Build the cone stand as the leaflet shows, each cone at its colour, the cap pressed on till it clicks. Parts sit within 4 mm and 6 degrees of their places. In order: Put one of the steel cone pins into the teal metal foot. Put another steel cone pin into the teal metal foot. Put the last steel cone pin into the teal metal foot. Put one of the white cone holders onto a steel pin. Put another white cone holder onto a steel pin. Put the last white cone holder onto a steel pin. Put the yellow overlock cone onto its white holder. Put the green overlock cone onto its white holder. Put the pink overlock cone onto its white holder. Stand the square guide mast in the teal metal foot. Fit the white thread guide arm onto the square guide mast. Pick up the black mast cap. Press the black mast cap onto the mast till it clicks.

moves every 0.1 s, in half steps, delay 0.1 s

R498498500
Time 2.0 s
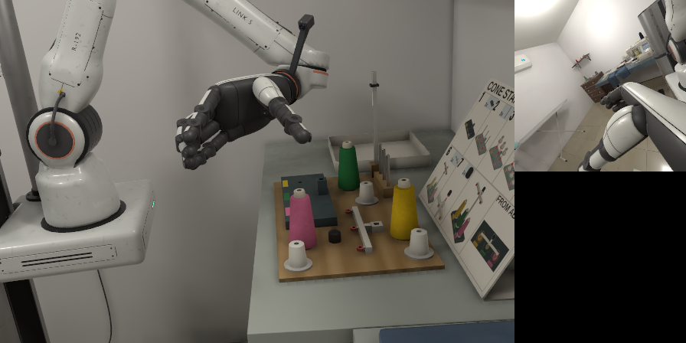C519 R491550437507530405401493490136t521485675i530648677m506649678r482650673l460647646e436476503

B496500500
B485500500
B470500500
B457500500
R494498499 B448500500
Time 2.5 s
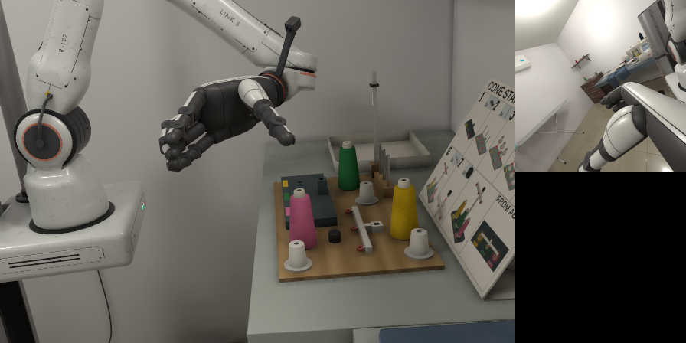C519 R483550436507530405401492490136t521484675i530648677m506649678r482650673l460647646e429476502

B443500500
B442500500
B447500500
B455500500
B467500500
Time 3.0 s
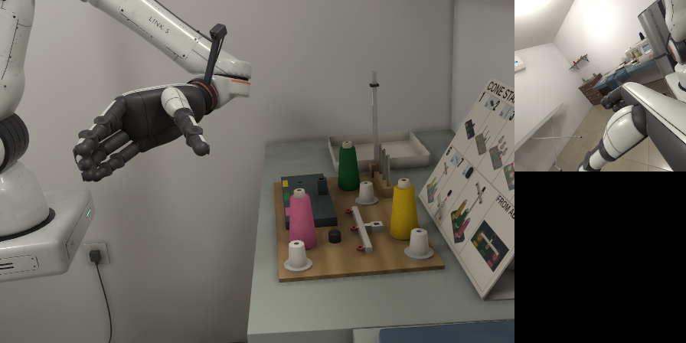C519 R452550433507530405401493490136t521484675i530648677m506649678r482650673l460647646e399476499

B481500500
hold
hold
R502500500500500500500t510504501i500499500m500495500r500496500l500496502 B500500500
Rt507503501i501501500m500487502r499487503l498490505
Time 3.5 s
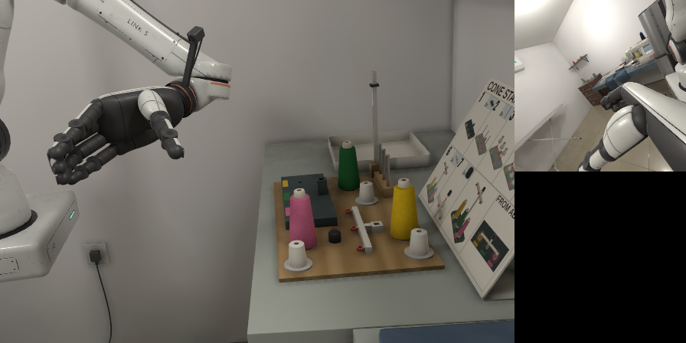C519 R446550433508530405401493490136t521485675i530648677m506649678r482650673l460647646e390476498

Rt503520504i502487503m499487501r497487503l497489506
Rt498530504i503487503m497492502r495487502l497489505
Rt498530504i502487503m499487500r495487501l497489504
Rt501529501i500487502m501487500r497487501l498489504
Rt502521500i499487502m502487500r499487500l498488503
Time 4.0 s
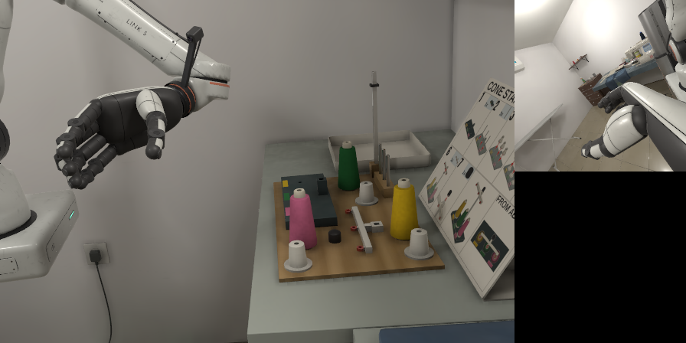C519 R445550432508530405401493490093t526517681i533634680m504630680r477629676l456629654e389476498

Rt502513499i499487501m502488499r501487500l498488503
Rt501507499i499487501m501488499r502488499l499488502
Rt501505499i499487500m500488498r502488499l499488502
Rt500505499i499487500m500488498r502488498l500488501
Rt500505498i499487499m500488497r501488498l500489501
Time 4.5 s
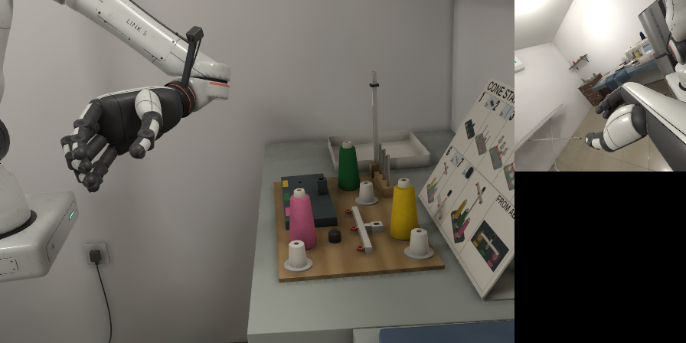C519 R445550432508530405401493490056t529536680i531614682m506612678r478611675l454612658e389476498

Rt500505498i499487499m500488497r501488498l502489500
Rt501505498i499487498m500489496r502488497l503490500
Ri500490498m500489496r502489497l504490499
R496498500i500493499m501489496r502489496l504490499
Ri500495498m501489495r501489496l504490499
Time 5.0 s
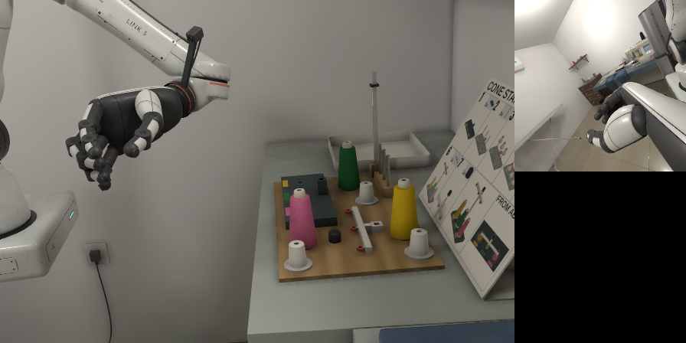C519 R445550432508530405401493490026t530544677i530592680m506591672r481590671l457593658e389476498

Rm500489495r501489496l504490498
Rm500490494r501489495l504490498
Ri500499500m500490494r502490495l504491497
R507500507500498502500m500490494r502490494l504491497
R522498520502494502500m500491493r502490494l504491497
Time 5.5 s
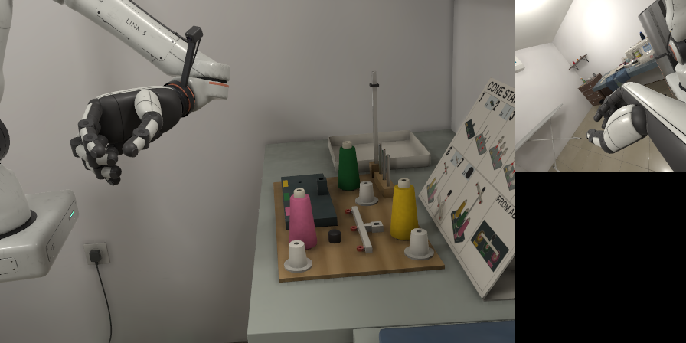C519 R445550432508530405401493490016t530544677i530588678m507576664r483574664l463578655e389476498

R540496540501486506500m500491493r501490494l504491496
R556496556503476510500m501491493r501491493l504491496
R567496566504470515500m501492493r501491493l504491496
R569494566504468515500m502492492r501491493l504491495
R569494566504466515500m501492492r501492493l504492495
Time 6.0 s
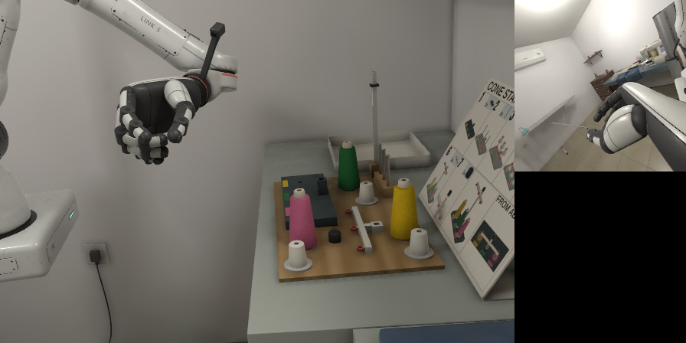C519 R460550447523534409406484471008t530544677i530588678m508560652r485557653l469563649e392478503

R569492566504464515500m500493492r501492492l504492495
R569492566504464515500m500493492r501492492l504492494
R570494564506466515500m499493492r501493492l505493494
R570494564506466515500m500494491r501493492l504495495
R570492564504464515500m500494491r501494491l504496496
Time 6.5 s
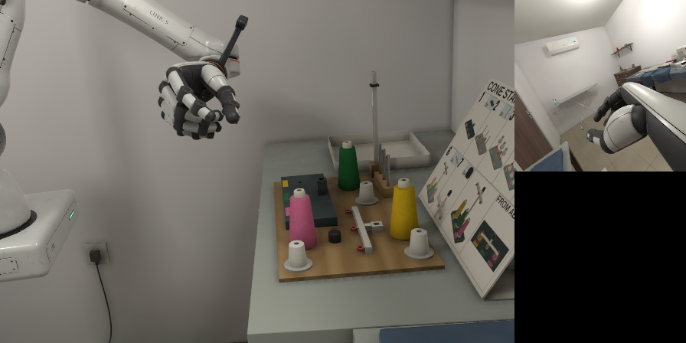C519 R481549466544543421423474442002t530544677i530588678m508549639r487544640l472550640e392479510

R568492562504464515500m500495491r501494491l504498496
R572492562506464515500m500495491r501494491l504499497
R572492564506464515500m500496491r501495491l504499497
R572492564506464515500m500498493r500496492l504499497
R570492562506464515500m500499495r500497494
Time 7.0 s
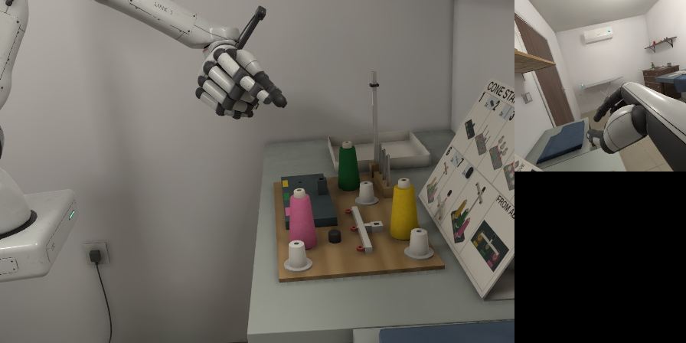C519 R502548485559554440449467420000t530544677i530588678m508541624r488537628l473545634e392479514

R572490560504464515500m500500496r500499495l504500497
R572490562506464515500m500501496r500499495
R572492562506464515500m500501496l504500497
R572492560507464513500m500501497r500500495l504500497
R574492560507464513500m500501497l504500497
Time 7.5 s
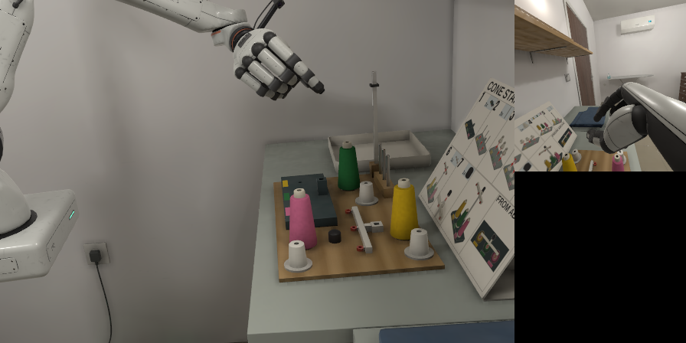C519 R523547504566566463482466408000t530544677i530588678m508541617r488535621l473543630e394481517

R572490560506464515500m500501497r500500496l504500497
R572490560506464515500m500501497r500500496l504500497
R570496556506464515500m500501497r500500496l504500497
R565506549507464513500m500501497r500501496l504500497
R558518542507464513500m500502497r499501496l504500497
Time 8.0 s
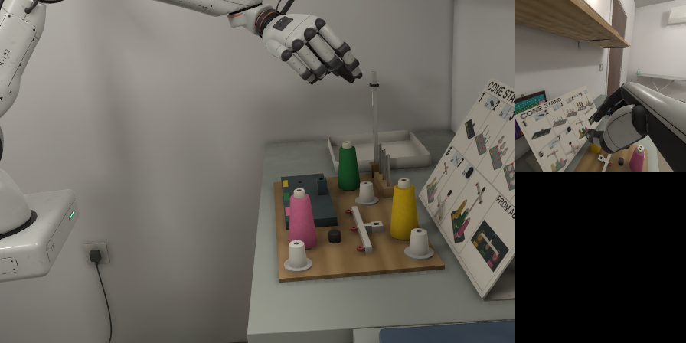C519 R541546521563576485514470406000t530544677i530588678m508543613r489536615l474541625e400485519

R549530535506464515500m500502497r499501496l504500497
R536548522507466513500m500502497r499501496l504500497
R523566509507466513500m500502497r500501496l504500497
R512582501506466515500m500502497r500501496l504500497
R505592494508466515500m500502497r500501497l504500497
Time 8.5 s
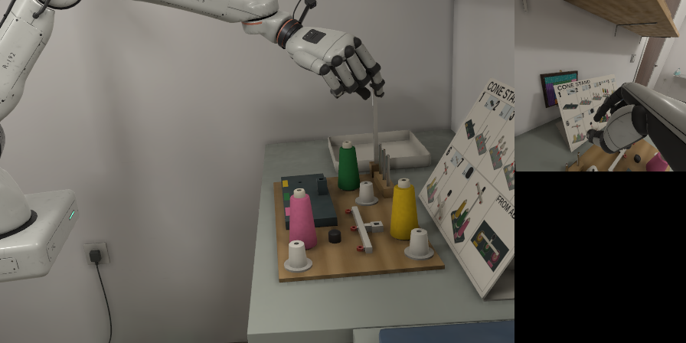C519 R553561532551585510550480416001t530544677i530588678m508546607r488538608l474540621e405488517

R503588492507470511500m500502497r499501497l504501497
R503568494505480507500m500502497r499501497l503501497
R502544496504490504500m500502497r499501497l503501497
R502524496m500502497r500501497l503500496
R500508496m500502497r500502497l504500496
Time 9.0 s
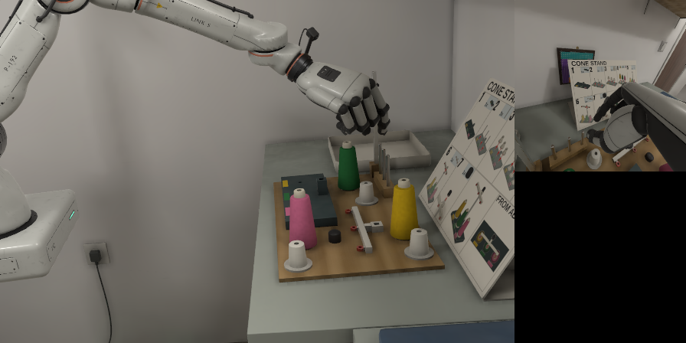C519 R554579532541588522566487426003t530544677i530588678m508549603r488540604l474540617e409490513

R500502498m500502497r500502497l504500496
Rm500502497r499502497l503500496
Rr499502497l503500496
Rr499502497
Rr499502497l503501496
Rr499502497
Rr499502497l503501497
Rr500502497l503501496
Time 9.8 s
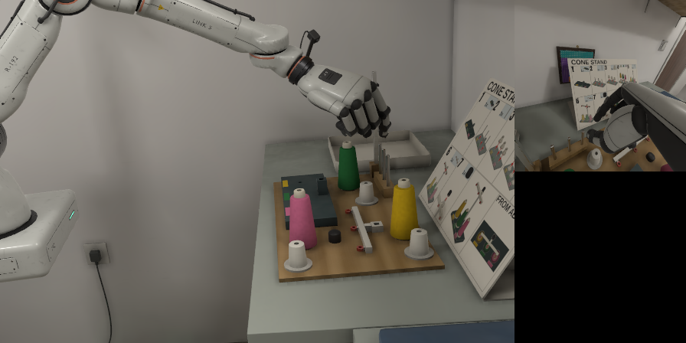C519 R555581532541588522566488426004t530544677i530588678m508553598r487545594l474540608e410491513

Rr500502497
R498500500r500501499
R504512502r499501499l502500498
R510528505r499501499l502500498
R517544510502500500500
R519552512r500501499l503501498
R521556512r500501499l503501498
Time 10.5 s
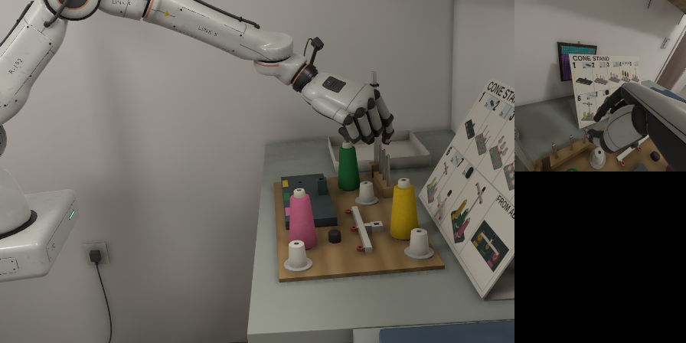C519 R557587534541589522566488426004t530544677i530588678m508553598r487548591l474540604e413494515

R519552510
R513538505l502501498
R508524503
R502508502l502501498
R498502500l502501498
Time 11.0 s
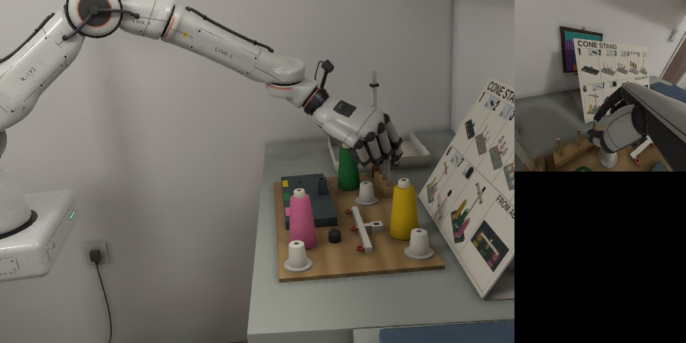C519 R562599536541588523566488426004t530544677i530588678m508553598r487549590l474541602e420503517

Rl502501498
Rl502500498
Rt498502501i500497500l502500498
Rt499504500i501494498l502501498
Rt499505500i501494498
Rt500507499i500494498l502501498
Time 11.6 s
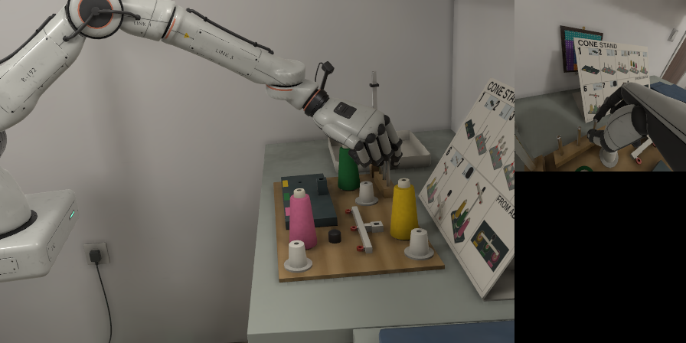C519 R562600536541588523566488426001t529546677i530585678m508553598r487549590l474542599e420503517

Rt500507500i500494498l502501498
Rt501507500i500494498l502501498
Rt501507499i500494498l502501498
Rt502511497l502501498
Rt502511497i499494498l502501498
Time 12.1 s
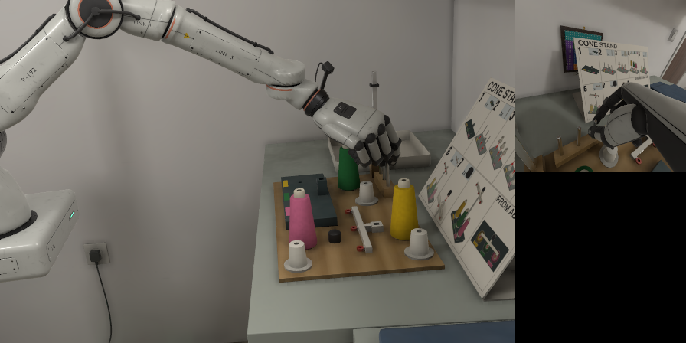C519 R562600536541588523566488426000t529553678i531579676m508553598r487549590l473543597e420503517

Rt502512497l502501498
Rt502512496l502501498
Rt502513496l502501498
Rt502514495l502501498
hold
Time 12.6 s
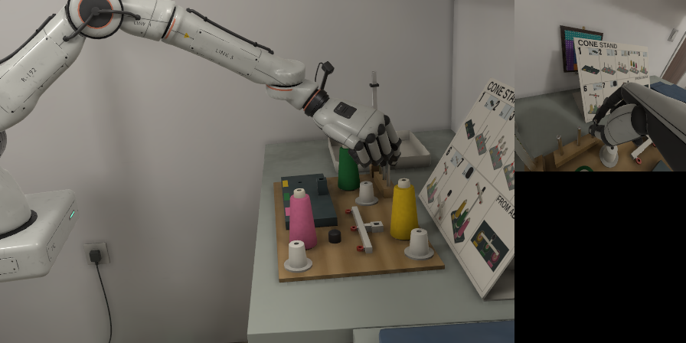C519 R562600536541588523566488426000t530556677i531580676m508553598r487549590l473544595e420503517

hold
hold
R498496498
hold
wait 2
R498478498
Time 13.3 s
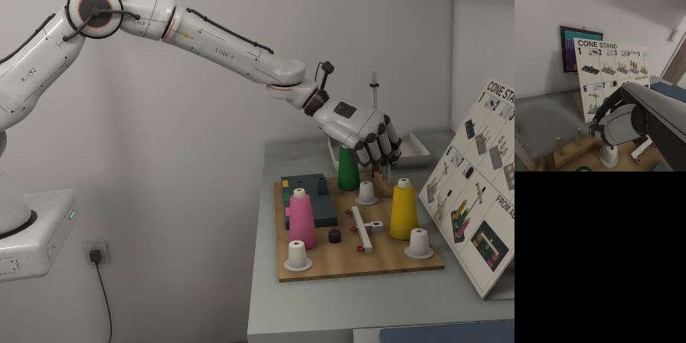C519 R562600536541588523566488426000t530557677i531581677m508553598r487549589l473544594e420503517

R500456498
R500428500
R496410500
R490398501
R479402506
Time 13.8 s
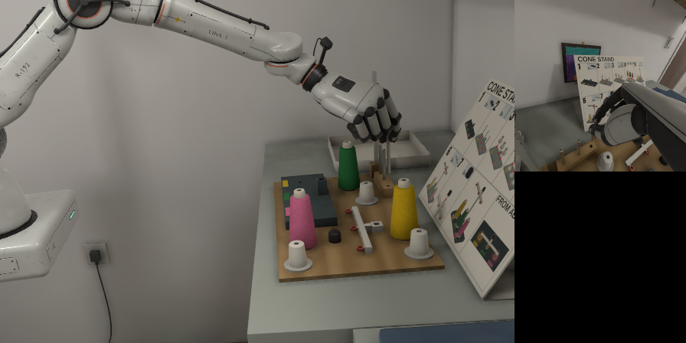C519 R562583536541588523566488426000t530557677i531581677m508553598r487549589l473544594e416498516

R450428521
R420458534
R405486538
R401502540
R399514539
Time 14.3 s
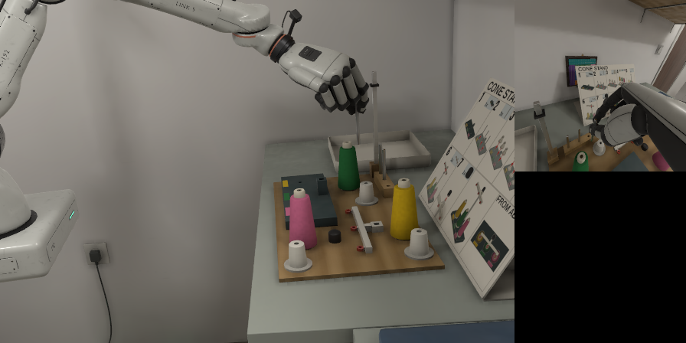C519 R544570544542588523566488426000t530557676i531581677m508553598r487549590l473544594e402485516

R399518539
R403530538
R410542535
R427562528
R446574520
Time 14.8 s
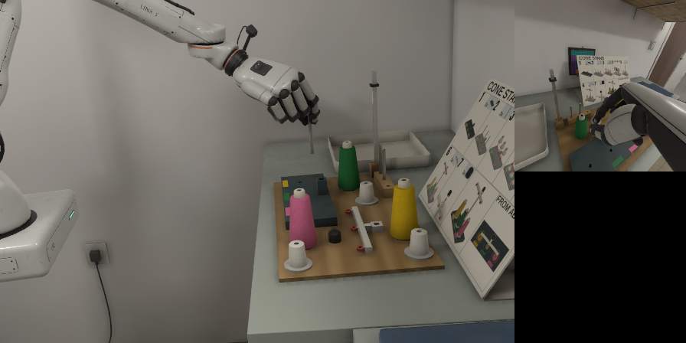C519 R518577555542588523566488426000t530557676i531581677m508553598r487549589l473544594e387477516

R466570513
R485552504
R494534499
R496516498
hold
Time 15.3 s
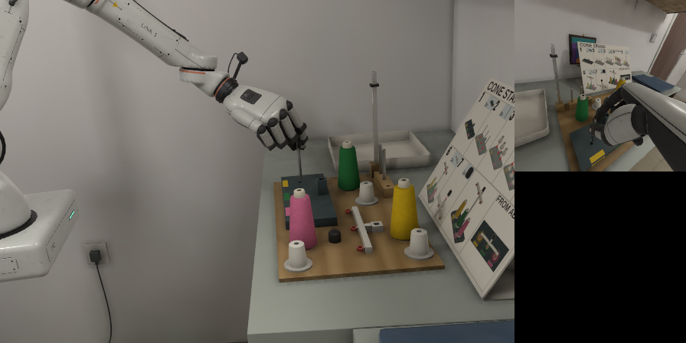C519 R512592558541588523566488426000t530557676i531581677m508553598r487549590l473544594e389479520

hold
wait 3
R498500498
R498504500502500500500
R498508500
R496508498
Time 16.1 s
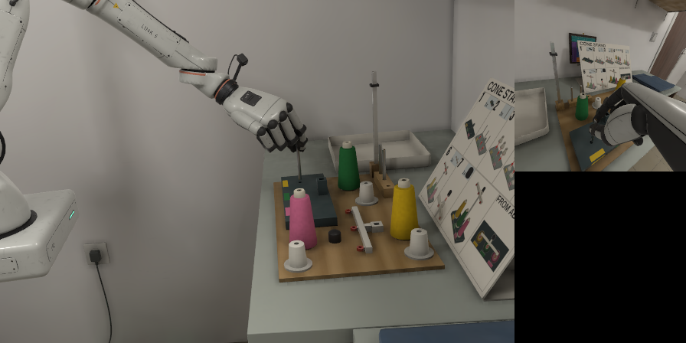C519 R512593558541588523566489426000t530557676i531581677m508553598r487549590l473544594e390480520

R496506498
R498502500
R498502500
R498504498
R498506498
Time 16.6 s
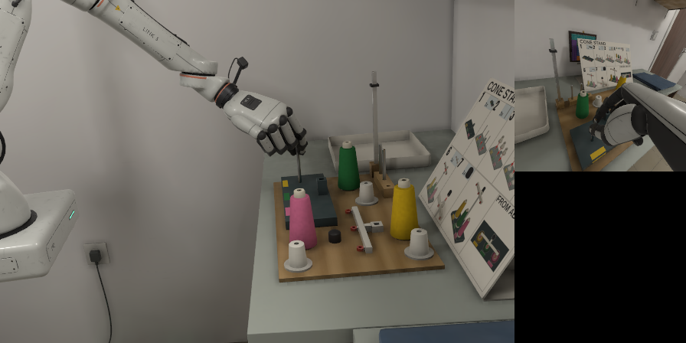C519 R512595558541588523566489426000t530557676i531581677m508553598r487549590l473544594e391480521

R498506498
R498508498
R498508498
R498508498
R498506498
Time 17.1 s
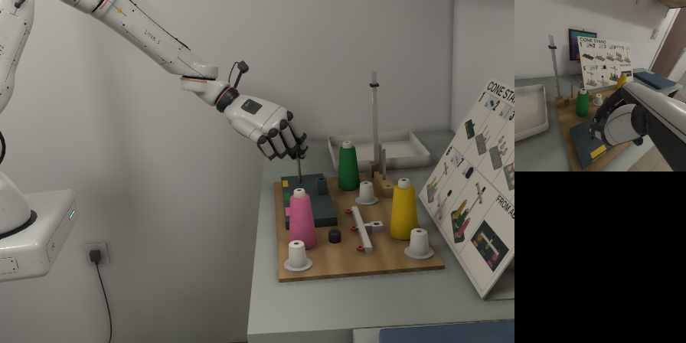C519 R512598558541588523566489426000t530557676i531581677m508553598r487549590l473544594e392481522

R498504498
hold
R498498498
hold
hold
Rt506496499i499503500l502501498
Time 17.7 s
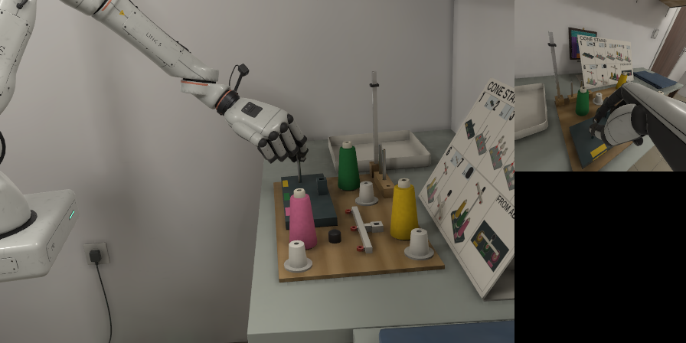C519 R512599558541588523566489426000t530557676i531581677m508553598r487549590l473544594e392482522

Rt507497499
Rt507497499i499503500
Rt503494500i500503500l502501498
Rt496493501i500503500
Rt493492502i500504501
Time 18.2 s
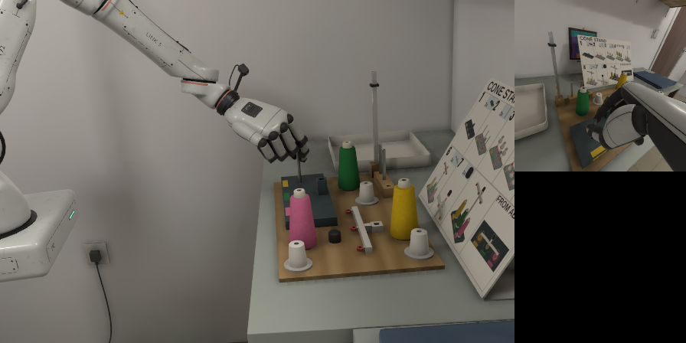C519 R512599558541588523566489426000t537551676i530585677m508553598r487549589l473545593e392482522

Rt493494501i500502501l501501498
hold
hold
R490478495l502501498
R489454489500502500500
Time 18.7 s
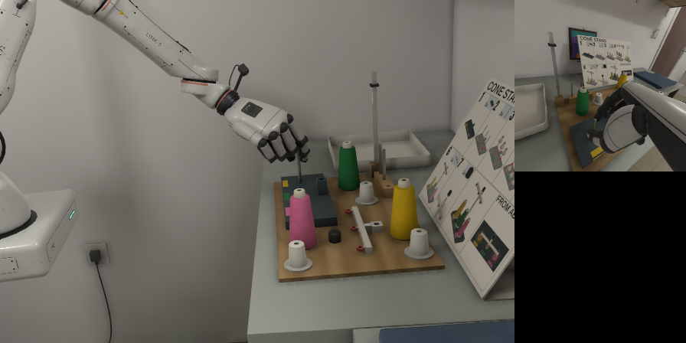C519 R512599558541588523566489426004t530544677i530588678m508553598r487549590l473545591e392482522

R518438482498504502500
R555438476495506508500l501501498
R585450477493506511500
R601464481491508511500
R606472483491508509500l501501498
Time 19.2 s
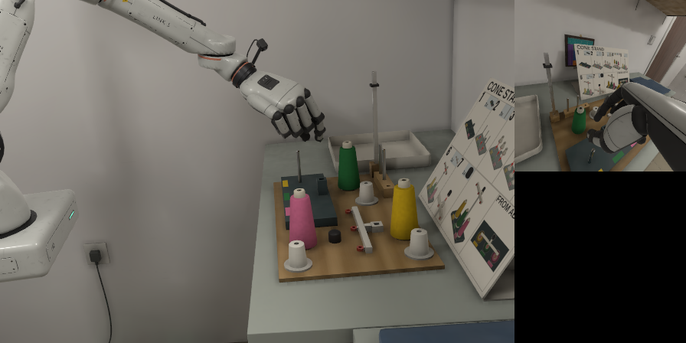C519 R522586553537591519564490424004t530544677i530588678m508553598r487549590l472546589e393481520

R604476483491508507500
R594484484493508505500
R588492485493506505500l501501498
R578500486494506503500
R563512491496504502500
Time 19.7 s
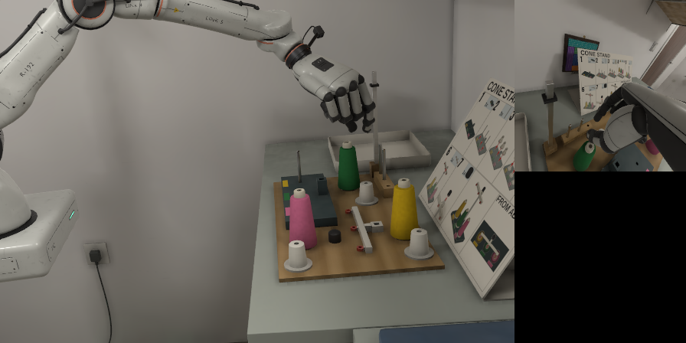C519 R551581548528595509559490420004t530544677i530588678m508553598r487549590l472548586e414499525

R543518495496502500500l501501499
R521516494l501501499
R506508497l501501499
R500502498500500498500l501501499
Rl501501499
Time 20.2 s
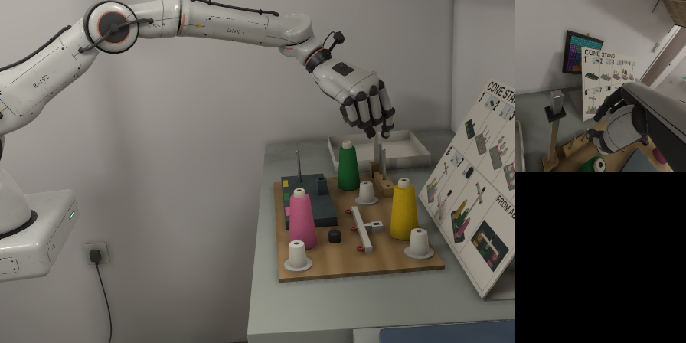C519 R559585547527596507558489419004t530544677i530588678m508553598r487549590l472549585e423511527

Rl501501499
hold
hold
R500514498
R504532498
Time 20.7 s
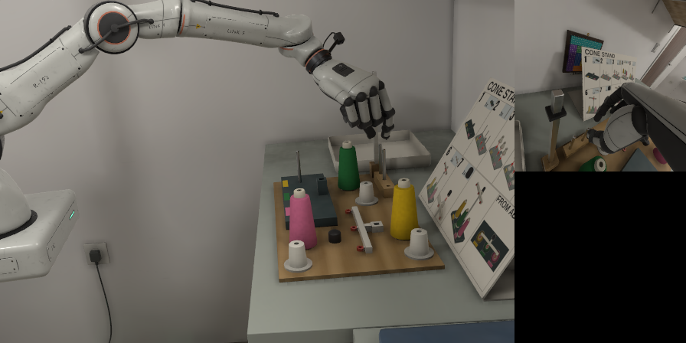C519 R559586547528596506558489419004t530544677i530588678m508553598r487549590l472549584e423512527

R508548499
R510552499
R508542499
R504526500
R500510500
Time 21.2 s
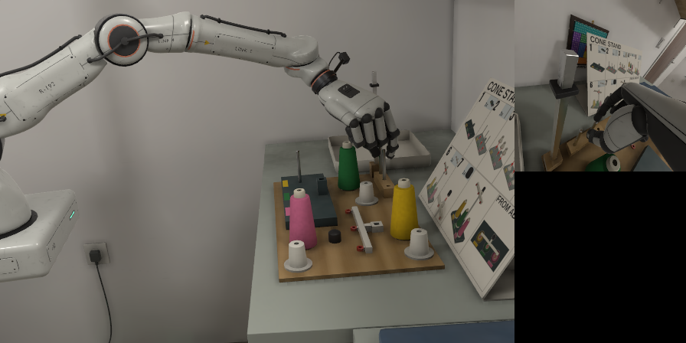C519 R561599547527596506558489419004t530544677i530588678m508553598r487549590l472549584e426518528

hold
R498498498
hold
Rt498502501i501497500
Rt499504500i501494498
Rt499505500i501494498
Rt500507500i500494498
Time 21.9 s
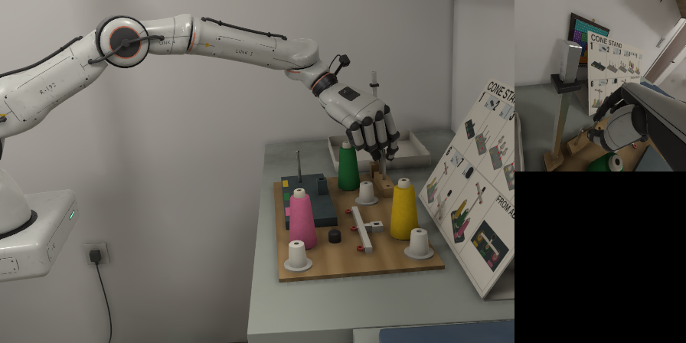C519 R561599548528596506558489419000t529547677i531583677m508553598r487549590l472549584e427519528

Rt500506500i499494498
Rt501507499i499494498
Rt501510498i499494498
Rt502511497i500494498
Rt502511497
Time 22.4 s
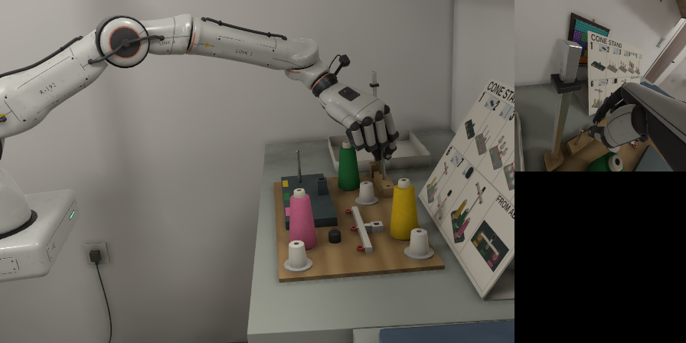C519 R561600548528596506558489419000t529554677i530579675m508553598r487549590l472549584e427519528

Rt502512497
Rt502512496
Rt502513496
Rt502513496
R498494498
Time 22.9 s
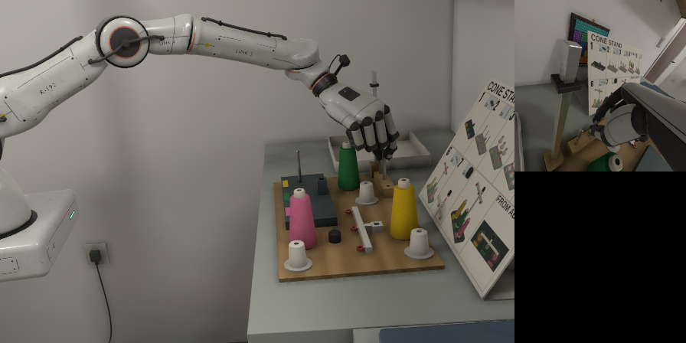C519 R561600548528596507558489419000t530556677i531580676m508553598r487549590l472549584e427519528

R498480498
R498460498
R498436498
R492420497
R467428490
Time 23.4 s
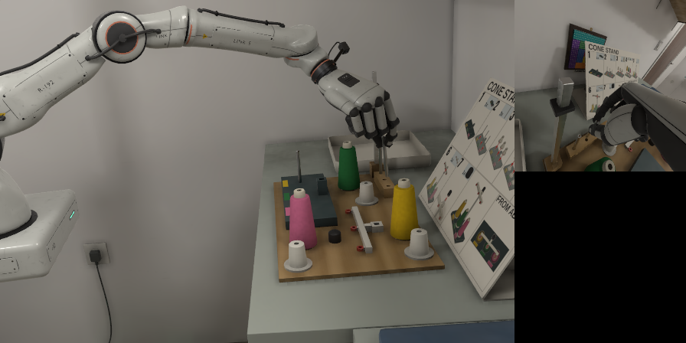C519 R562589548528596507558489419000t530556677i531581676m508553598r487549590l472549584e426517528

R437446485
R416468481
R404486478
R400498475
R400502475
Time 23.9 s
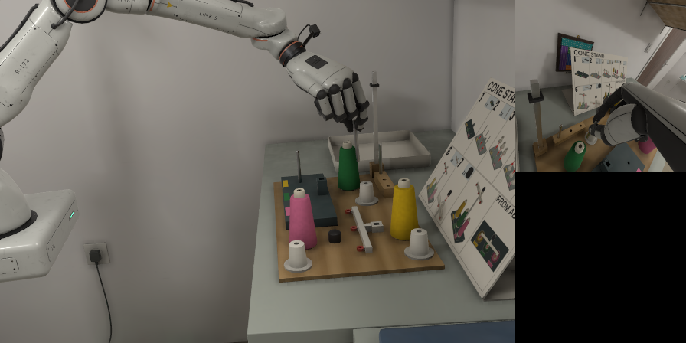C519 R542579544529596507558488419000t530556677i531581676m508553598r487549590l472549584e411495523

R400506477
R400514477500500502500
R410528478
R425540482
R451546489
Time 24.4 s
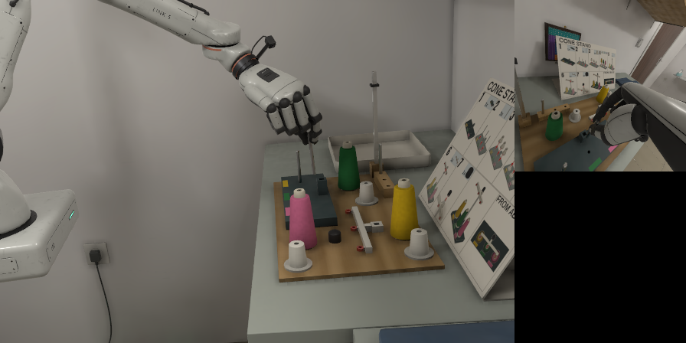C519 R517584538529595507558488419000t530556677i531581676m508553598r487549590l472549584e392480517

R475540493
R490528495
R496516498
hold
hold
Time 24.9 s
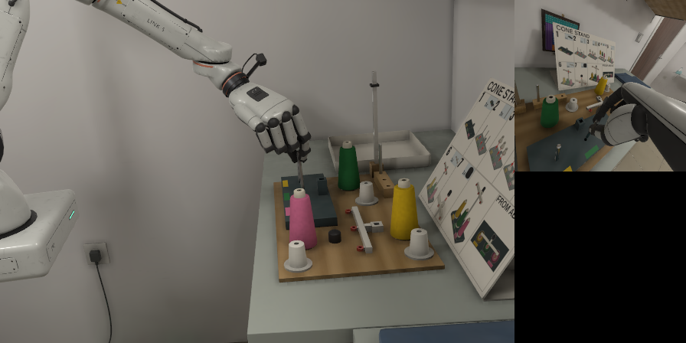C519 R512592537528596507558489419000t530556677i531581676m508553598r487549590l472549584e392480517

hold
R498498498
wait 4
R500500498502500502500
hold
R500500498502500502500
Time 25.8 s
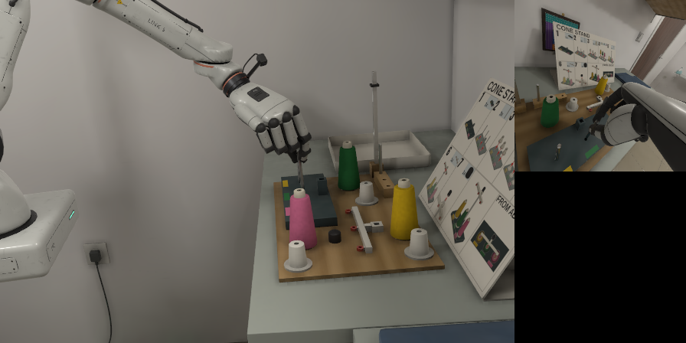C519 R512592537527596507558490419000t530556677i531581676m508553598r487549590l472549584e392480517

R498500498502500504500
R500502498504500504500
hold
R500502500502500502500
R498502500
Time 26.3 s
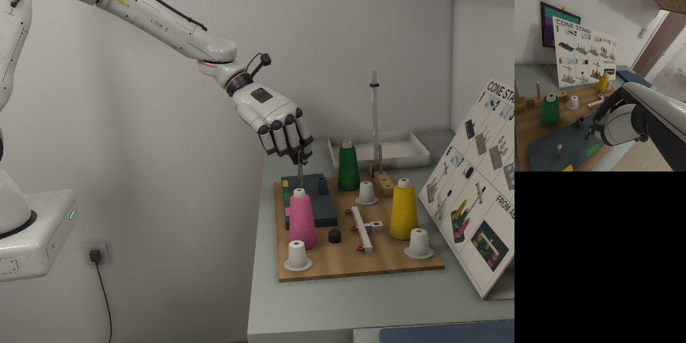C519 R512593537524597509558493419000t530556677i531581676m508553598r487549590l472549584e393480517

R498504498
R498504498
R498504498
R498504498
R498506498
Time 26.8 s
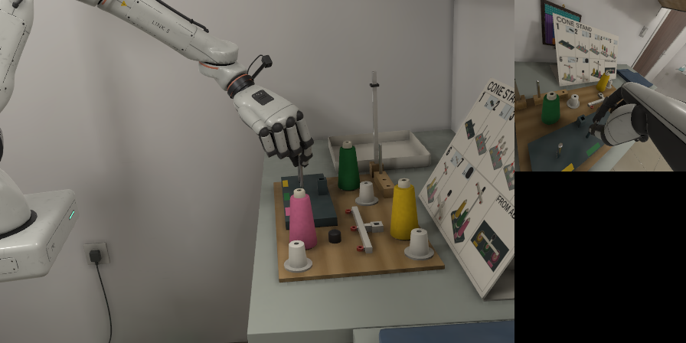C519 R513595537523597509558494419000t530556677i531581676m508553598r487549590l472549584e394481517

R498508498
R498510498
R498508500
R498506500
R498504498
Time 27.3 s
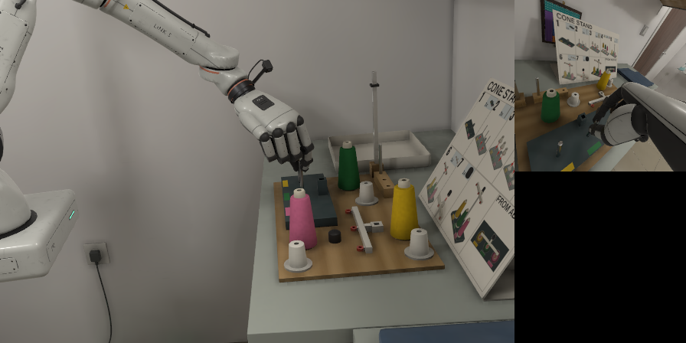C519 R513598537523597509558494419000t530556677i531581676m508553598r487549590l472549584e395482518

R498502498
hold
hold
Rt503496500i500503500
Rt507497499i499503500
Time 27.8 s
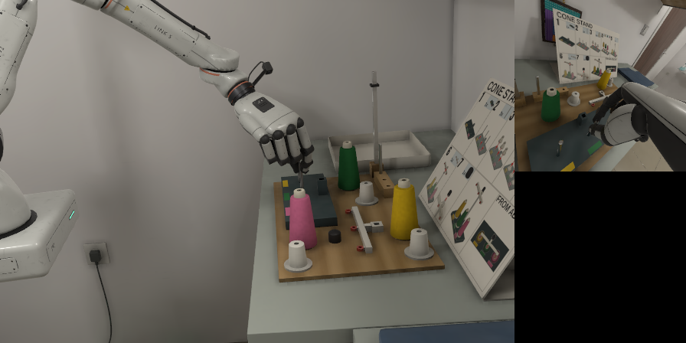C519 R512599537524597509558494419000t530556677i531581676m508553598r487549590l472549584e395482518

Rt507497499i499503500
Rt504497499i499503500
Rt497494501i500503500
Rt494493501i500505502
Rt494493501i500501501
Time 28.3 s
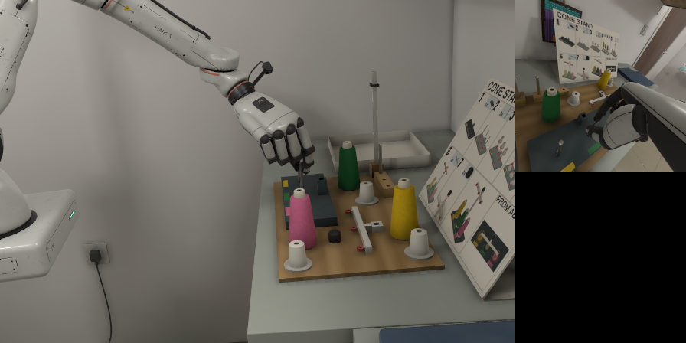C519 R513599537524597509558494419000t535550676i530586676m508553598r487549590l472549584e395482518

Rt496495500
Ri499499500
hold
hold
R494476497i500500501
R496456498502498500500
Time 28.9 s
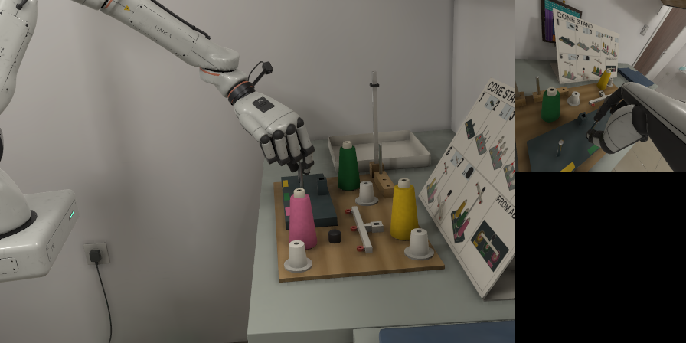C519 R512599537524597509558494419004t530544677i530587677m508553598r487549590l472549584e395482518

R527448509504494496500i500501501
R564456521505490490500
R585464529505488488500
R591472532507486489500
R595476534507486487500
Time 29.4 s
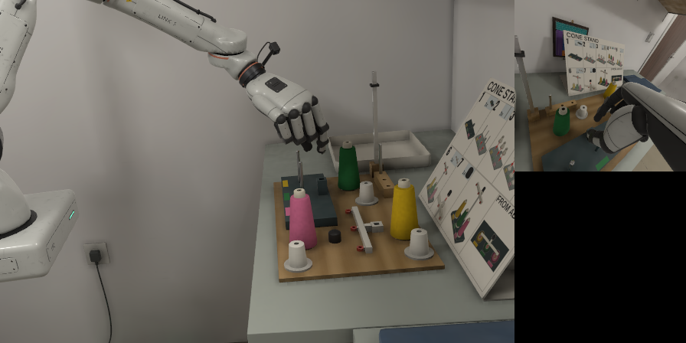C519 R524587542528595514563493423005t530544677i530588678m508553598r487549590l472549584e397483517

R597480535508486485500
R597486535508486485500
R593494532508486485500
R572508526507490487500
R548518517505494490500
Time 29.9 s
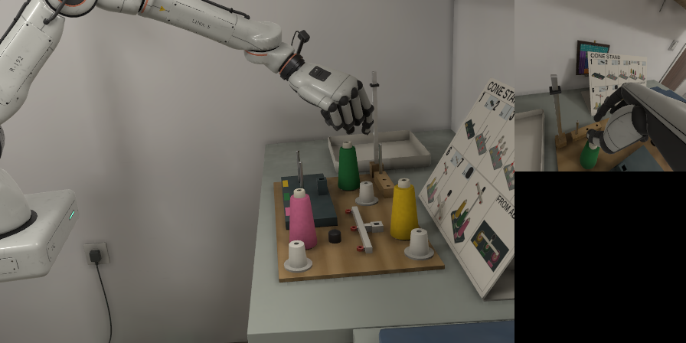C519 R551583552535591524572491431005t530544677i530588678m508553598r487549590l472549584e410493520

R525516509
R508510501
R500504498
R498502498502500498500
hold
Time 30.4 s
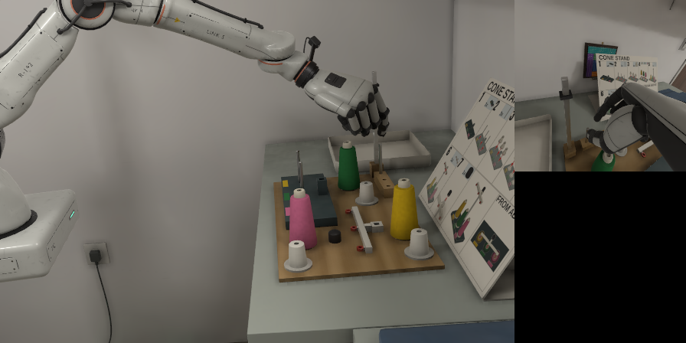C519 R558587555538589527573489433005t530544677i530588678m508553598r487549590l472549584e415499521

hold
hold
R502514502
R506530505
R511544507
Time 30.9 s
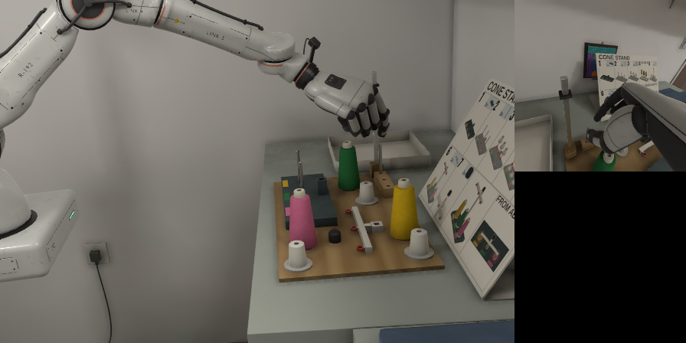C519 R558588555538588527573489433005t530544677i530588678m508553598r487549590l472549584e416499521

R515546508
R511540507500500498500
R508526505
hold
R498500498
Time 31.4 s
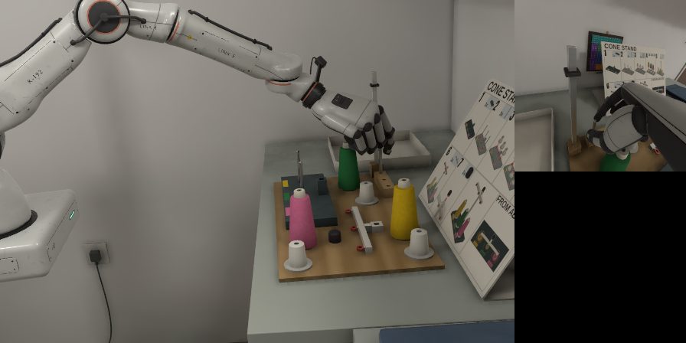C519 R562600557538588527573489433005t530544677i530588678m508553598r487549590l472549584e421506524

hold
hold
Rt498503501i501497500
Rt498504501i501494499
Rt499505500i501494498
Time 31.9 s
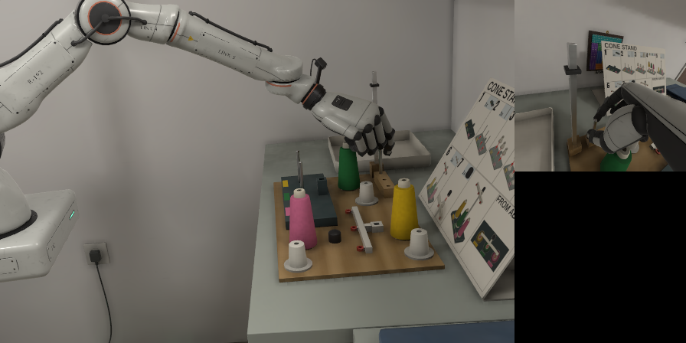C519 R562600557538588527573489433004t530544677i530588678m508553598r487549590l472549584e421507524

Rt500507499i500494498
Rt501508499i500494498
Rt501507499i500494498
Rt501507499i500494498
Rt502508499
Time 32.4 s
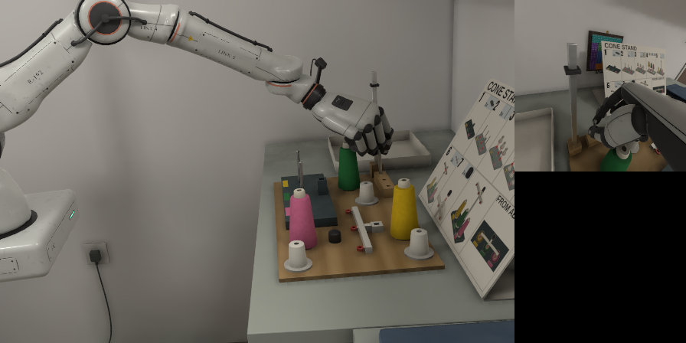C519 R562600557538588527573489433000t529553677i531579676m508553598r487549590l472549584e421507524

Rt502509498i499494498
Rt502511497
Rt502512496
Rt502513496
R500494498
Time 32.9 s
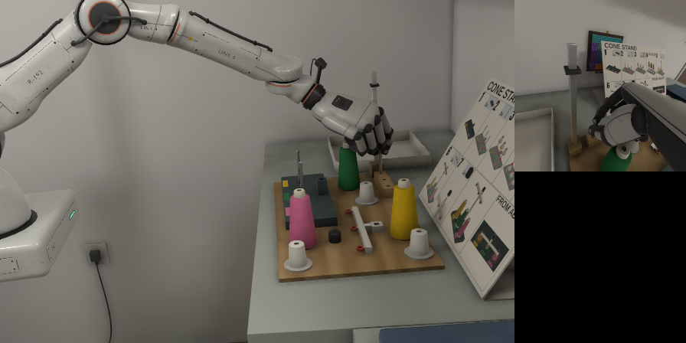C519 R562600557538588527573489433000t530556677i531580677m508553598r487549590l472549584e421507524

R498480498
R494460497
R483442488500502500500
R469436475500506500500
R445452454500510500500
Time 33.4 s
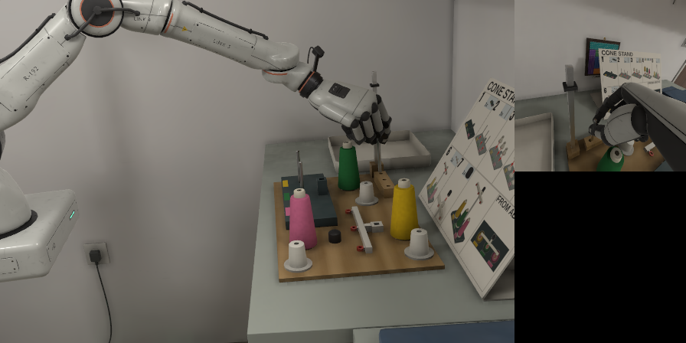C519 R560591556539588527572489432000t530557677i531581677m508553598r487549590l472549584e418503523

R426476440500512502500
R419494433500514502500
R417502433500514502500
R417508433500514502500
R417508433500514502500
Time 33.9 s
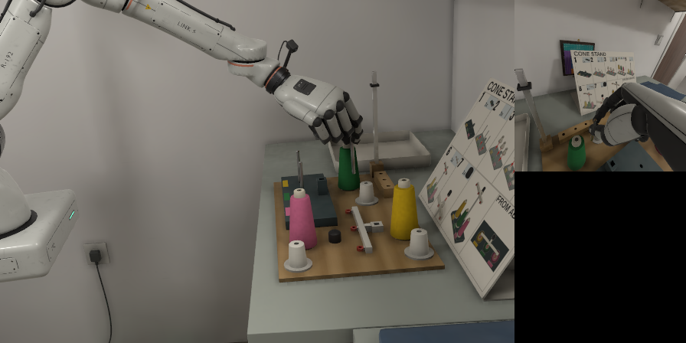C519 R540586539542588522564489424000t530557677i531581677m508553598r487549590l472549584e404487516

R417508433500514502500
R419508433500514504500
R421512433500514504500
R428514440500514502500
R444516456500510502500
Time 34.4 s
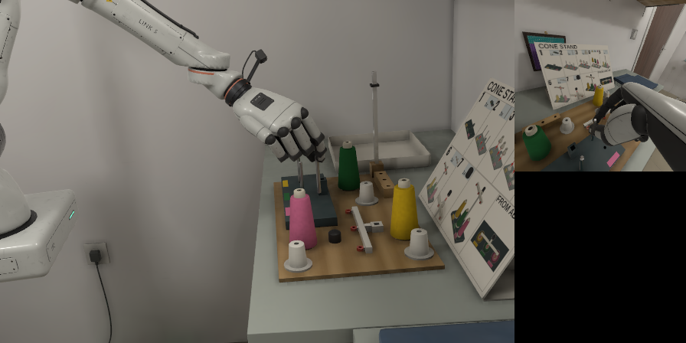C519 R520588523544588518554490417000t530557677i531581677m508553598r487549590l472549584e389477510

R461516470500508502500
R478514482
R491510491
R498504498
hold
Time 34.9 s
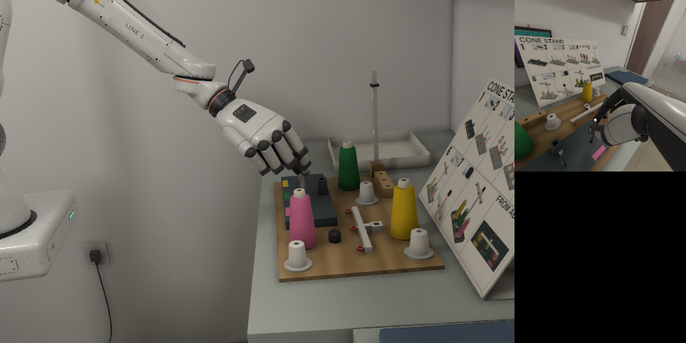C519 R512592515545588515549490414000t530557677i531581677m508553598r487549590l472549584e385475508

hold
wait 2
R498500498
R498506498
R500508500502500500500
R500508500
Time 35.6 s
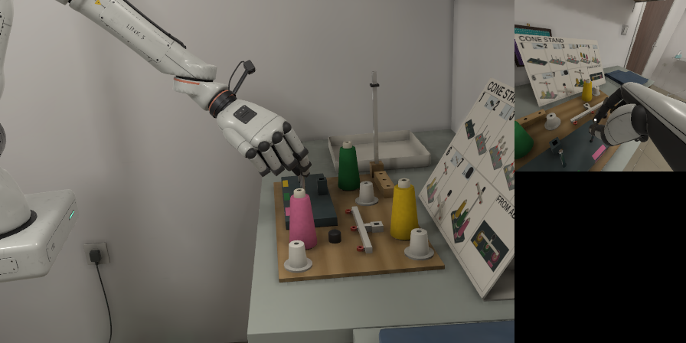C519 R512593515544588515549490414000t530557677i531581677m508553598r487549590l472549584e386476508

R500506498
R498504498
R498502500
R498504500
R498506500
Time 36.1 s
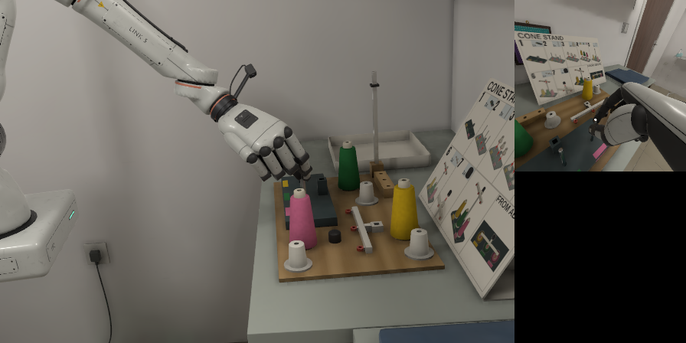C519 R512595515544588516549491414000t530557677i531581677m508553598r487549590l472549584e387476508

R498506500
R498506498
R498508498
R498510498
R498508500
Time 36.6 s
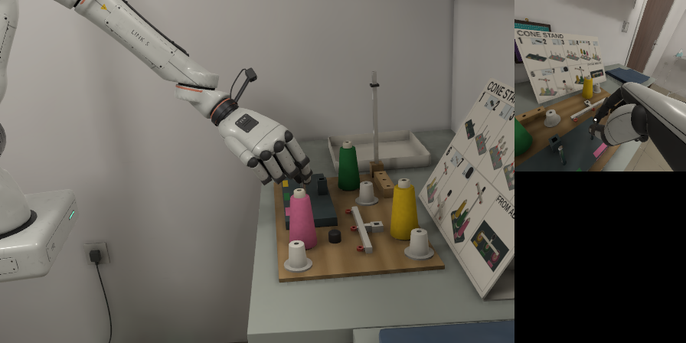C519 R512598515544588516549491414000t530557677i531581677m508553598r487549590l472549584e389477509

R498504500
hold
hold
hold
Rt506497499i499503500
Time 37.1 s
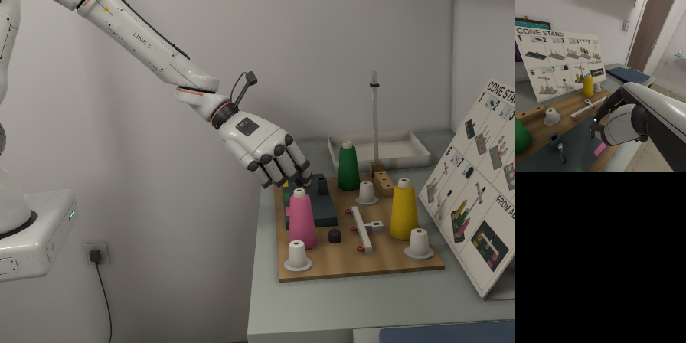C519 R512599515544588516549491414000t530557677i531581677m508553598r487549590l472549584e390477509

Rt508497499
Rt508497499i499503500
Rt505496499i499503500
Rt497494501
Rt494493501i500503500
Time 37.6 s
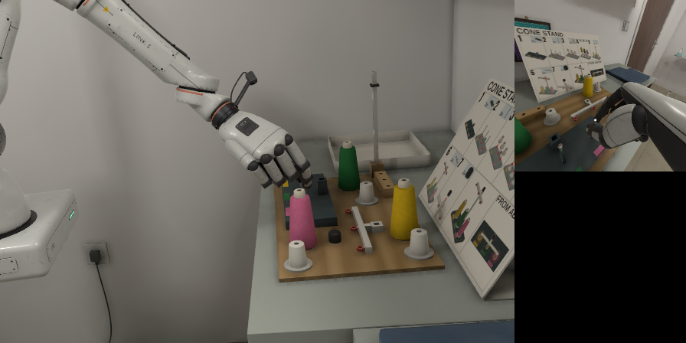C519 R512599515544588516549491414000t539552675i529585677m508553598r487549590l472549584e390477509

Rt493492502i500503500
Rt496492501
Rt497492500i500504500
Rt498493500i500504500
Rt498493500i500505500
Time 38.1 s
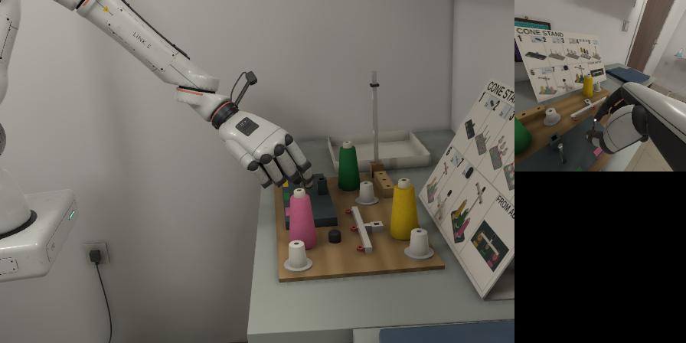C519 R512599515544588516549491414009t531540677i529590677m508553598r487549590l472549584e390477509

Rt499493500i500505501
R496496498i501506501
R490482497t500498500i501505501
R490466497
R521464510
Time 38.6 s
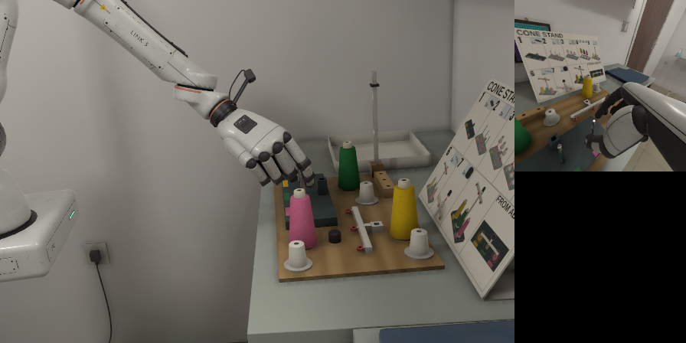C519 R511597515544588516549491414021t530533677i530598678m508553598r487549590l472549584e388477509

R560476524502500502500
R583494535
R588504538
R590510538500500500500
R585514535
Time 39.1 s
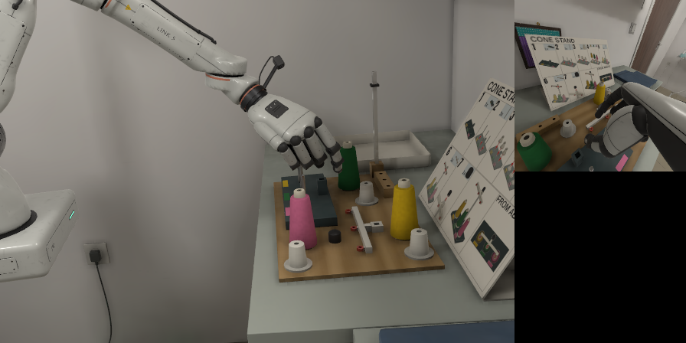C519 R529594523542589516550492413021t530533677i530598678m508553598r487549590l472549584e397482512

R565516527502500498500
R542514517
R521510506
R510506503
R502502500
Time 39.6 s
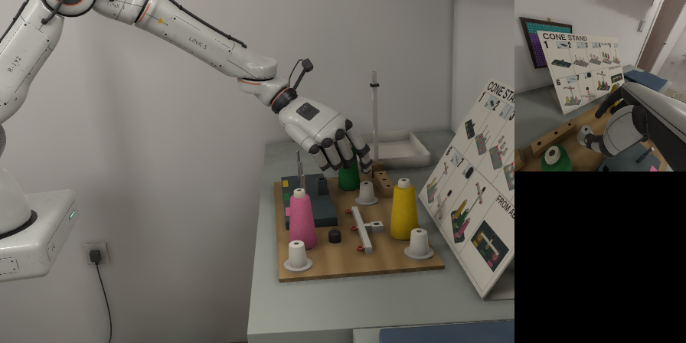C519 R543598529542589517550493413021t530533677i530598678m508553598r487549590l472549584e410492516

hold
R498498498500500500500
hold
R498498498
hold
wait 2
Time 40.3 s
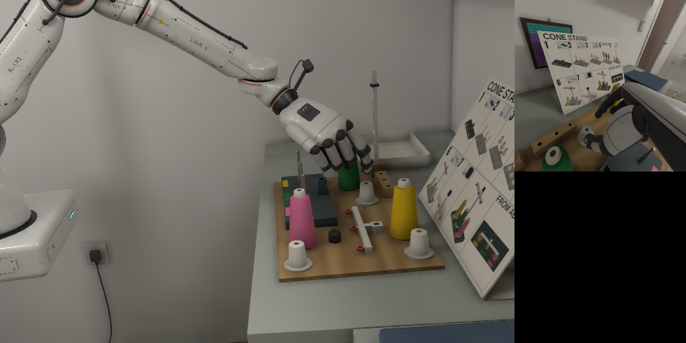C519 R543599529542589517550493413021t530533677i530598678m508553598r487549590l472549584e410492516

R504514502
R510532505
R513546505
R517546506500502498500
R514540503
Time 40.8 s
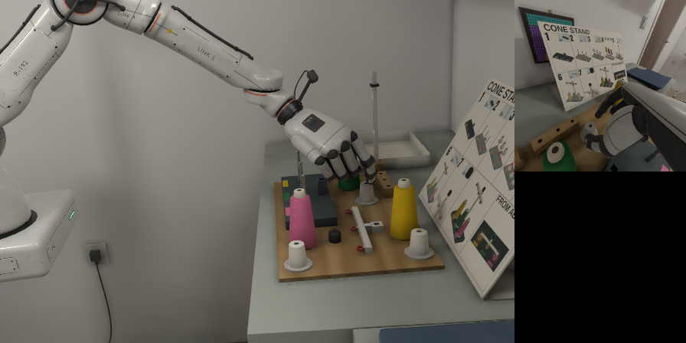C519 R546606530542589517549493413021t530533677i530598678m508553598r487549590l472549584e414496518

R510526503
R502510500
hold
R498498500
hold
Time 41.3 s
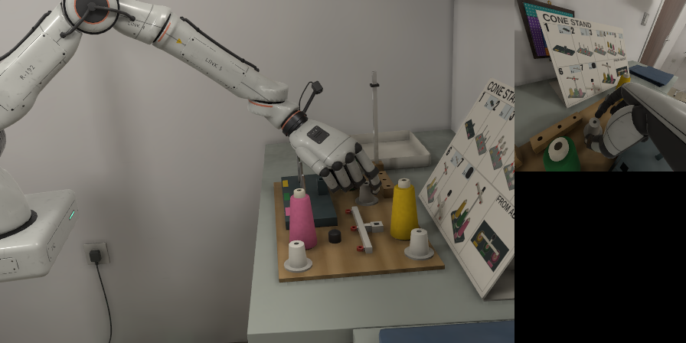C519 R548612531543589517549493413021t530533677i530598678m508553598r487549590l472549584e418501519

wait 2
Rt498507500i501497500
Ri501493498
Rt499507500i501493498
Rt501508500i500493498
Rt501508500i500493498
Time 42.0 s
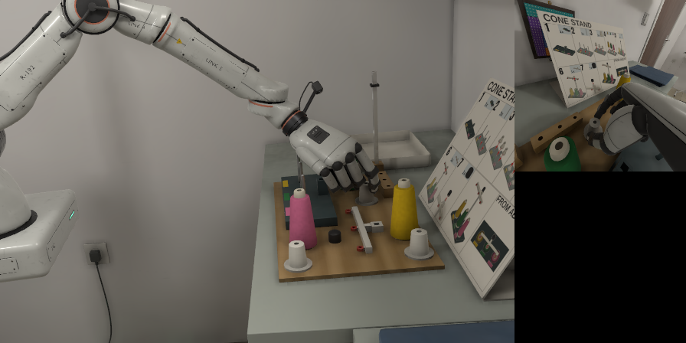C519 R548612531543589517549493413010t529541677i531592676m508553598r487549590l472549584e418501519

Ri500493498
R498498498t501510499i500493498
Rt502513497
Rt503513497
Rt502511498
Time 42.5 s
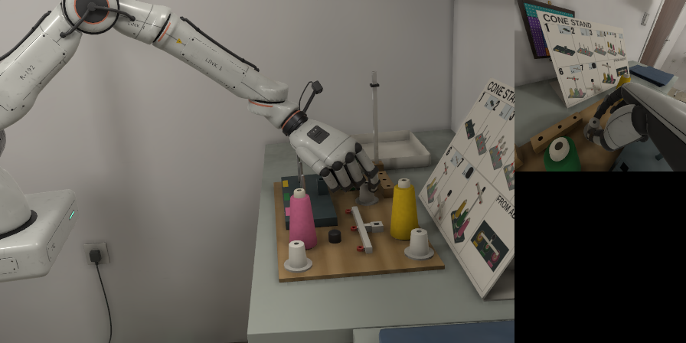C519 R548612531543589517549493413005t530545678i532590676m508553598r487549590l472549584e418501519

Rt502511498
Rt502510498
R498496500
R498480500
R498462500
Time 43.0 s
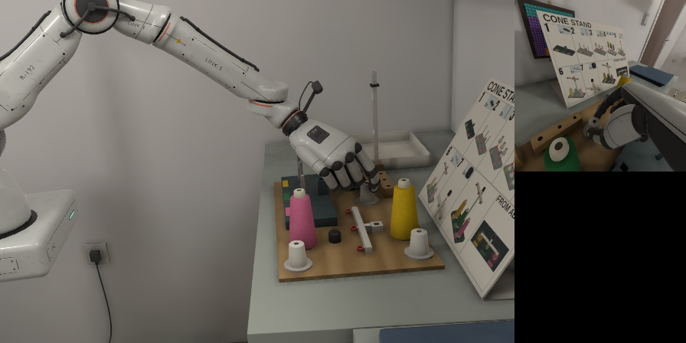C519 R547611531543589517549493413004t531546678i532591676m508553598r487549590l472549584e418501519

R498436500
R492422503498498500500
R470422519498494500500
R448434535500490500500
R433448545500488500500
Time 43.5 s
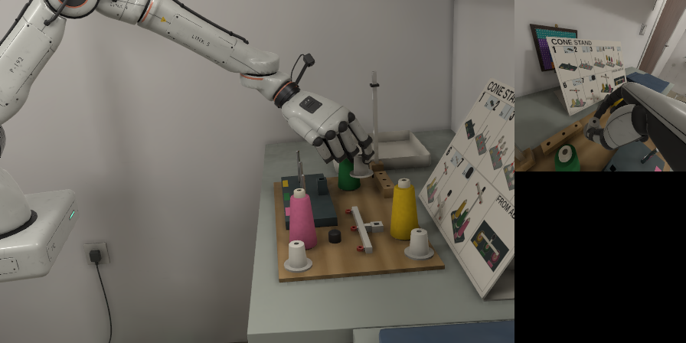C519 R545596533543589517551492414004t531546678i532591676m508553598r487549590l472549584e410493518

R426460552500488500500
R424470554502488502500
R424476554502486502500
R424480552500486502500
R430484549500488502500
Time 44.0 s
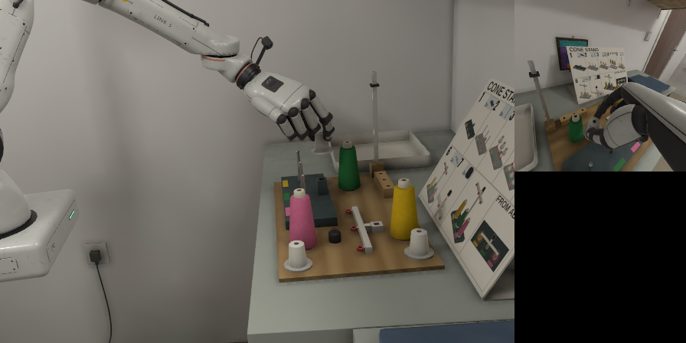C519 R523584549541589522561492421004t531546678i532591676m508553598r487549590l472549584e394481517

R446494538502490502500
R461502524502492502500
R479506512
R492506503
R496506500500498500500
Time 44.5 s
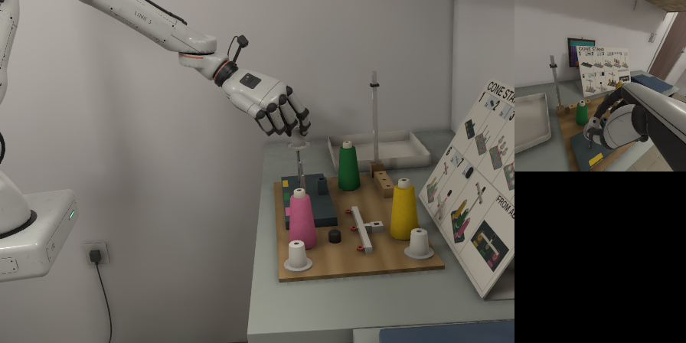C519 R512583557539589525566492425004t531546678i532591676m508553598r487549590l472549584e385477517

hold
R498496498
hold
hold
hold
R498502498504500504500
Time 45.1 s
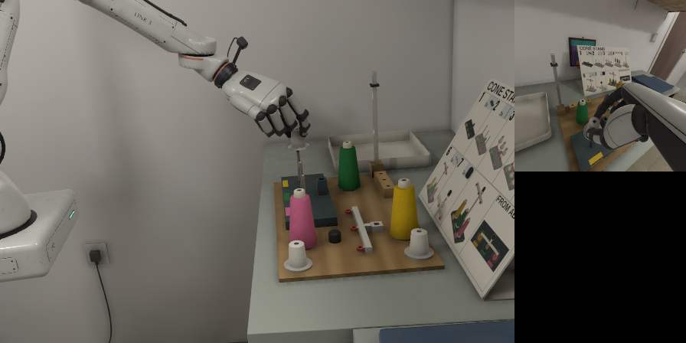C519 R512584558539589525567492426004t531546678i532591676m508553598r487549590l472549584e385477517

R498504498505500507500
R498508498504500504500
R496512498502500502500
R496520498
R498528498
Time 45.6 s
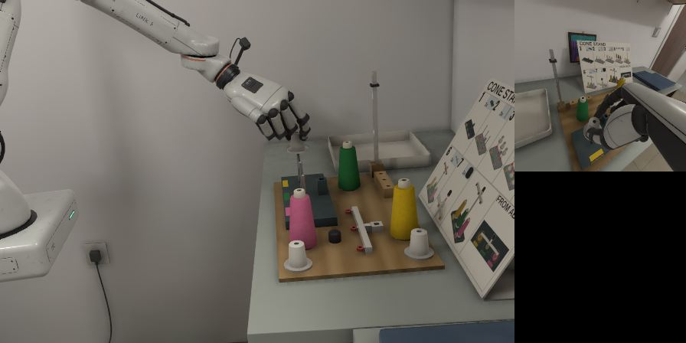C519 R512586558536589527567496426004t531546678i532591676m508553598r487549590l472549584e386477517

R498548498
R498564498
R498564498
R498552498
R496536498
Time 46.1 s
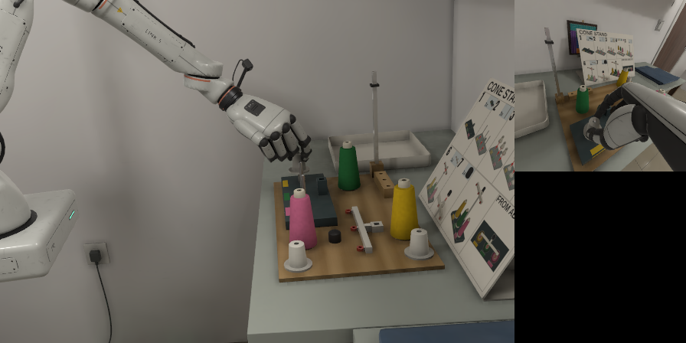C519 R512600558535589528567496426004t531546678i532591676m508553598r487549590l472549584e393481521

R496520498
R498508498
hold
hold
hold
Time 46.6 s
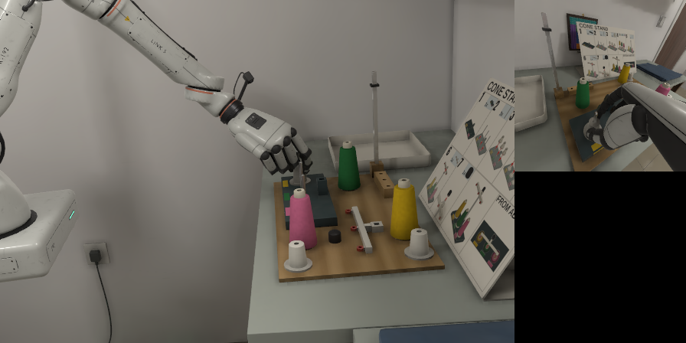C519 R512607558536589528567496426004t531546678i532591676m508553598r487549590l472549584e396483522

Rt502494500i500503500
Rt506494500i499503500
Rt508495499i499503500
Rt503494499i499504499
Rt496495500i499506501
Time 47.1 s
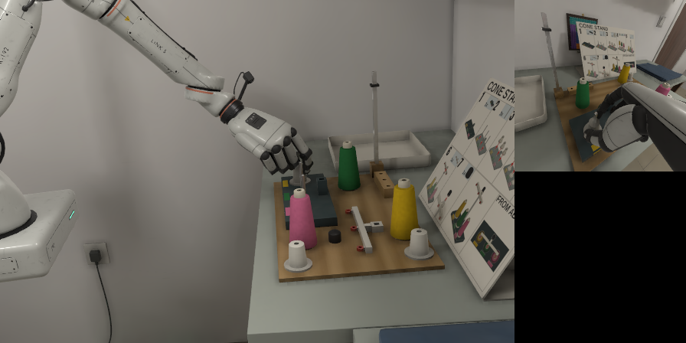C519 R512606558536589527567496426011t538541678i531594676m508553598r487549590l472549584e396483522

Rt493494500i499503501
Rt494495500i499499501
Ri499499501
Ri500500501
hold
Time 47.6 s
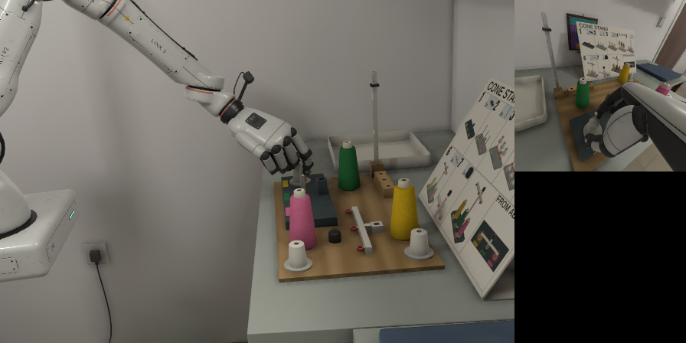C519 R512606558536589527567496426021t530533677i530598678m508553598r487549590l472549584e396483522

Ri500501501
Ri500501500
R496494498
R491478493
R485456488
R483428486
R482412482
R482416462500504502500
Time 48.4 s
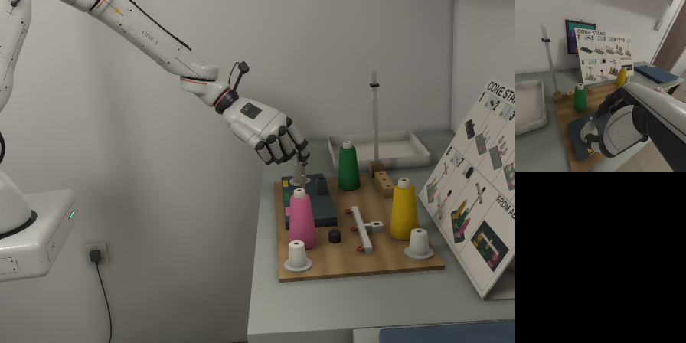C519 R509597556536589528567496426021t530533677i530599678m508553598r487549590l472549584e389479519

R484432440500510502500
R487458418498514502500
R486482402498516502500
R487498396498518502500
R487502396498518502500
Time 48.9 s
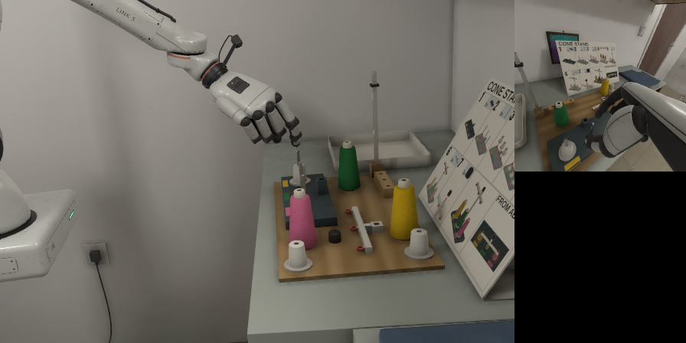C519 R506582538537590523559496420021t530533677i530599678m508553598r487549590l472549584e378473509

R487504396496520502500
R487504396496520502500
R487506396496520502500
R487504396496520500500
R487506398496520500500
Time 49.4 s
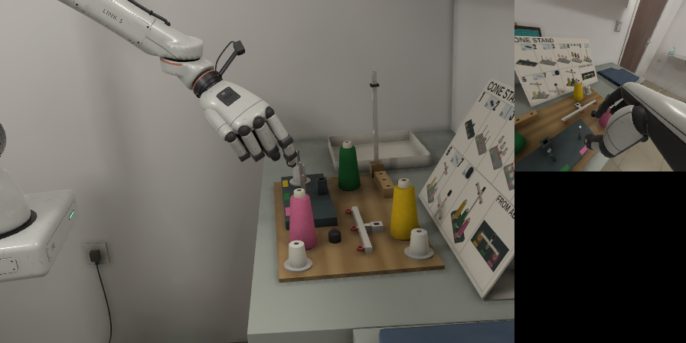C519 R503584509539591515545496411021t530533677i530599678m508553598r487549590l472549584e374471504

R487506396496520502500
R487508396496518502500
R489514398496518502500
R490528404496518502500
R495540417496518500500
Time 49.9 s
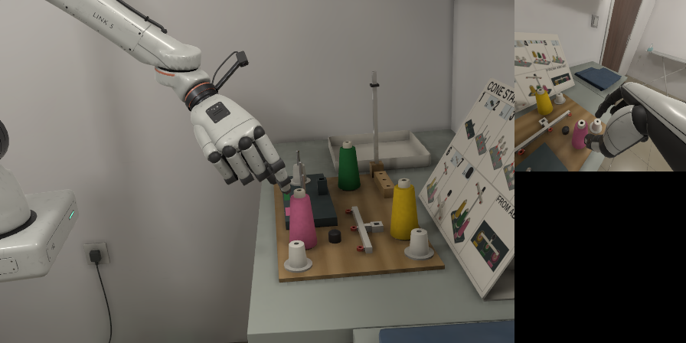C519 R499586480540591507529494404021t530533677i530599678m508553598r487549590l472549584e375471499

R498546443498512500500
R501544472498506500500
R501530490
R500516498
R498506500
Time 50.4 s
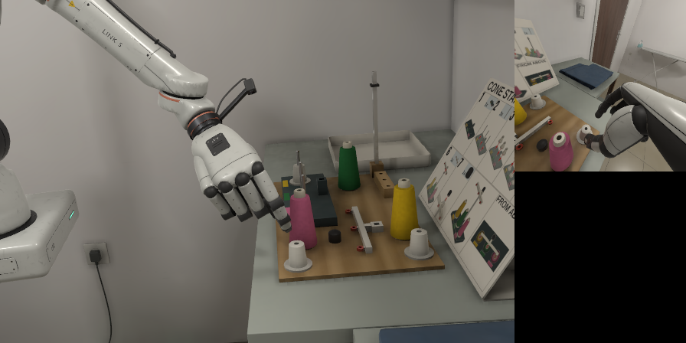C519 R499597466540592502521493402021t530533677i530599678m508553598r487549590l472549584e383474497

hold
hold
hold
R500498500
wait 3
R506514499
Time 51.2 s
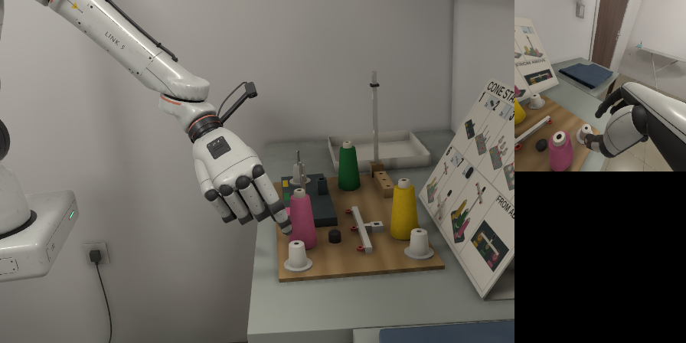C519 R499598466540591502520493402021t530533677i530599678m508553598r487549590l472549584e384474497

R512530497
R519544496
R518548498500502498500
R516542500
R510526501
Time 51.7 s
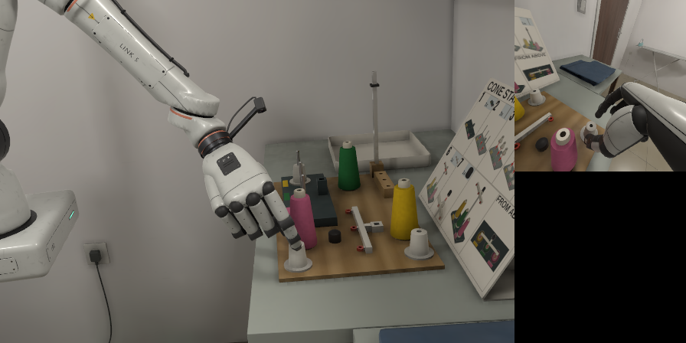C519 R503607466540591502520493402021t530533677i530599678m508553598r487549590l472549584e393478497

R502510500
R498502500
hold
hold
Rt498508500i501497500
Ri501493498
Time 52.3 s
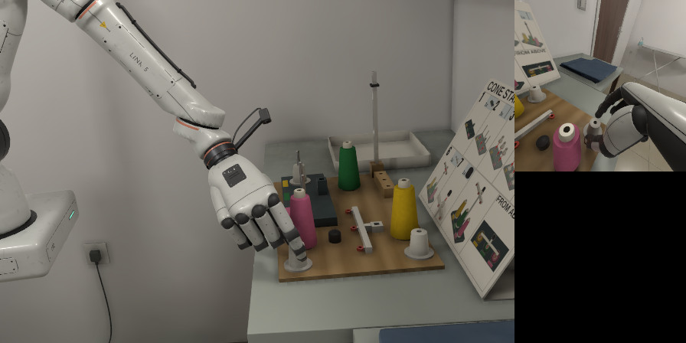C519 R505611466541591501519493402021t530533677i530599678m508553598r487549590l472549584e397480497

Rt499508500i501493499
Rt501509499i501493498
Ri500493498
Ri500493498
Rt501509499i500493498
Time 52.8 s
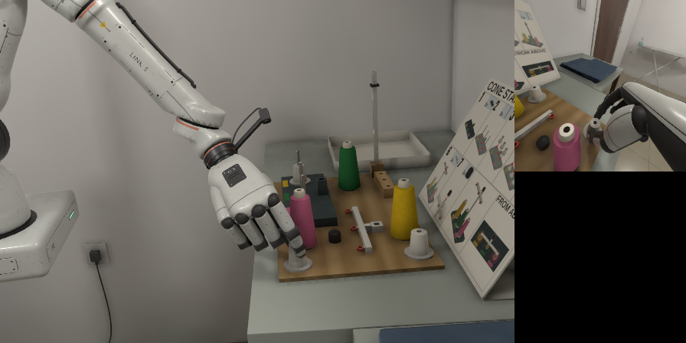C519 R505611466541591501519493402006t529544677i532590676m508553598r487549590l472549584e397480497

hold
Rt502510499
Rt502512498i499493498
hold
Rt502509498
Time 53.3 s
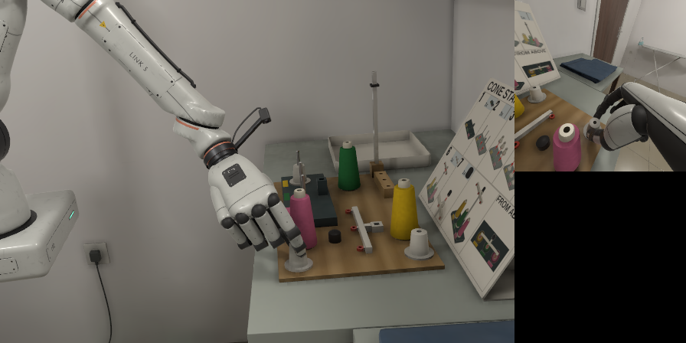C519 R505611466541591501520493402004t530546678i532590676m508553598r487549590l472549584e397480497

hold
hold
hold
R500500500
hold
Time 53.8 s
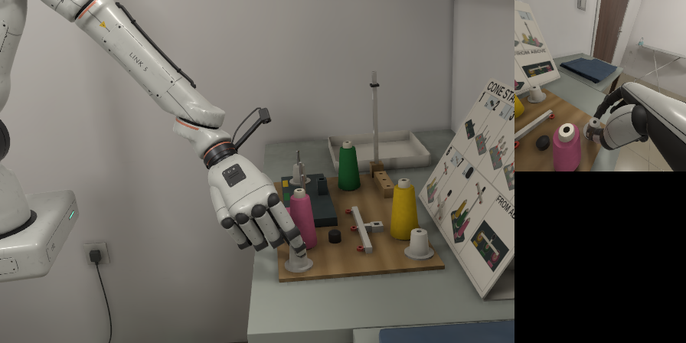C519 R505611466541591501519493402004t532546678i532591676m508553598r487549590l472549584e397480497

hold
hold
R498480500
R498460500
R498434498
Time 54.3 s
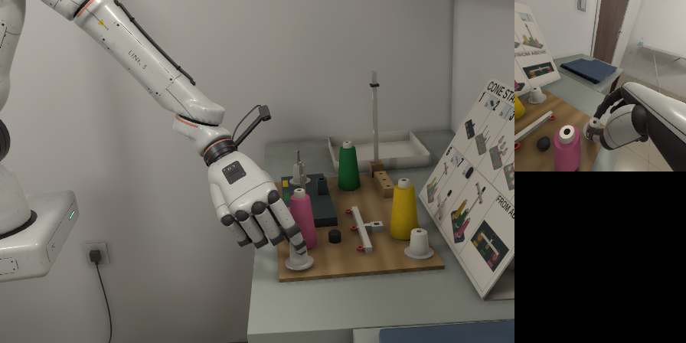C519 R505610466541591501520493402004t532546678i532591676m508553598r487549590l472549584e396480497

R498414500
R499402506500498500500
R500404518
R503418543500494500500
R508438571500490500500
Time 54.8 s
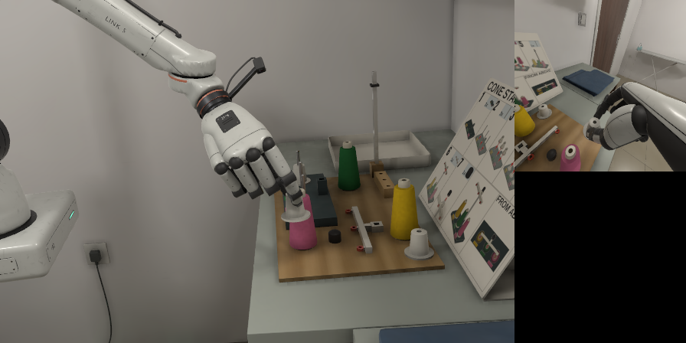C519 R505585469541591502521493402004t532546678i532591676m508553598r487549590l472549584e382473498

R511462590500488500500
R512478598500486500500
R511490602500486500500
R513496604502486500500
R511500602502486500500
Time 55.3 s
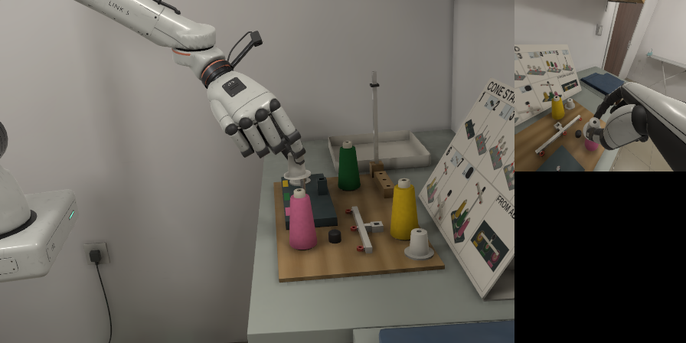C519 R508577492541591505531492405004t532546678i532591676m508553598r487549590l472549584e377472502

R511498600502484500500
R511496604502484500500
R511500600502486500500
R510508596502486500500
R509514585502486500500
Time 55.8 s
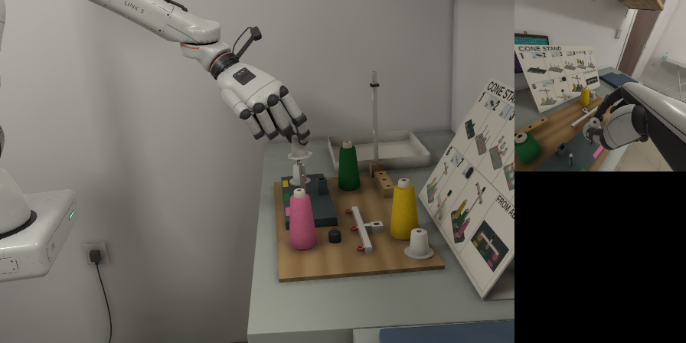C519 R511577524539591511544492410004t532546678i532591676m508553598r487549590l472549584e381474509

R507520563502490498500
R504526537502494498500
R500522516
R500510504
R498502498
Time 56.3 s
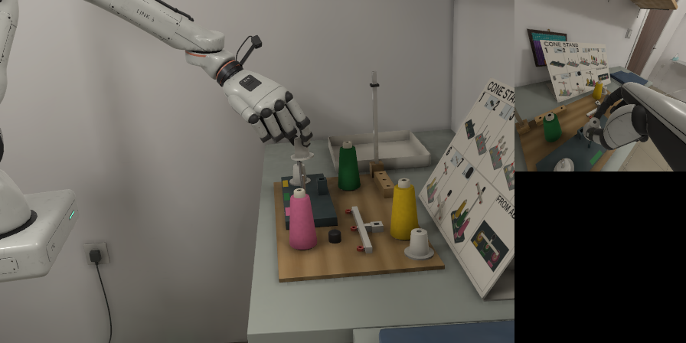C519 R513583537539591514549492413004t532546678i532591676m508553598r487549590l472549584e386477514

R498500496
hold
hold
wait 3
R496498498
hold
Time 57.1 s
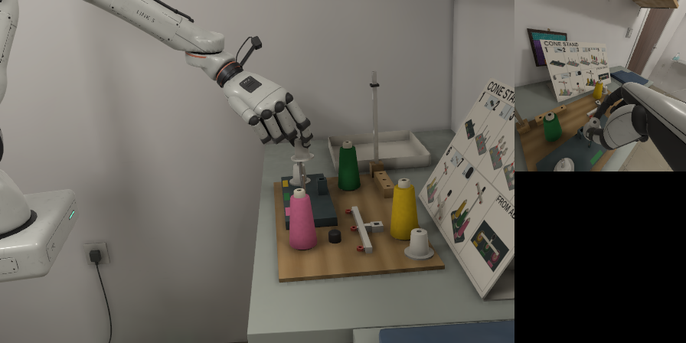C519 R513583537539591514549493413004t532546678i532591676m508553598r487549590l472549584e386477514

R498496498
hold
R498498498
hold
R496502500502500502500
R496504500504500504500
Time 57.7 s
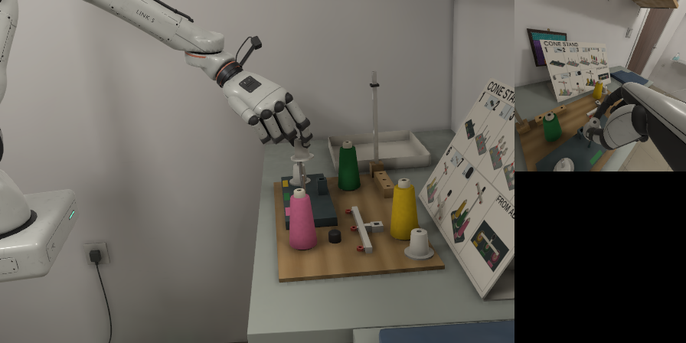C519 R513583536539591514549493413004t532546678i532591676m508553598r487549590l472549584e386477514

R496506500505500507500
R496508500506500505500
R496508500504500502500
R496512498
R498524498
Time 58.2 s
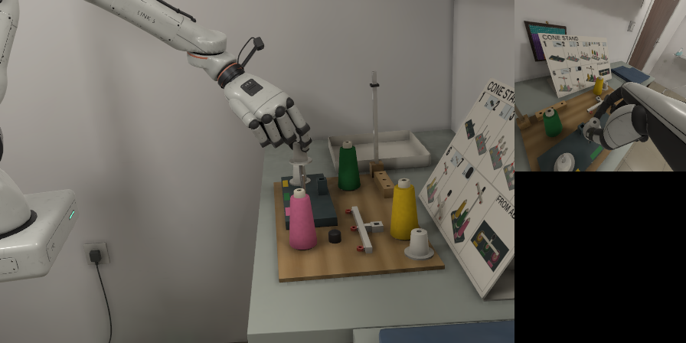C519 R512586537535592518549498413004t532546678i532591676m508553598r487549590l472549584e387477514

R498540498
R498554498
R496562498
R496556498
R498544498
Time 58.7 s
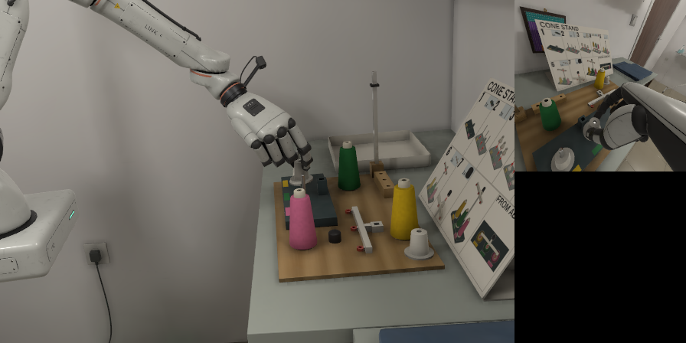C519 R512596537535592518549498413004t532546678i532591676m508553598r487549590l472549584e393480516

R498528498
R498516498
hold
R498500500
hold
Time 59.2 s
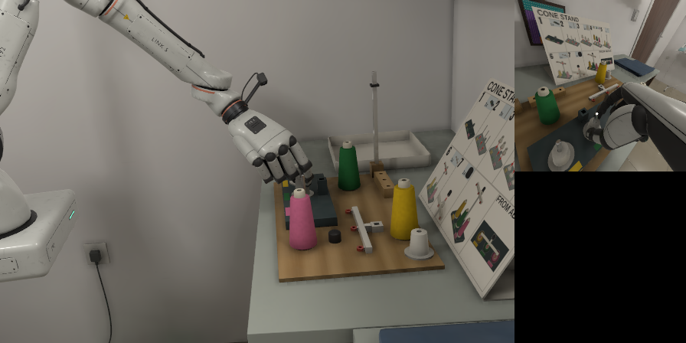C519 R512606537535592518549498413004t532546678i532591676m508553598r487549590l472549584e396483518

R498498498
Rt502494500i500503500
Rt505494500i499503500
Rt507495499
Rt503494499i499504499
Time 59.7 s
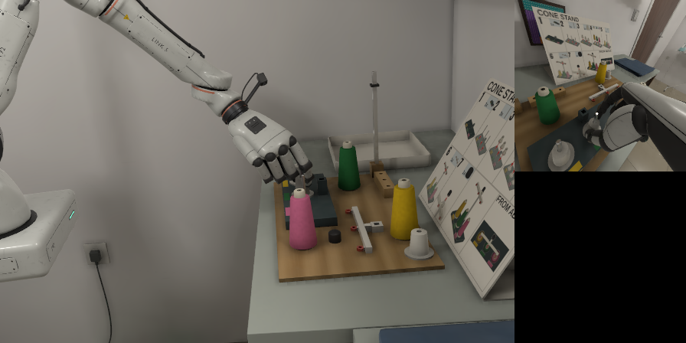C519 R512606537535592518549498413010t535541678i531593676m508553598r487549590l472549584e396483518

Rt496495499i499506501
Rt493493500i499504501
Rt494495500i499500501
Rt497497500i500499501
Ri500500501
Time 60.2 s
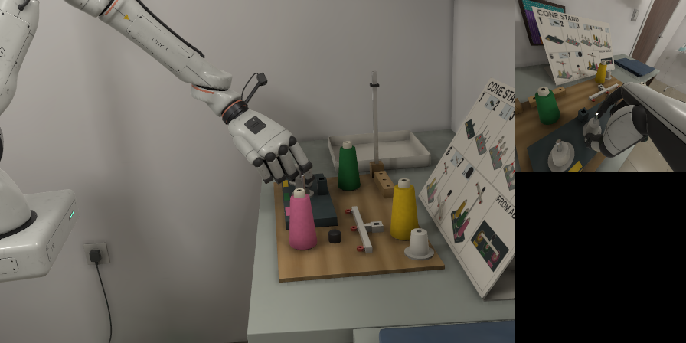C519 R512606537535592518549498413020t531534677i530598677m508553598r487549590l472549584e396483518

Ri500501501
Ri500501501
Ri500501500
hold
R498494498
R492478495
R485458492
R481432490
R484418482
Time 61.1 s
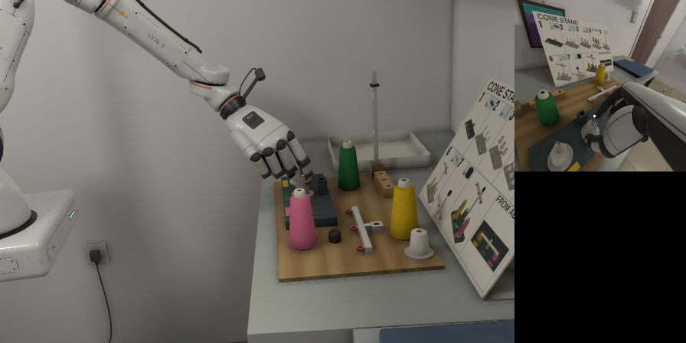C519 R510602536535592518549498413021t530533677i530599678m508553598r487549590l472549584e393480517

R511434457498498500500
R538466428498496502500
R556492413498496502500
R558502414498496500500
R558506414
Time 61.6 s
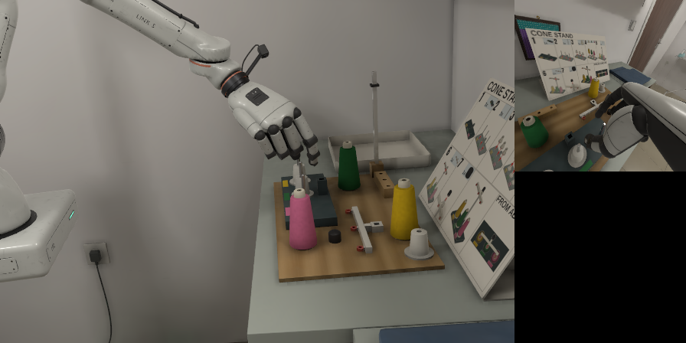C519 R516589522534592517551497414021t530533677i530599678m508553598r487549590l472549584e389477509

R556506413498498498500
R556506413496496498500
R558506414
R558506414498498498500
R557506416496498498500
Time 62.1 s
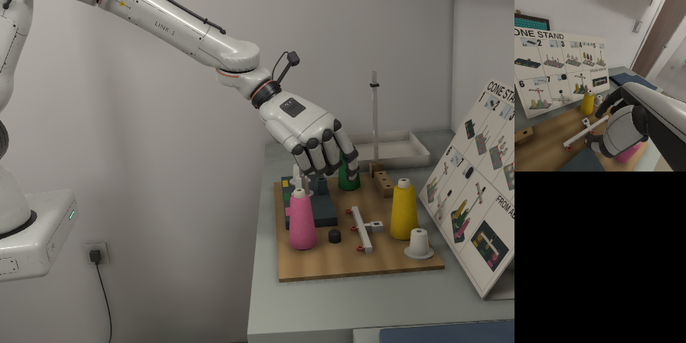C519 R532591498533593517555496416021t530533677i530599678m508553598r487549590l472550584e399482503

R558508412496498498500
R558510414496496498500
R557510418
R554512423498498498500
R545514438
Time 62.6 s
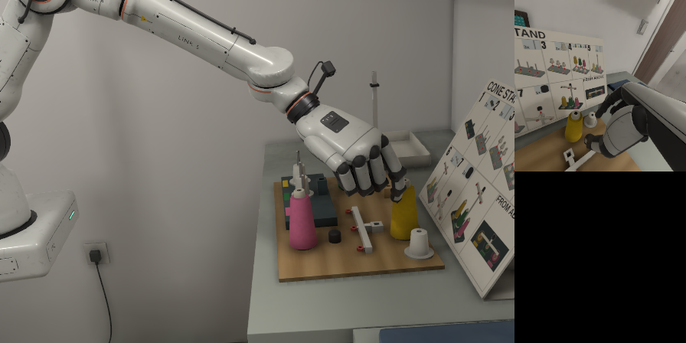C519 R547593477533593516557494418021t530533677i530599678m508553598r487549590l472550584e411490494

R533514457498500498500
R518510480
R509508493498500498500
hold
hold
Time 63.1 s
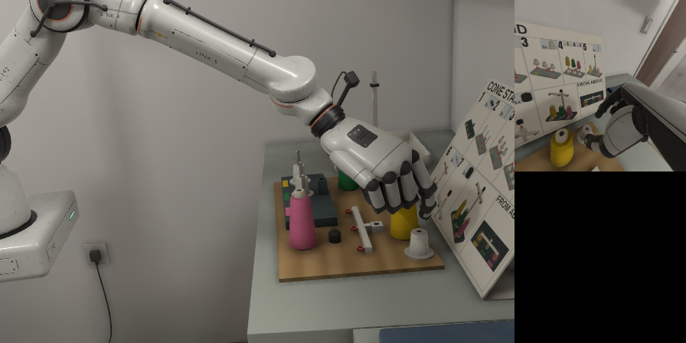C519 R556597465533593516559493419021t530533677i530599678m508553598r487549590l472550584e418497490

hold
hold
hold
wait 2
R498498502
hold
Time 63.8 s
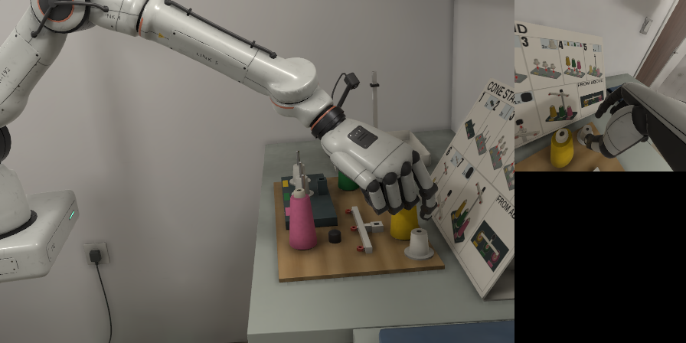C519 R556598465533593516558493419021t530533677i530599678m508553598r487549590l472550584e418497490

hold
hold
R502514500
R506532503498500498500
R512550505
R513552505
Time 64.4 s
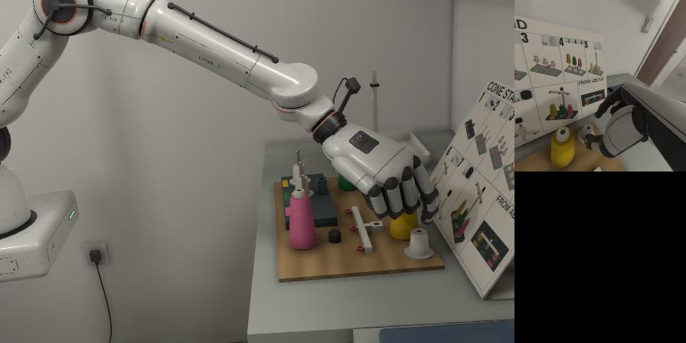C519 R557601466533593515558492419021t530533677i530599678m508553598r487549590l472550584e419499490

R510540503
R506526503
R502510502
hold
R498498500
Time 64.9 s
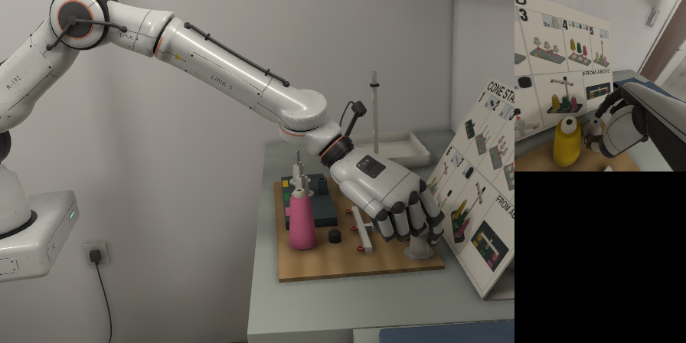C519 R560611467534593515558492419021t530533677i530599678m508553598r487549590l472550584e424505490

hold
Rt499508500i500497500
Rt498508500i501493498
Rt499508500i501493498
Rt500508500i501493499
Rt501508500i500493498
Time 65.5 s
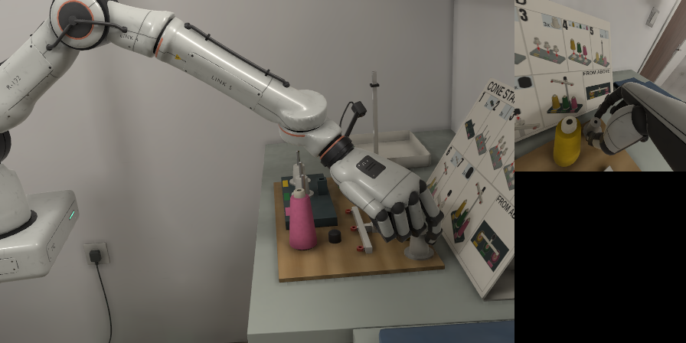C519 R560611467534593515558492419011t529540677i531593676m508553598r487549590l472550584e424505490

Ri500493498
Rt500509498i500493498
Rt501511498
Rt502512498
Rt503512497
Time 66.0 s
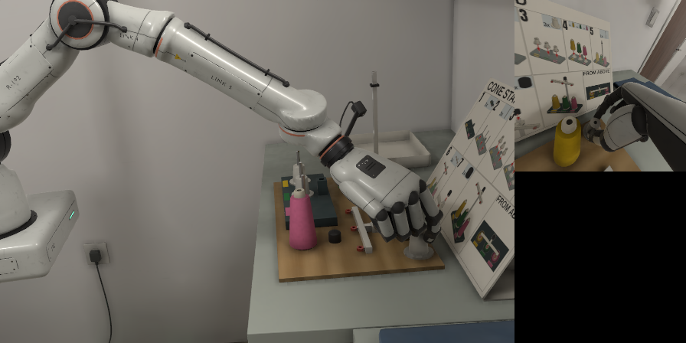C519 R560611467534593515558492419005t530545678i532590676m508553598r487549590l472550584e424505490

Rt502510498
Rt502508498
hold
R498494500
R498478500
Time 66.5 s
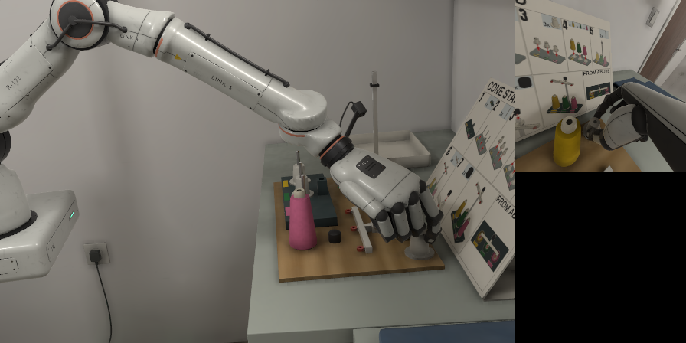C519 R560611467534593515558492419004t532546678i532591676m508553598r487549590l472550584e424505490

R498456500
R498426502
R498406502
R491396509
R478400520500502500500
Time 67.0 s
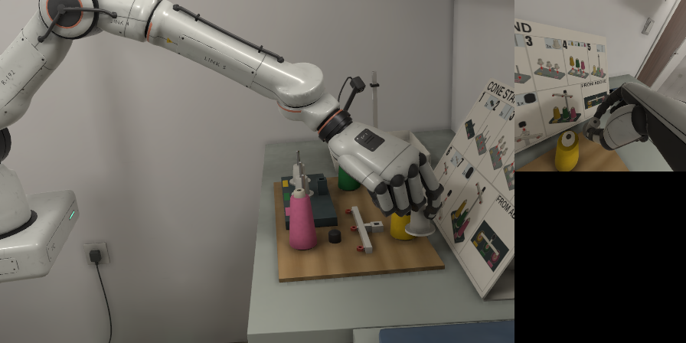C519 R560597467534593515558491419004t532546678i532591676m508553598r487549590l472550584e420499491

R457420544500504500500
R437446564500504502500
R426474575500504502500
R421492578500504502500
R419502582500504502500
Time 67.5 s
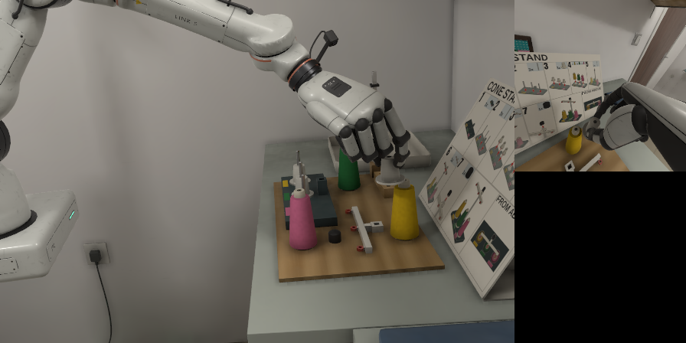C519 R547578480535593513555491417004t532546678i532591676m508553598r487549590l472550584e405485497

R419504582500504502500
R419506580502504502500
R419506578502504502500
R421508576500504502500
R428512573500504502500
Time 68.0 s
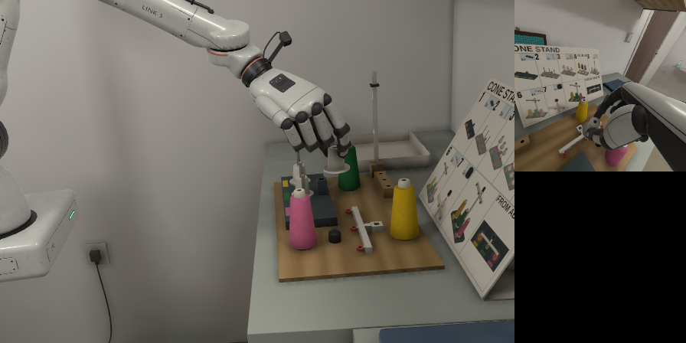C519 R526579501536593512551491415004t532546678i532591676m508553598r487549590l472550584e390477504

R443514558
R458516540502502502500
R476516522
R489512509
hold
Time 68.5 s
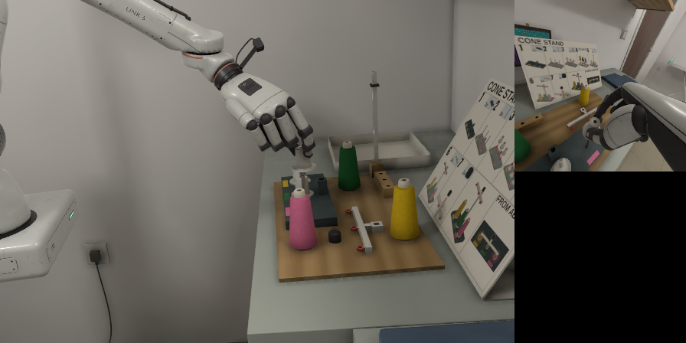C519 R512582515537593510548491413004t532546678i532591676m508553598r487549590l472550584e383474507

hold
R498500498502500502500
hold
hold
hold
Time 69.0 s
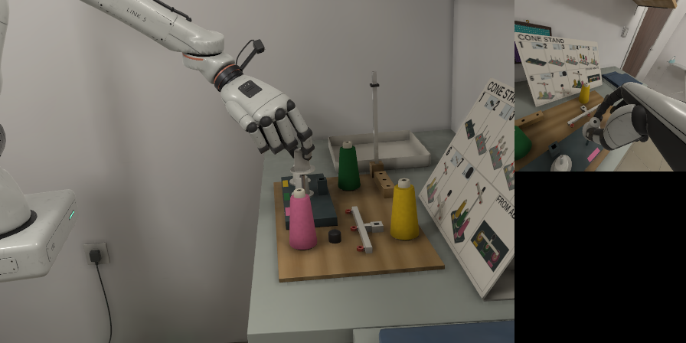C519 R512583516535593511549492413004t532546678i532591676m508553598r487549590l472550584e383475507

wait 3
R498498498
hold
hold
R498504498500500502500
R498512498502500502500
R500514500502500502500
R498514500
R498524500
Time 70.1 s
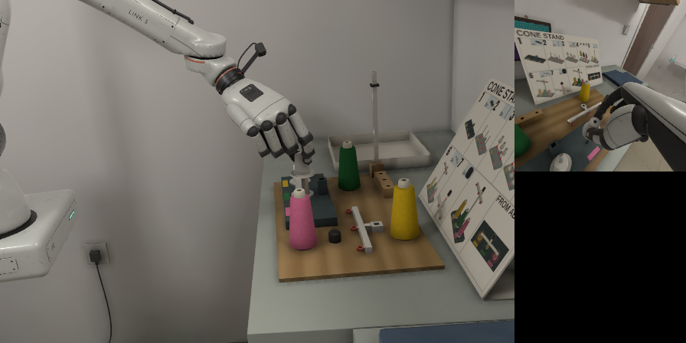C519 R512586515533593512549493413004t532546678i532591676m508553598r487549590l472550584e385475508

R498538498
R498554498
R496562498
R498558500
R498544500
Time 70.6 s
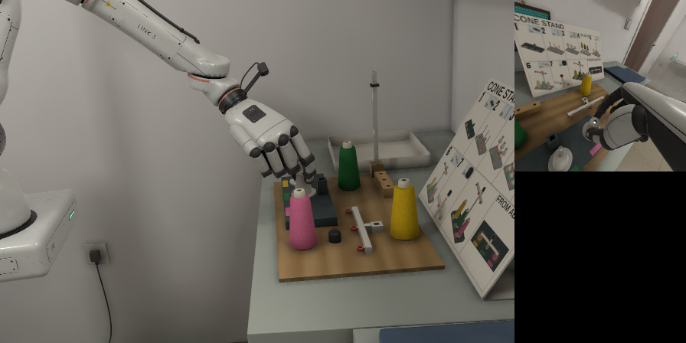C519 R512598515533594512549494413004t532546678i532591676m508553598r487549590l472550584e391478510

R496528498
R496516498
hold
R498500500
hold
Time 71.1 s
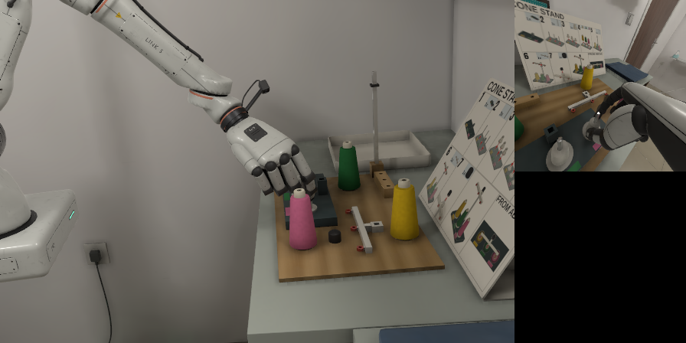C519 R512606515533594512549493413004t532546678i532591676m508553598r487549590l472550584e395480511

hold
Rt501494500i500503500
Rt505493500i499503500
Rt508492500
Rt504492500i499503500
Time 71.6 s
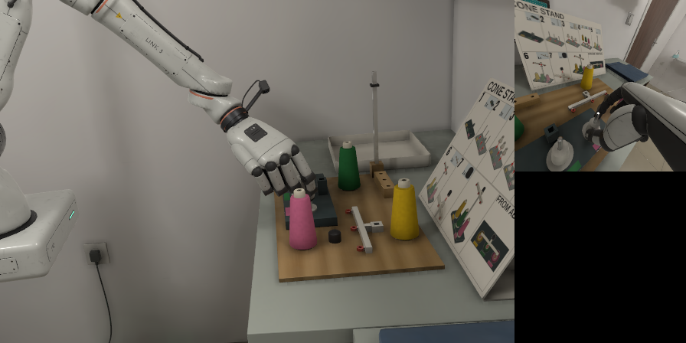C519 R512606515533594512549493413009t534542678i532593676m508553598r487549590l472550584e395480511

Rt497493500i499505501
Rt493494500i499506501
Rt493494499i499507501
Rt496494499i500506501
Rt498496499
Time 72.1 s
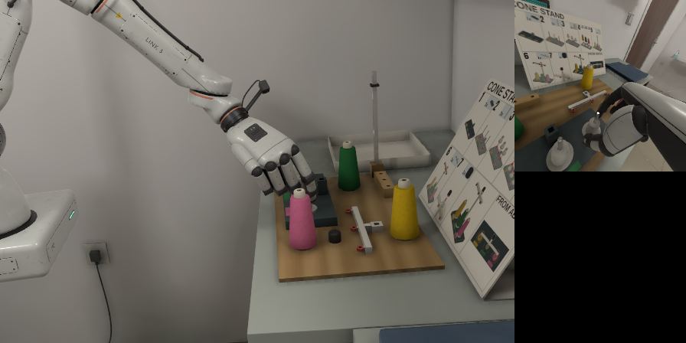C519 R512606515533594512549493413023t532532678i530600677m508553598r487549590l472550584e395480511

hold
hold
hold
R492478497
R487452495
R483424490
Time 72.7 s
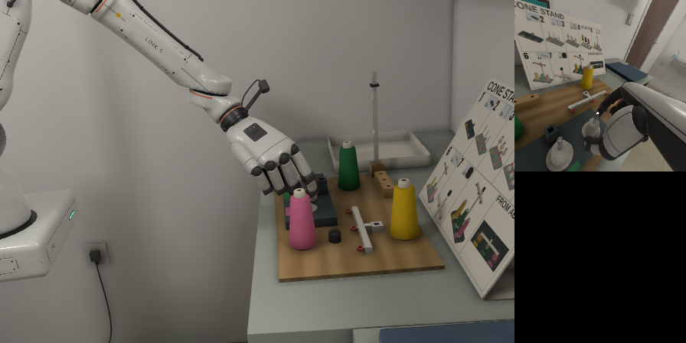C519 R511605515533594512549493413029t530528677i530604678m508553598r487549590l472550584e394480511

R492412485
R526428467502502498500
R564454449502504496500
R583474438503506494500
R587480439503506492500
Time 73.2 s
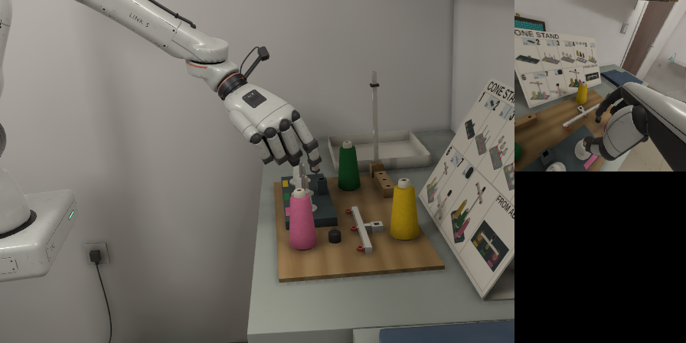C519 R513587510535593512548493412029t530528677i530604678m508553598r487549590l472550584e387476506

R585484439501506492500
R585486439501506492500
R587490441503506492500
R583492442501506490500
R567498455501504492500
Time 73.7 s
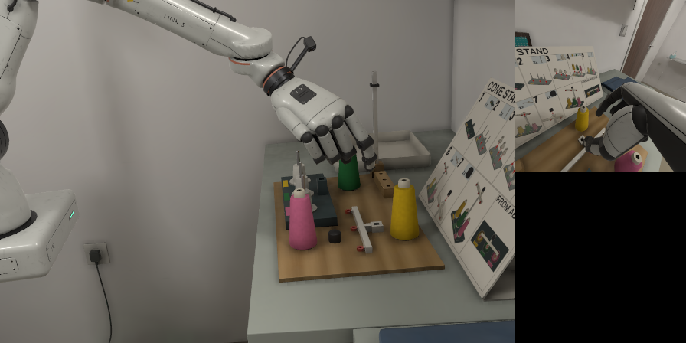C519 R541583492540591513543494410029t530528677i530604678m508553598r487549590l472550584e402484502

R550504469501504494500
R528506483
R511506493
hold
hold
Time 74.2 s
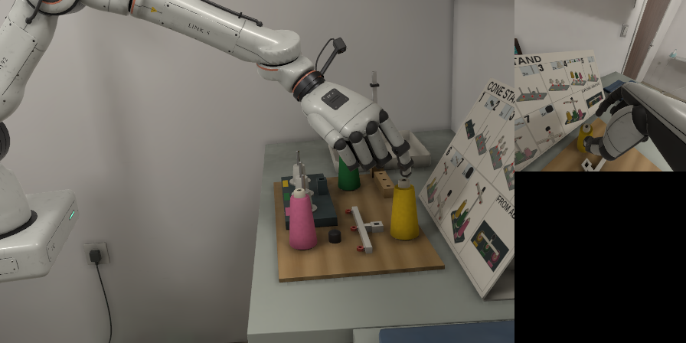C519 R552584484543589512540493409029t530528677i530604678m508553598r487549590l472550584e411490500

hold
hold
hold
hold
R504514500500500498500
R510532503
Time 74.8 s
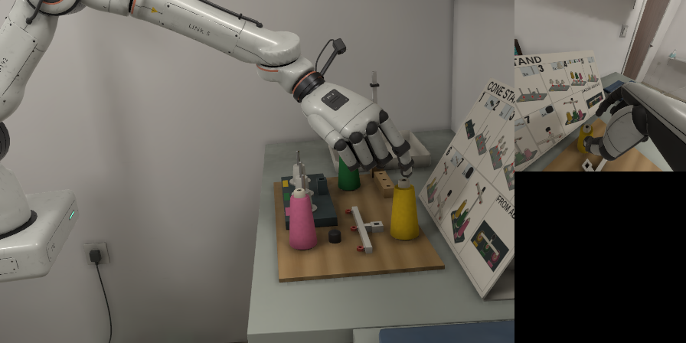C519 R553584484544589512540493409029t530528677i530604678m508553598r487549590l472550584e411490500

R516546504
R518548504
R514542503
R510526501
R504508500
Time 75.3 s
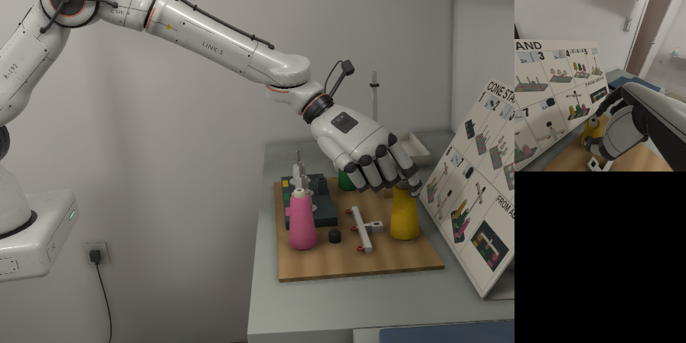C519 R557596485544589512540493409029t530528677i530604678m508553598r487549590l472550584e418497501

hold
hold
hold
Rt499511500i500495500
Ri502496501
Rt499511500i502491498
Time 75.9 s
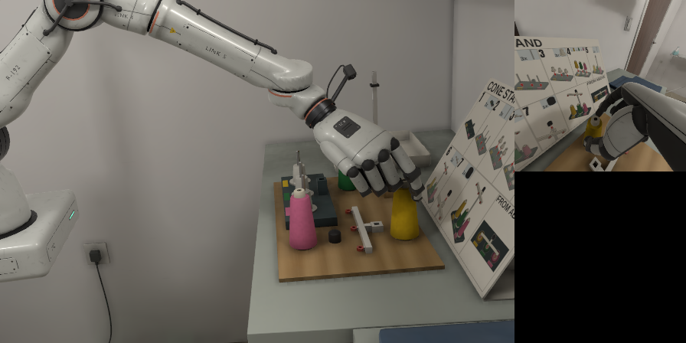C519 R558597485545589512540492409029t530528677i530604678m508553598r487549590l472550584e418498501

Rt500506500i501491498
Rt500504500i500491498
Rt500505500i499491498
Rt501508499
R498500500t502511498
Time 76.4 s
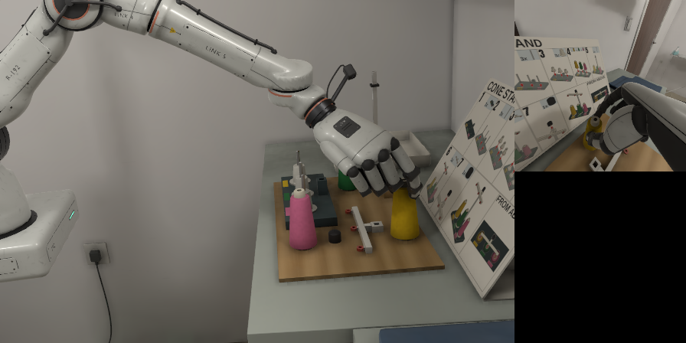C519 R558597485545589512540492409013t529539677i532594677m508553598r487549590l472550584e418498501

Rt503513498i499493498
hold
Rt503512498
hold
R498496500
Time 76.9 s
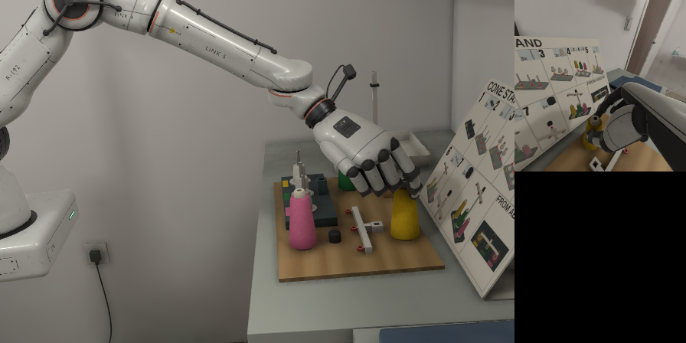C519 R558597485545589512540492409011t531542678i532595677m508553598r487549590l472550584e418498501

R496480504
R491462511500498498500
R476448534500494500500
R460448558500492500500
R452450575500490500500
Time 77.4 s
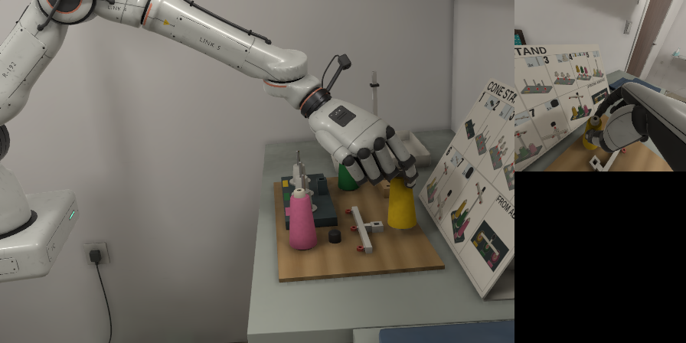C519 R556592487545588513541492409011t532542678i532595677m508553598r487549590l472550584e414493502

R445460583500490500500
R442468586500490502500
R442470588500488502500
R444470587500488502500
R442472586502488502500
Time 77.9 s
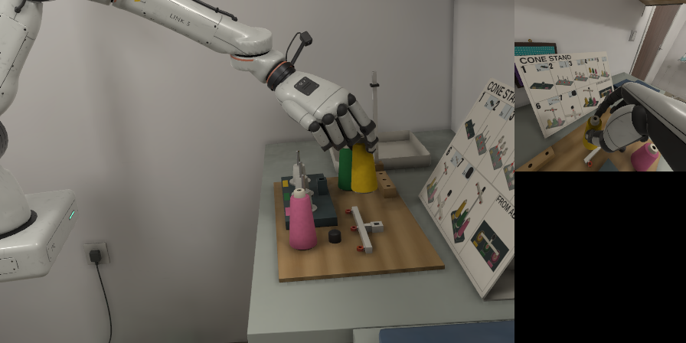C519 R541580512544588517550491414011t532542678i532595677m508553598r487549590l472550584e400483508

R442472586502488500500
R442472586502488500500
R442470588502486502500
R444472589500486502500
R447474585500488502500
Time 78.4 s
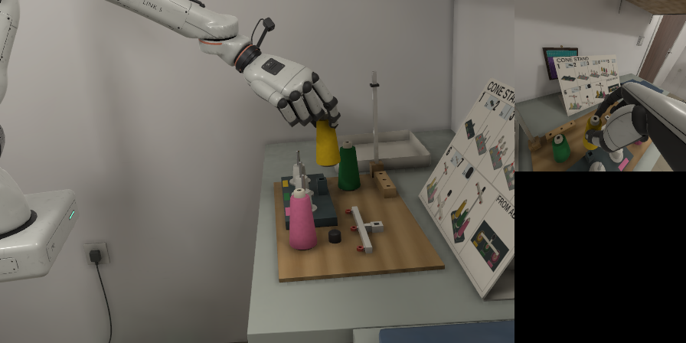C519 R525572536542588521559491420011t532542678i532595677m508553598r487549590l472550584e387477511

R447478579502490502500
R457486564502490502500
R469496545
R483504524502496500500
R493506509
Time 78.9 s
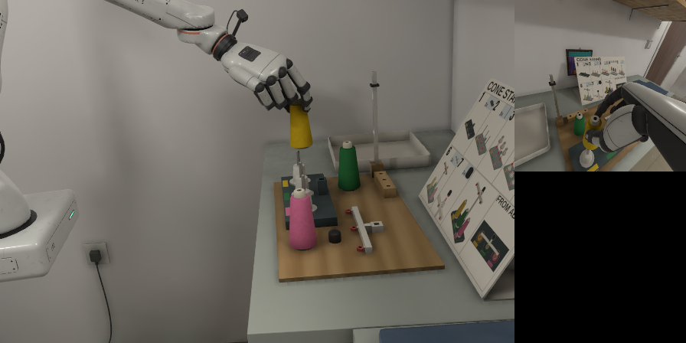C519 R513568556540589524565491425011t532542678i532595677m508553598r487549590l472550584e380474514

hold
hold
hold
hold
hold
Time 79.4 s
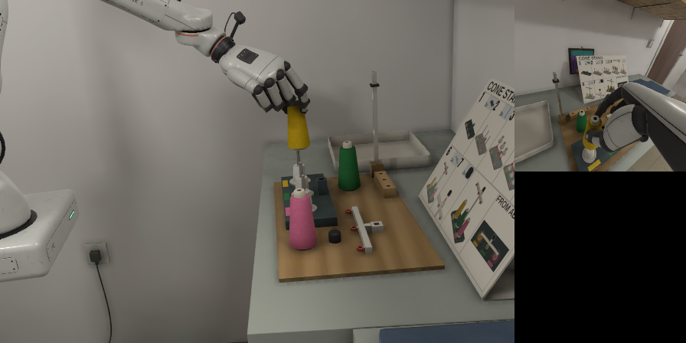C519 R512569557539588525566492425011t532542678i532595677m508553598r487549590l472550584e380474514

R496508500502498502500
R494520501502500504500
R496536500
R498548500
R498558498
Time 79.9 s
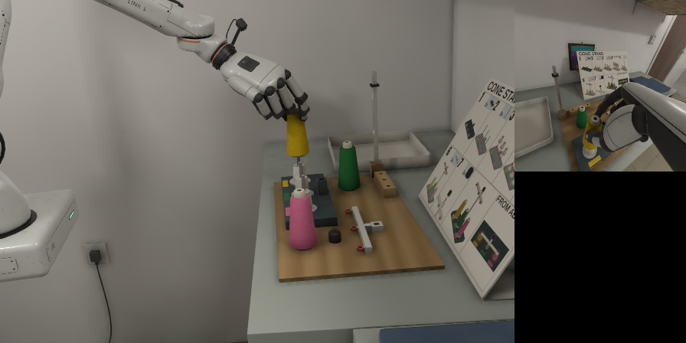C519 R512575558538589526566494425011t532542678i532595677m508553598r487549590l472550584e382475515

R496560498
R496550498
R496536498
R498522498
R498514498
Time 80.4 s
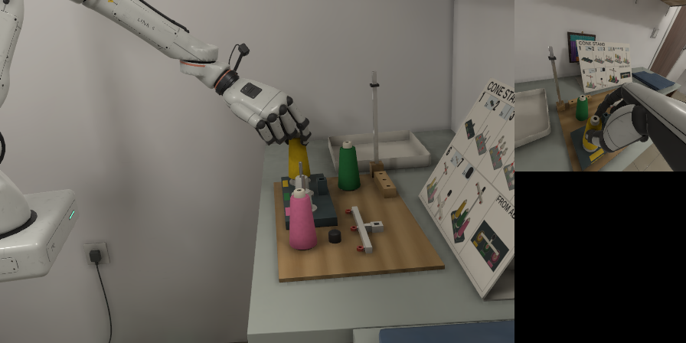C519 R512589558538589526566494425011t532542678i532595677m508553598r487549590l472550584e387478518

hold
hold
hold
Rt501490500i500504500
Rt504488500
Rt506487500i499504500
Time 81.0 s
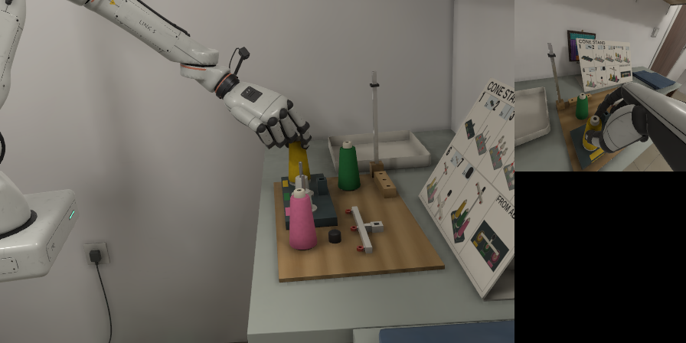C519 R512591558538589526566494425015t533538678i532597677m508553598r487549590l472550584e388479519

R498498498t501488500i499506500
Rt496494499i499506500
Rt494499499i499504501
hold
Rt498502500
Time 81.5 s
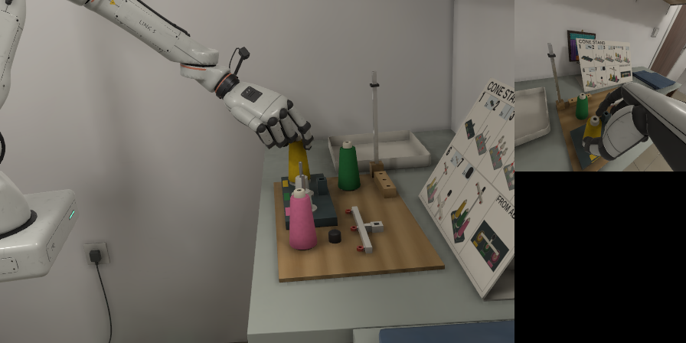C519 R512591558538589526566494425031t532526677i530605678m508553598r487549590l472550584e388479519

hold
hold
R491478493
R485454488
R483426486
R494420483
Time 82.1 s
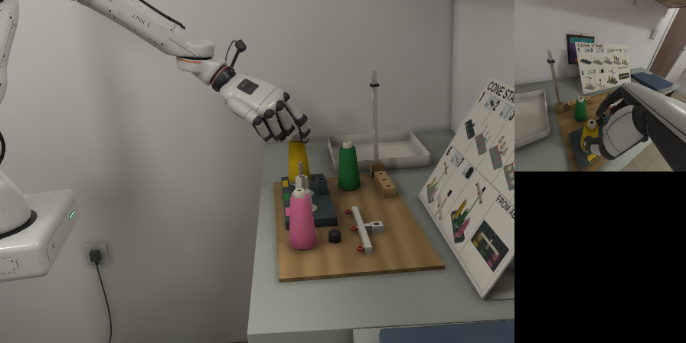C519 R510584556538589526566493425030t530527677i530604678m508553598r487549590l472550584e385477517

R536448482500504500500
R580492482500510500500
R602524487500510500500
R596530488498510500500
R575530490498508498500
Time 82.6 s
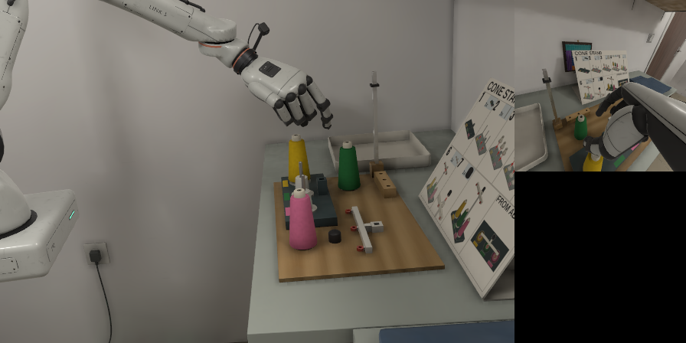C519 R524577553539589524562494422030t530527677i530604678m508553598r487549590l472550584e391479517

R551526493500506496500
R528518497
R512510499
hold
hold
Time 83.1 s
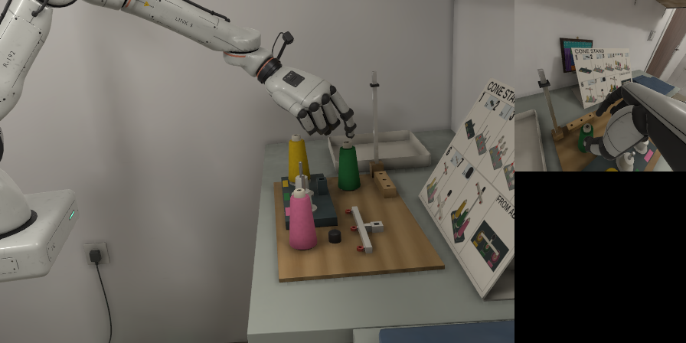C519 R537584551540589522559493419030t530527677i530604678m508553598r487549590l472550584e402487521

hold
hold
hold
R504514500
R510530503500502500500
R515546506
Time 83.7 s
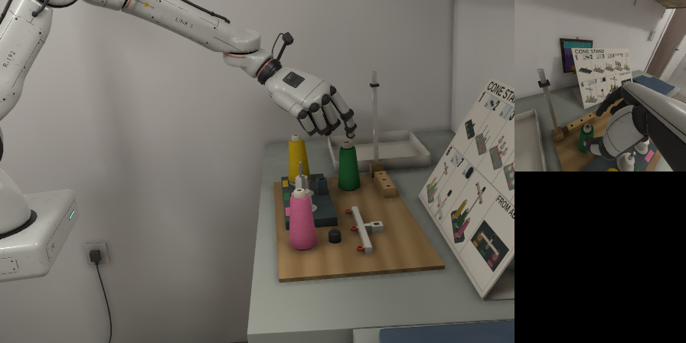C519 R537585552541589522559493419030t530527677i530604678m508553598r487549590l472550584e403488521

R515548508
R513540505
R508524503
R502510500
hold
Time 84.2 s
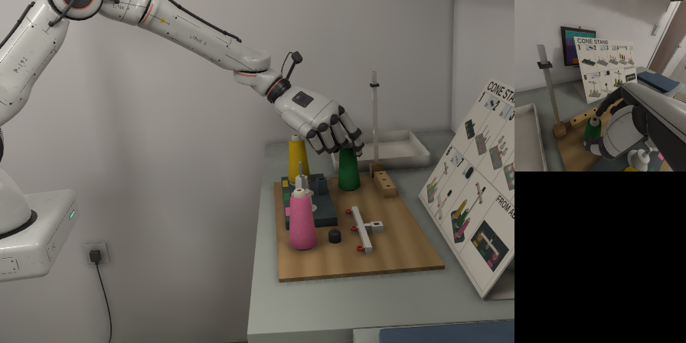C519 R541597553541589521558493419030t530527677i530604678m508553598r487549590l472550584e409494524

R498498498
hold
Rt499513500i500495501
Rt499512500i502496501
Rt499512500i502491499
Ri501491499
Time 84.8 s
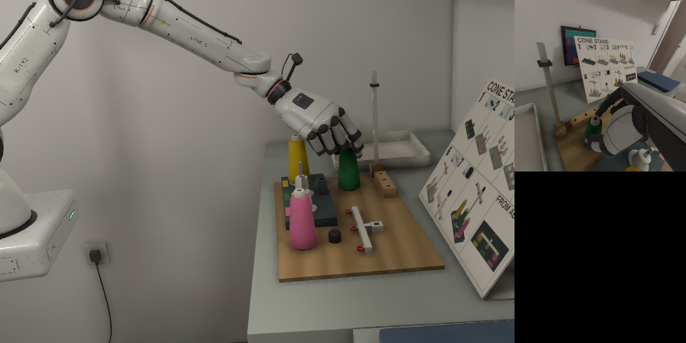C519 R541597554541589521558493419019t530537677i530601679m508553598r487549590l472550584e409494525

Rt500503500i500491498
Rt500504500i500491498
Rt500505499i500491498
Rt501505499
Rt502505499
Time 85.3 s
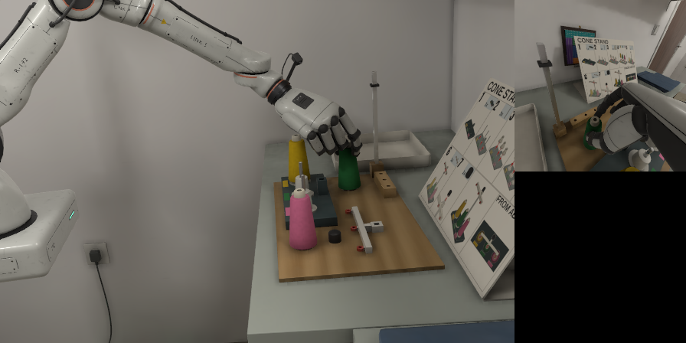C519 R541597554541589521558493419013t530539678i532593678m508553598r487549590l472550584e409494525

Rt502506499
Rt502507498
hold
hold
R496480498
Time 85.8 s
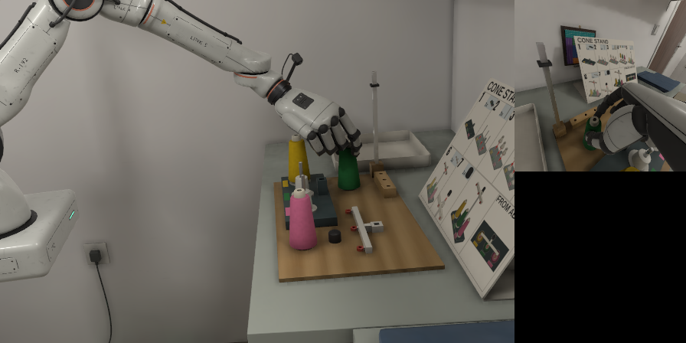C519 R541597553541589521558493419013t531538678i532593678m508553598r487549590l472550584e409494525

R492462495
R477444488
R462434478
R449426468
R440430463
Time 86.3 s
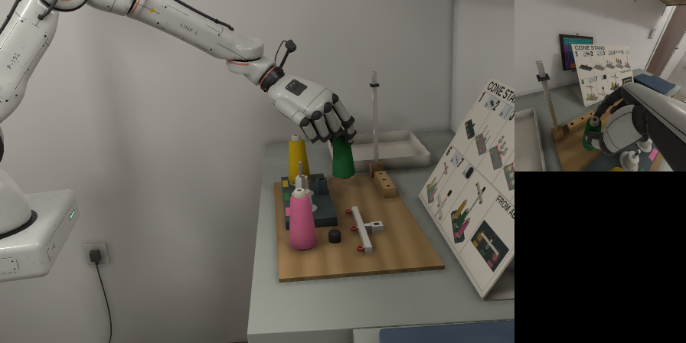C519 R537587551541589521558493419013t532538678i532593678m508553598r487549590l472550584e403488521

R434436461
R432438459
R432446459
R436460461
R451482469498500502500
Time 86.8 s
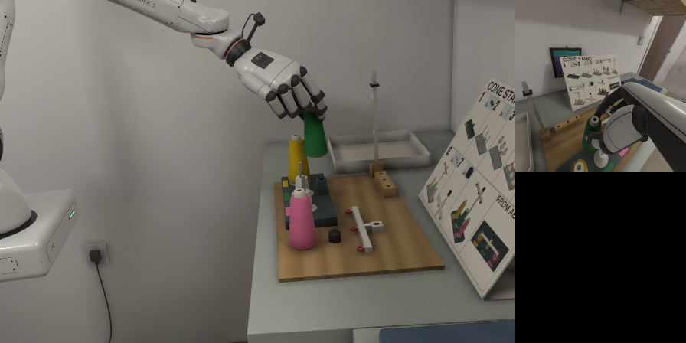C519 R521570542542588522558493419013t532538678i532593678m508553598r487549590l472550584e383475512

R468502478
R483510488
R494508495
hold
hold
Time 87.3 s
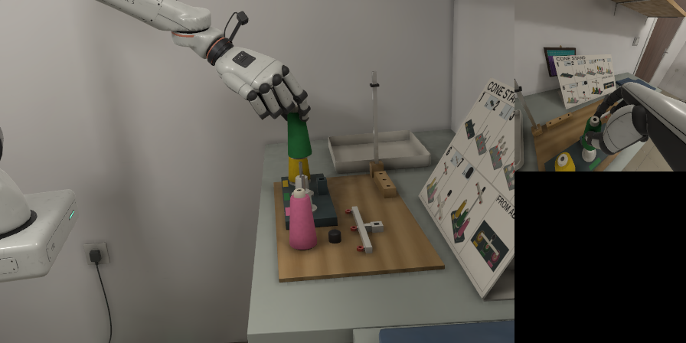C519 R512569537541589521558492419013t532538678i532593678m508553598r487549590l472550584e376472508

hold
hold
hold
R498508496502500502500
R501522494504500502500
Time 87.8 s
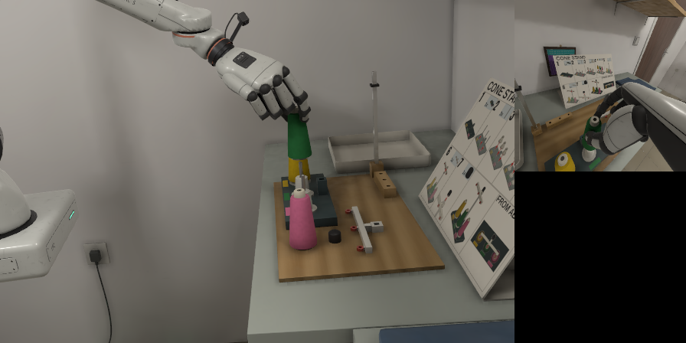C519 R512569537541589521558492419013t532538678i532593678m508553598r487549590l472550584e377472508

R501538494
R498550496
R498558498
R498558498
R496550498
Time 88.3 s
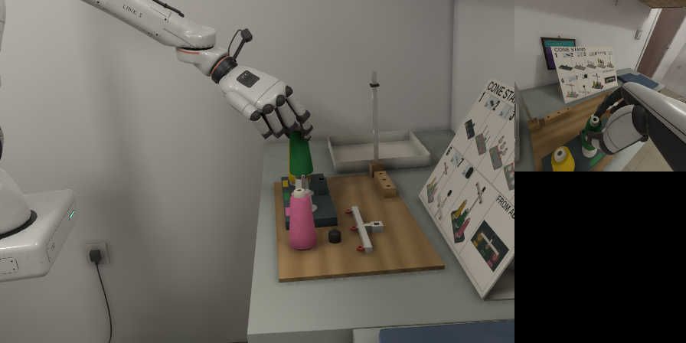C519 R512581536540589522558494419013t532538678i532593678m508553598r487549590l472550584e382474510

R496538498
R498524500
R498514500
R496506498
hold
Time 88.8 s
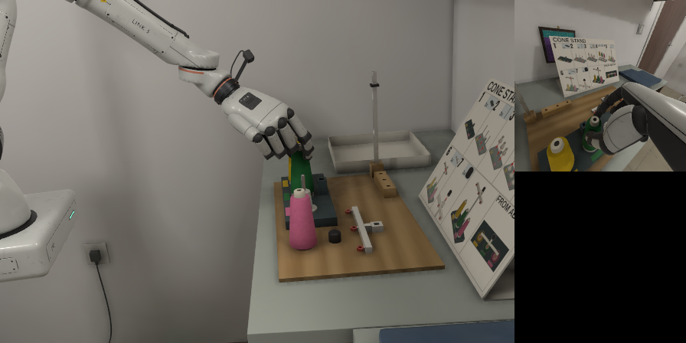C519 R512590536540589522558494419013t532538678i532593678m508553598r487549590l472550584e386476512

hold
hold
Rt501489500i500504500
Rt503488500
Rt505486500i499504500
Rt500491500i499505500
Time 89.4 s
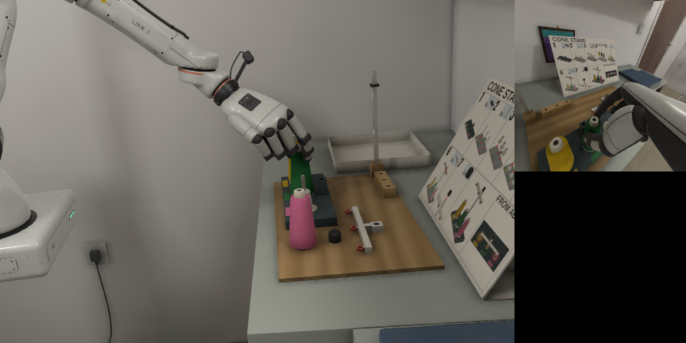C519 R512591536540589522558494419021t533531678i532595678m508553598r487549590l472550584e386476512

Rt497498499i499506500
Rt495503499i499507500
hold
Ri499502500
hold
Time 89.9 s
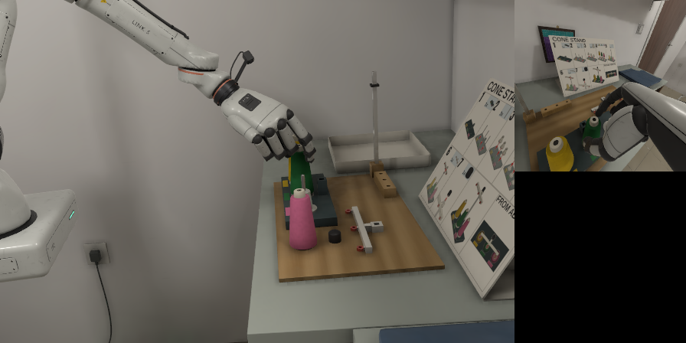C519 R512591536540589522558494419030t531526677i531604678m508553598r487549590l472550584e386476512

hold
R492478495t499501500
R483458486
R476452457500506500500
R476462427500512502500
R480476407500516504500
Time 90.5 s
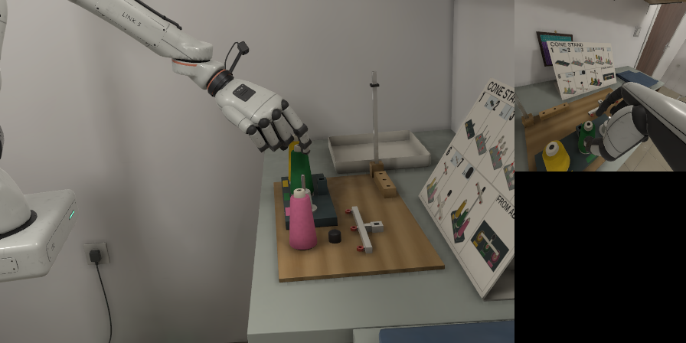C519 R509584532540589521557494418029t530527677i530604678m508553598r487549590l472550584e380474509

R483486400498520504500
R483494396496520504500
R483498396496520502500
R485500396496520502500
R487502400496520504500
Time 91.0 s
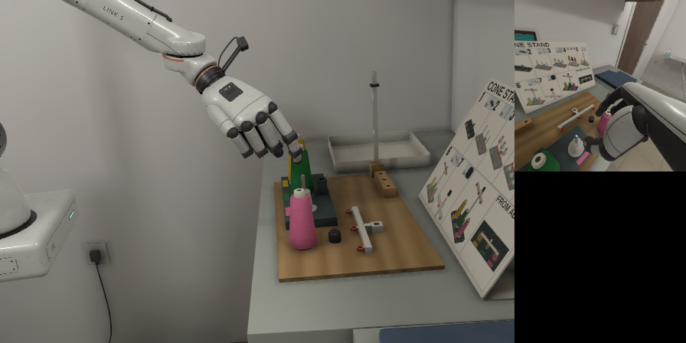C519 R505581507541590514544494410029t530528677i530604678m508553598r487549590l472550584e374471503

R490508421498518504500
R496512443498512502500
R501510470496506500500
R501508490498504500500
R500504498
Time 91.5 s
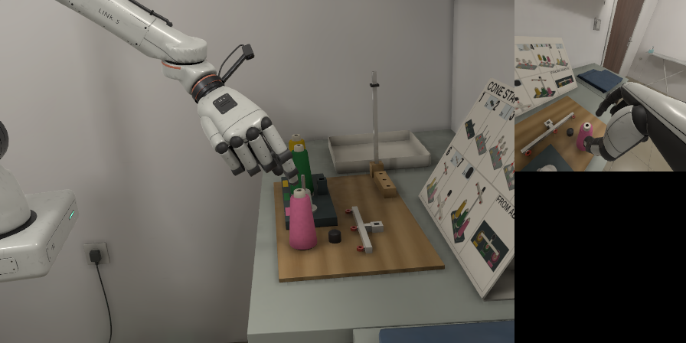C519 R503583485540591507531493405029t530528677i530604678m508553598r487549590l472550584e376471500

hold
hold
R498498500
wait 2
R504514498
R512530499
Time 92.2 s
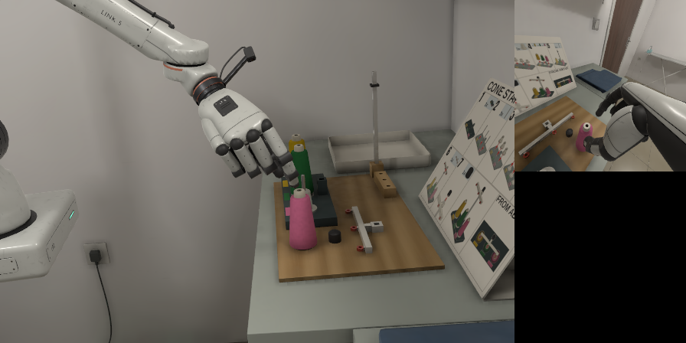C519 R503584485540591506530493405029t530528677i530604678m508553598r487549590l472550584e377472500

R518544500498500500500
R518548500
R514542501500500498500
R508526501
R502510500
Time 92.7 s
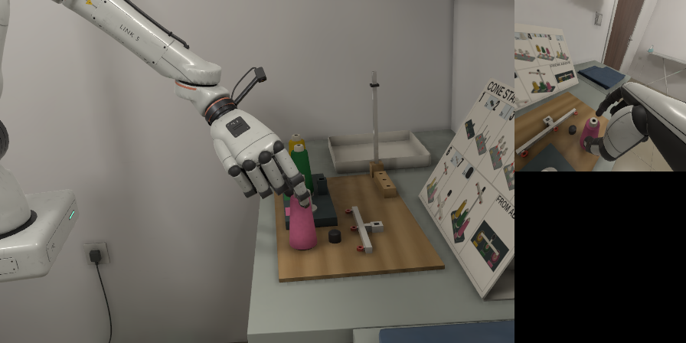C519 R507594485540592505530492405029t530528677i530604678m508553598r487549590l472550584e387475502

hold
hold
Rt500509501i500496501
Rt499510501i502496501
Rt499511500i502491498
Rt500508500i501491499
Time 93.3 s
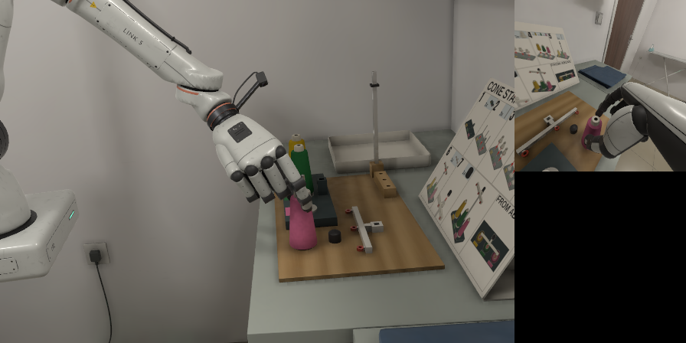C519 R508596485541591505530492405021t530534677i531601678m508553598r487549590l472550584e388476502

Ri500491498
Rt501504500i499491498
Rt501506499
hold
Rt502507499
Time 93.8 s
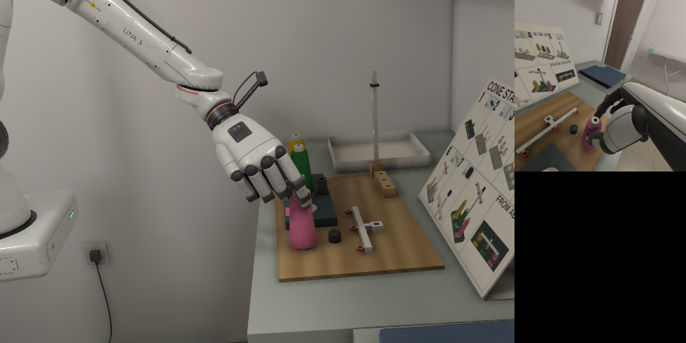C519 R508596485541591505530492405012t530539678i532593677m508553598r487549590l472550584e388476502

Rt502508499
Rt502508498
Rt502507498
R498496500
R500482498
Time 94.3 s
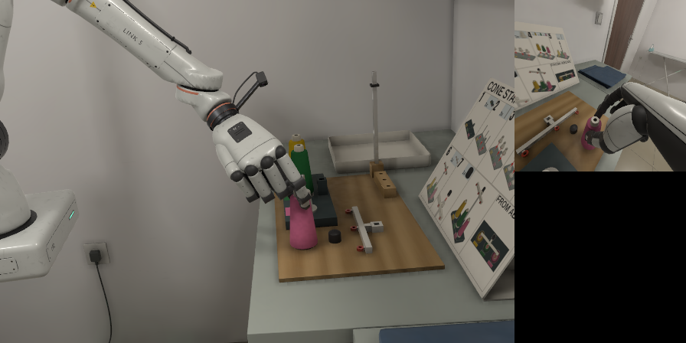C519 R508596485541591505530492405012t532539678i532593677m508553598r487549590l472550584e388476502

R500462498
R498438500
R499420506500498500500
R501420526500494500500
R505426551500490500500
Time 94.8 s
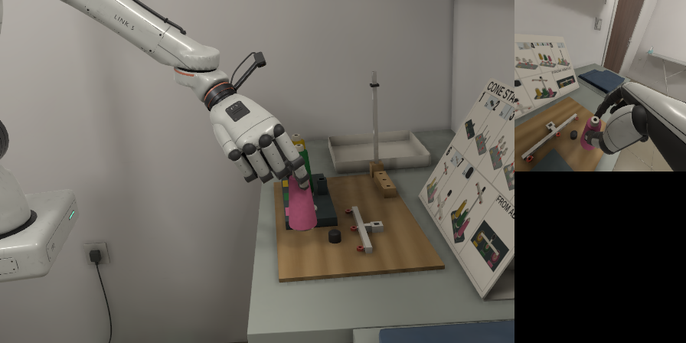C519 R508584485541591506531492405012t533539678i532593677m508553598r487549590l472550584e381473501

R508440571500486500500
R511454584500482500500
R511464584500482500500
R510472577500484500500
R508484561502486500500
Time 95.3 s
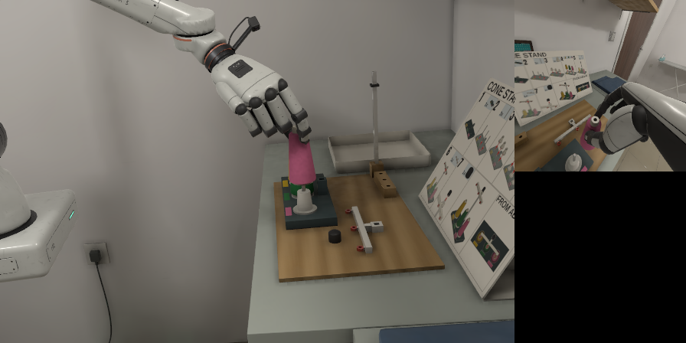C519 R511569505540591510543491410012t533539678i531593677m508553598r487549590l472550584e375471503

R505496543502490500500
R502502520502494498500
R499506506
hold
R498500498
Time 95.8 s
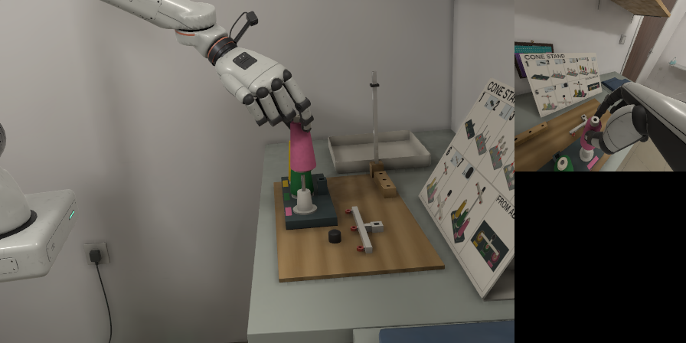C519 R512568515539591513549492413012t533539678i531593677m508553598r487549590l472550584e376472505

hold
hold
hold
R496508498500500502500
R496520496502500504500
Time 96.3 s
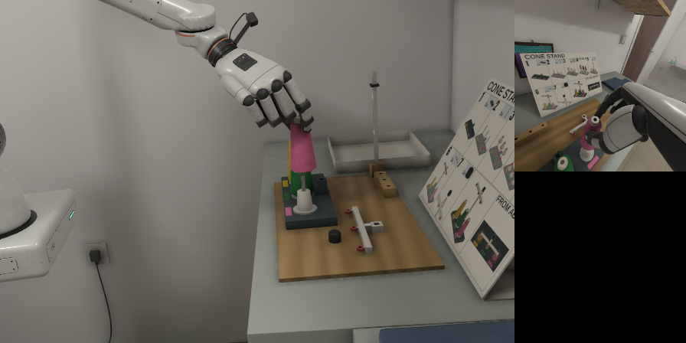C519 R512569515539591514549492413012t533539678i531593677m508553598r487549590l472550584e376472505

R498536496
R498548498
R496558500
R496560500
R498552498
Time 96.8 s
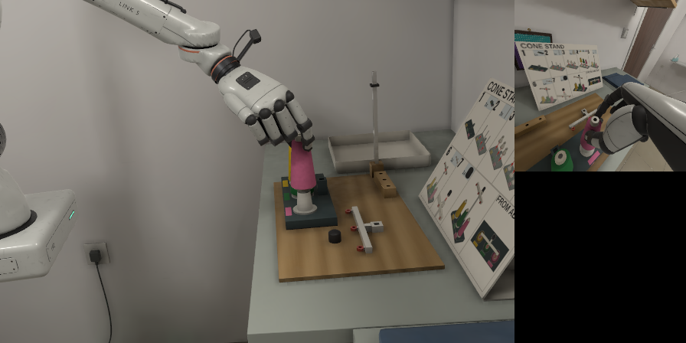C519 R512580515537592514550493413012t533539678i532593677m508553598r487549590l472550584e381473506

R498538498
R496524498
R498514500
R498504500
hold
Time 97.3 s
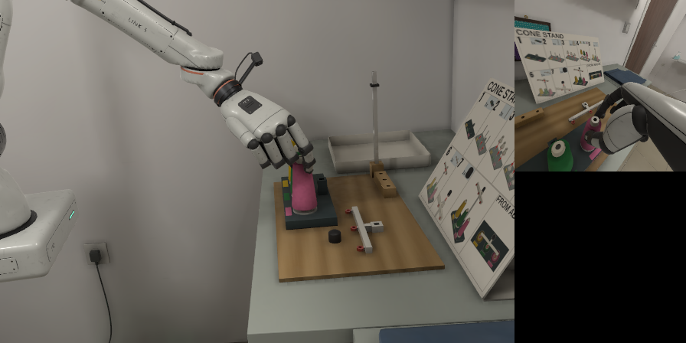C519 R512590515537592514550493413012t533539678i531593677m508553598r487549590l472550584e386475508

hold
hold
Rt502489500i499504500
Rt503488500
Rt504486500
Rt499489500i499505500
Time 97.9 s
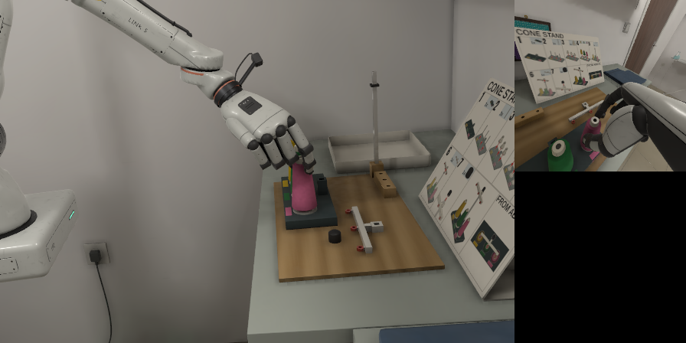C519 R512590515537592514549493413023t535530678i531596676m508553598r487549590l472550584e386475508

Rt496497500i500507501
Rt495502499i500507501
Rt496504499
hold
Rt499501500
Rt500501500
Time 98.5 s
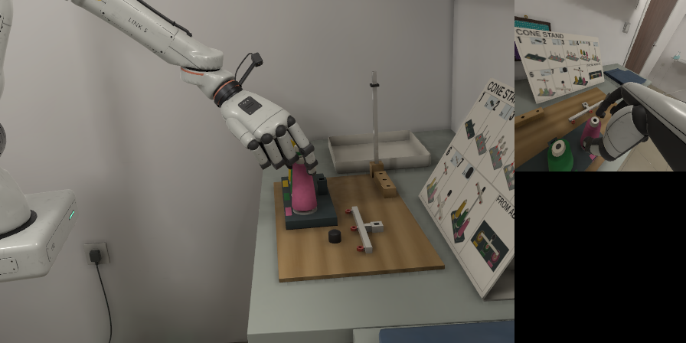C519 R512590515537592514549493413030t531526677i530604677m508553598r487549590l472550584e386475508

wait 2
R492478497
R490454497500498500500
R511438513500486500500
R541438535500474500500
R563446549502468498500
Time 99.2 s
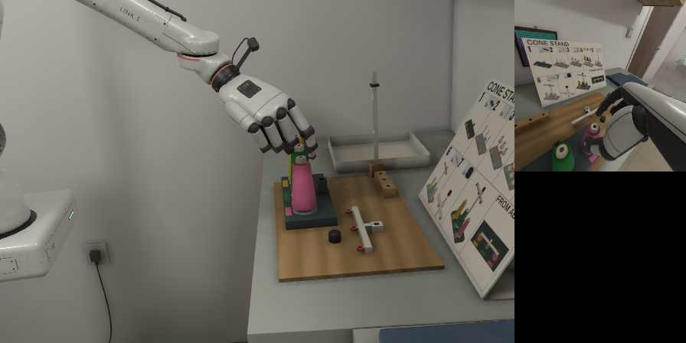C519 R513580517536592517556493417029t530527677i530604677m508553598r487549590l472550584e381474506

R576452556504464498500
R580458557504462498500
R580458557502462496500
R578460557503464494500
R577460554505466494500
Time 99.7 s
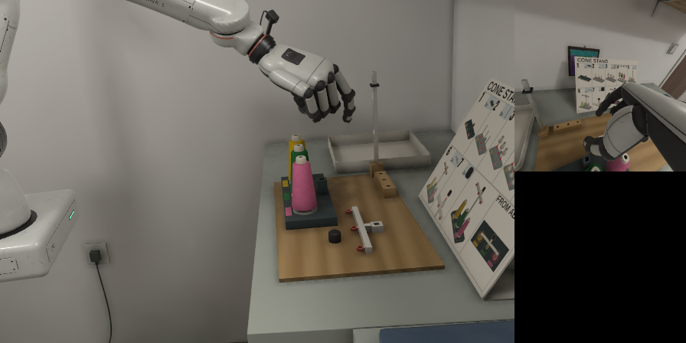C519 R532570532530591528578494438029t530527677i530604677m508553598r487549590l472550584e390477507

R573464550504466496500
R571466548504466496500
R569472548504466496500
R567478547505466494500
R560496543507464495500
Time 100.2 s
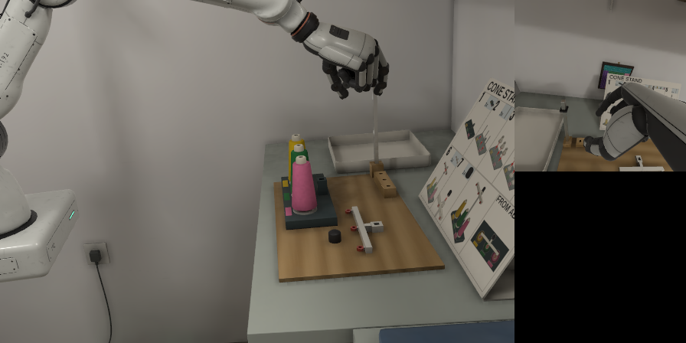C519 R553560549519590539595494470029t530527677i530604677m508553598r487549590l472550584e406487509

R545528531506464497500
R530550519506468497500
R515556514506476497500
R505544513504486496500
R501526510
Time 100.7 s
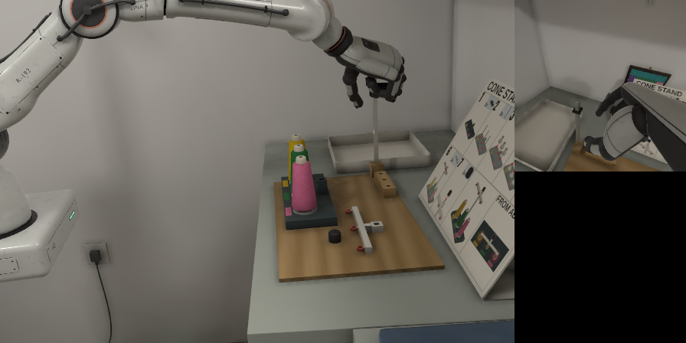C519 R562570557508589545600492498029t530527677i530604677m508553598r487549590l472550584e421502508

R499510508
hold
hold
hold
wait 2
R499508510
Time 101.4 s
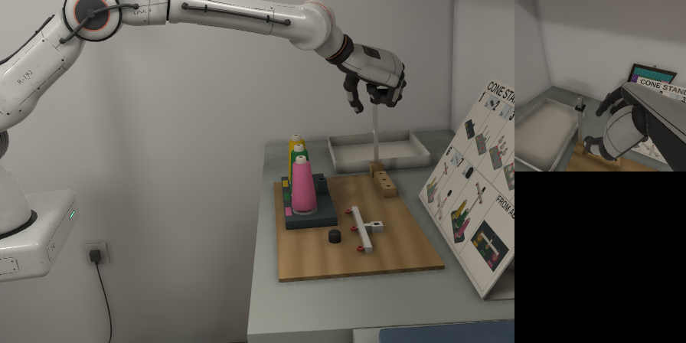C519 R563572558508588546600491498029t530527677i530604677m508553598r487549590l472550584e422503508

R499518524500498500500
R502526538
R503526543
R502522534
R502512522500500500500
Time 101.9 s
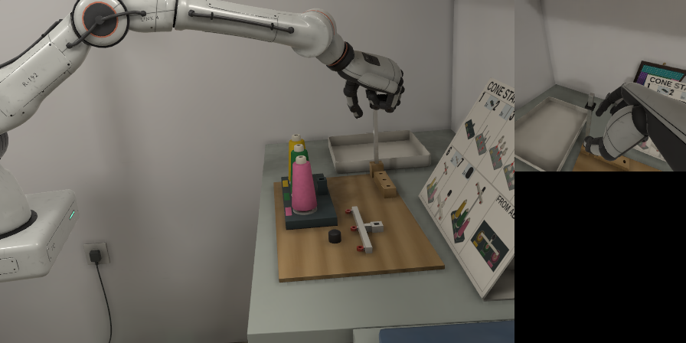C519 R563578566507589546600492499029t530527677i530604677m508553598r487549590l472550584e425507512

R501504508
hold
R498498498
hold
Rt499511501i500496501
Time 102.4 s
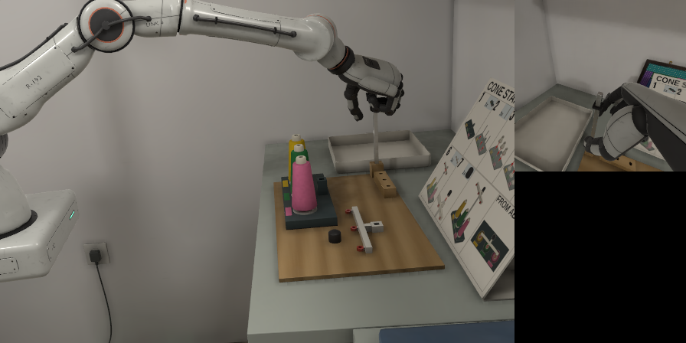C519 R564580569507589546600492499029t530527677i530604677m508553598r487549590l472550584e426509513

Rt497510501i502495501
Rt497511500i502490498
Rt499513499i501490498
Rt501513499i500490497
Rt501512499i499490497
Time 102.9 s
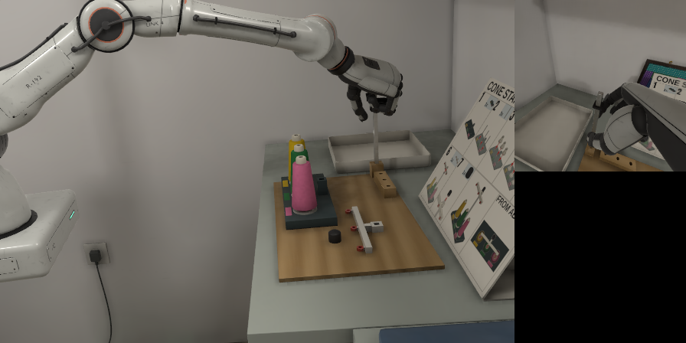C519 R564580569507589546600492499011t528541677i532594676m508553598r487549590l472550584e426509513

Rt502512499i499491497
Rt501511499i499491497
Rt501508499i499491497
Rt501509498i499491496
Rt501512496
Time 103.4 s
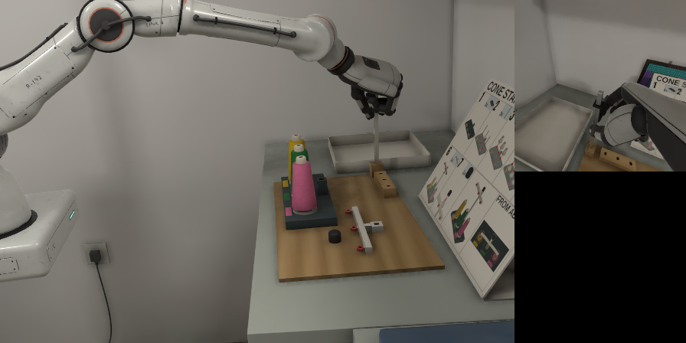C519 R564580569507589546600492499000t530556677i531583673m508553598r487549590l472550584e426509513

Rt502515495
Rt503517494
R498494498t503518494
R498478498t503518494
R496460496
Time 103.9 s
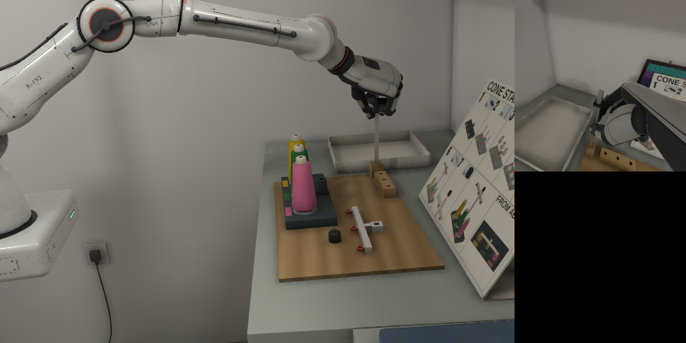C519 R564580569507589546600492499000t530558676i531585673m508553598r487549590l472550584e426509513

R489440489
R476432479
R454446459
R434466441
R423478431
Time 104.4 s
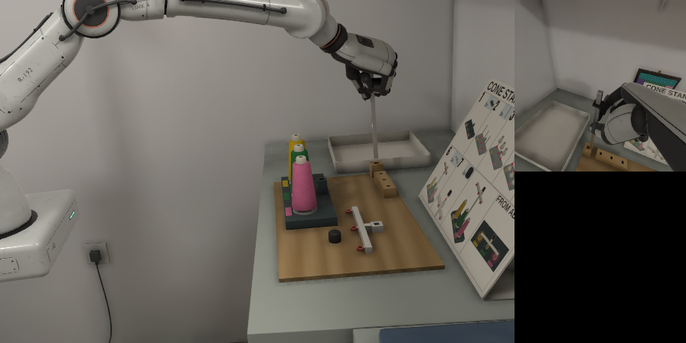C519 R559566564508589546600492499000t531560676i531586673m508553598r487549590l472550584e419500510

R421484431
R419488433
R421490431
R426492436
R432496440
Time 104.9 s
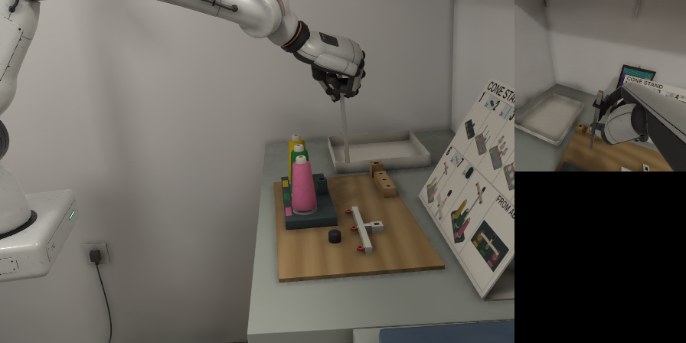C519 R538562546509588546600491498000t531560676i531586673m508553598r487549590l472550584e399482502

R445502452
R463508468
R480510484
R491508493
R496502498
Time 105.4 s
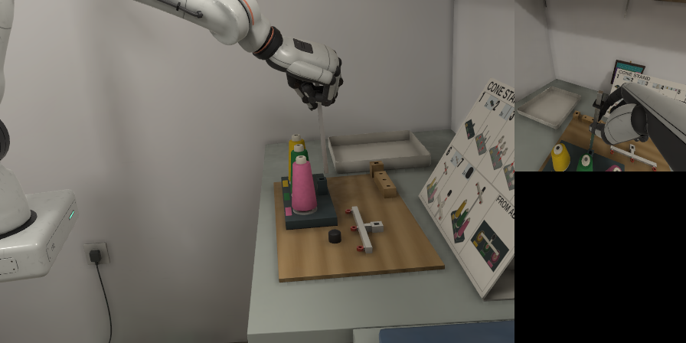C519 R526563535508588546600491499000t531560676i531586673m508553598r487549590l472550584e389476498

hold
hold
hold
hold
R496500498500498502500
hold
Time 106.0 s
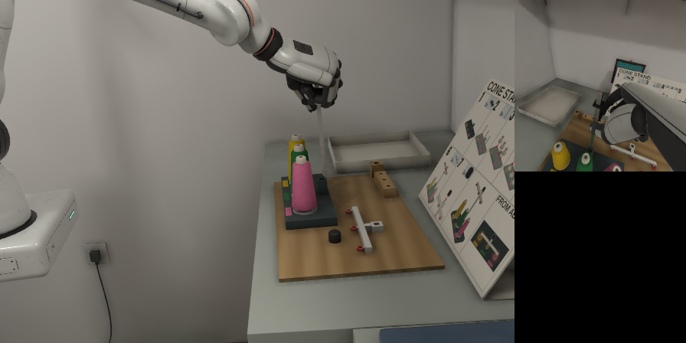C519 R526563535507589546600492500000t531560676i531586673m508553598r487549590l472550584e390476498

R496500498500498504500
R496500498500498504500
R498502498500498502500
R498500498500498502500
R496498500
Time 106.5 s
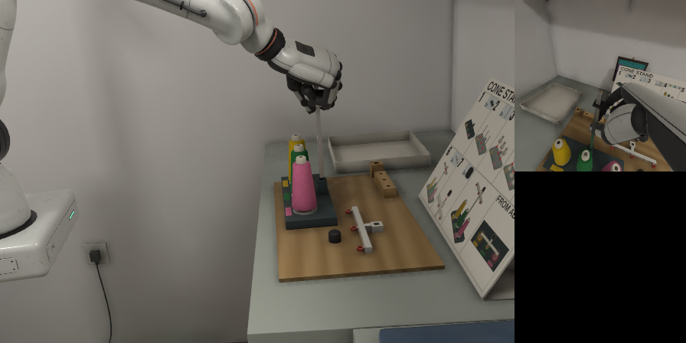C519 R525564534504589545600495502000t531560676i531586673m508553598r487549590l472550584e391477498

hold
R498498500
hold
hold
hold
hold
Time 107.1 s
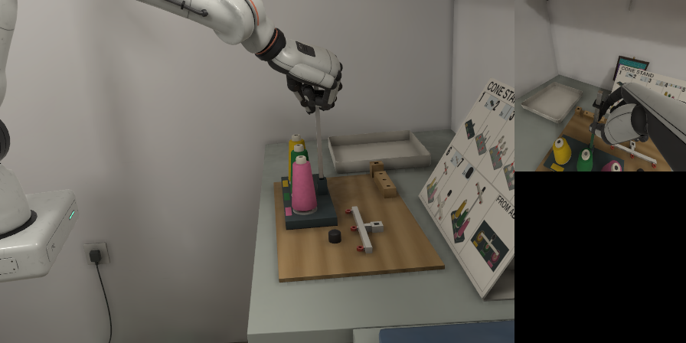C519 R525564534503589545600496502000t531560676i531586673m508553598r487549590l472550584e391477498

R498498500500498500500
hold
R498500498502496498500
R498500498502496498500
R498500498500496500500
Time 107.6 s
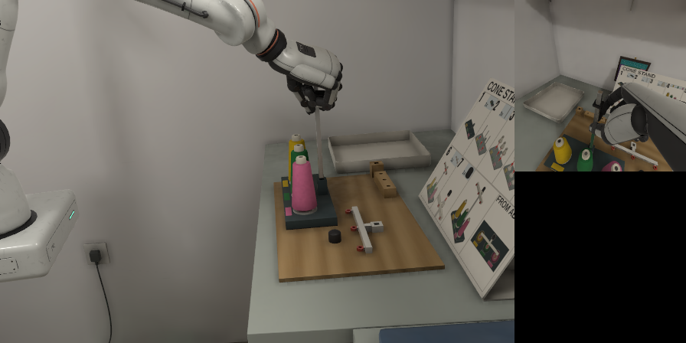C519 R525565534502589546600495504000t531560676i531586673m508553598r487549590l472550584e392477498

R500500500
R500502500
R498504500
R496504498
R498504498
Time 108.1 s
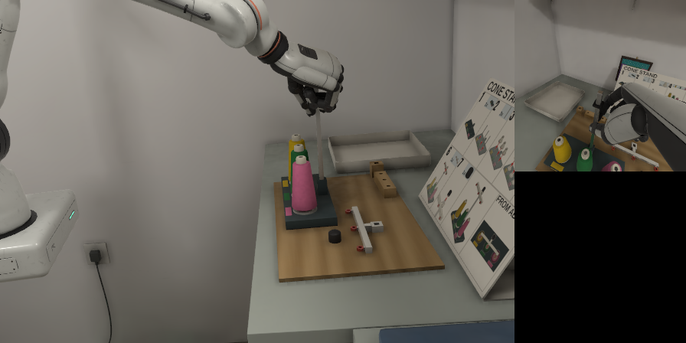C519 R525566534502589546600495506000t531560676i531586673m508553598r487549590l472550584e393478498

R498504500
R498506500
R498508500
R498510498
R498508498
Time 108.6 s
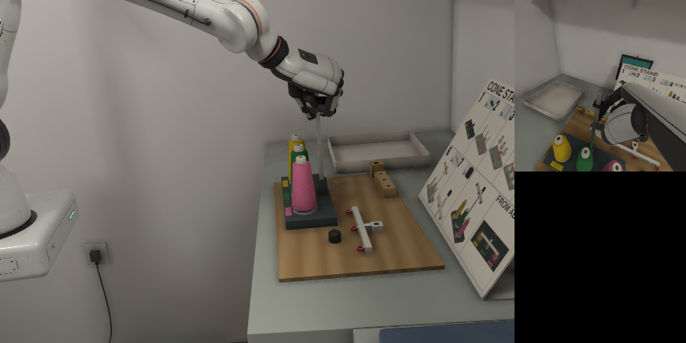C519 R525568534501589546600495506000t531560676i531586673m508553598r487549590l472550584e393478498

R498508500
R498508500
R498508500
R498508498
R498508498
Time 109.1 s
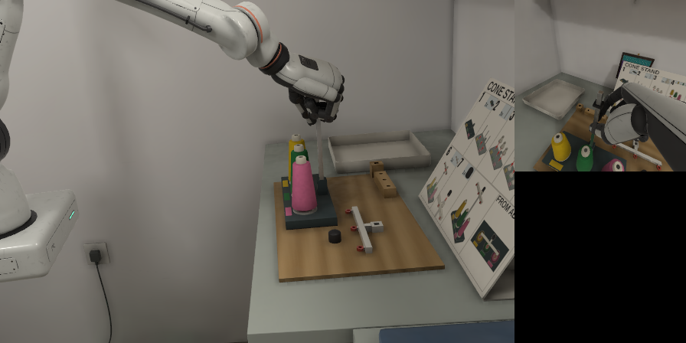C519 R525571534502589546600495506000t531560676i531586673m508553598r487549590l472550584e394479498

R498508500
R498508500
R500506500
R502504498502500502500
R502504498
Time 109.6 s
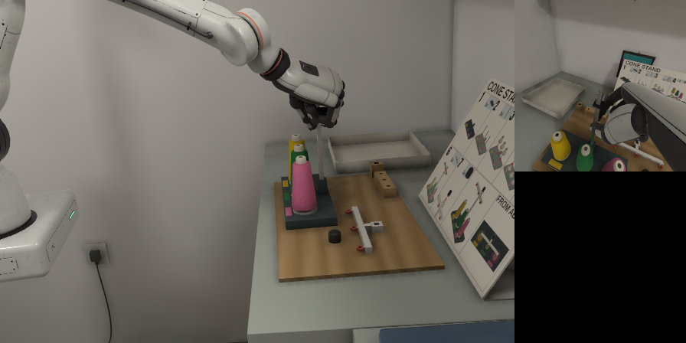C519 R525574534501589546600496506000t531560676i531586673m508553598r487549590l472550584e396479498

R502502498500500502500
R500500500500500502500
hold
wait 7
Rt499498500i499492498
Rt497483504i499508505m500502501r499501500
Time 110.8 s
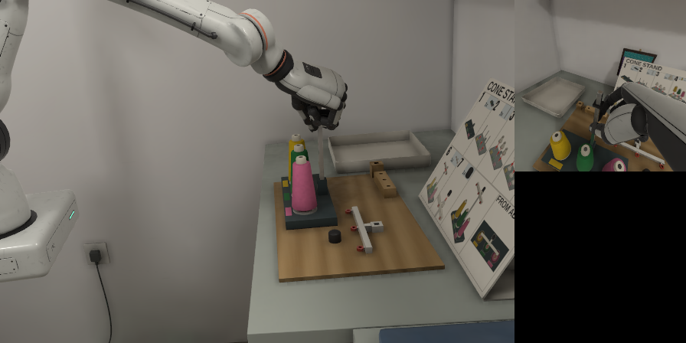C519 R526575534500589546600498506000t531560676i531586673m508553598r487549590l472550584e397480498

Rt495461505i496535508m501505504r499502501l500501500
Rt493440501i496558504m501505504r500502501l500502500
Rt494446497i494551498m501505504r500505504l500503502
Rt496462494i494528495m500505504r500505502l500503502
Ri495509497l500503502
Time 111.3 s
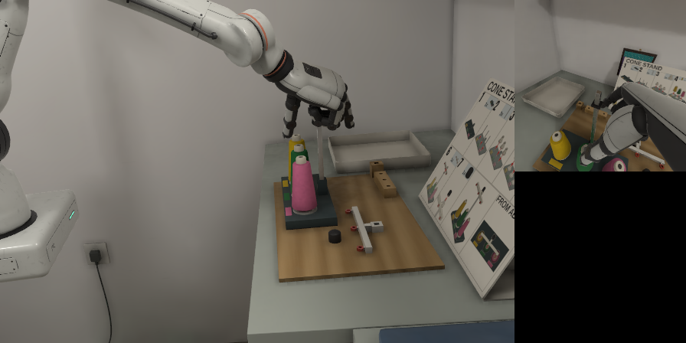C519 R526575534500589546600498506084t523495678i525644678m509559603r487553592l471552585e397480498

Rr499502500
Rr499502501l500501500
R499492490t500510501i500495501l499501499
R499482474t500516502i500489502
R505464454498494498500t500516501i500489501l500501499
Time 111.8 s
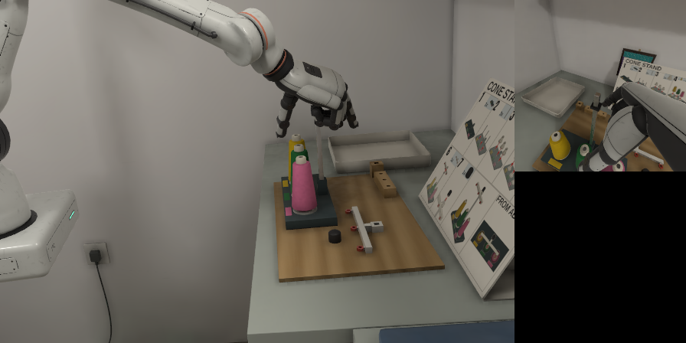C519 R526574533500589546600498506091t522490676i522644677m509562605r486557594l470555585e397480497

R516446441493486493500t500513500i500489500
R527436437489478489500t500511500i500489500
R533432437485472486500t499513500i499488500
R536432442486472484500t499513500i499488500
R538432444486472484500t500511499i500489500
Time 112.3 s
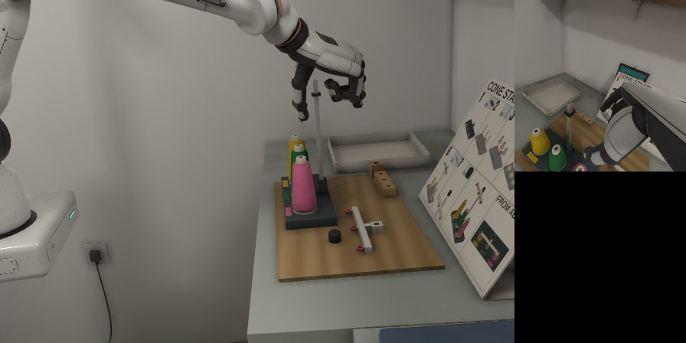C519 R533559516501593537596490524059t521512677i521624678m509562605r486557594l470555585e399482492

R534438445486472484500t500509495i500489496
R534440447486472484500t500508489i500488489
R531452451488472485500t501509483i502488482
R529468457486472484500t501505489i503489483
R522490464486472484500t501503491i502490490
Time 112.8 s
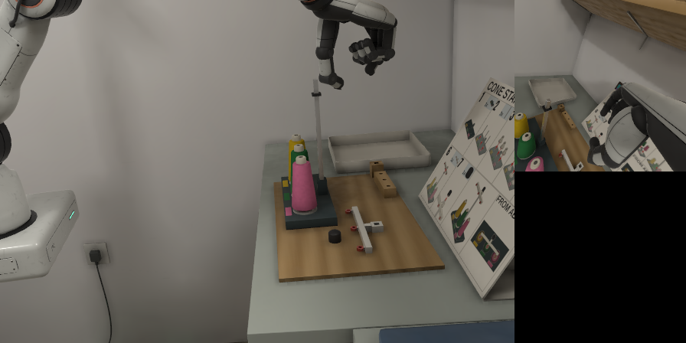C519 R543544501506597524584481552032t522529662i522604663m509562605r486557594l470555585e410491486

R517510476488472485500t501507494i500497496
R510536483488472485500t501505495i500497499
R503560490486472484500i501498500
R498578498486472484500i500497500
R496590502486470484500t500501500
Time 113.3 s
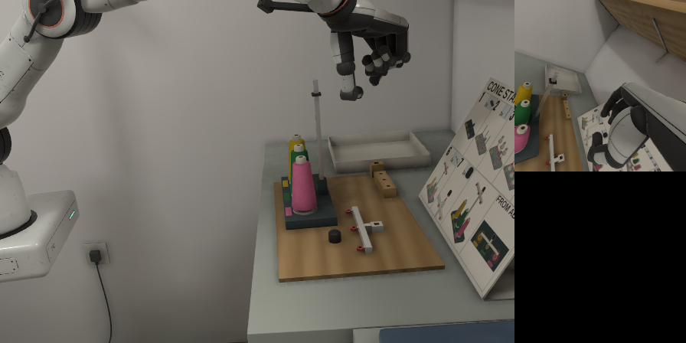C519 R547553495516598513563479575023t523535655i524596657m509562605r486557594l470555585e418499482

R494592501486472484500
R494592501486472484500t500504499i500498499m500500499r500500499l500500499
R494592503486472484500t500502500i500499500m500500501r500501500l501500500
R496594502486470484500t500502500i500498500m500500501
R494592501486470484500i500501500r500500501
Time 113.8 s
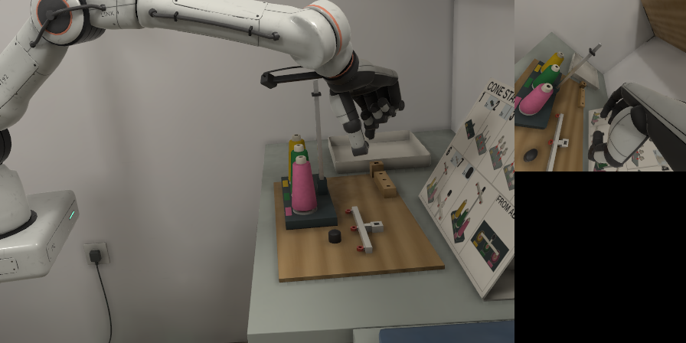C519 R547579495528596506537484591019t523537655i524594656m509561605r486557593l470555585e420502482

R494592501486472484500t501501500
R494592501486472484500i500501500
R496592502486472484500
R498582500487476487500
R500566500491484491500
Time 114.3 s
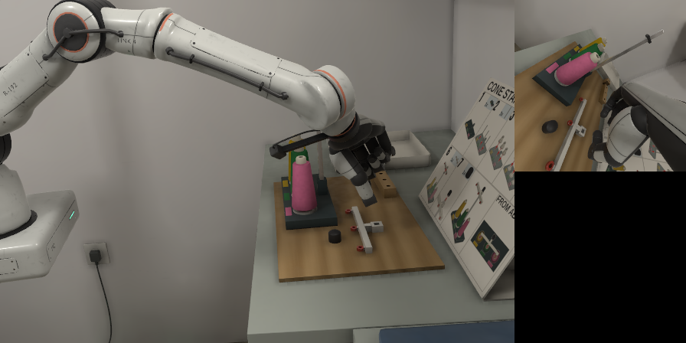C519 R547605495541591502509494599019t524538655i524595656m509562606r486557594l470555585e426509481

R502542500494490495500
R502522502498496498500
R502508500
hold
hold
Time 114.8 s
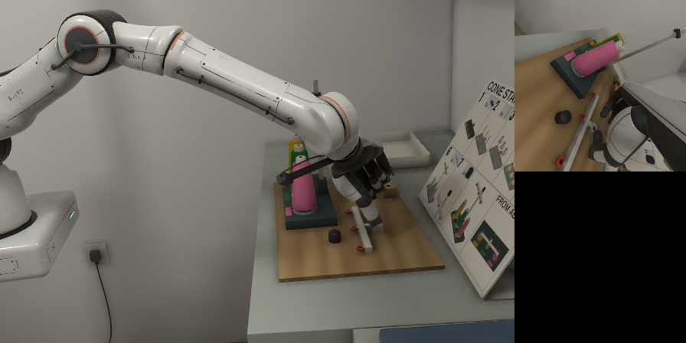C519 R548614495544590502503497600019t524538655i524595656m509562606r486557594l470555585e429515481

hold
hold
hold
hold
R498498502
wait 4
R498504500500500498500
R498508500
R498510498
R500510498498502498500
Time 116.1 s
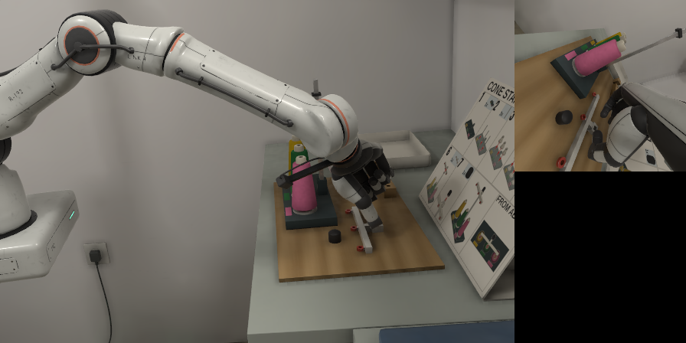C519 R548615496545589502503496600019t524538655i524595656m509562606r486557594l470555585e429515481

R500508498
R500506502500500498500
R502508500
R504508500
R504506500
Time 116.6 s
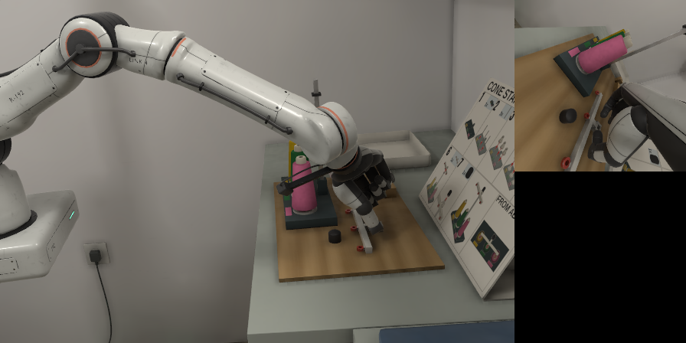C519 R548618495546589501503497600019t524538655i524595656m509562606r486557594l470555585e430516481

R502508500
R502510500
R502508500
R500504500
R498504500
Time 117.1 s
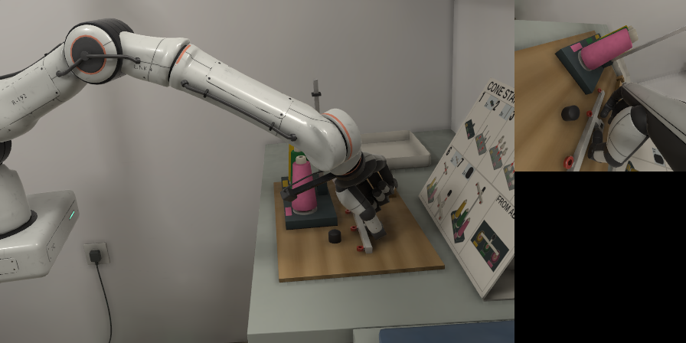C519 R550620495546589501503497600019t524538655i524595656m509562606r486557594l470555585e431519481

R498506500
R498498500
Rt500499501
hold
hold
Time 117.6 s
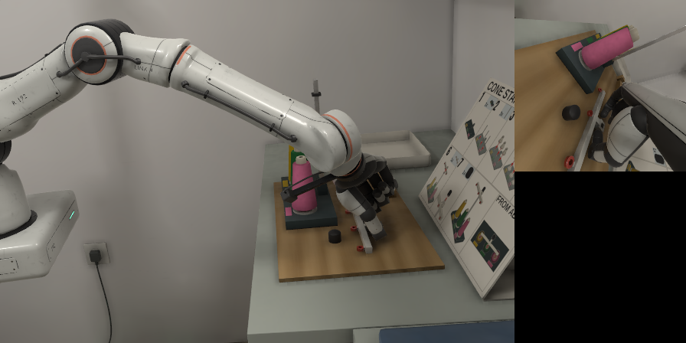C519 R550621495546589501503497600019t524538655i524595656m509562606r486557594l470555585e431519481

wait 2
Rt500502500i500498500
Rt500505500i500495500
hold
Ri501495500
Ri501495500
Ri501495500
Rt500502500i500495500
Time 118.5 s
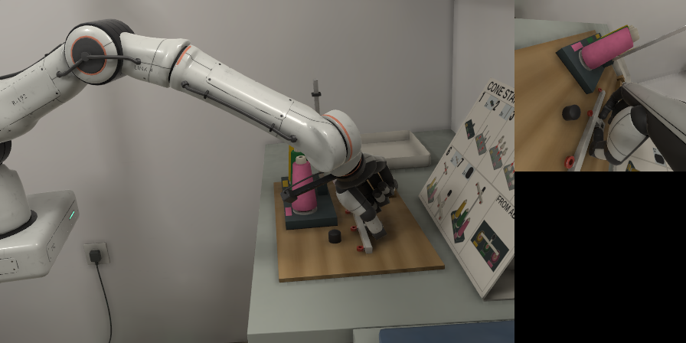C519 R550621495546589501503497600011t524543655i525589657m509561606r486557594l470555585e431519481

Rt500503500i500495500
Rt500504500i500495500
Rt500501499i500498499
Rt501505498i501494497m500500497r500500497l500500497
Rt502509495i502490494m500499495r500500496l500500496
Rt501508497i501492496r500500496l501500496
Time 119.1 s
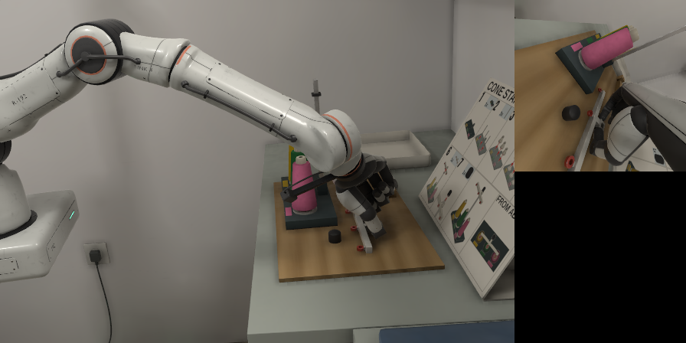C519 R550621495546589501503497600007t524545655i525585657m509561605r486557594l470555585e431519481

Rt501504498i501496498m500500495r500500496l501501496
Rt500503499m500500495r500500496l501501496
Rr500501496
Rm500500496r500501496l500501497
R498496500m500500496r500501496l500501497
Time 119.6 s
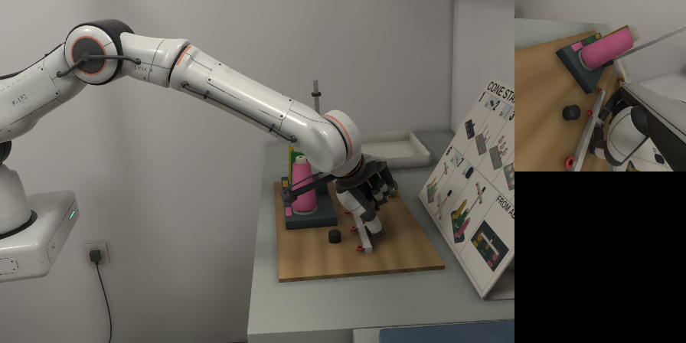C519 R550621495546589501503497600006t524545654i526584656m509561597r486557586l470557578e431519481

R498480500
R498458502m500501496r500501497l500501497
R500428502t500505498r499501497
R498408502t500504498r499502498l500501498
R498394500t501505498i501495498m500502498r499502498l500501499
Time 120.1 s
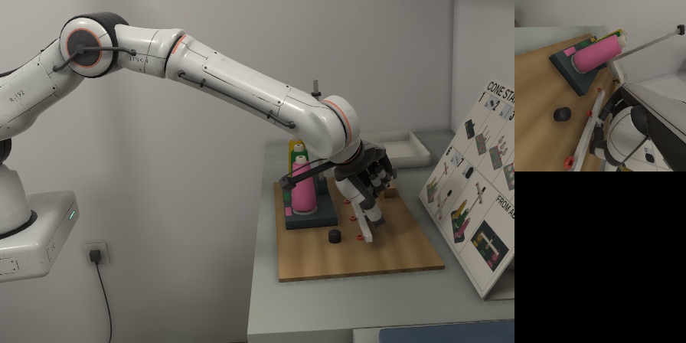C519 R550612495546589501503497600006t524545654i526584656m509562591r486558581l470558574e429515481

R498390500i501496498
R500388500t501506498i501495497r500502499
R498390500t501507498i501493497
R498390500t501508497
R500386500t501509496i501491496
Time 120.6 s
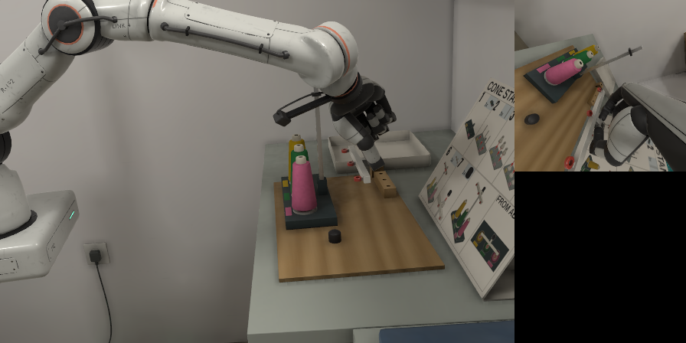C519 R550586495547588501503497600007t525545654i526584656m509564589r486560580l469559573e423505482

R500388500t501510496i502490495
R495390506
R486398523t501512496i502489495
R475408544
R463434568
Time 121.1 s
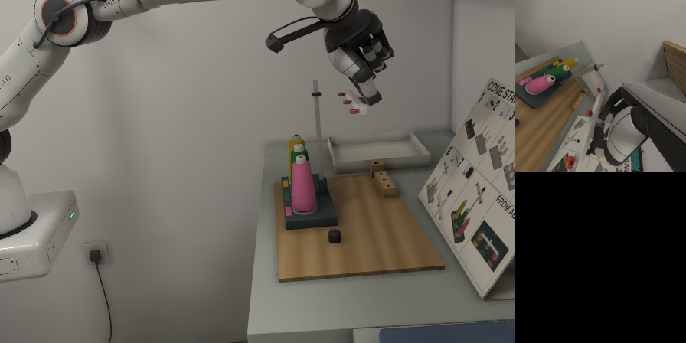C519 R549553497546589501503497600006t525546654i526584656m509564589r486561580l469559573e421502484

R453460585500498500500
R446482595
R446494595500498500500
R448502593
R448506589500498500500
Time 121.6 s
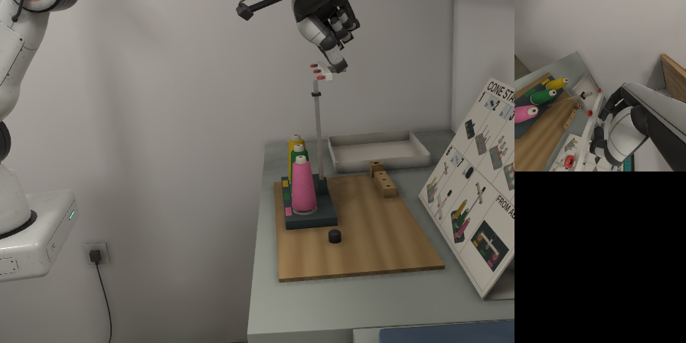C519 R538543518546589501502497600006t524546654i526584656m509564589r486561580l469559573e407487493

R458510572
R468512551
R483512526502498502500
R493508509t501510496i502489495
Rt501509497i502490496
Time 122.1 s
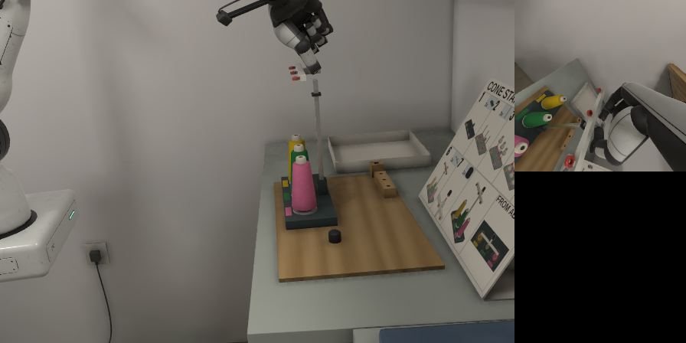C519 R527546538546589501502498600006t524546654i526584656m509564589r486561580l469559573e398481499

Rt501505498i501493497r499501499l500500499
R496498498t500504499i500495498
hold
Rl501500500
hold
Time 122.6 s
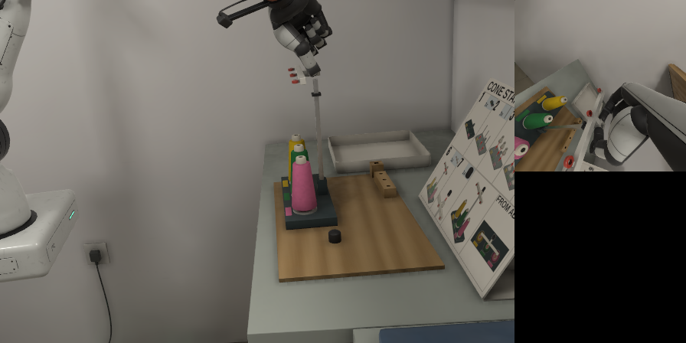C519 R527547538546589502501497600007t524545654i525584657m509564589r485561579l468559572e398481499

hold
hold
R500500500
R500502500502500502500
R498502498502500504500
R498502498500500504500
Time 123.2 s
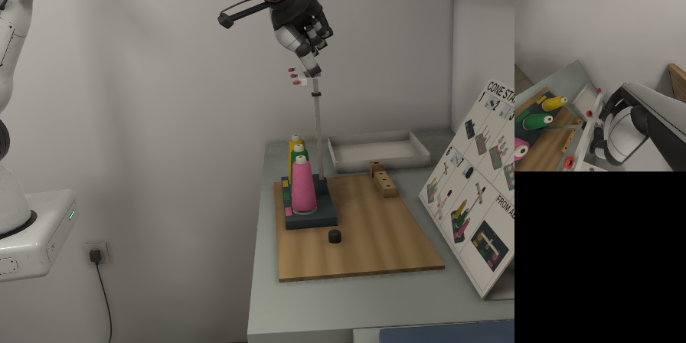C519 R527547538545589503501496600007t524545655i525584657m509564589r485561579l469560572e399481499

R498502498500500504500
R498504500
R498504498
R498504500
R498504500
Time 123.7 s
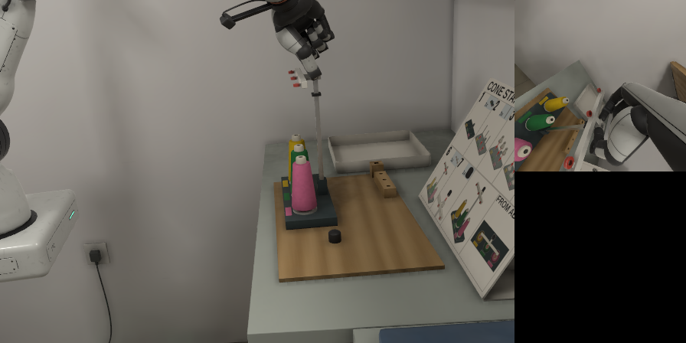C519 R527549538543590502501497600007t524545655i525584657m509564589r485561579l469560572e400482499

R498504500
R496506498
R496508498
R498508498
R498508500
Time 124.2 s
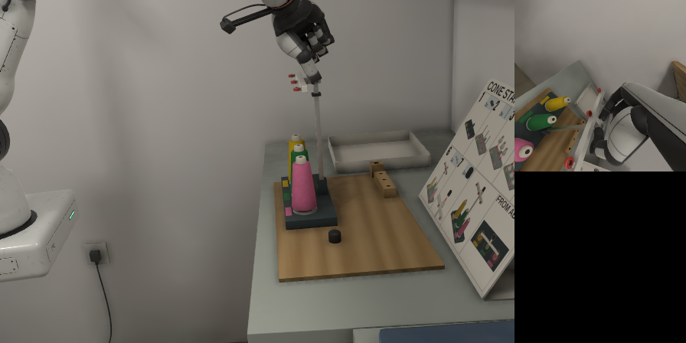C519 R527551538543590503501497600007t524545655i525584657m509564589r485561579l469560572e400482499

R498508500
R498508498
R498508498
R498508498
R498508500
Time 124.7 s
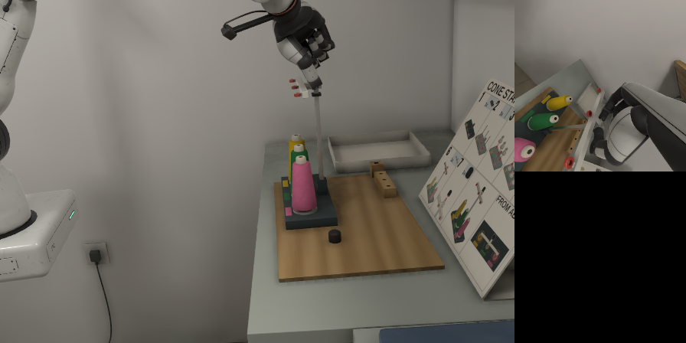C519 R527554538543590502501497600007t524545655i525584657m509564589r485561579l469560572e401482499

R498508500
R498508500
R498506498
hold
hold
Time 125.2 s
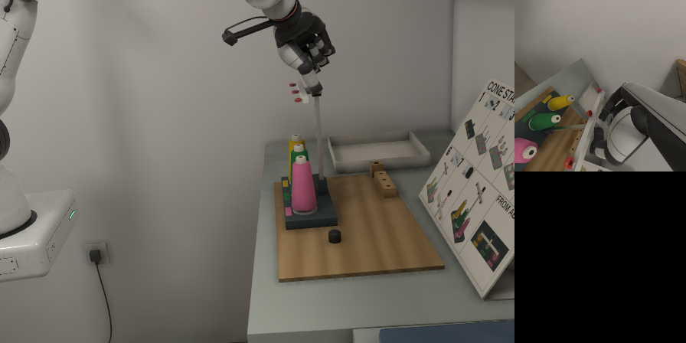C519 R527556538543590503501497600007t524545655i525584657m509564589r485561579l469560572e401483499

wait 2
Ri501496498
Rt500502499i500498499
Rt500499500i500501500l500500501
Ri500501500l500500501
Rt500498500i500502500l501500500
Rt500497500i500502500l501500500
Rt500494501i499506500m500499502r500499501l501499501
Rt499490500i498511500m500499508r501497504l501497504
Rt500493501m500499508r501497509l502496506
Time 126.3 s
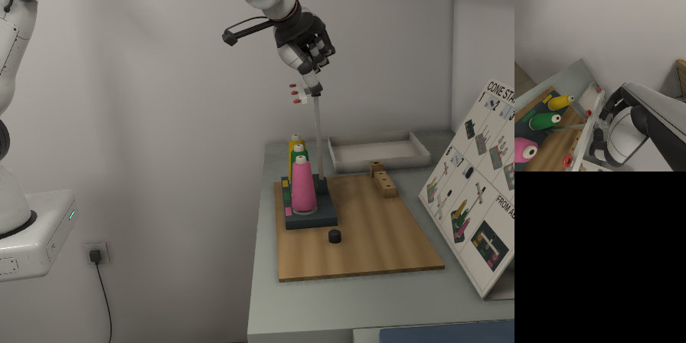C519 R527557538543590502501497600011t524542655i525587657m509564589r485562579l468560572e401483499

Rt500497500m500500509r500497509l501498507
Rm500500508r500499503
Rm500499507r500500503l500500503
Rr500500503l501500502
Rm500500502r500500506l501500502
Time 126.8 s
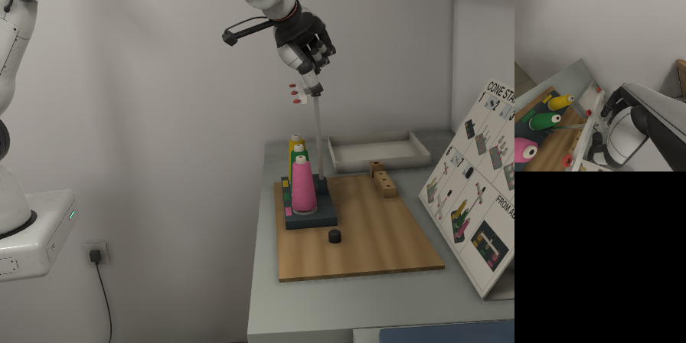C519 R527557538543590502501497600023t524535655i524597657m509562603r486558588l469556580e401483499

Rr500500503l501500503
Rr500500502
R498496500l500500502
R492482499
R486464499
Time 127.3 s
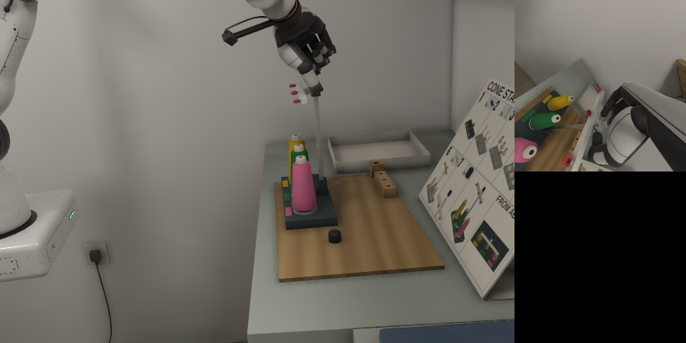C519 R527556538543590502501497600023t524535655i524598657m509562605r486557593l470556584e401483499

R482442498
R480430498
R484438498
R492458499
R496480498
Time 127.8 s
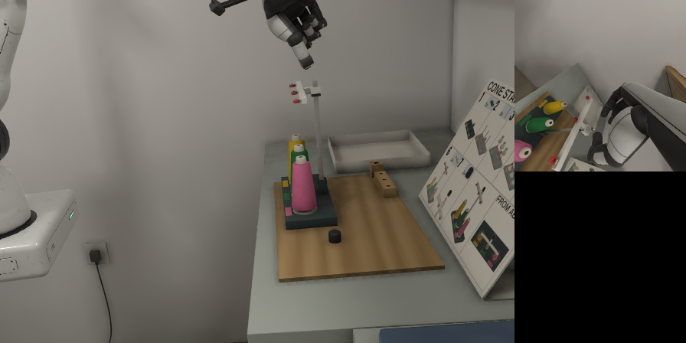C519 R523542538543590503501497600023t524535655i524598657m509562605r486557593l469556584e396480499

hold
R498498498
hold
R498498500
Rt500497504i499505506
Rt500486515i497519517
Rt501471521i497537520
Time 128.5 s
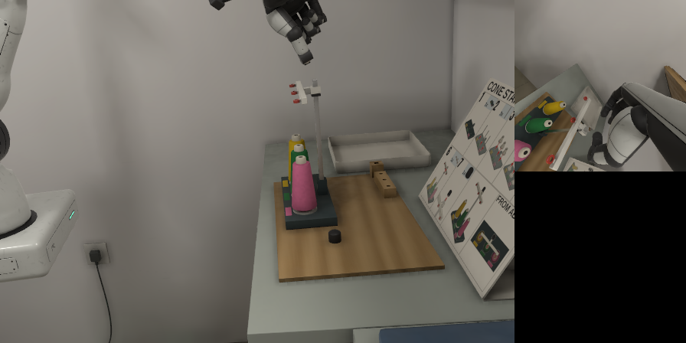C519 R523540538543590503501497600024t524534656i523599658m509562605r486557593l469556584e396480499

Rt500462516i499542511
Rt500465506i501526503
Rt498480499
Rt498491498i501503499
Rt498496499
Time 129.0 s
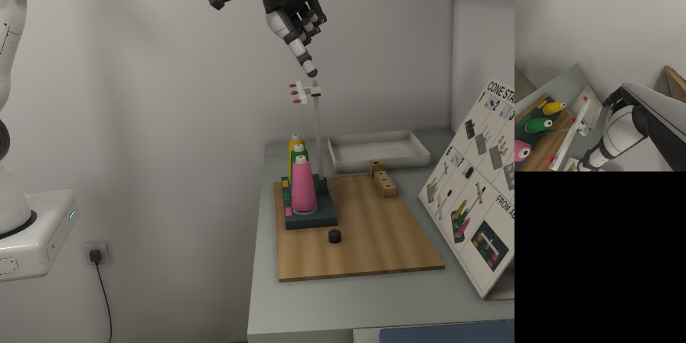C519 R523540538543590503501497600095t523488676i521646677m509562605r486557593l469556584e396480499

Rt499500500i500500501
R497494488500502500500t500511501i500495500
R497486472500506500500t500513501i500490500
R495486451500512500500t500512501i500488500
R495492433500518500500i500488500
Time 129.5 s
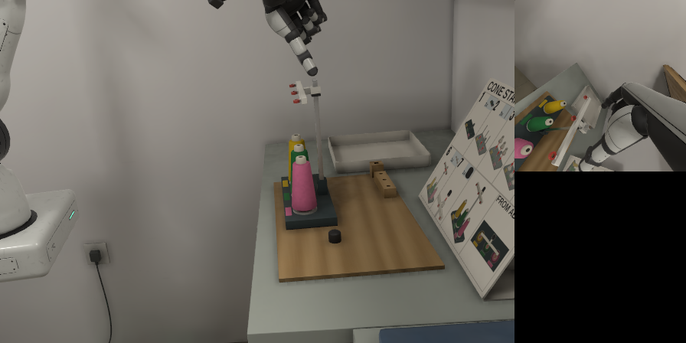C519 R523539535543590502503497600085t522493676i522637678m509562605r486557594l469556584e395479498

R494500425500520500500i500488500
R494504423500518500500t500502498i500488500
R494506425500518500500t500508499i500488500
R496508427498520500500t500510500i500488500
R496512427498520500500t500511500i500488500
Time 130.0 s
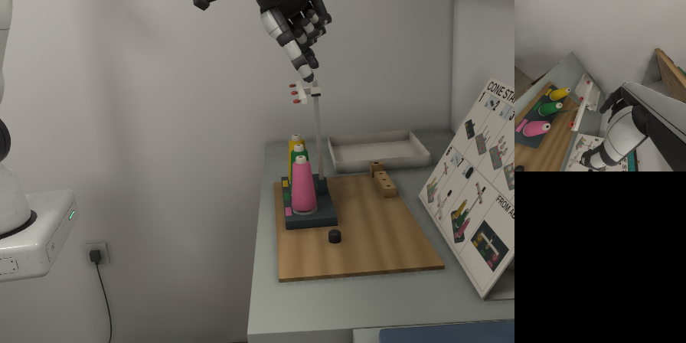C519 R522538517543590496518496598068t522501677i522620678m509562605r486557594l469556584e389476494

R496518429498518500500t500511500i500488500
R495528433498516500500t500511500i500488500
R496538439498516500500t500511500i500495500
R495550449498514500500t499511500i499495500
R496562463498510500500t499511500i499497500
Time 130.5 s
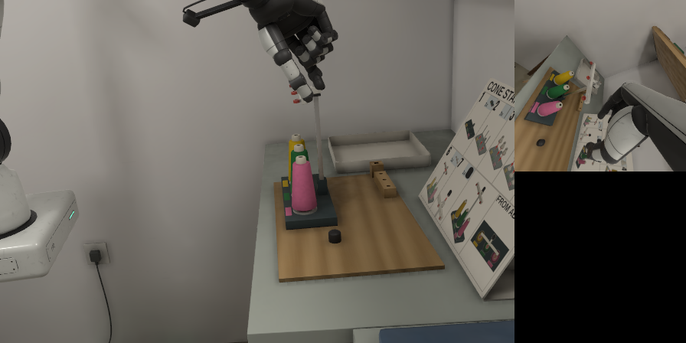C519 R522546495541590487537497593039t522520677i522600678m509562605r486557594l469556584e386475491

R496570479t500511500
R499572492500502500500t500502499i500495499
R498572496t501508498i501489498m500500497r500500497l501500498
R498574498t500503500i500499500m500500501r500500501l501500500
R498574500t500506500i500497500m499500500r500500499l501500499
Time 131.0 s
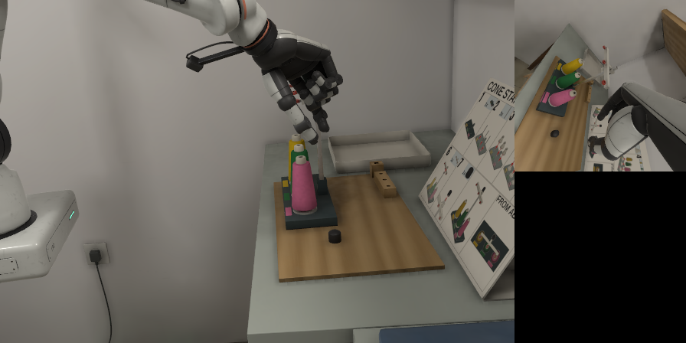C519 R522565490540591485541497591024t521532676i522594677m509562604r486557593l470556584e389477489

R498574500t500498501i500505501m500500502r500500502l500500501
R498572500t500500501i500503500m500500501
R498574500t500499500
R498574500
R500572500
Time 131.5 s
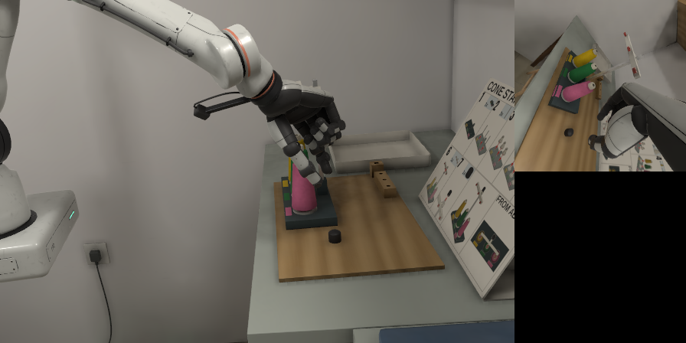C519 R522587489539591485541497591022t521535677i522596678m509562606r486557594l470556584e396481487

R498566500
R498558500
R498536500
R498520500500500498500
R498506500
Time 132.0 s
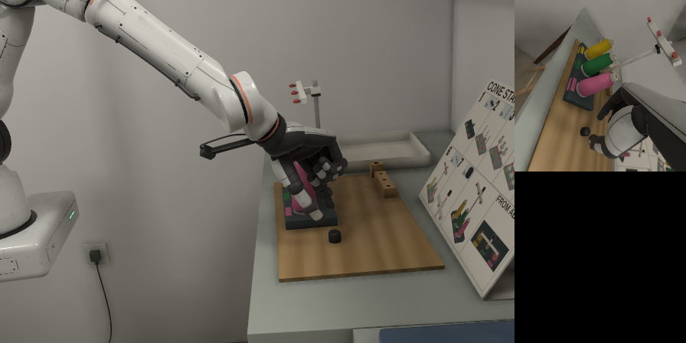C519 R522604489540591485541497591022t521536676i522597678m509562606r486557594l470556584e403485486

R498502500
hold
hold
hold
R502510498
R508524497498500500500
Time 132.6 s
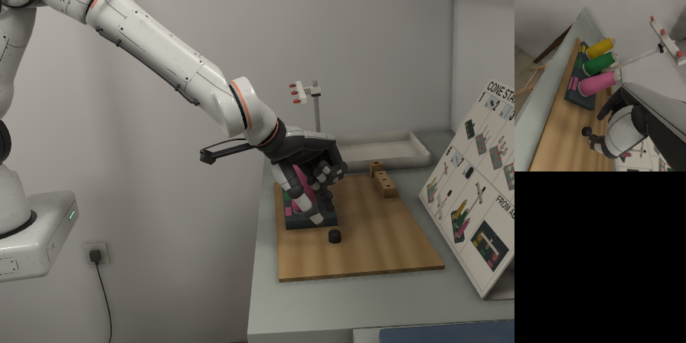C519 R522605489540590485541497591022t521536676i522597678m509562606r486557594l470556584e404486486

R513534495498502500500
R513536495
R509530495
R504520496
R502508498
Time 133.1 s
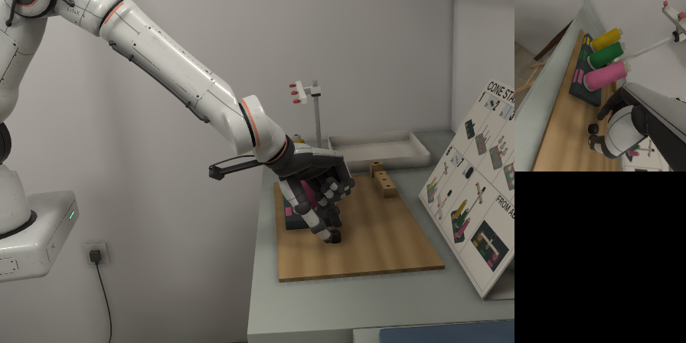C519 R525613488540590484542498591022t521536676i522597678m509562606r486557594l470556584e410490484

hold
hold
R498496500
Rt500502500i500499500
Rt500505500i500496500
hold
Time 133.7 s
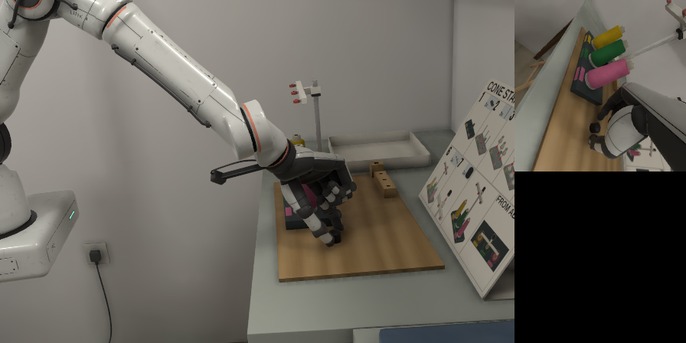C519 R526615488540590484542498591021t522536676i522596678m509562606r486557594l470556584e411491484

Rt500504500
Rt500503500i500496500
Rt500503500
Rt500503500i500496500
Rt500503500i500496500
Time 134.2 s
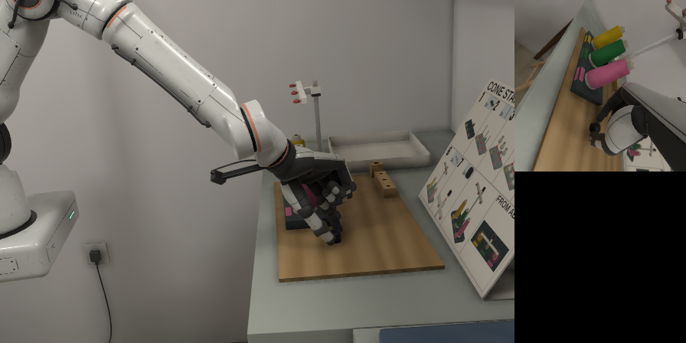C519 R526615488540590484542498591012t522542676i522591678m509562606r486557594l470556584e411491484

Rt500503500i500496500
Rt500503500i500496500
Rt499500500i500498500
Rt500506498i501494498m500500498r500500498l500500499
Rt501513496i502487495m500499495r500500496l501500496
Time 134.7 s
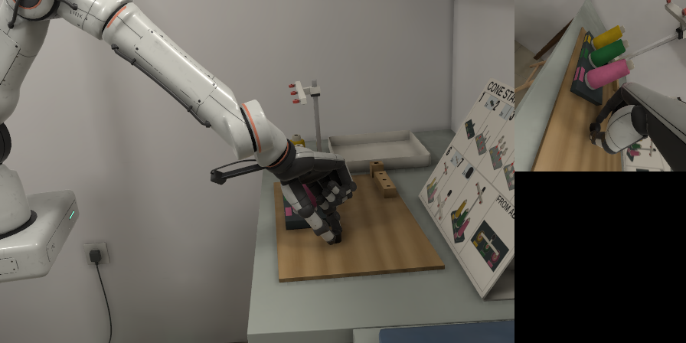C519 R526615488540590484542498591008t522544677i522587678m509562606r486557594l470556584e411491484

Rt502519494i503482493r500500496
Rm500500495r500500496l501501496
Ri502483495m500500495r500500496l501501496
Rr500500496
Rm500500496r500501496l500501497
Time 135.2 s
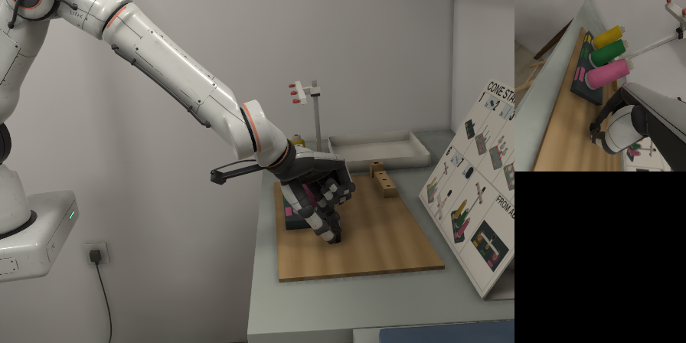C519 R526615488540590484542498591005t522547676i522585677m509562598r486557587l470557578e411491484

Rm500500496r499501496l500501497
R498494500
R498478500i503483494m500500496r499501496l500501497
R498456500
R498430500m500501497r500502497l500501498
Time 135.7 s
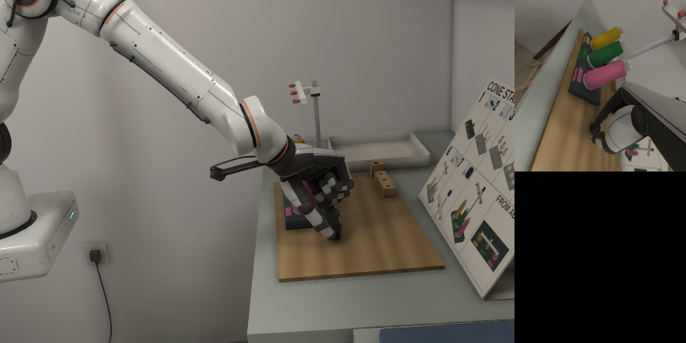C519 R526612488540590484542498591005t522547676i522585678m510562592r486558582l469558574e410490484

R500408500
R500396500m500502498r500502499
R498392500
R498390502
R500390504500498502500
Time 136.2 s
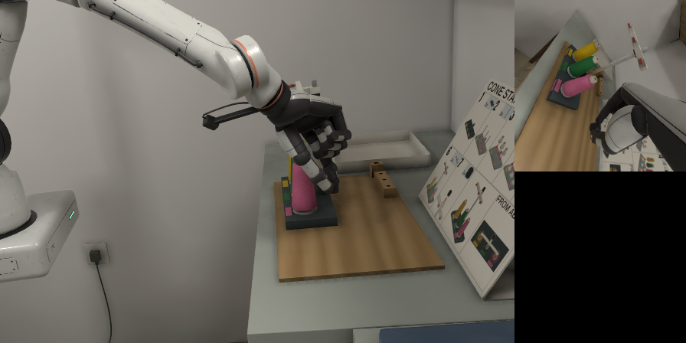C519 R526586488541590484542497591006t522546676i522585678m510564589r486560580l469559573e399482487

R500392518500496502500
R498398536500494502500
R496408556500490500500
R497418570500488500500
R497432580500486500500
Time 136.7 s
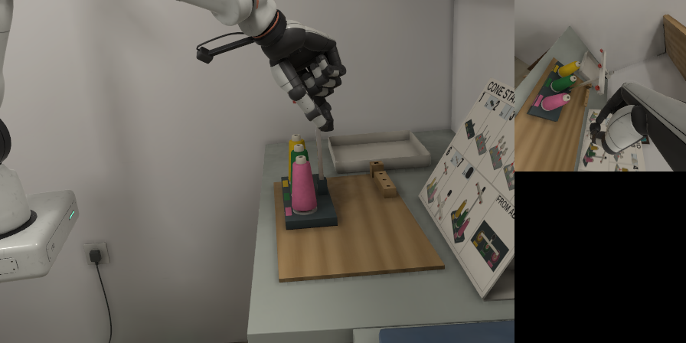C519 R526558498541590486536498593007t522546676i522585678m510564589r486560580l469559573e391478490

R497438588500484500500
R496444592500482500500
R496446594500482500500
R496452592502482500500
R495460588502482500500
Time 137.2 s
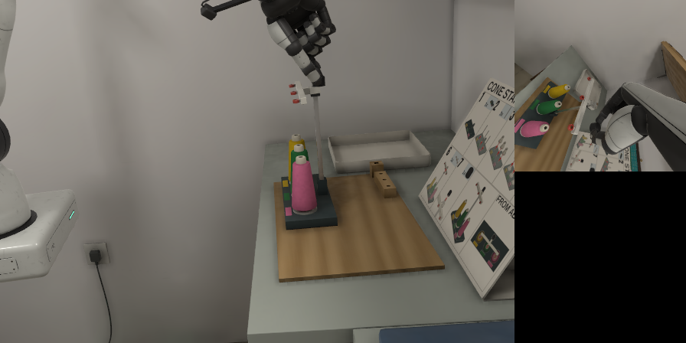C519 R525542523543590492521499598007t522546676i522585678m510564589r486560580l469559573e391477496

R497482568502486500500
R497502548502490500500
R499512524
R499510506
R498504498
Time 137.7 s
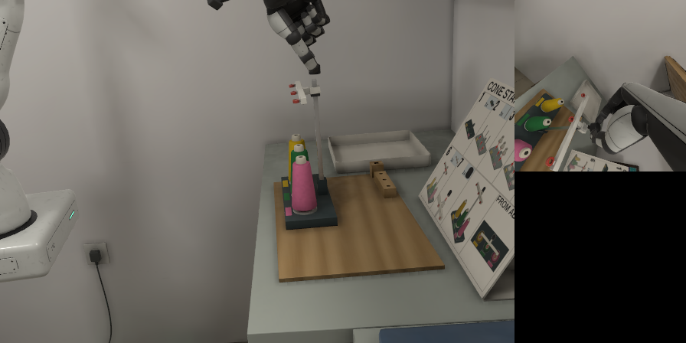C519 R525541538543590496512499599007t522546676i522585678m510564589r486560580l469559573e394479500

R498500498
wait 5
R496498498
hold
hold
R498498498
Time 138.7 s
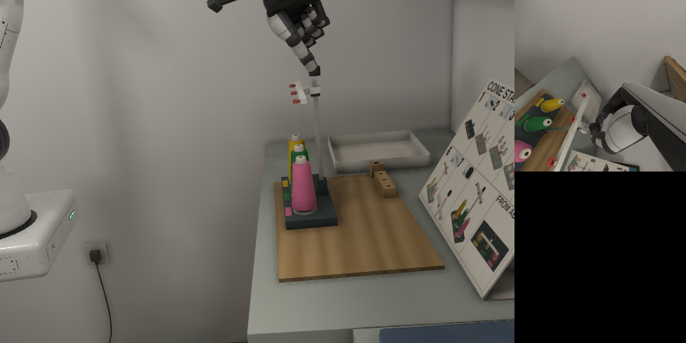C519 R525541538543590497512498599007t522546676i522585678m510564589r486560580l469559573e394479500

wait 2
R496500498502500498500
R496502500
R496502500502500498500
R496500500504500498500
R496500498504500498500
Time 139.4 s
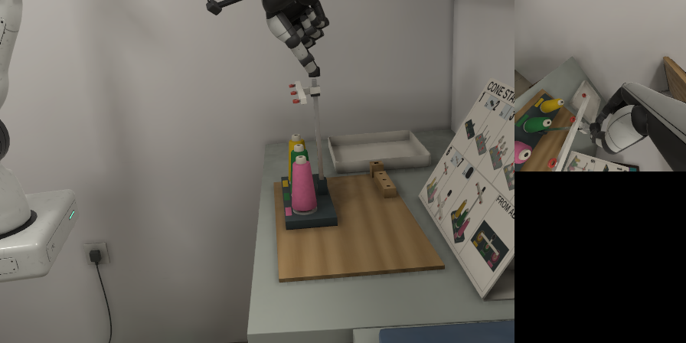C519 R525542538544590498512497599007t522546676i522585678m510564589r486560580l469559573e393478500

R496502498504500498500
R496504498
R498504500
R498504500
R498504500
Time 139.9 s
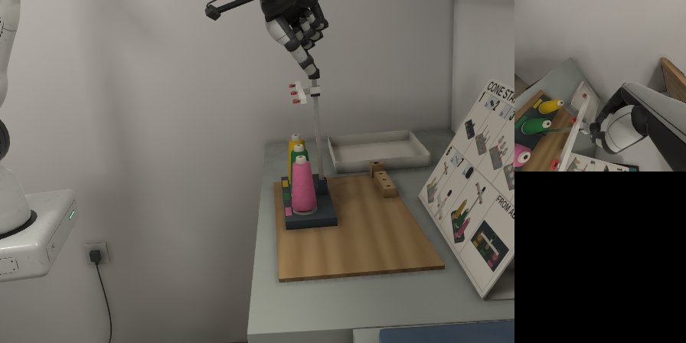C519 R524543538545589500512494599007t522546676i522585678m510564589r486560580l469559573e393478499

R498504500
R498506500
R500508498
R502506498
R502506498
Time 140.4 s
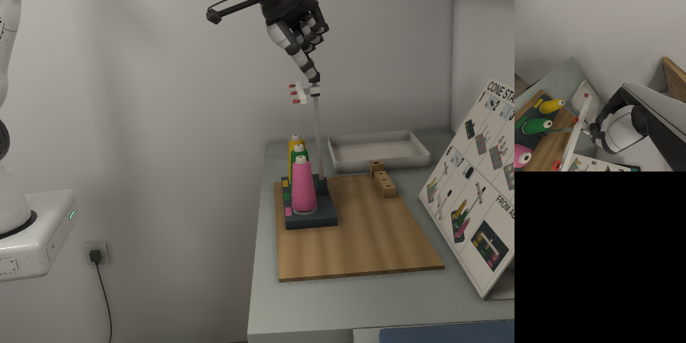C519 R525545538545589500512494599007t522546676i522585678m510564589r486560580l469559573e393478499

R498506500
R498504500
R498498498
hold
R498498500
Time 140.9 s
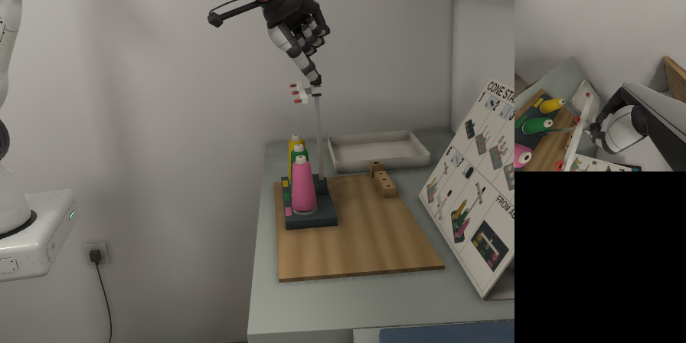C519 R525546538545589500512494599006t522547676i522585678m510564589r486560580l469559573e394478499

hold
hold
hold
R504500498
R510500499t502516495i502484494r499501499
hold
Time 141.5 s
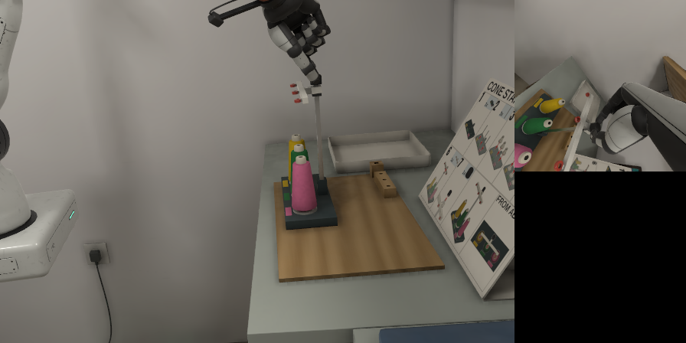C519 R526546538545589500512494599006t522547676i522585678m510564589r486560580l469559573e394479499

R500500498
R492500497t502515496i502485495
R486500499
hold
hold
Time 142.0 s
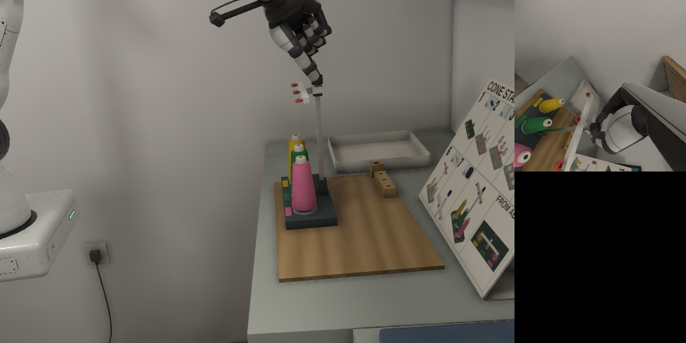C519 R525546538545589500512494599007t522547676i522585677m510564589r485561579l469559572e394479499

R498500500502500500500
hold
hold
Rt503518495i503482494
R498502498t503525492i504476491
R498506498
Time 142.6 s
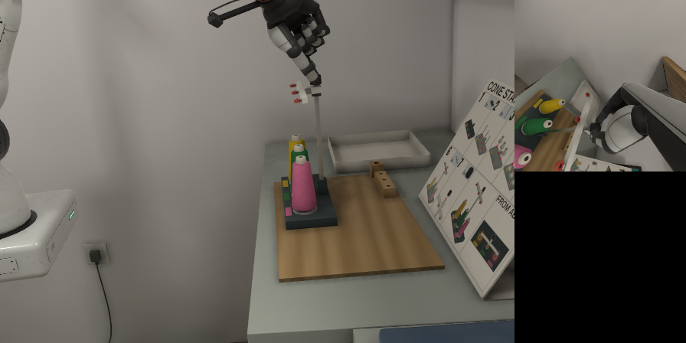C519 R525546538545589501512493599006t522547676i522585677m510564589r485561579l469559572e393478499

R498512498t504526491i505474490
R498518500
R498524500
R498530498
R498534498t503525491
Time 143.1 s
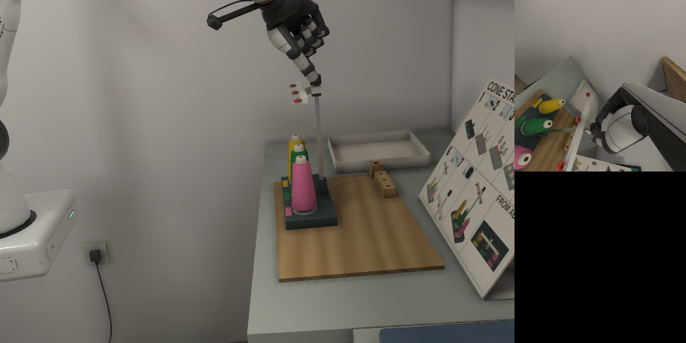C519 R525546538546589501512493599005t521548675i524586678m510564589r485561579l469559572e393478499

R500532498
R500530498
R500520498
R500510498
R502504498
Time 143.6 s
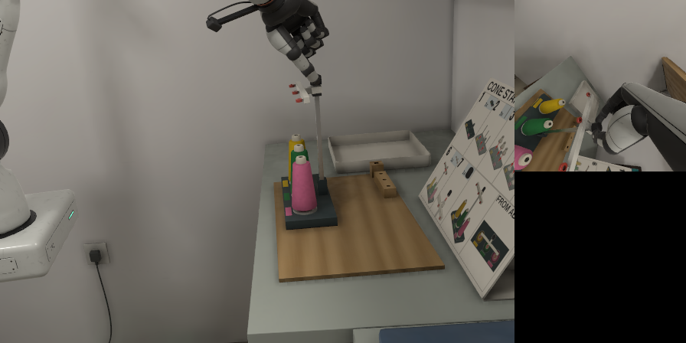C519 R525547538546589501512493599005t518548675i524586678m510564589r485561579l469559572e393478499

R500500498
R498500498
R498500498
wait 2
Rt502513497i501486496
Rt499500500i500499500
Rt500499500i500501500
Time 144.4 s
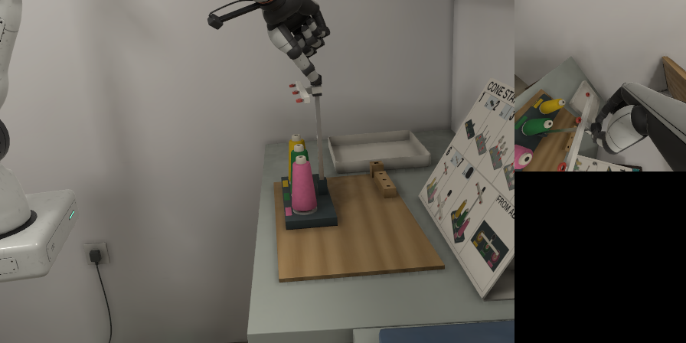C519 R525547538545589501512493599006t519547676i524586678m510564589r485561579l469559572e393478499

Rt500499500i500501500
Rt501499500i500502500
Rt501498500i500502500
Rt502490500i499509500m500498506r500498505l501498503
Rt502490501i498510500m499499508l501496505
Ri498507500m499499508r501496506l501497508
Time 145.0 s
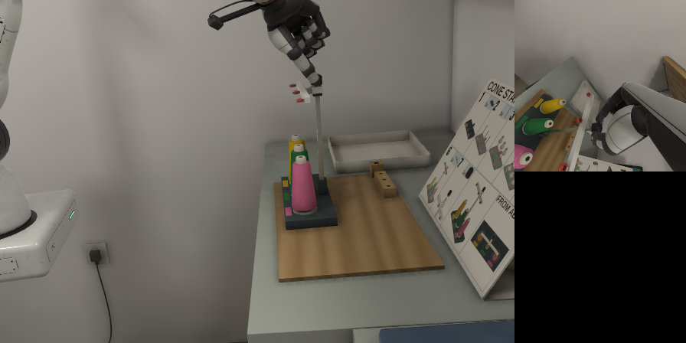C519 R525547538545589501512493599013t519543676i523591678m510563590r485560580l469559573e393478499

Rm499500509r500499507l500499505
Rt501499500m500499507r500499506l501500503
Rm500499505r500500506l501500502
Rm500500503r500500503l501500502
Rr500500503l500500503
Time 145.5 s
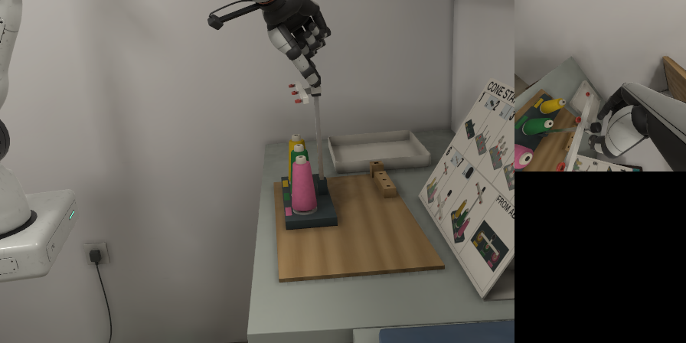C519 R525547538545589501512493599023t521535676i522598678m509561603r486557591l470556581e393478499

Rm500501502
Rl501500502
Rl501500501
hold
R494488499
R488470499
R476448497
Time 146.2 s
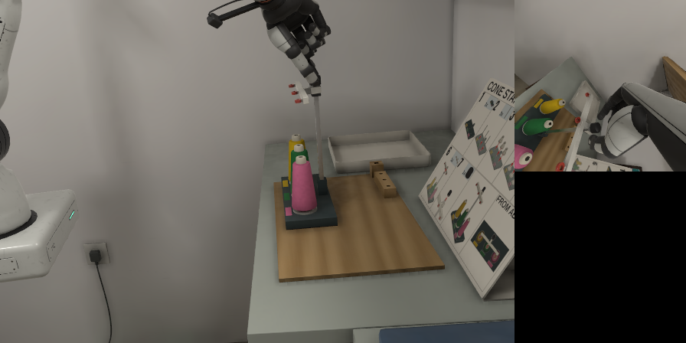C519 R524545538545589501512493599023t521535676i522598678m509562605r486557594l470555584e393478499

R460430498
R442428498
R426442498
R426464498
R440480500
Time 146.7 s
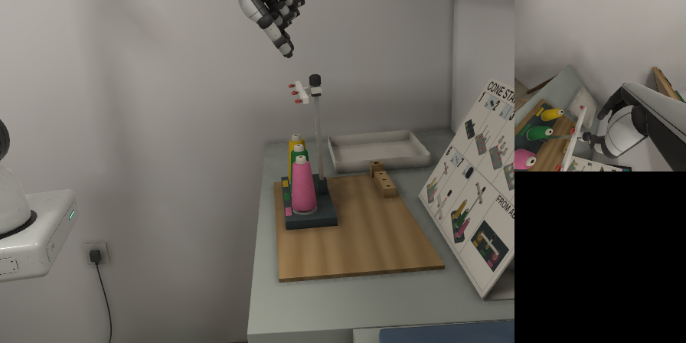C519 R510529537546589501512493599023t521535676i522598678m509562605r486557594l470555584e380473499

R460492500
R478496500
R490498499
hold
hold
hold
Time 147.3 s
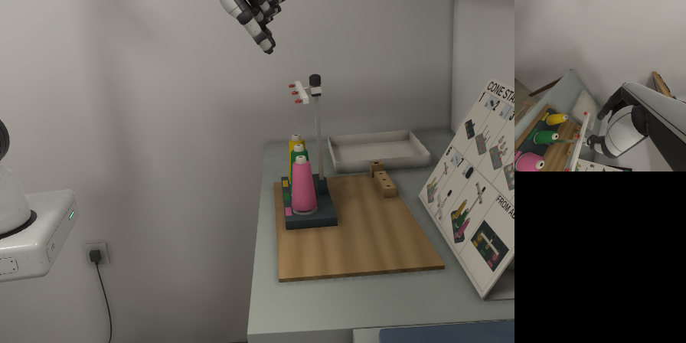C519 R503527538545589501512493599023t521535676i522598678m509562605r486557594l470555584e370470498

hold
R496498498
hold
hold
hold
hold
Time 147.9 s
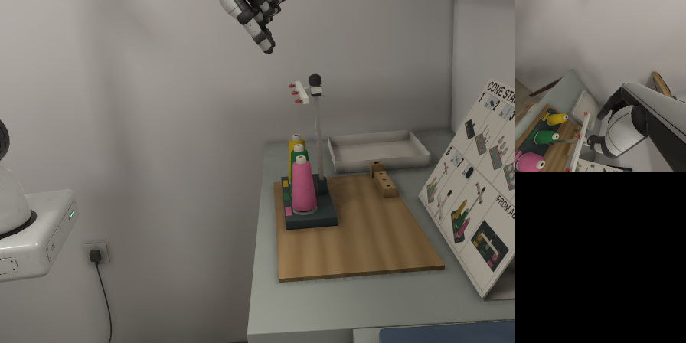C519 R502527537545589501512493599023t521535676i522598678m509562605r486557594l470555584e370470498

hold
hold
hold
hold
hold
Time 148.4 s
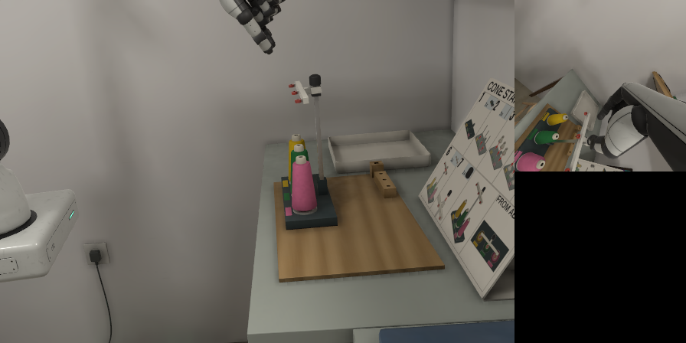C519 R502527537545589501512493599023t521535676i522598678m509562605r486557594l470555584e370470498

done
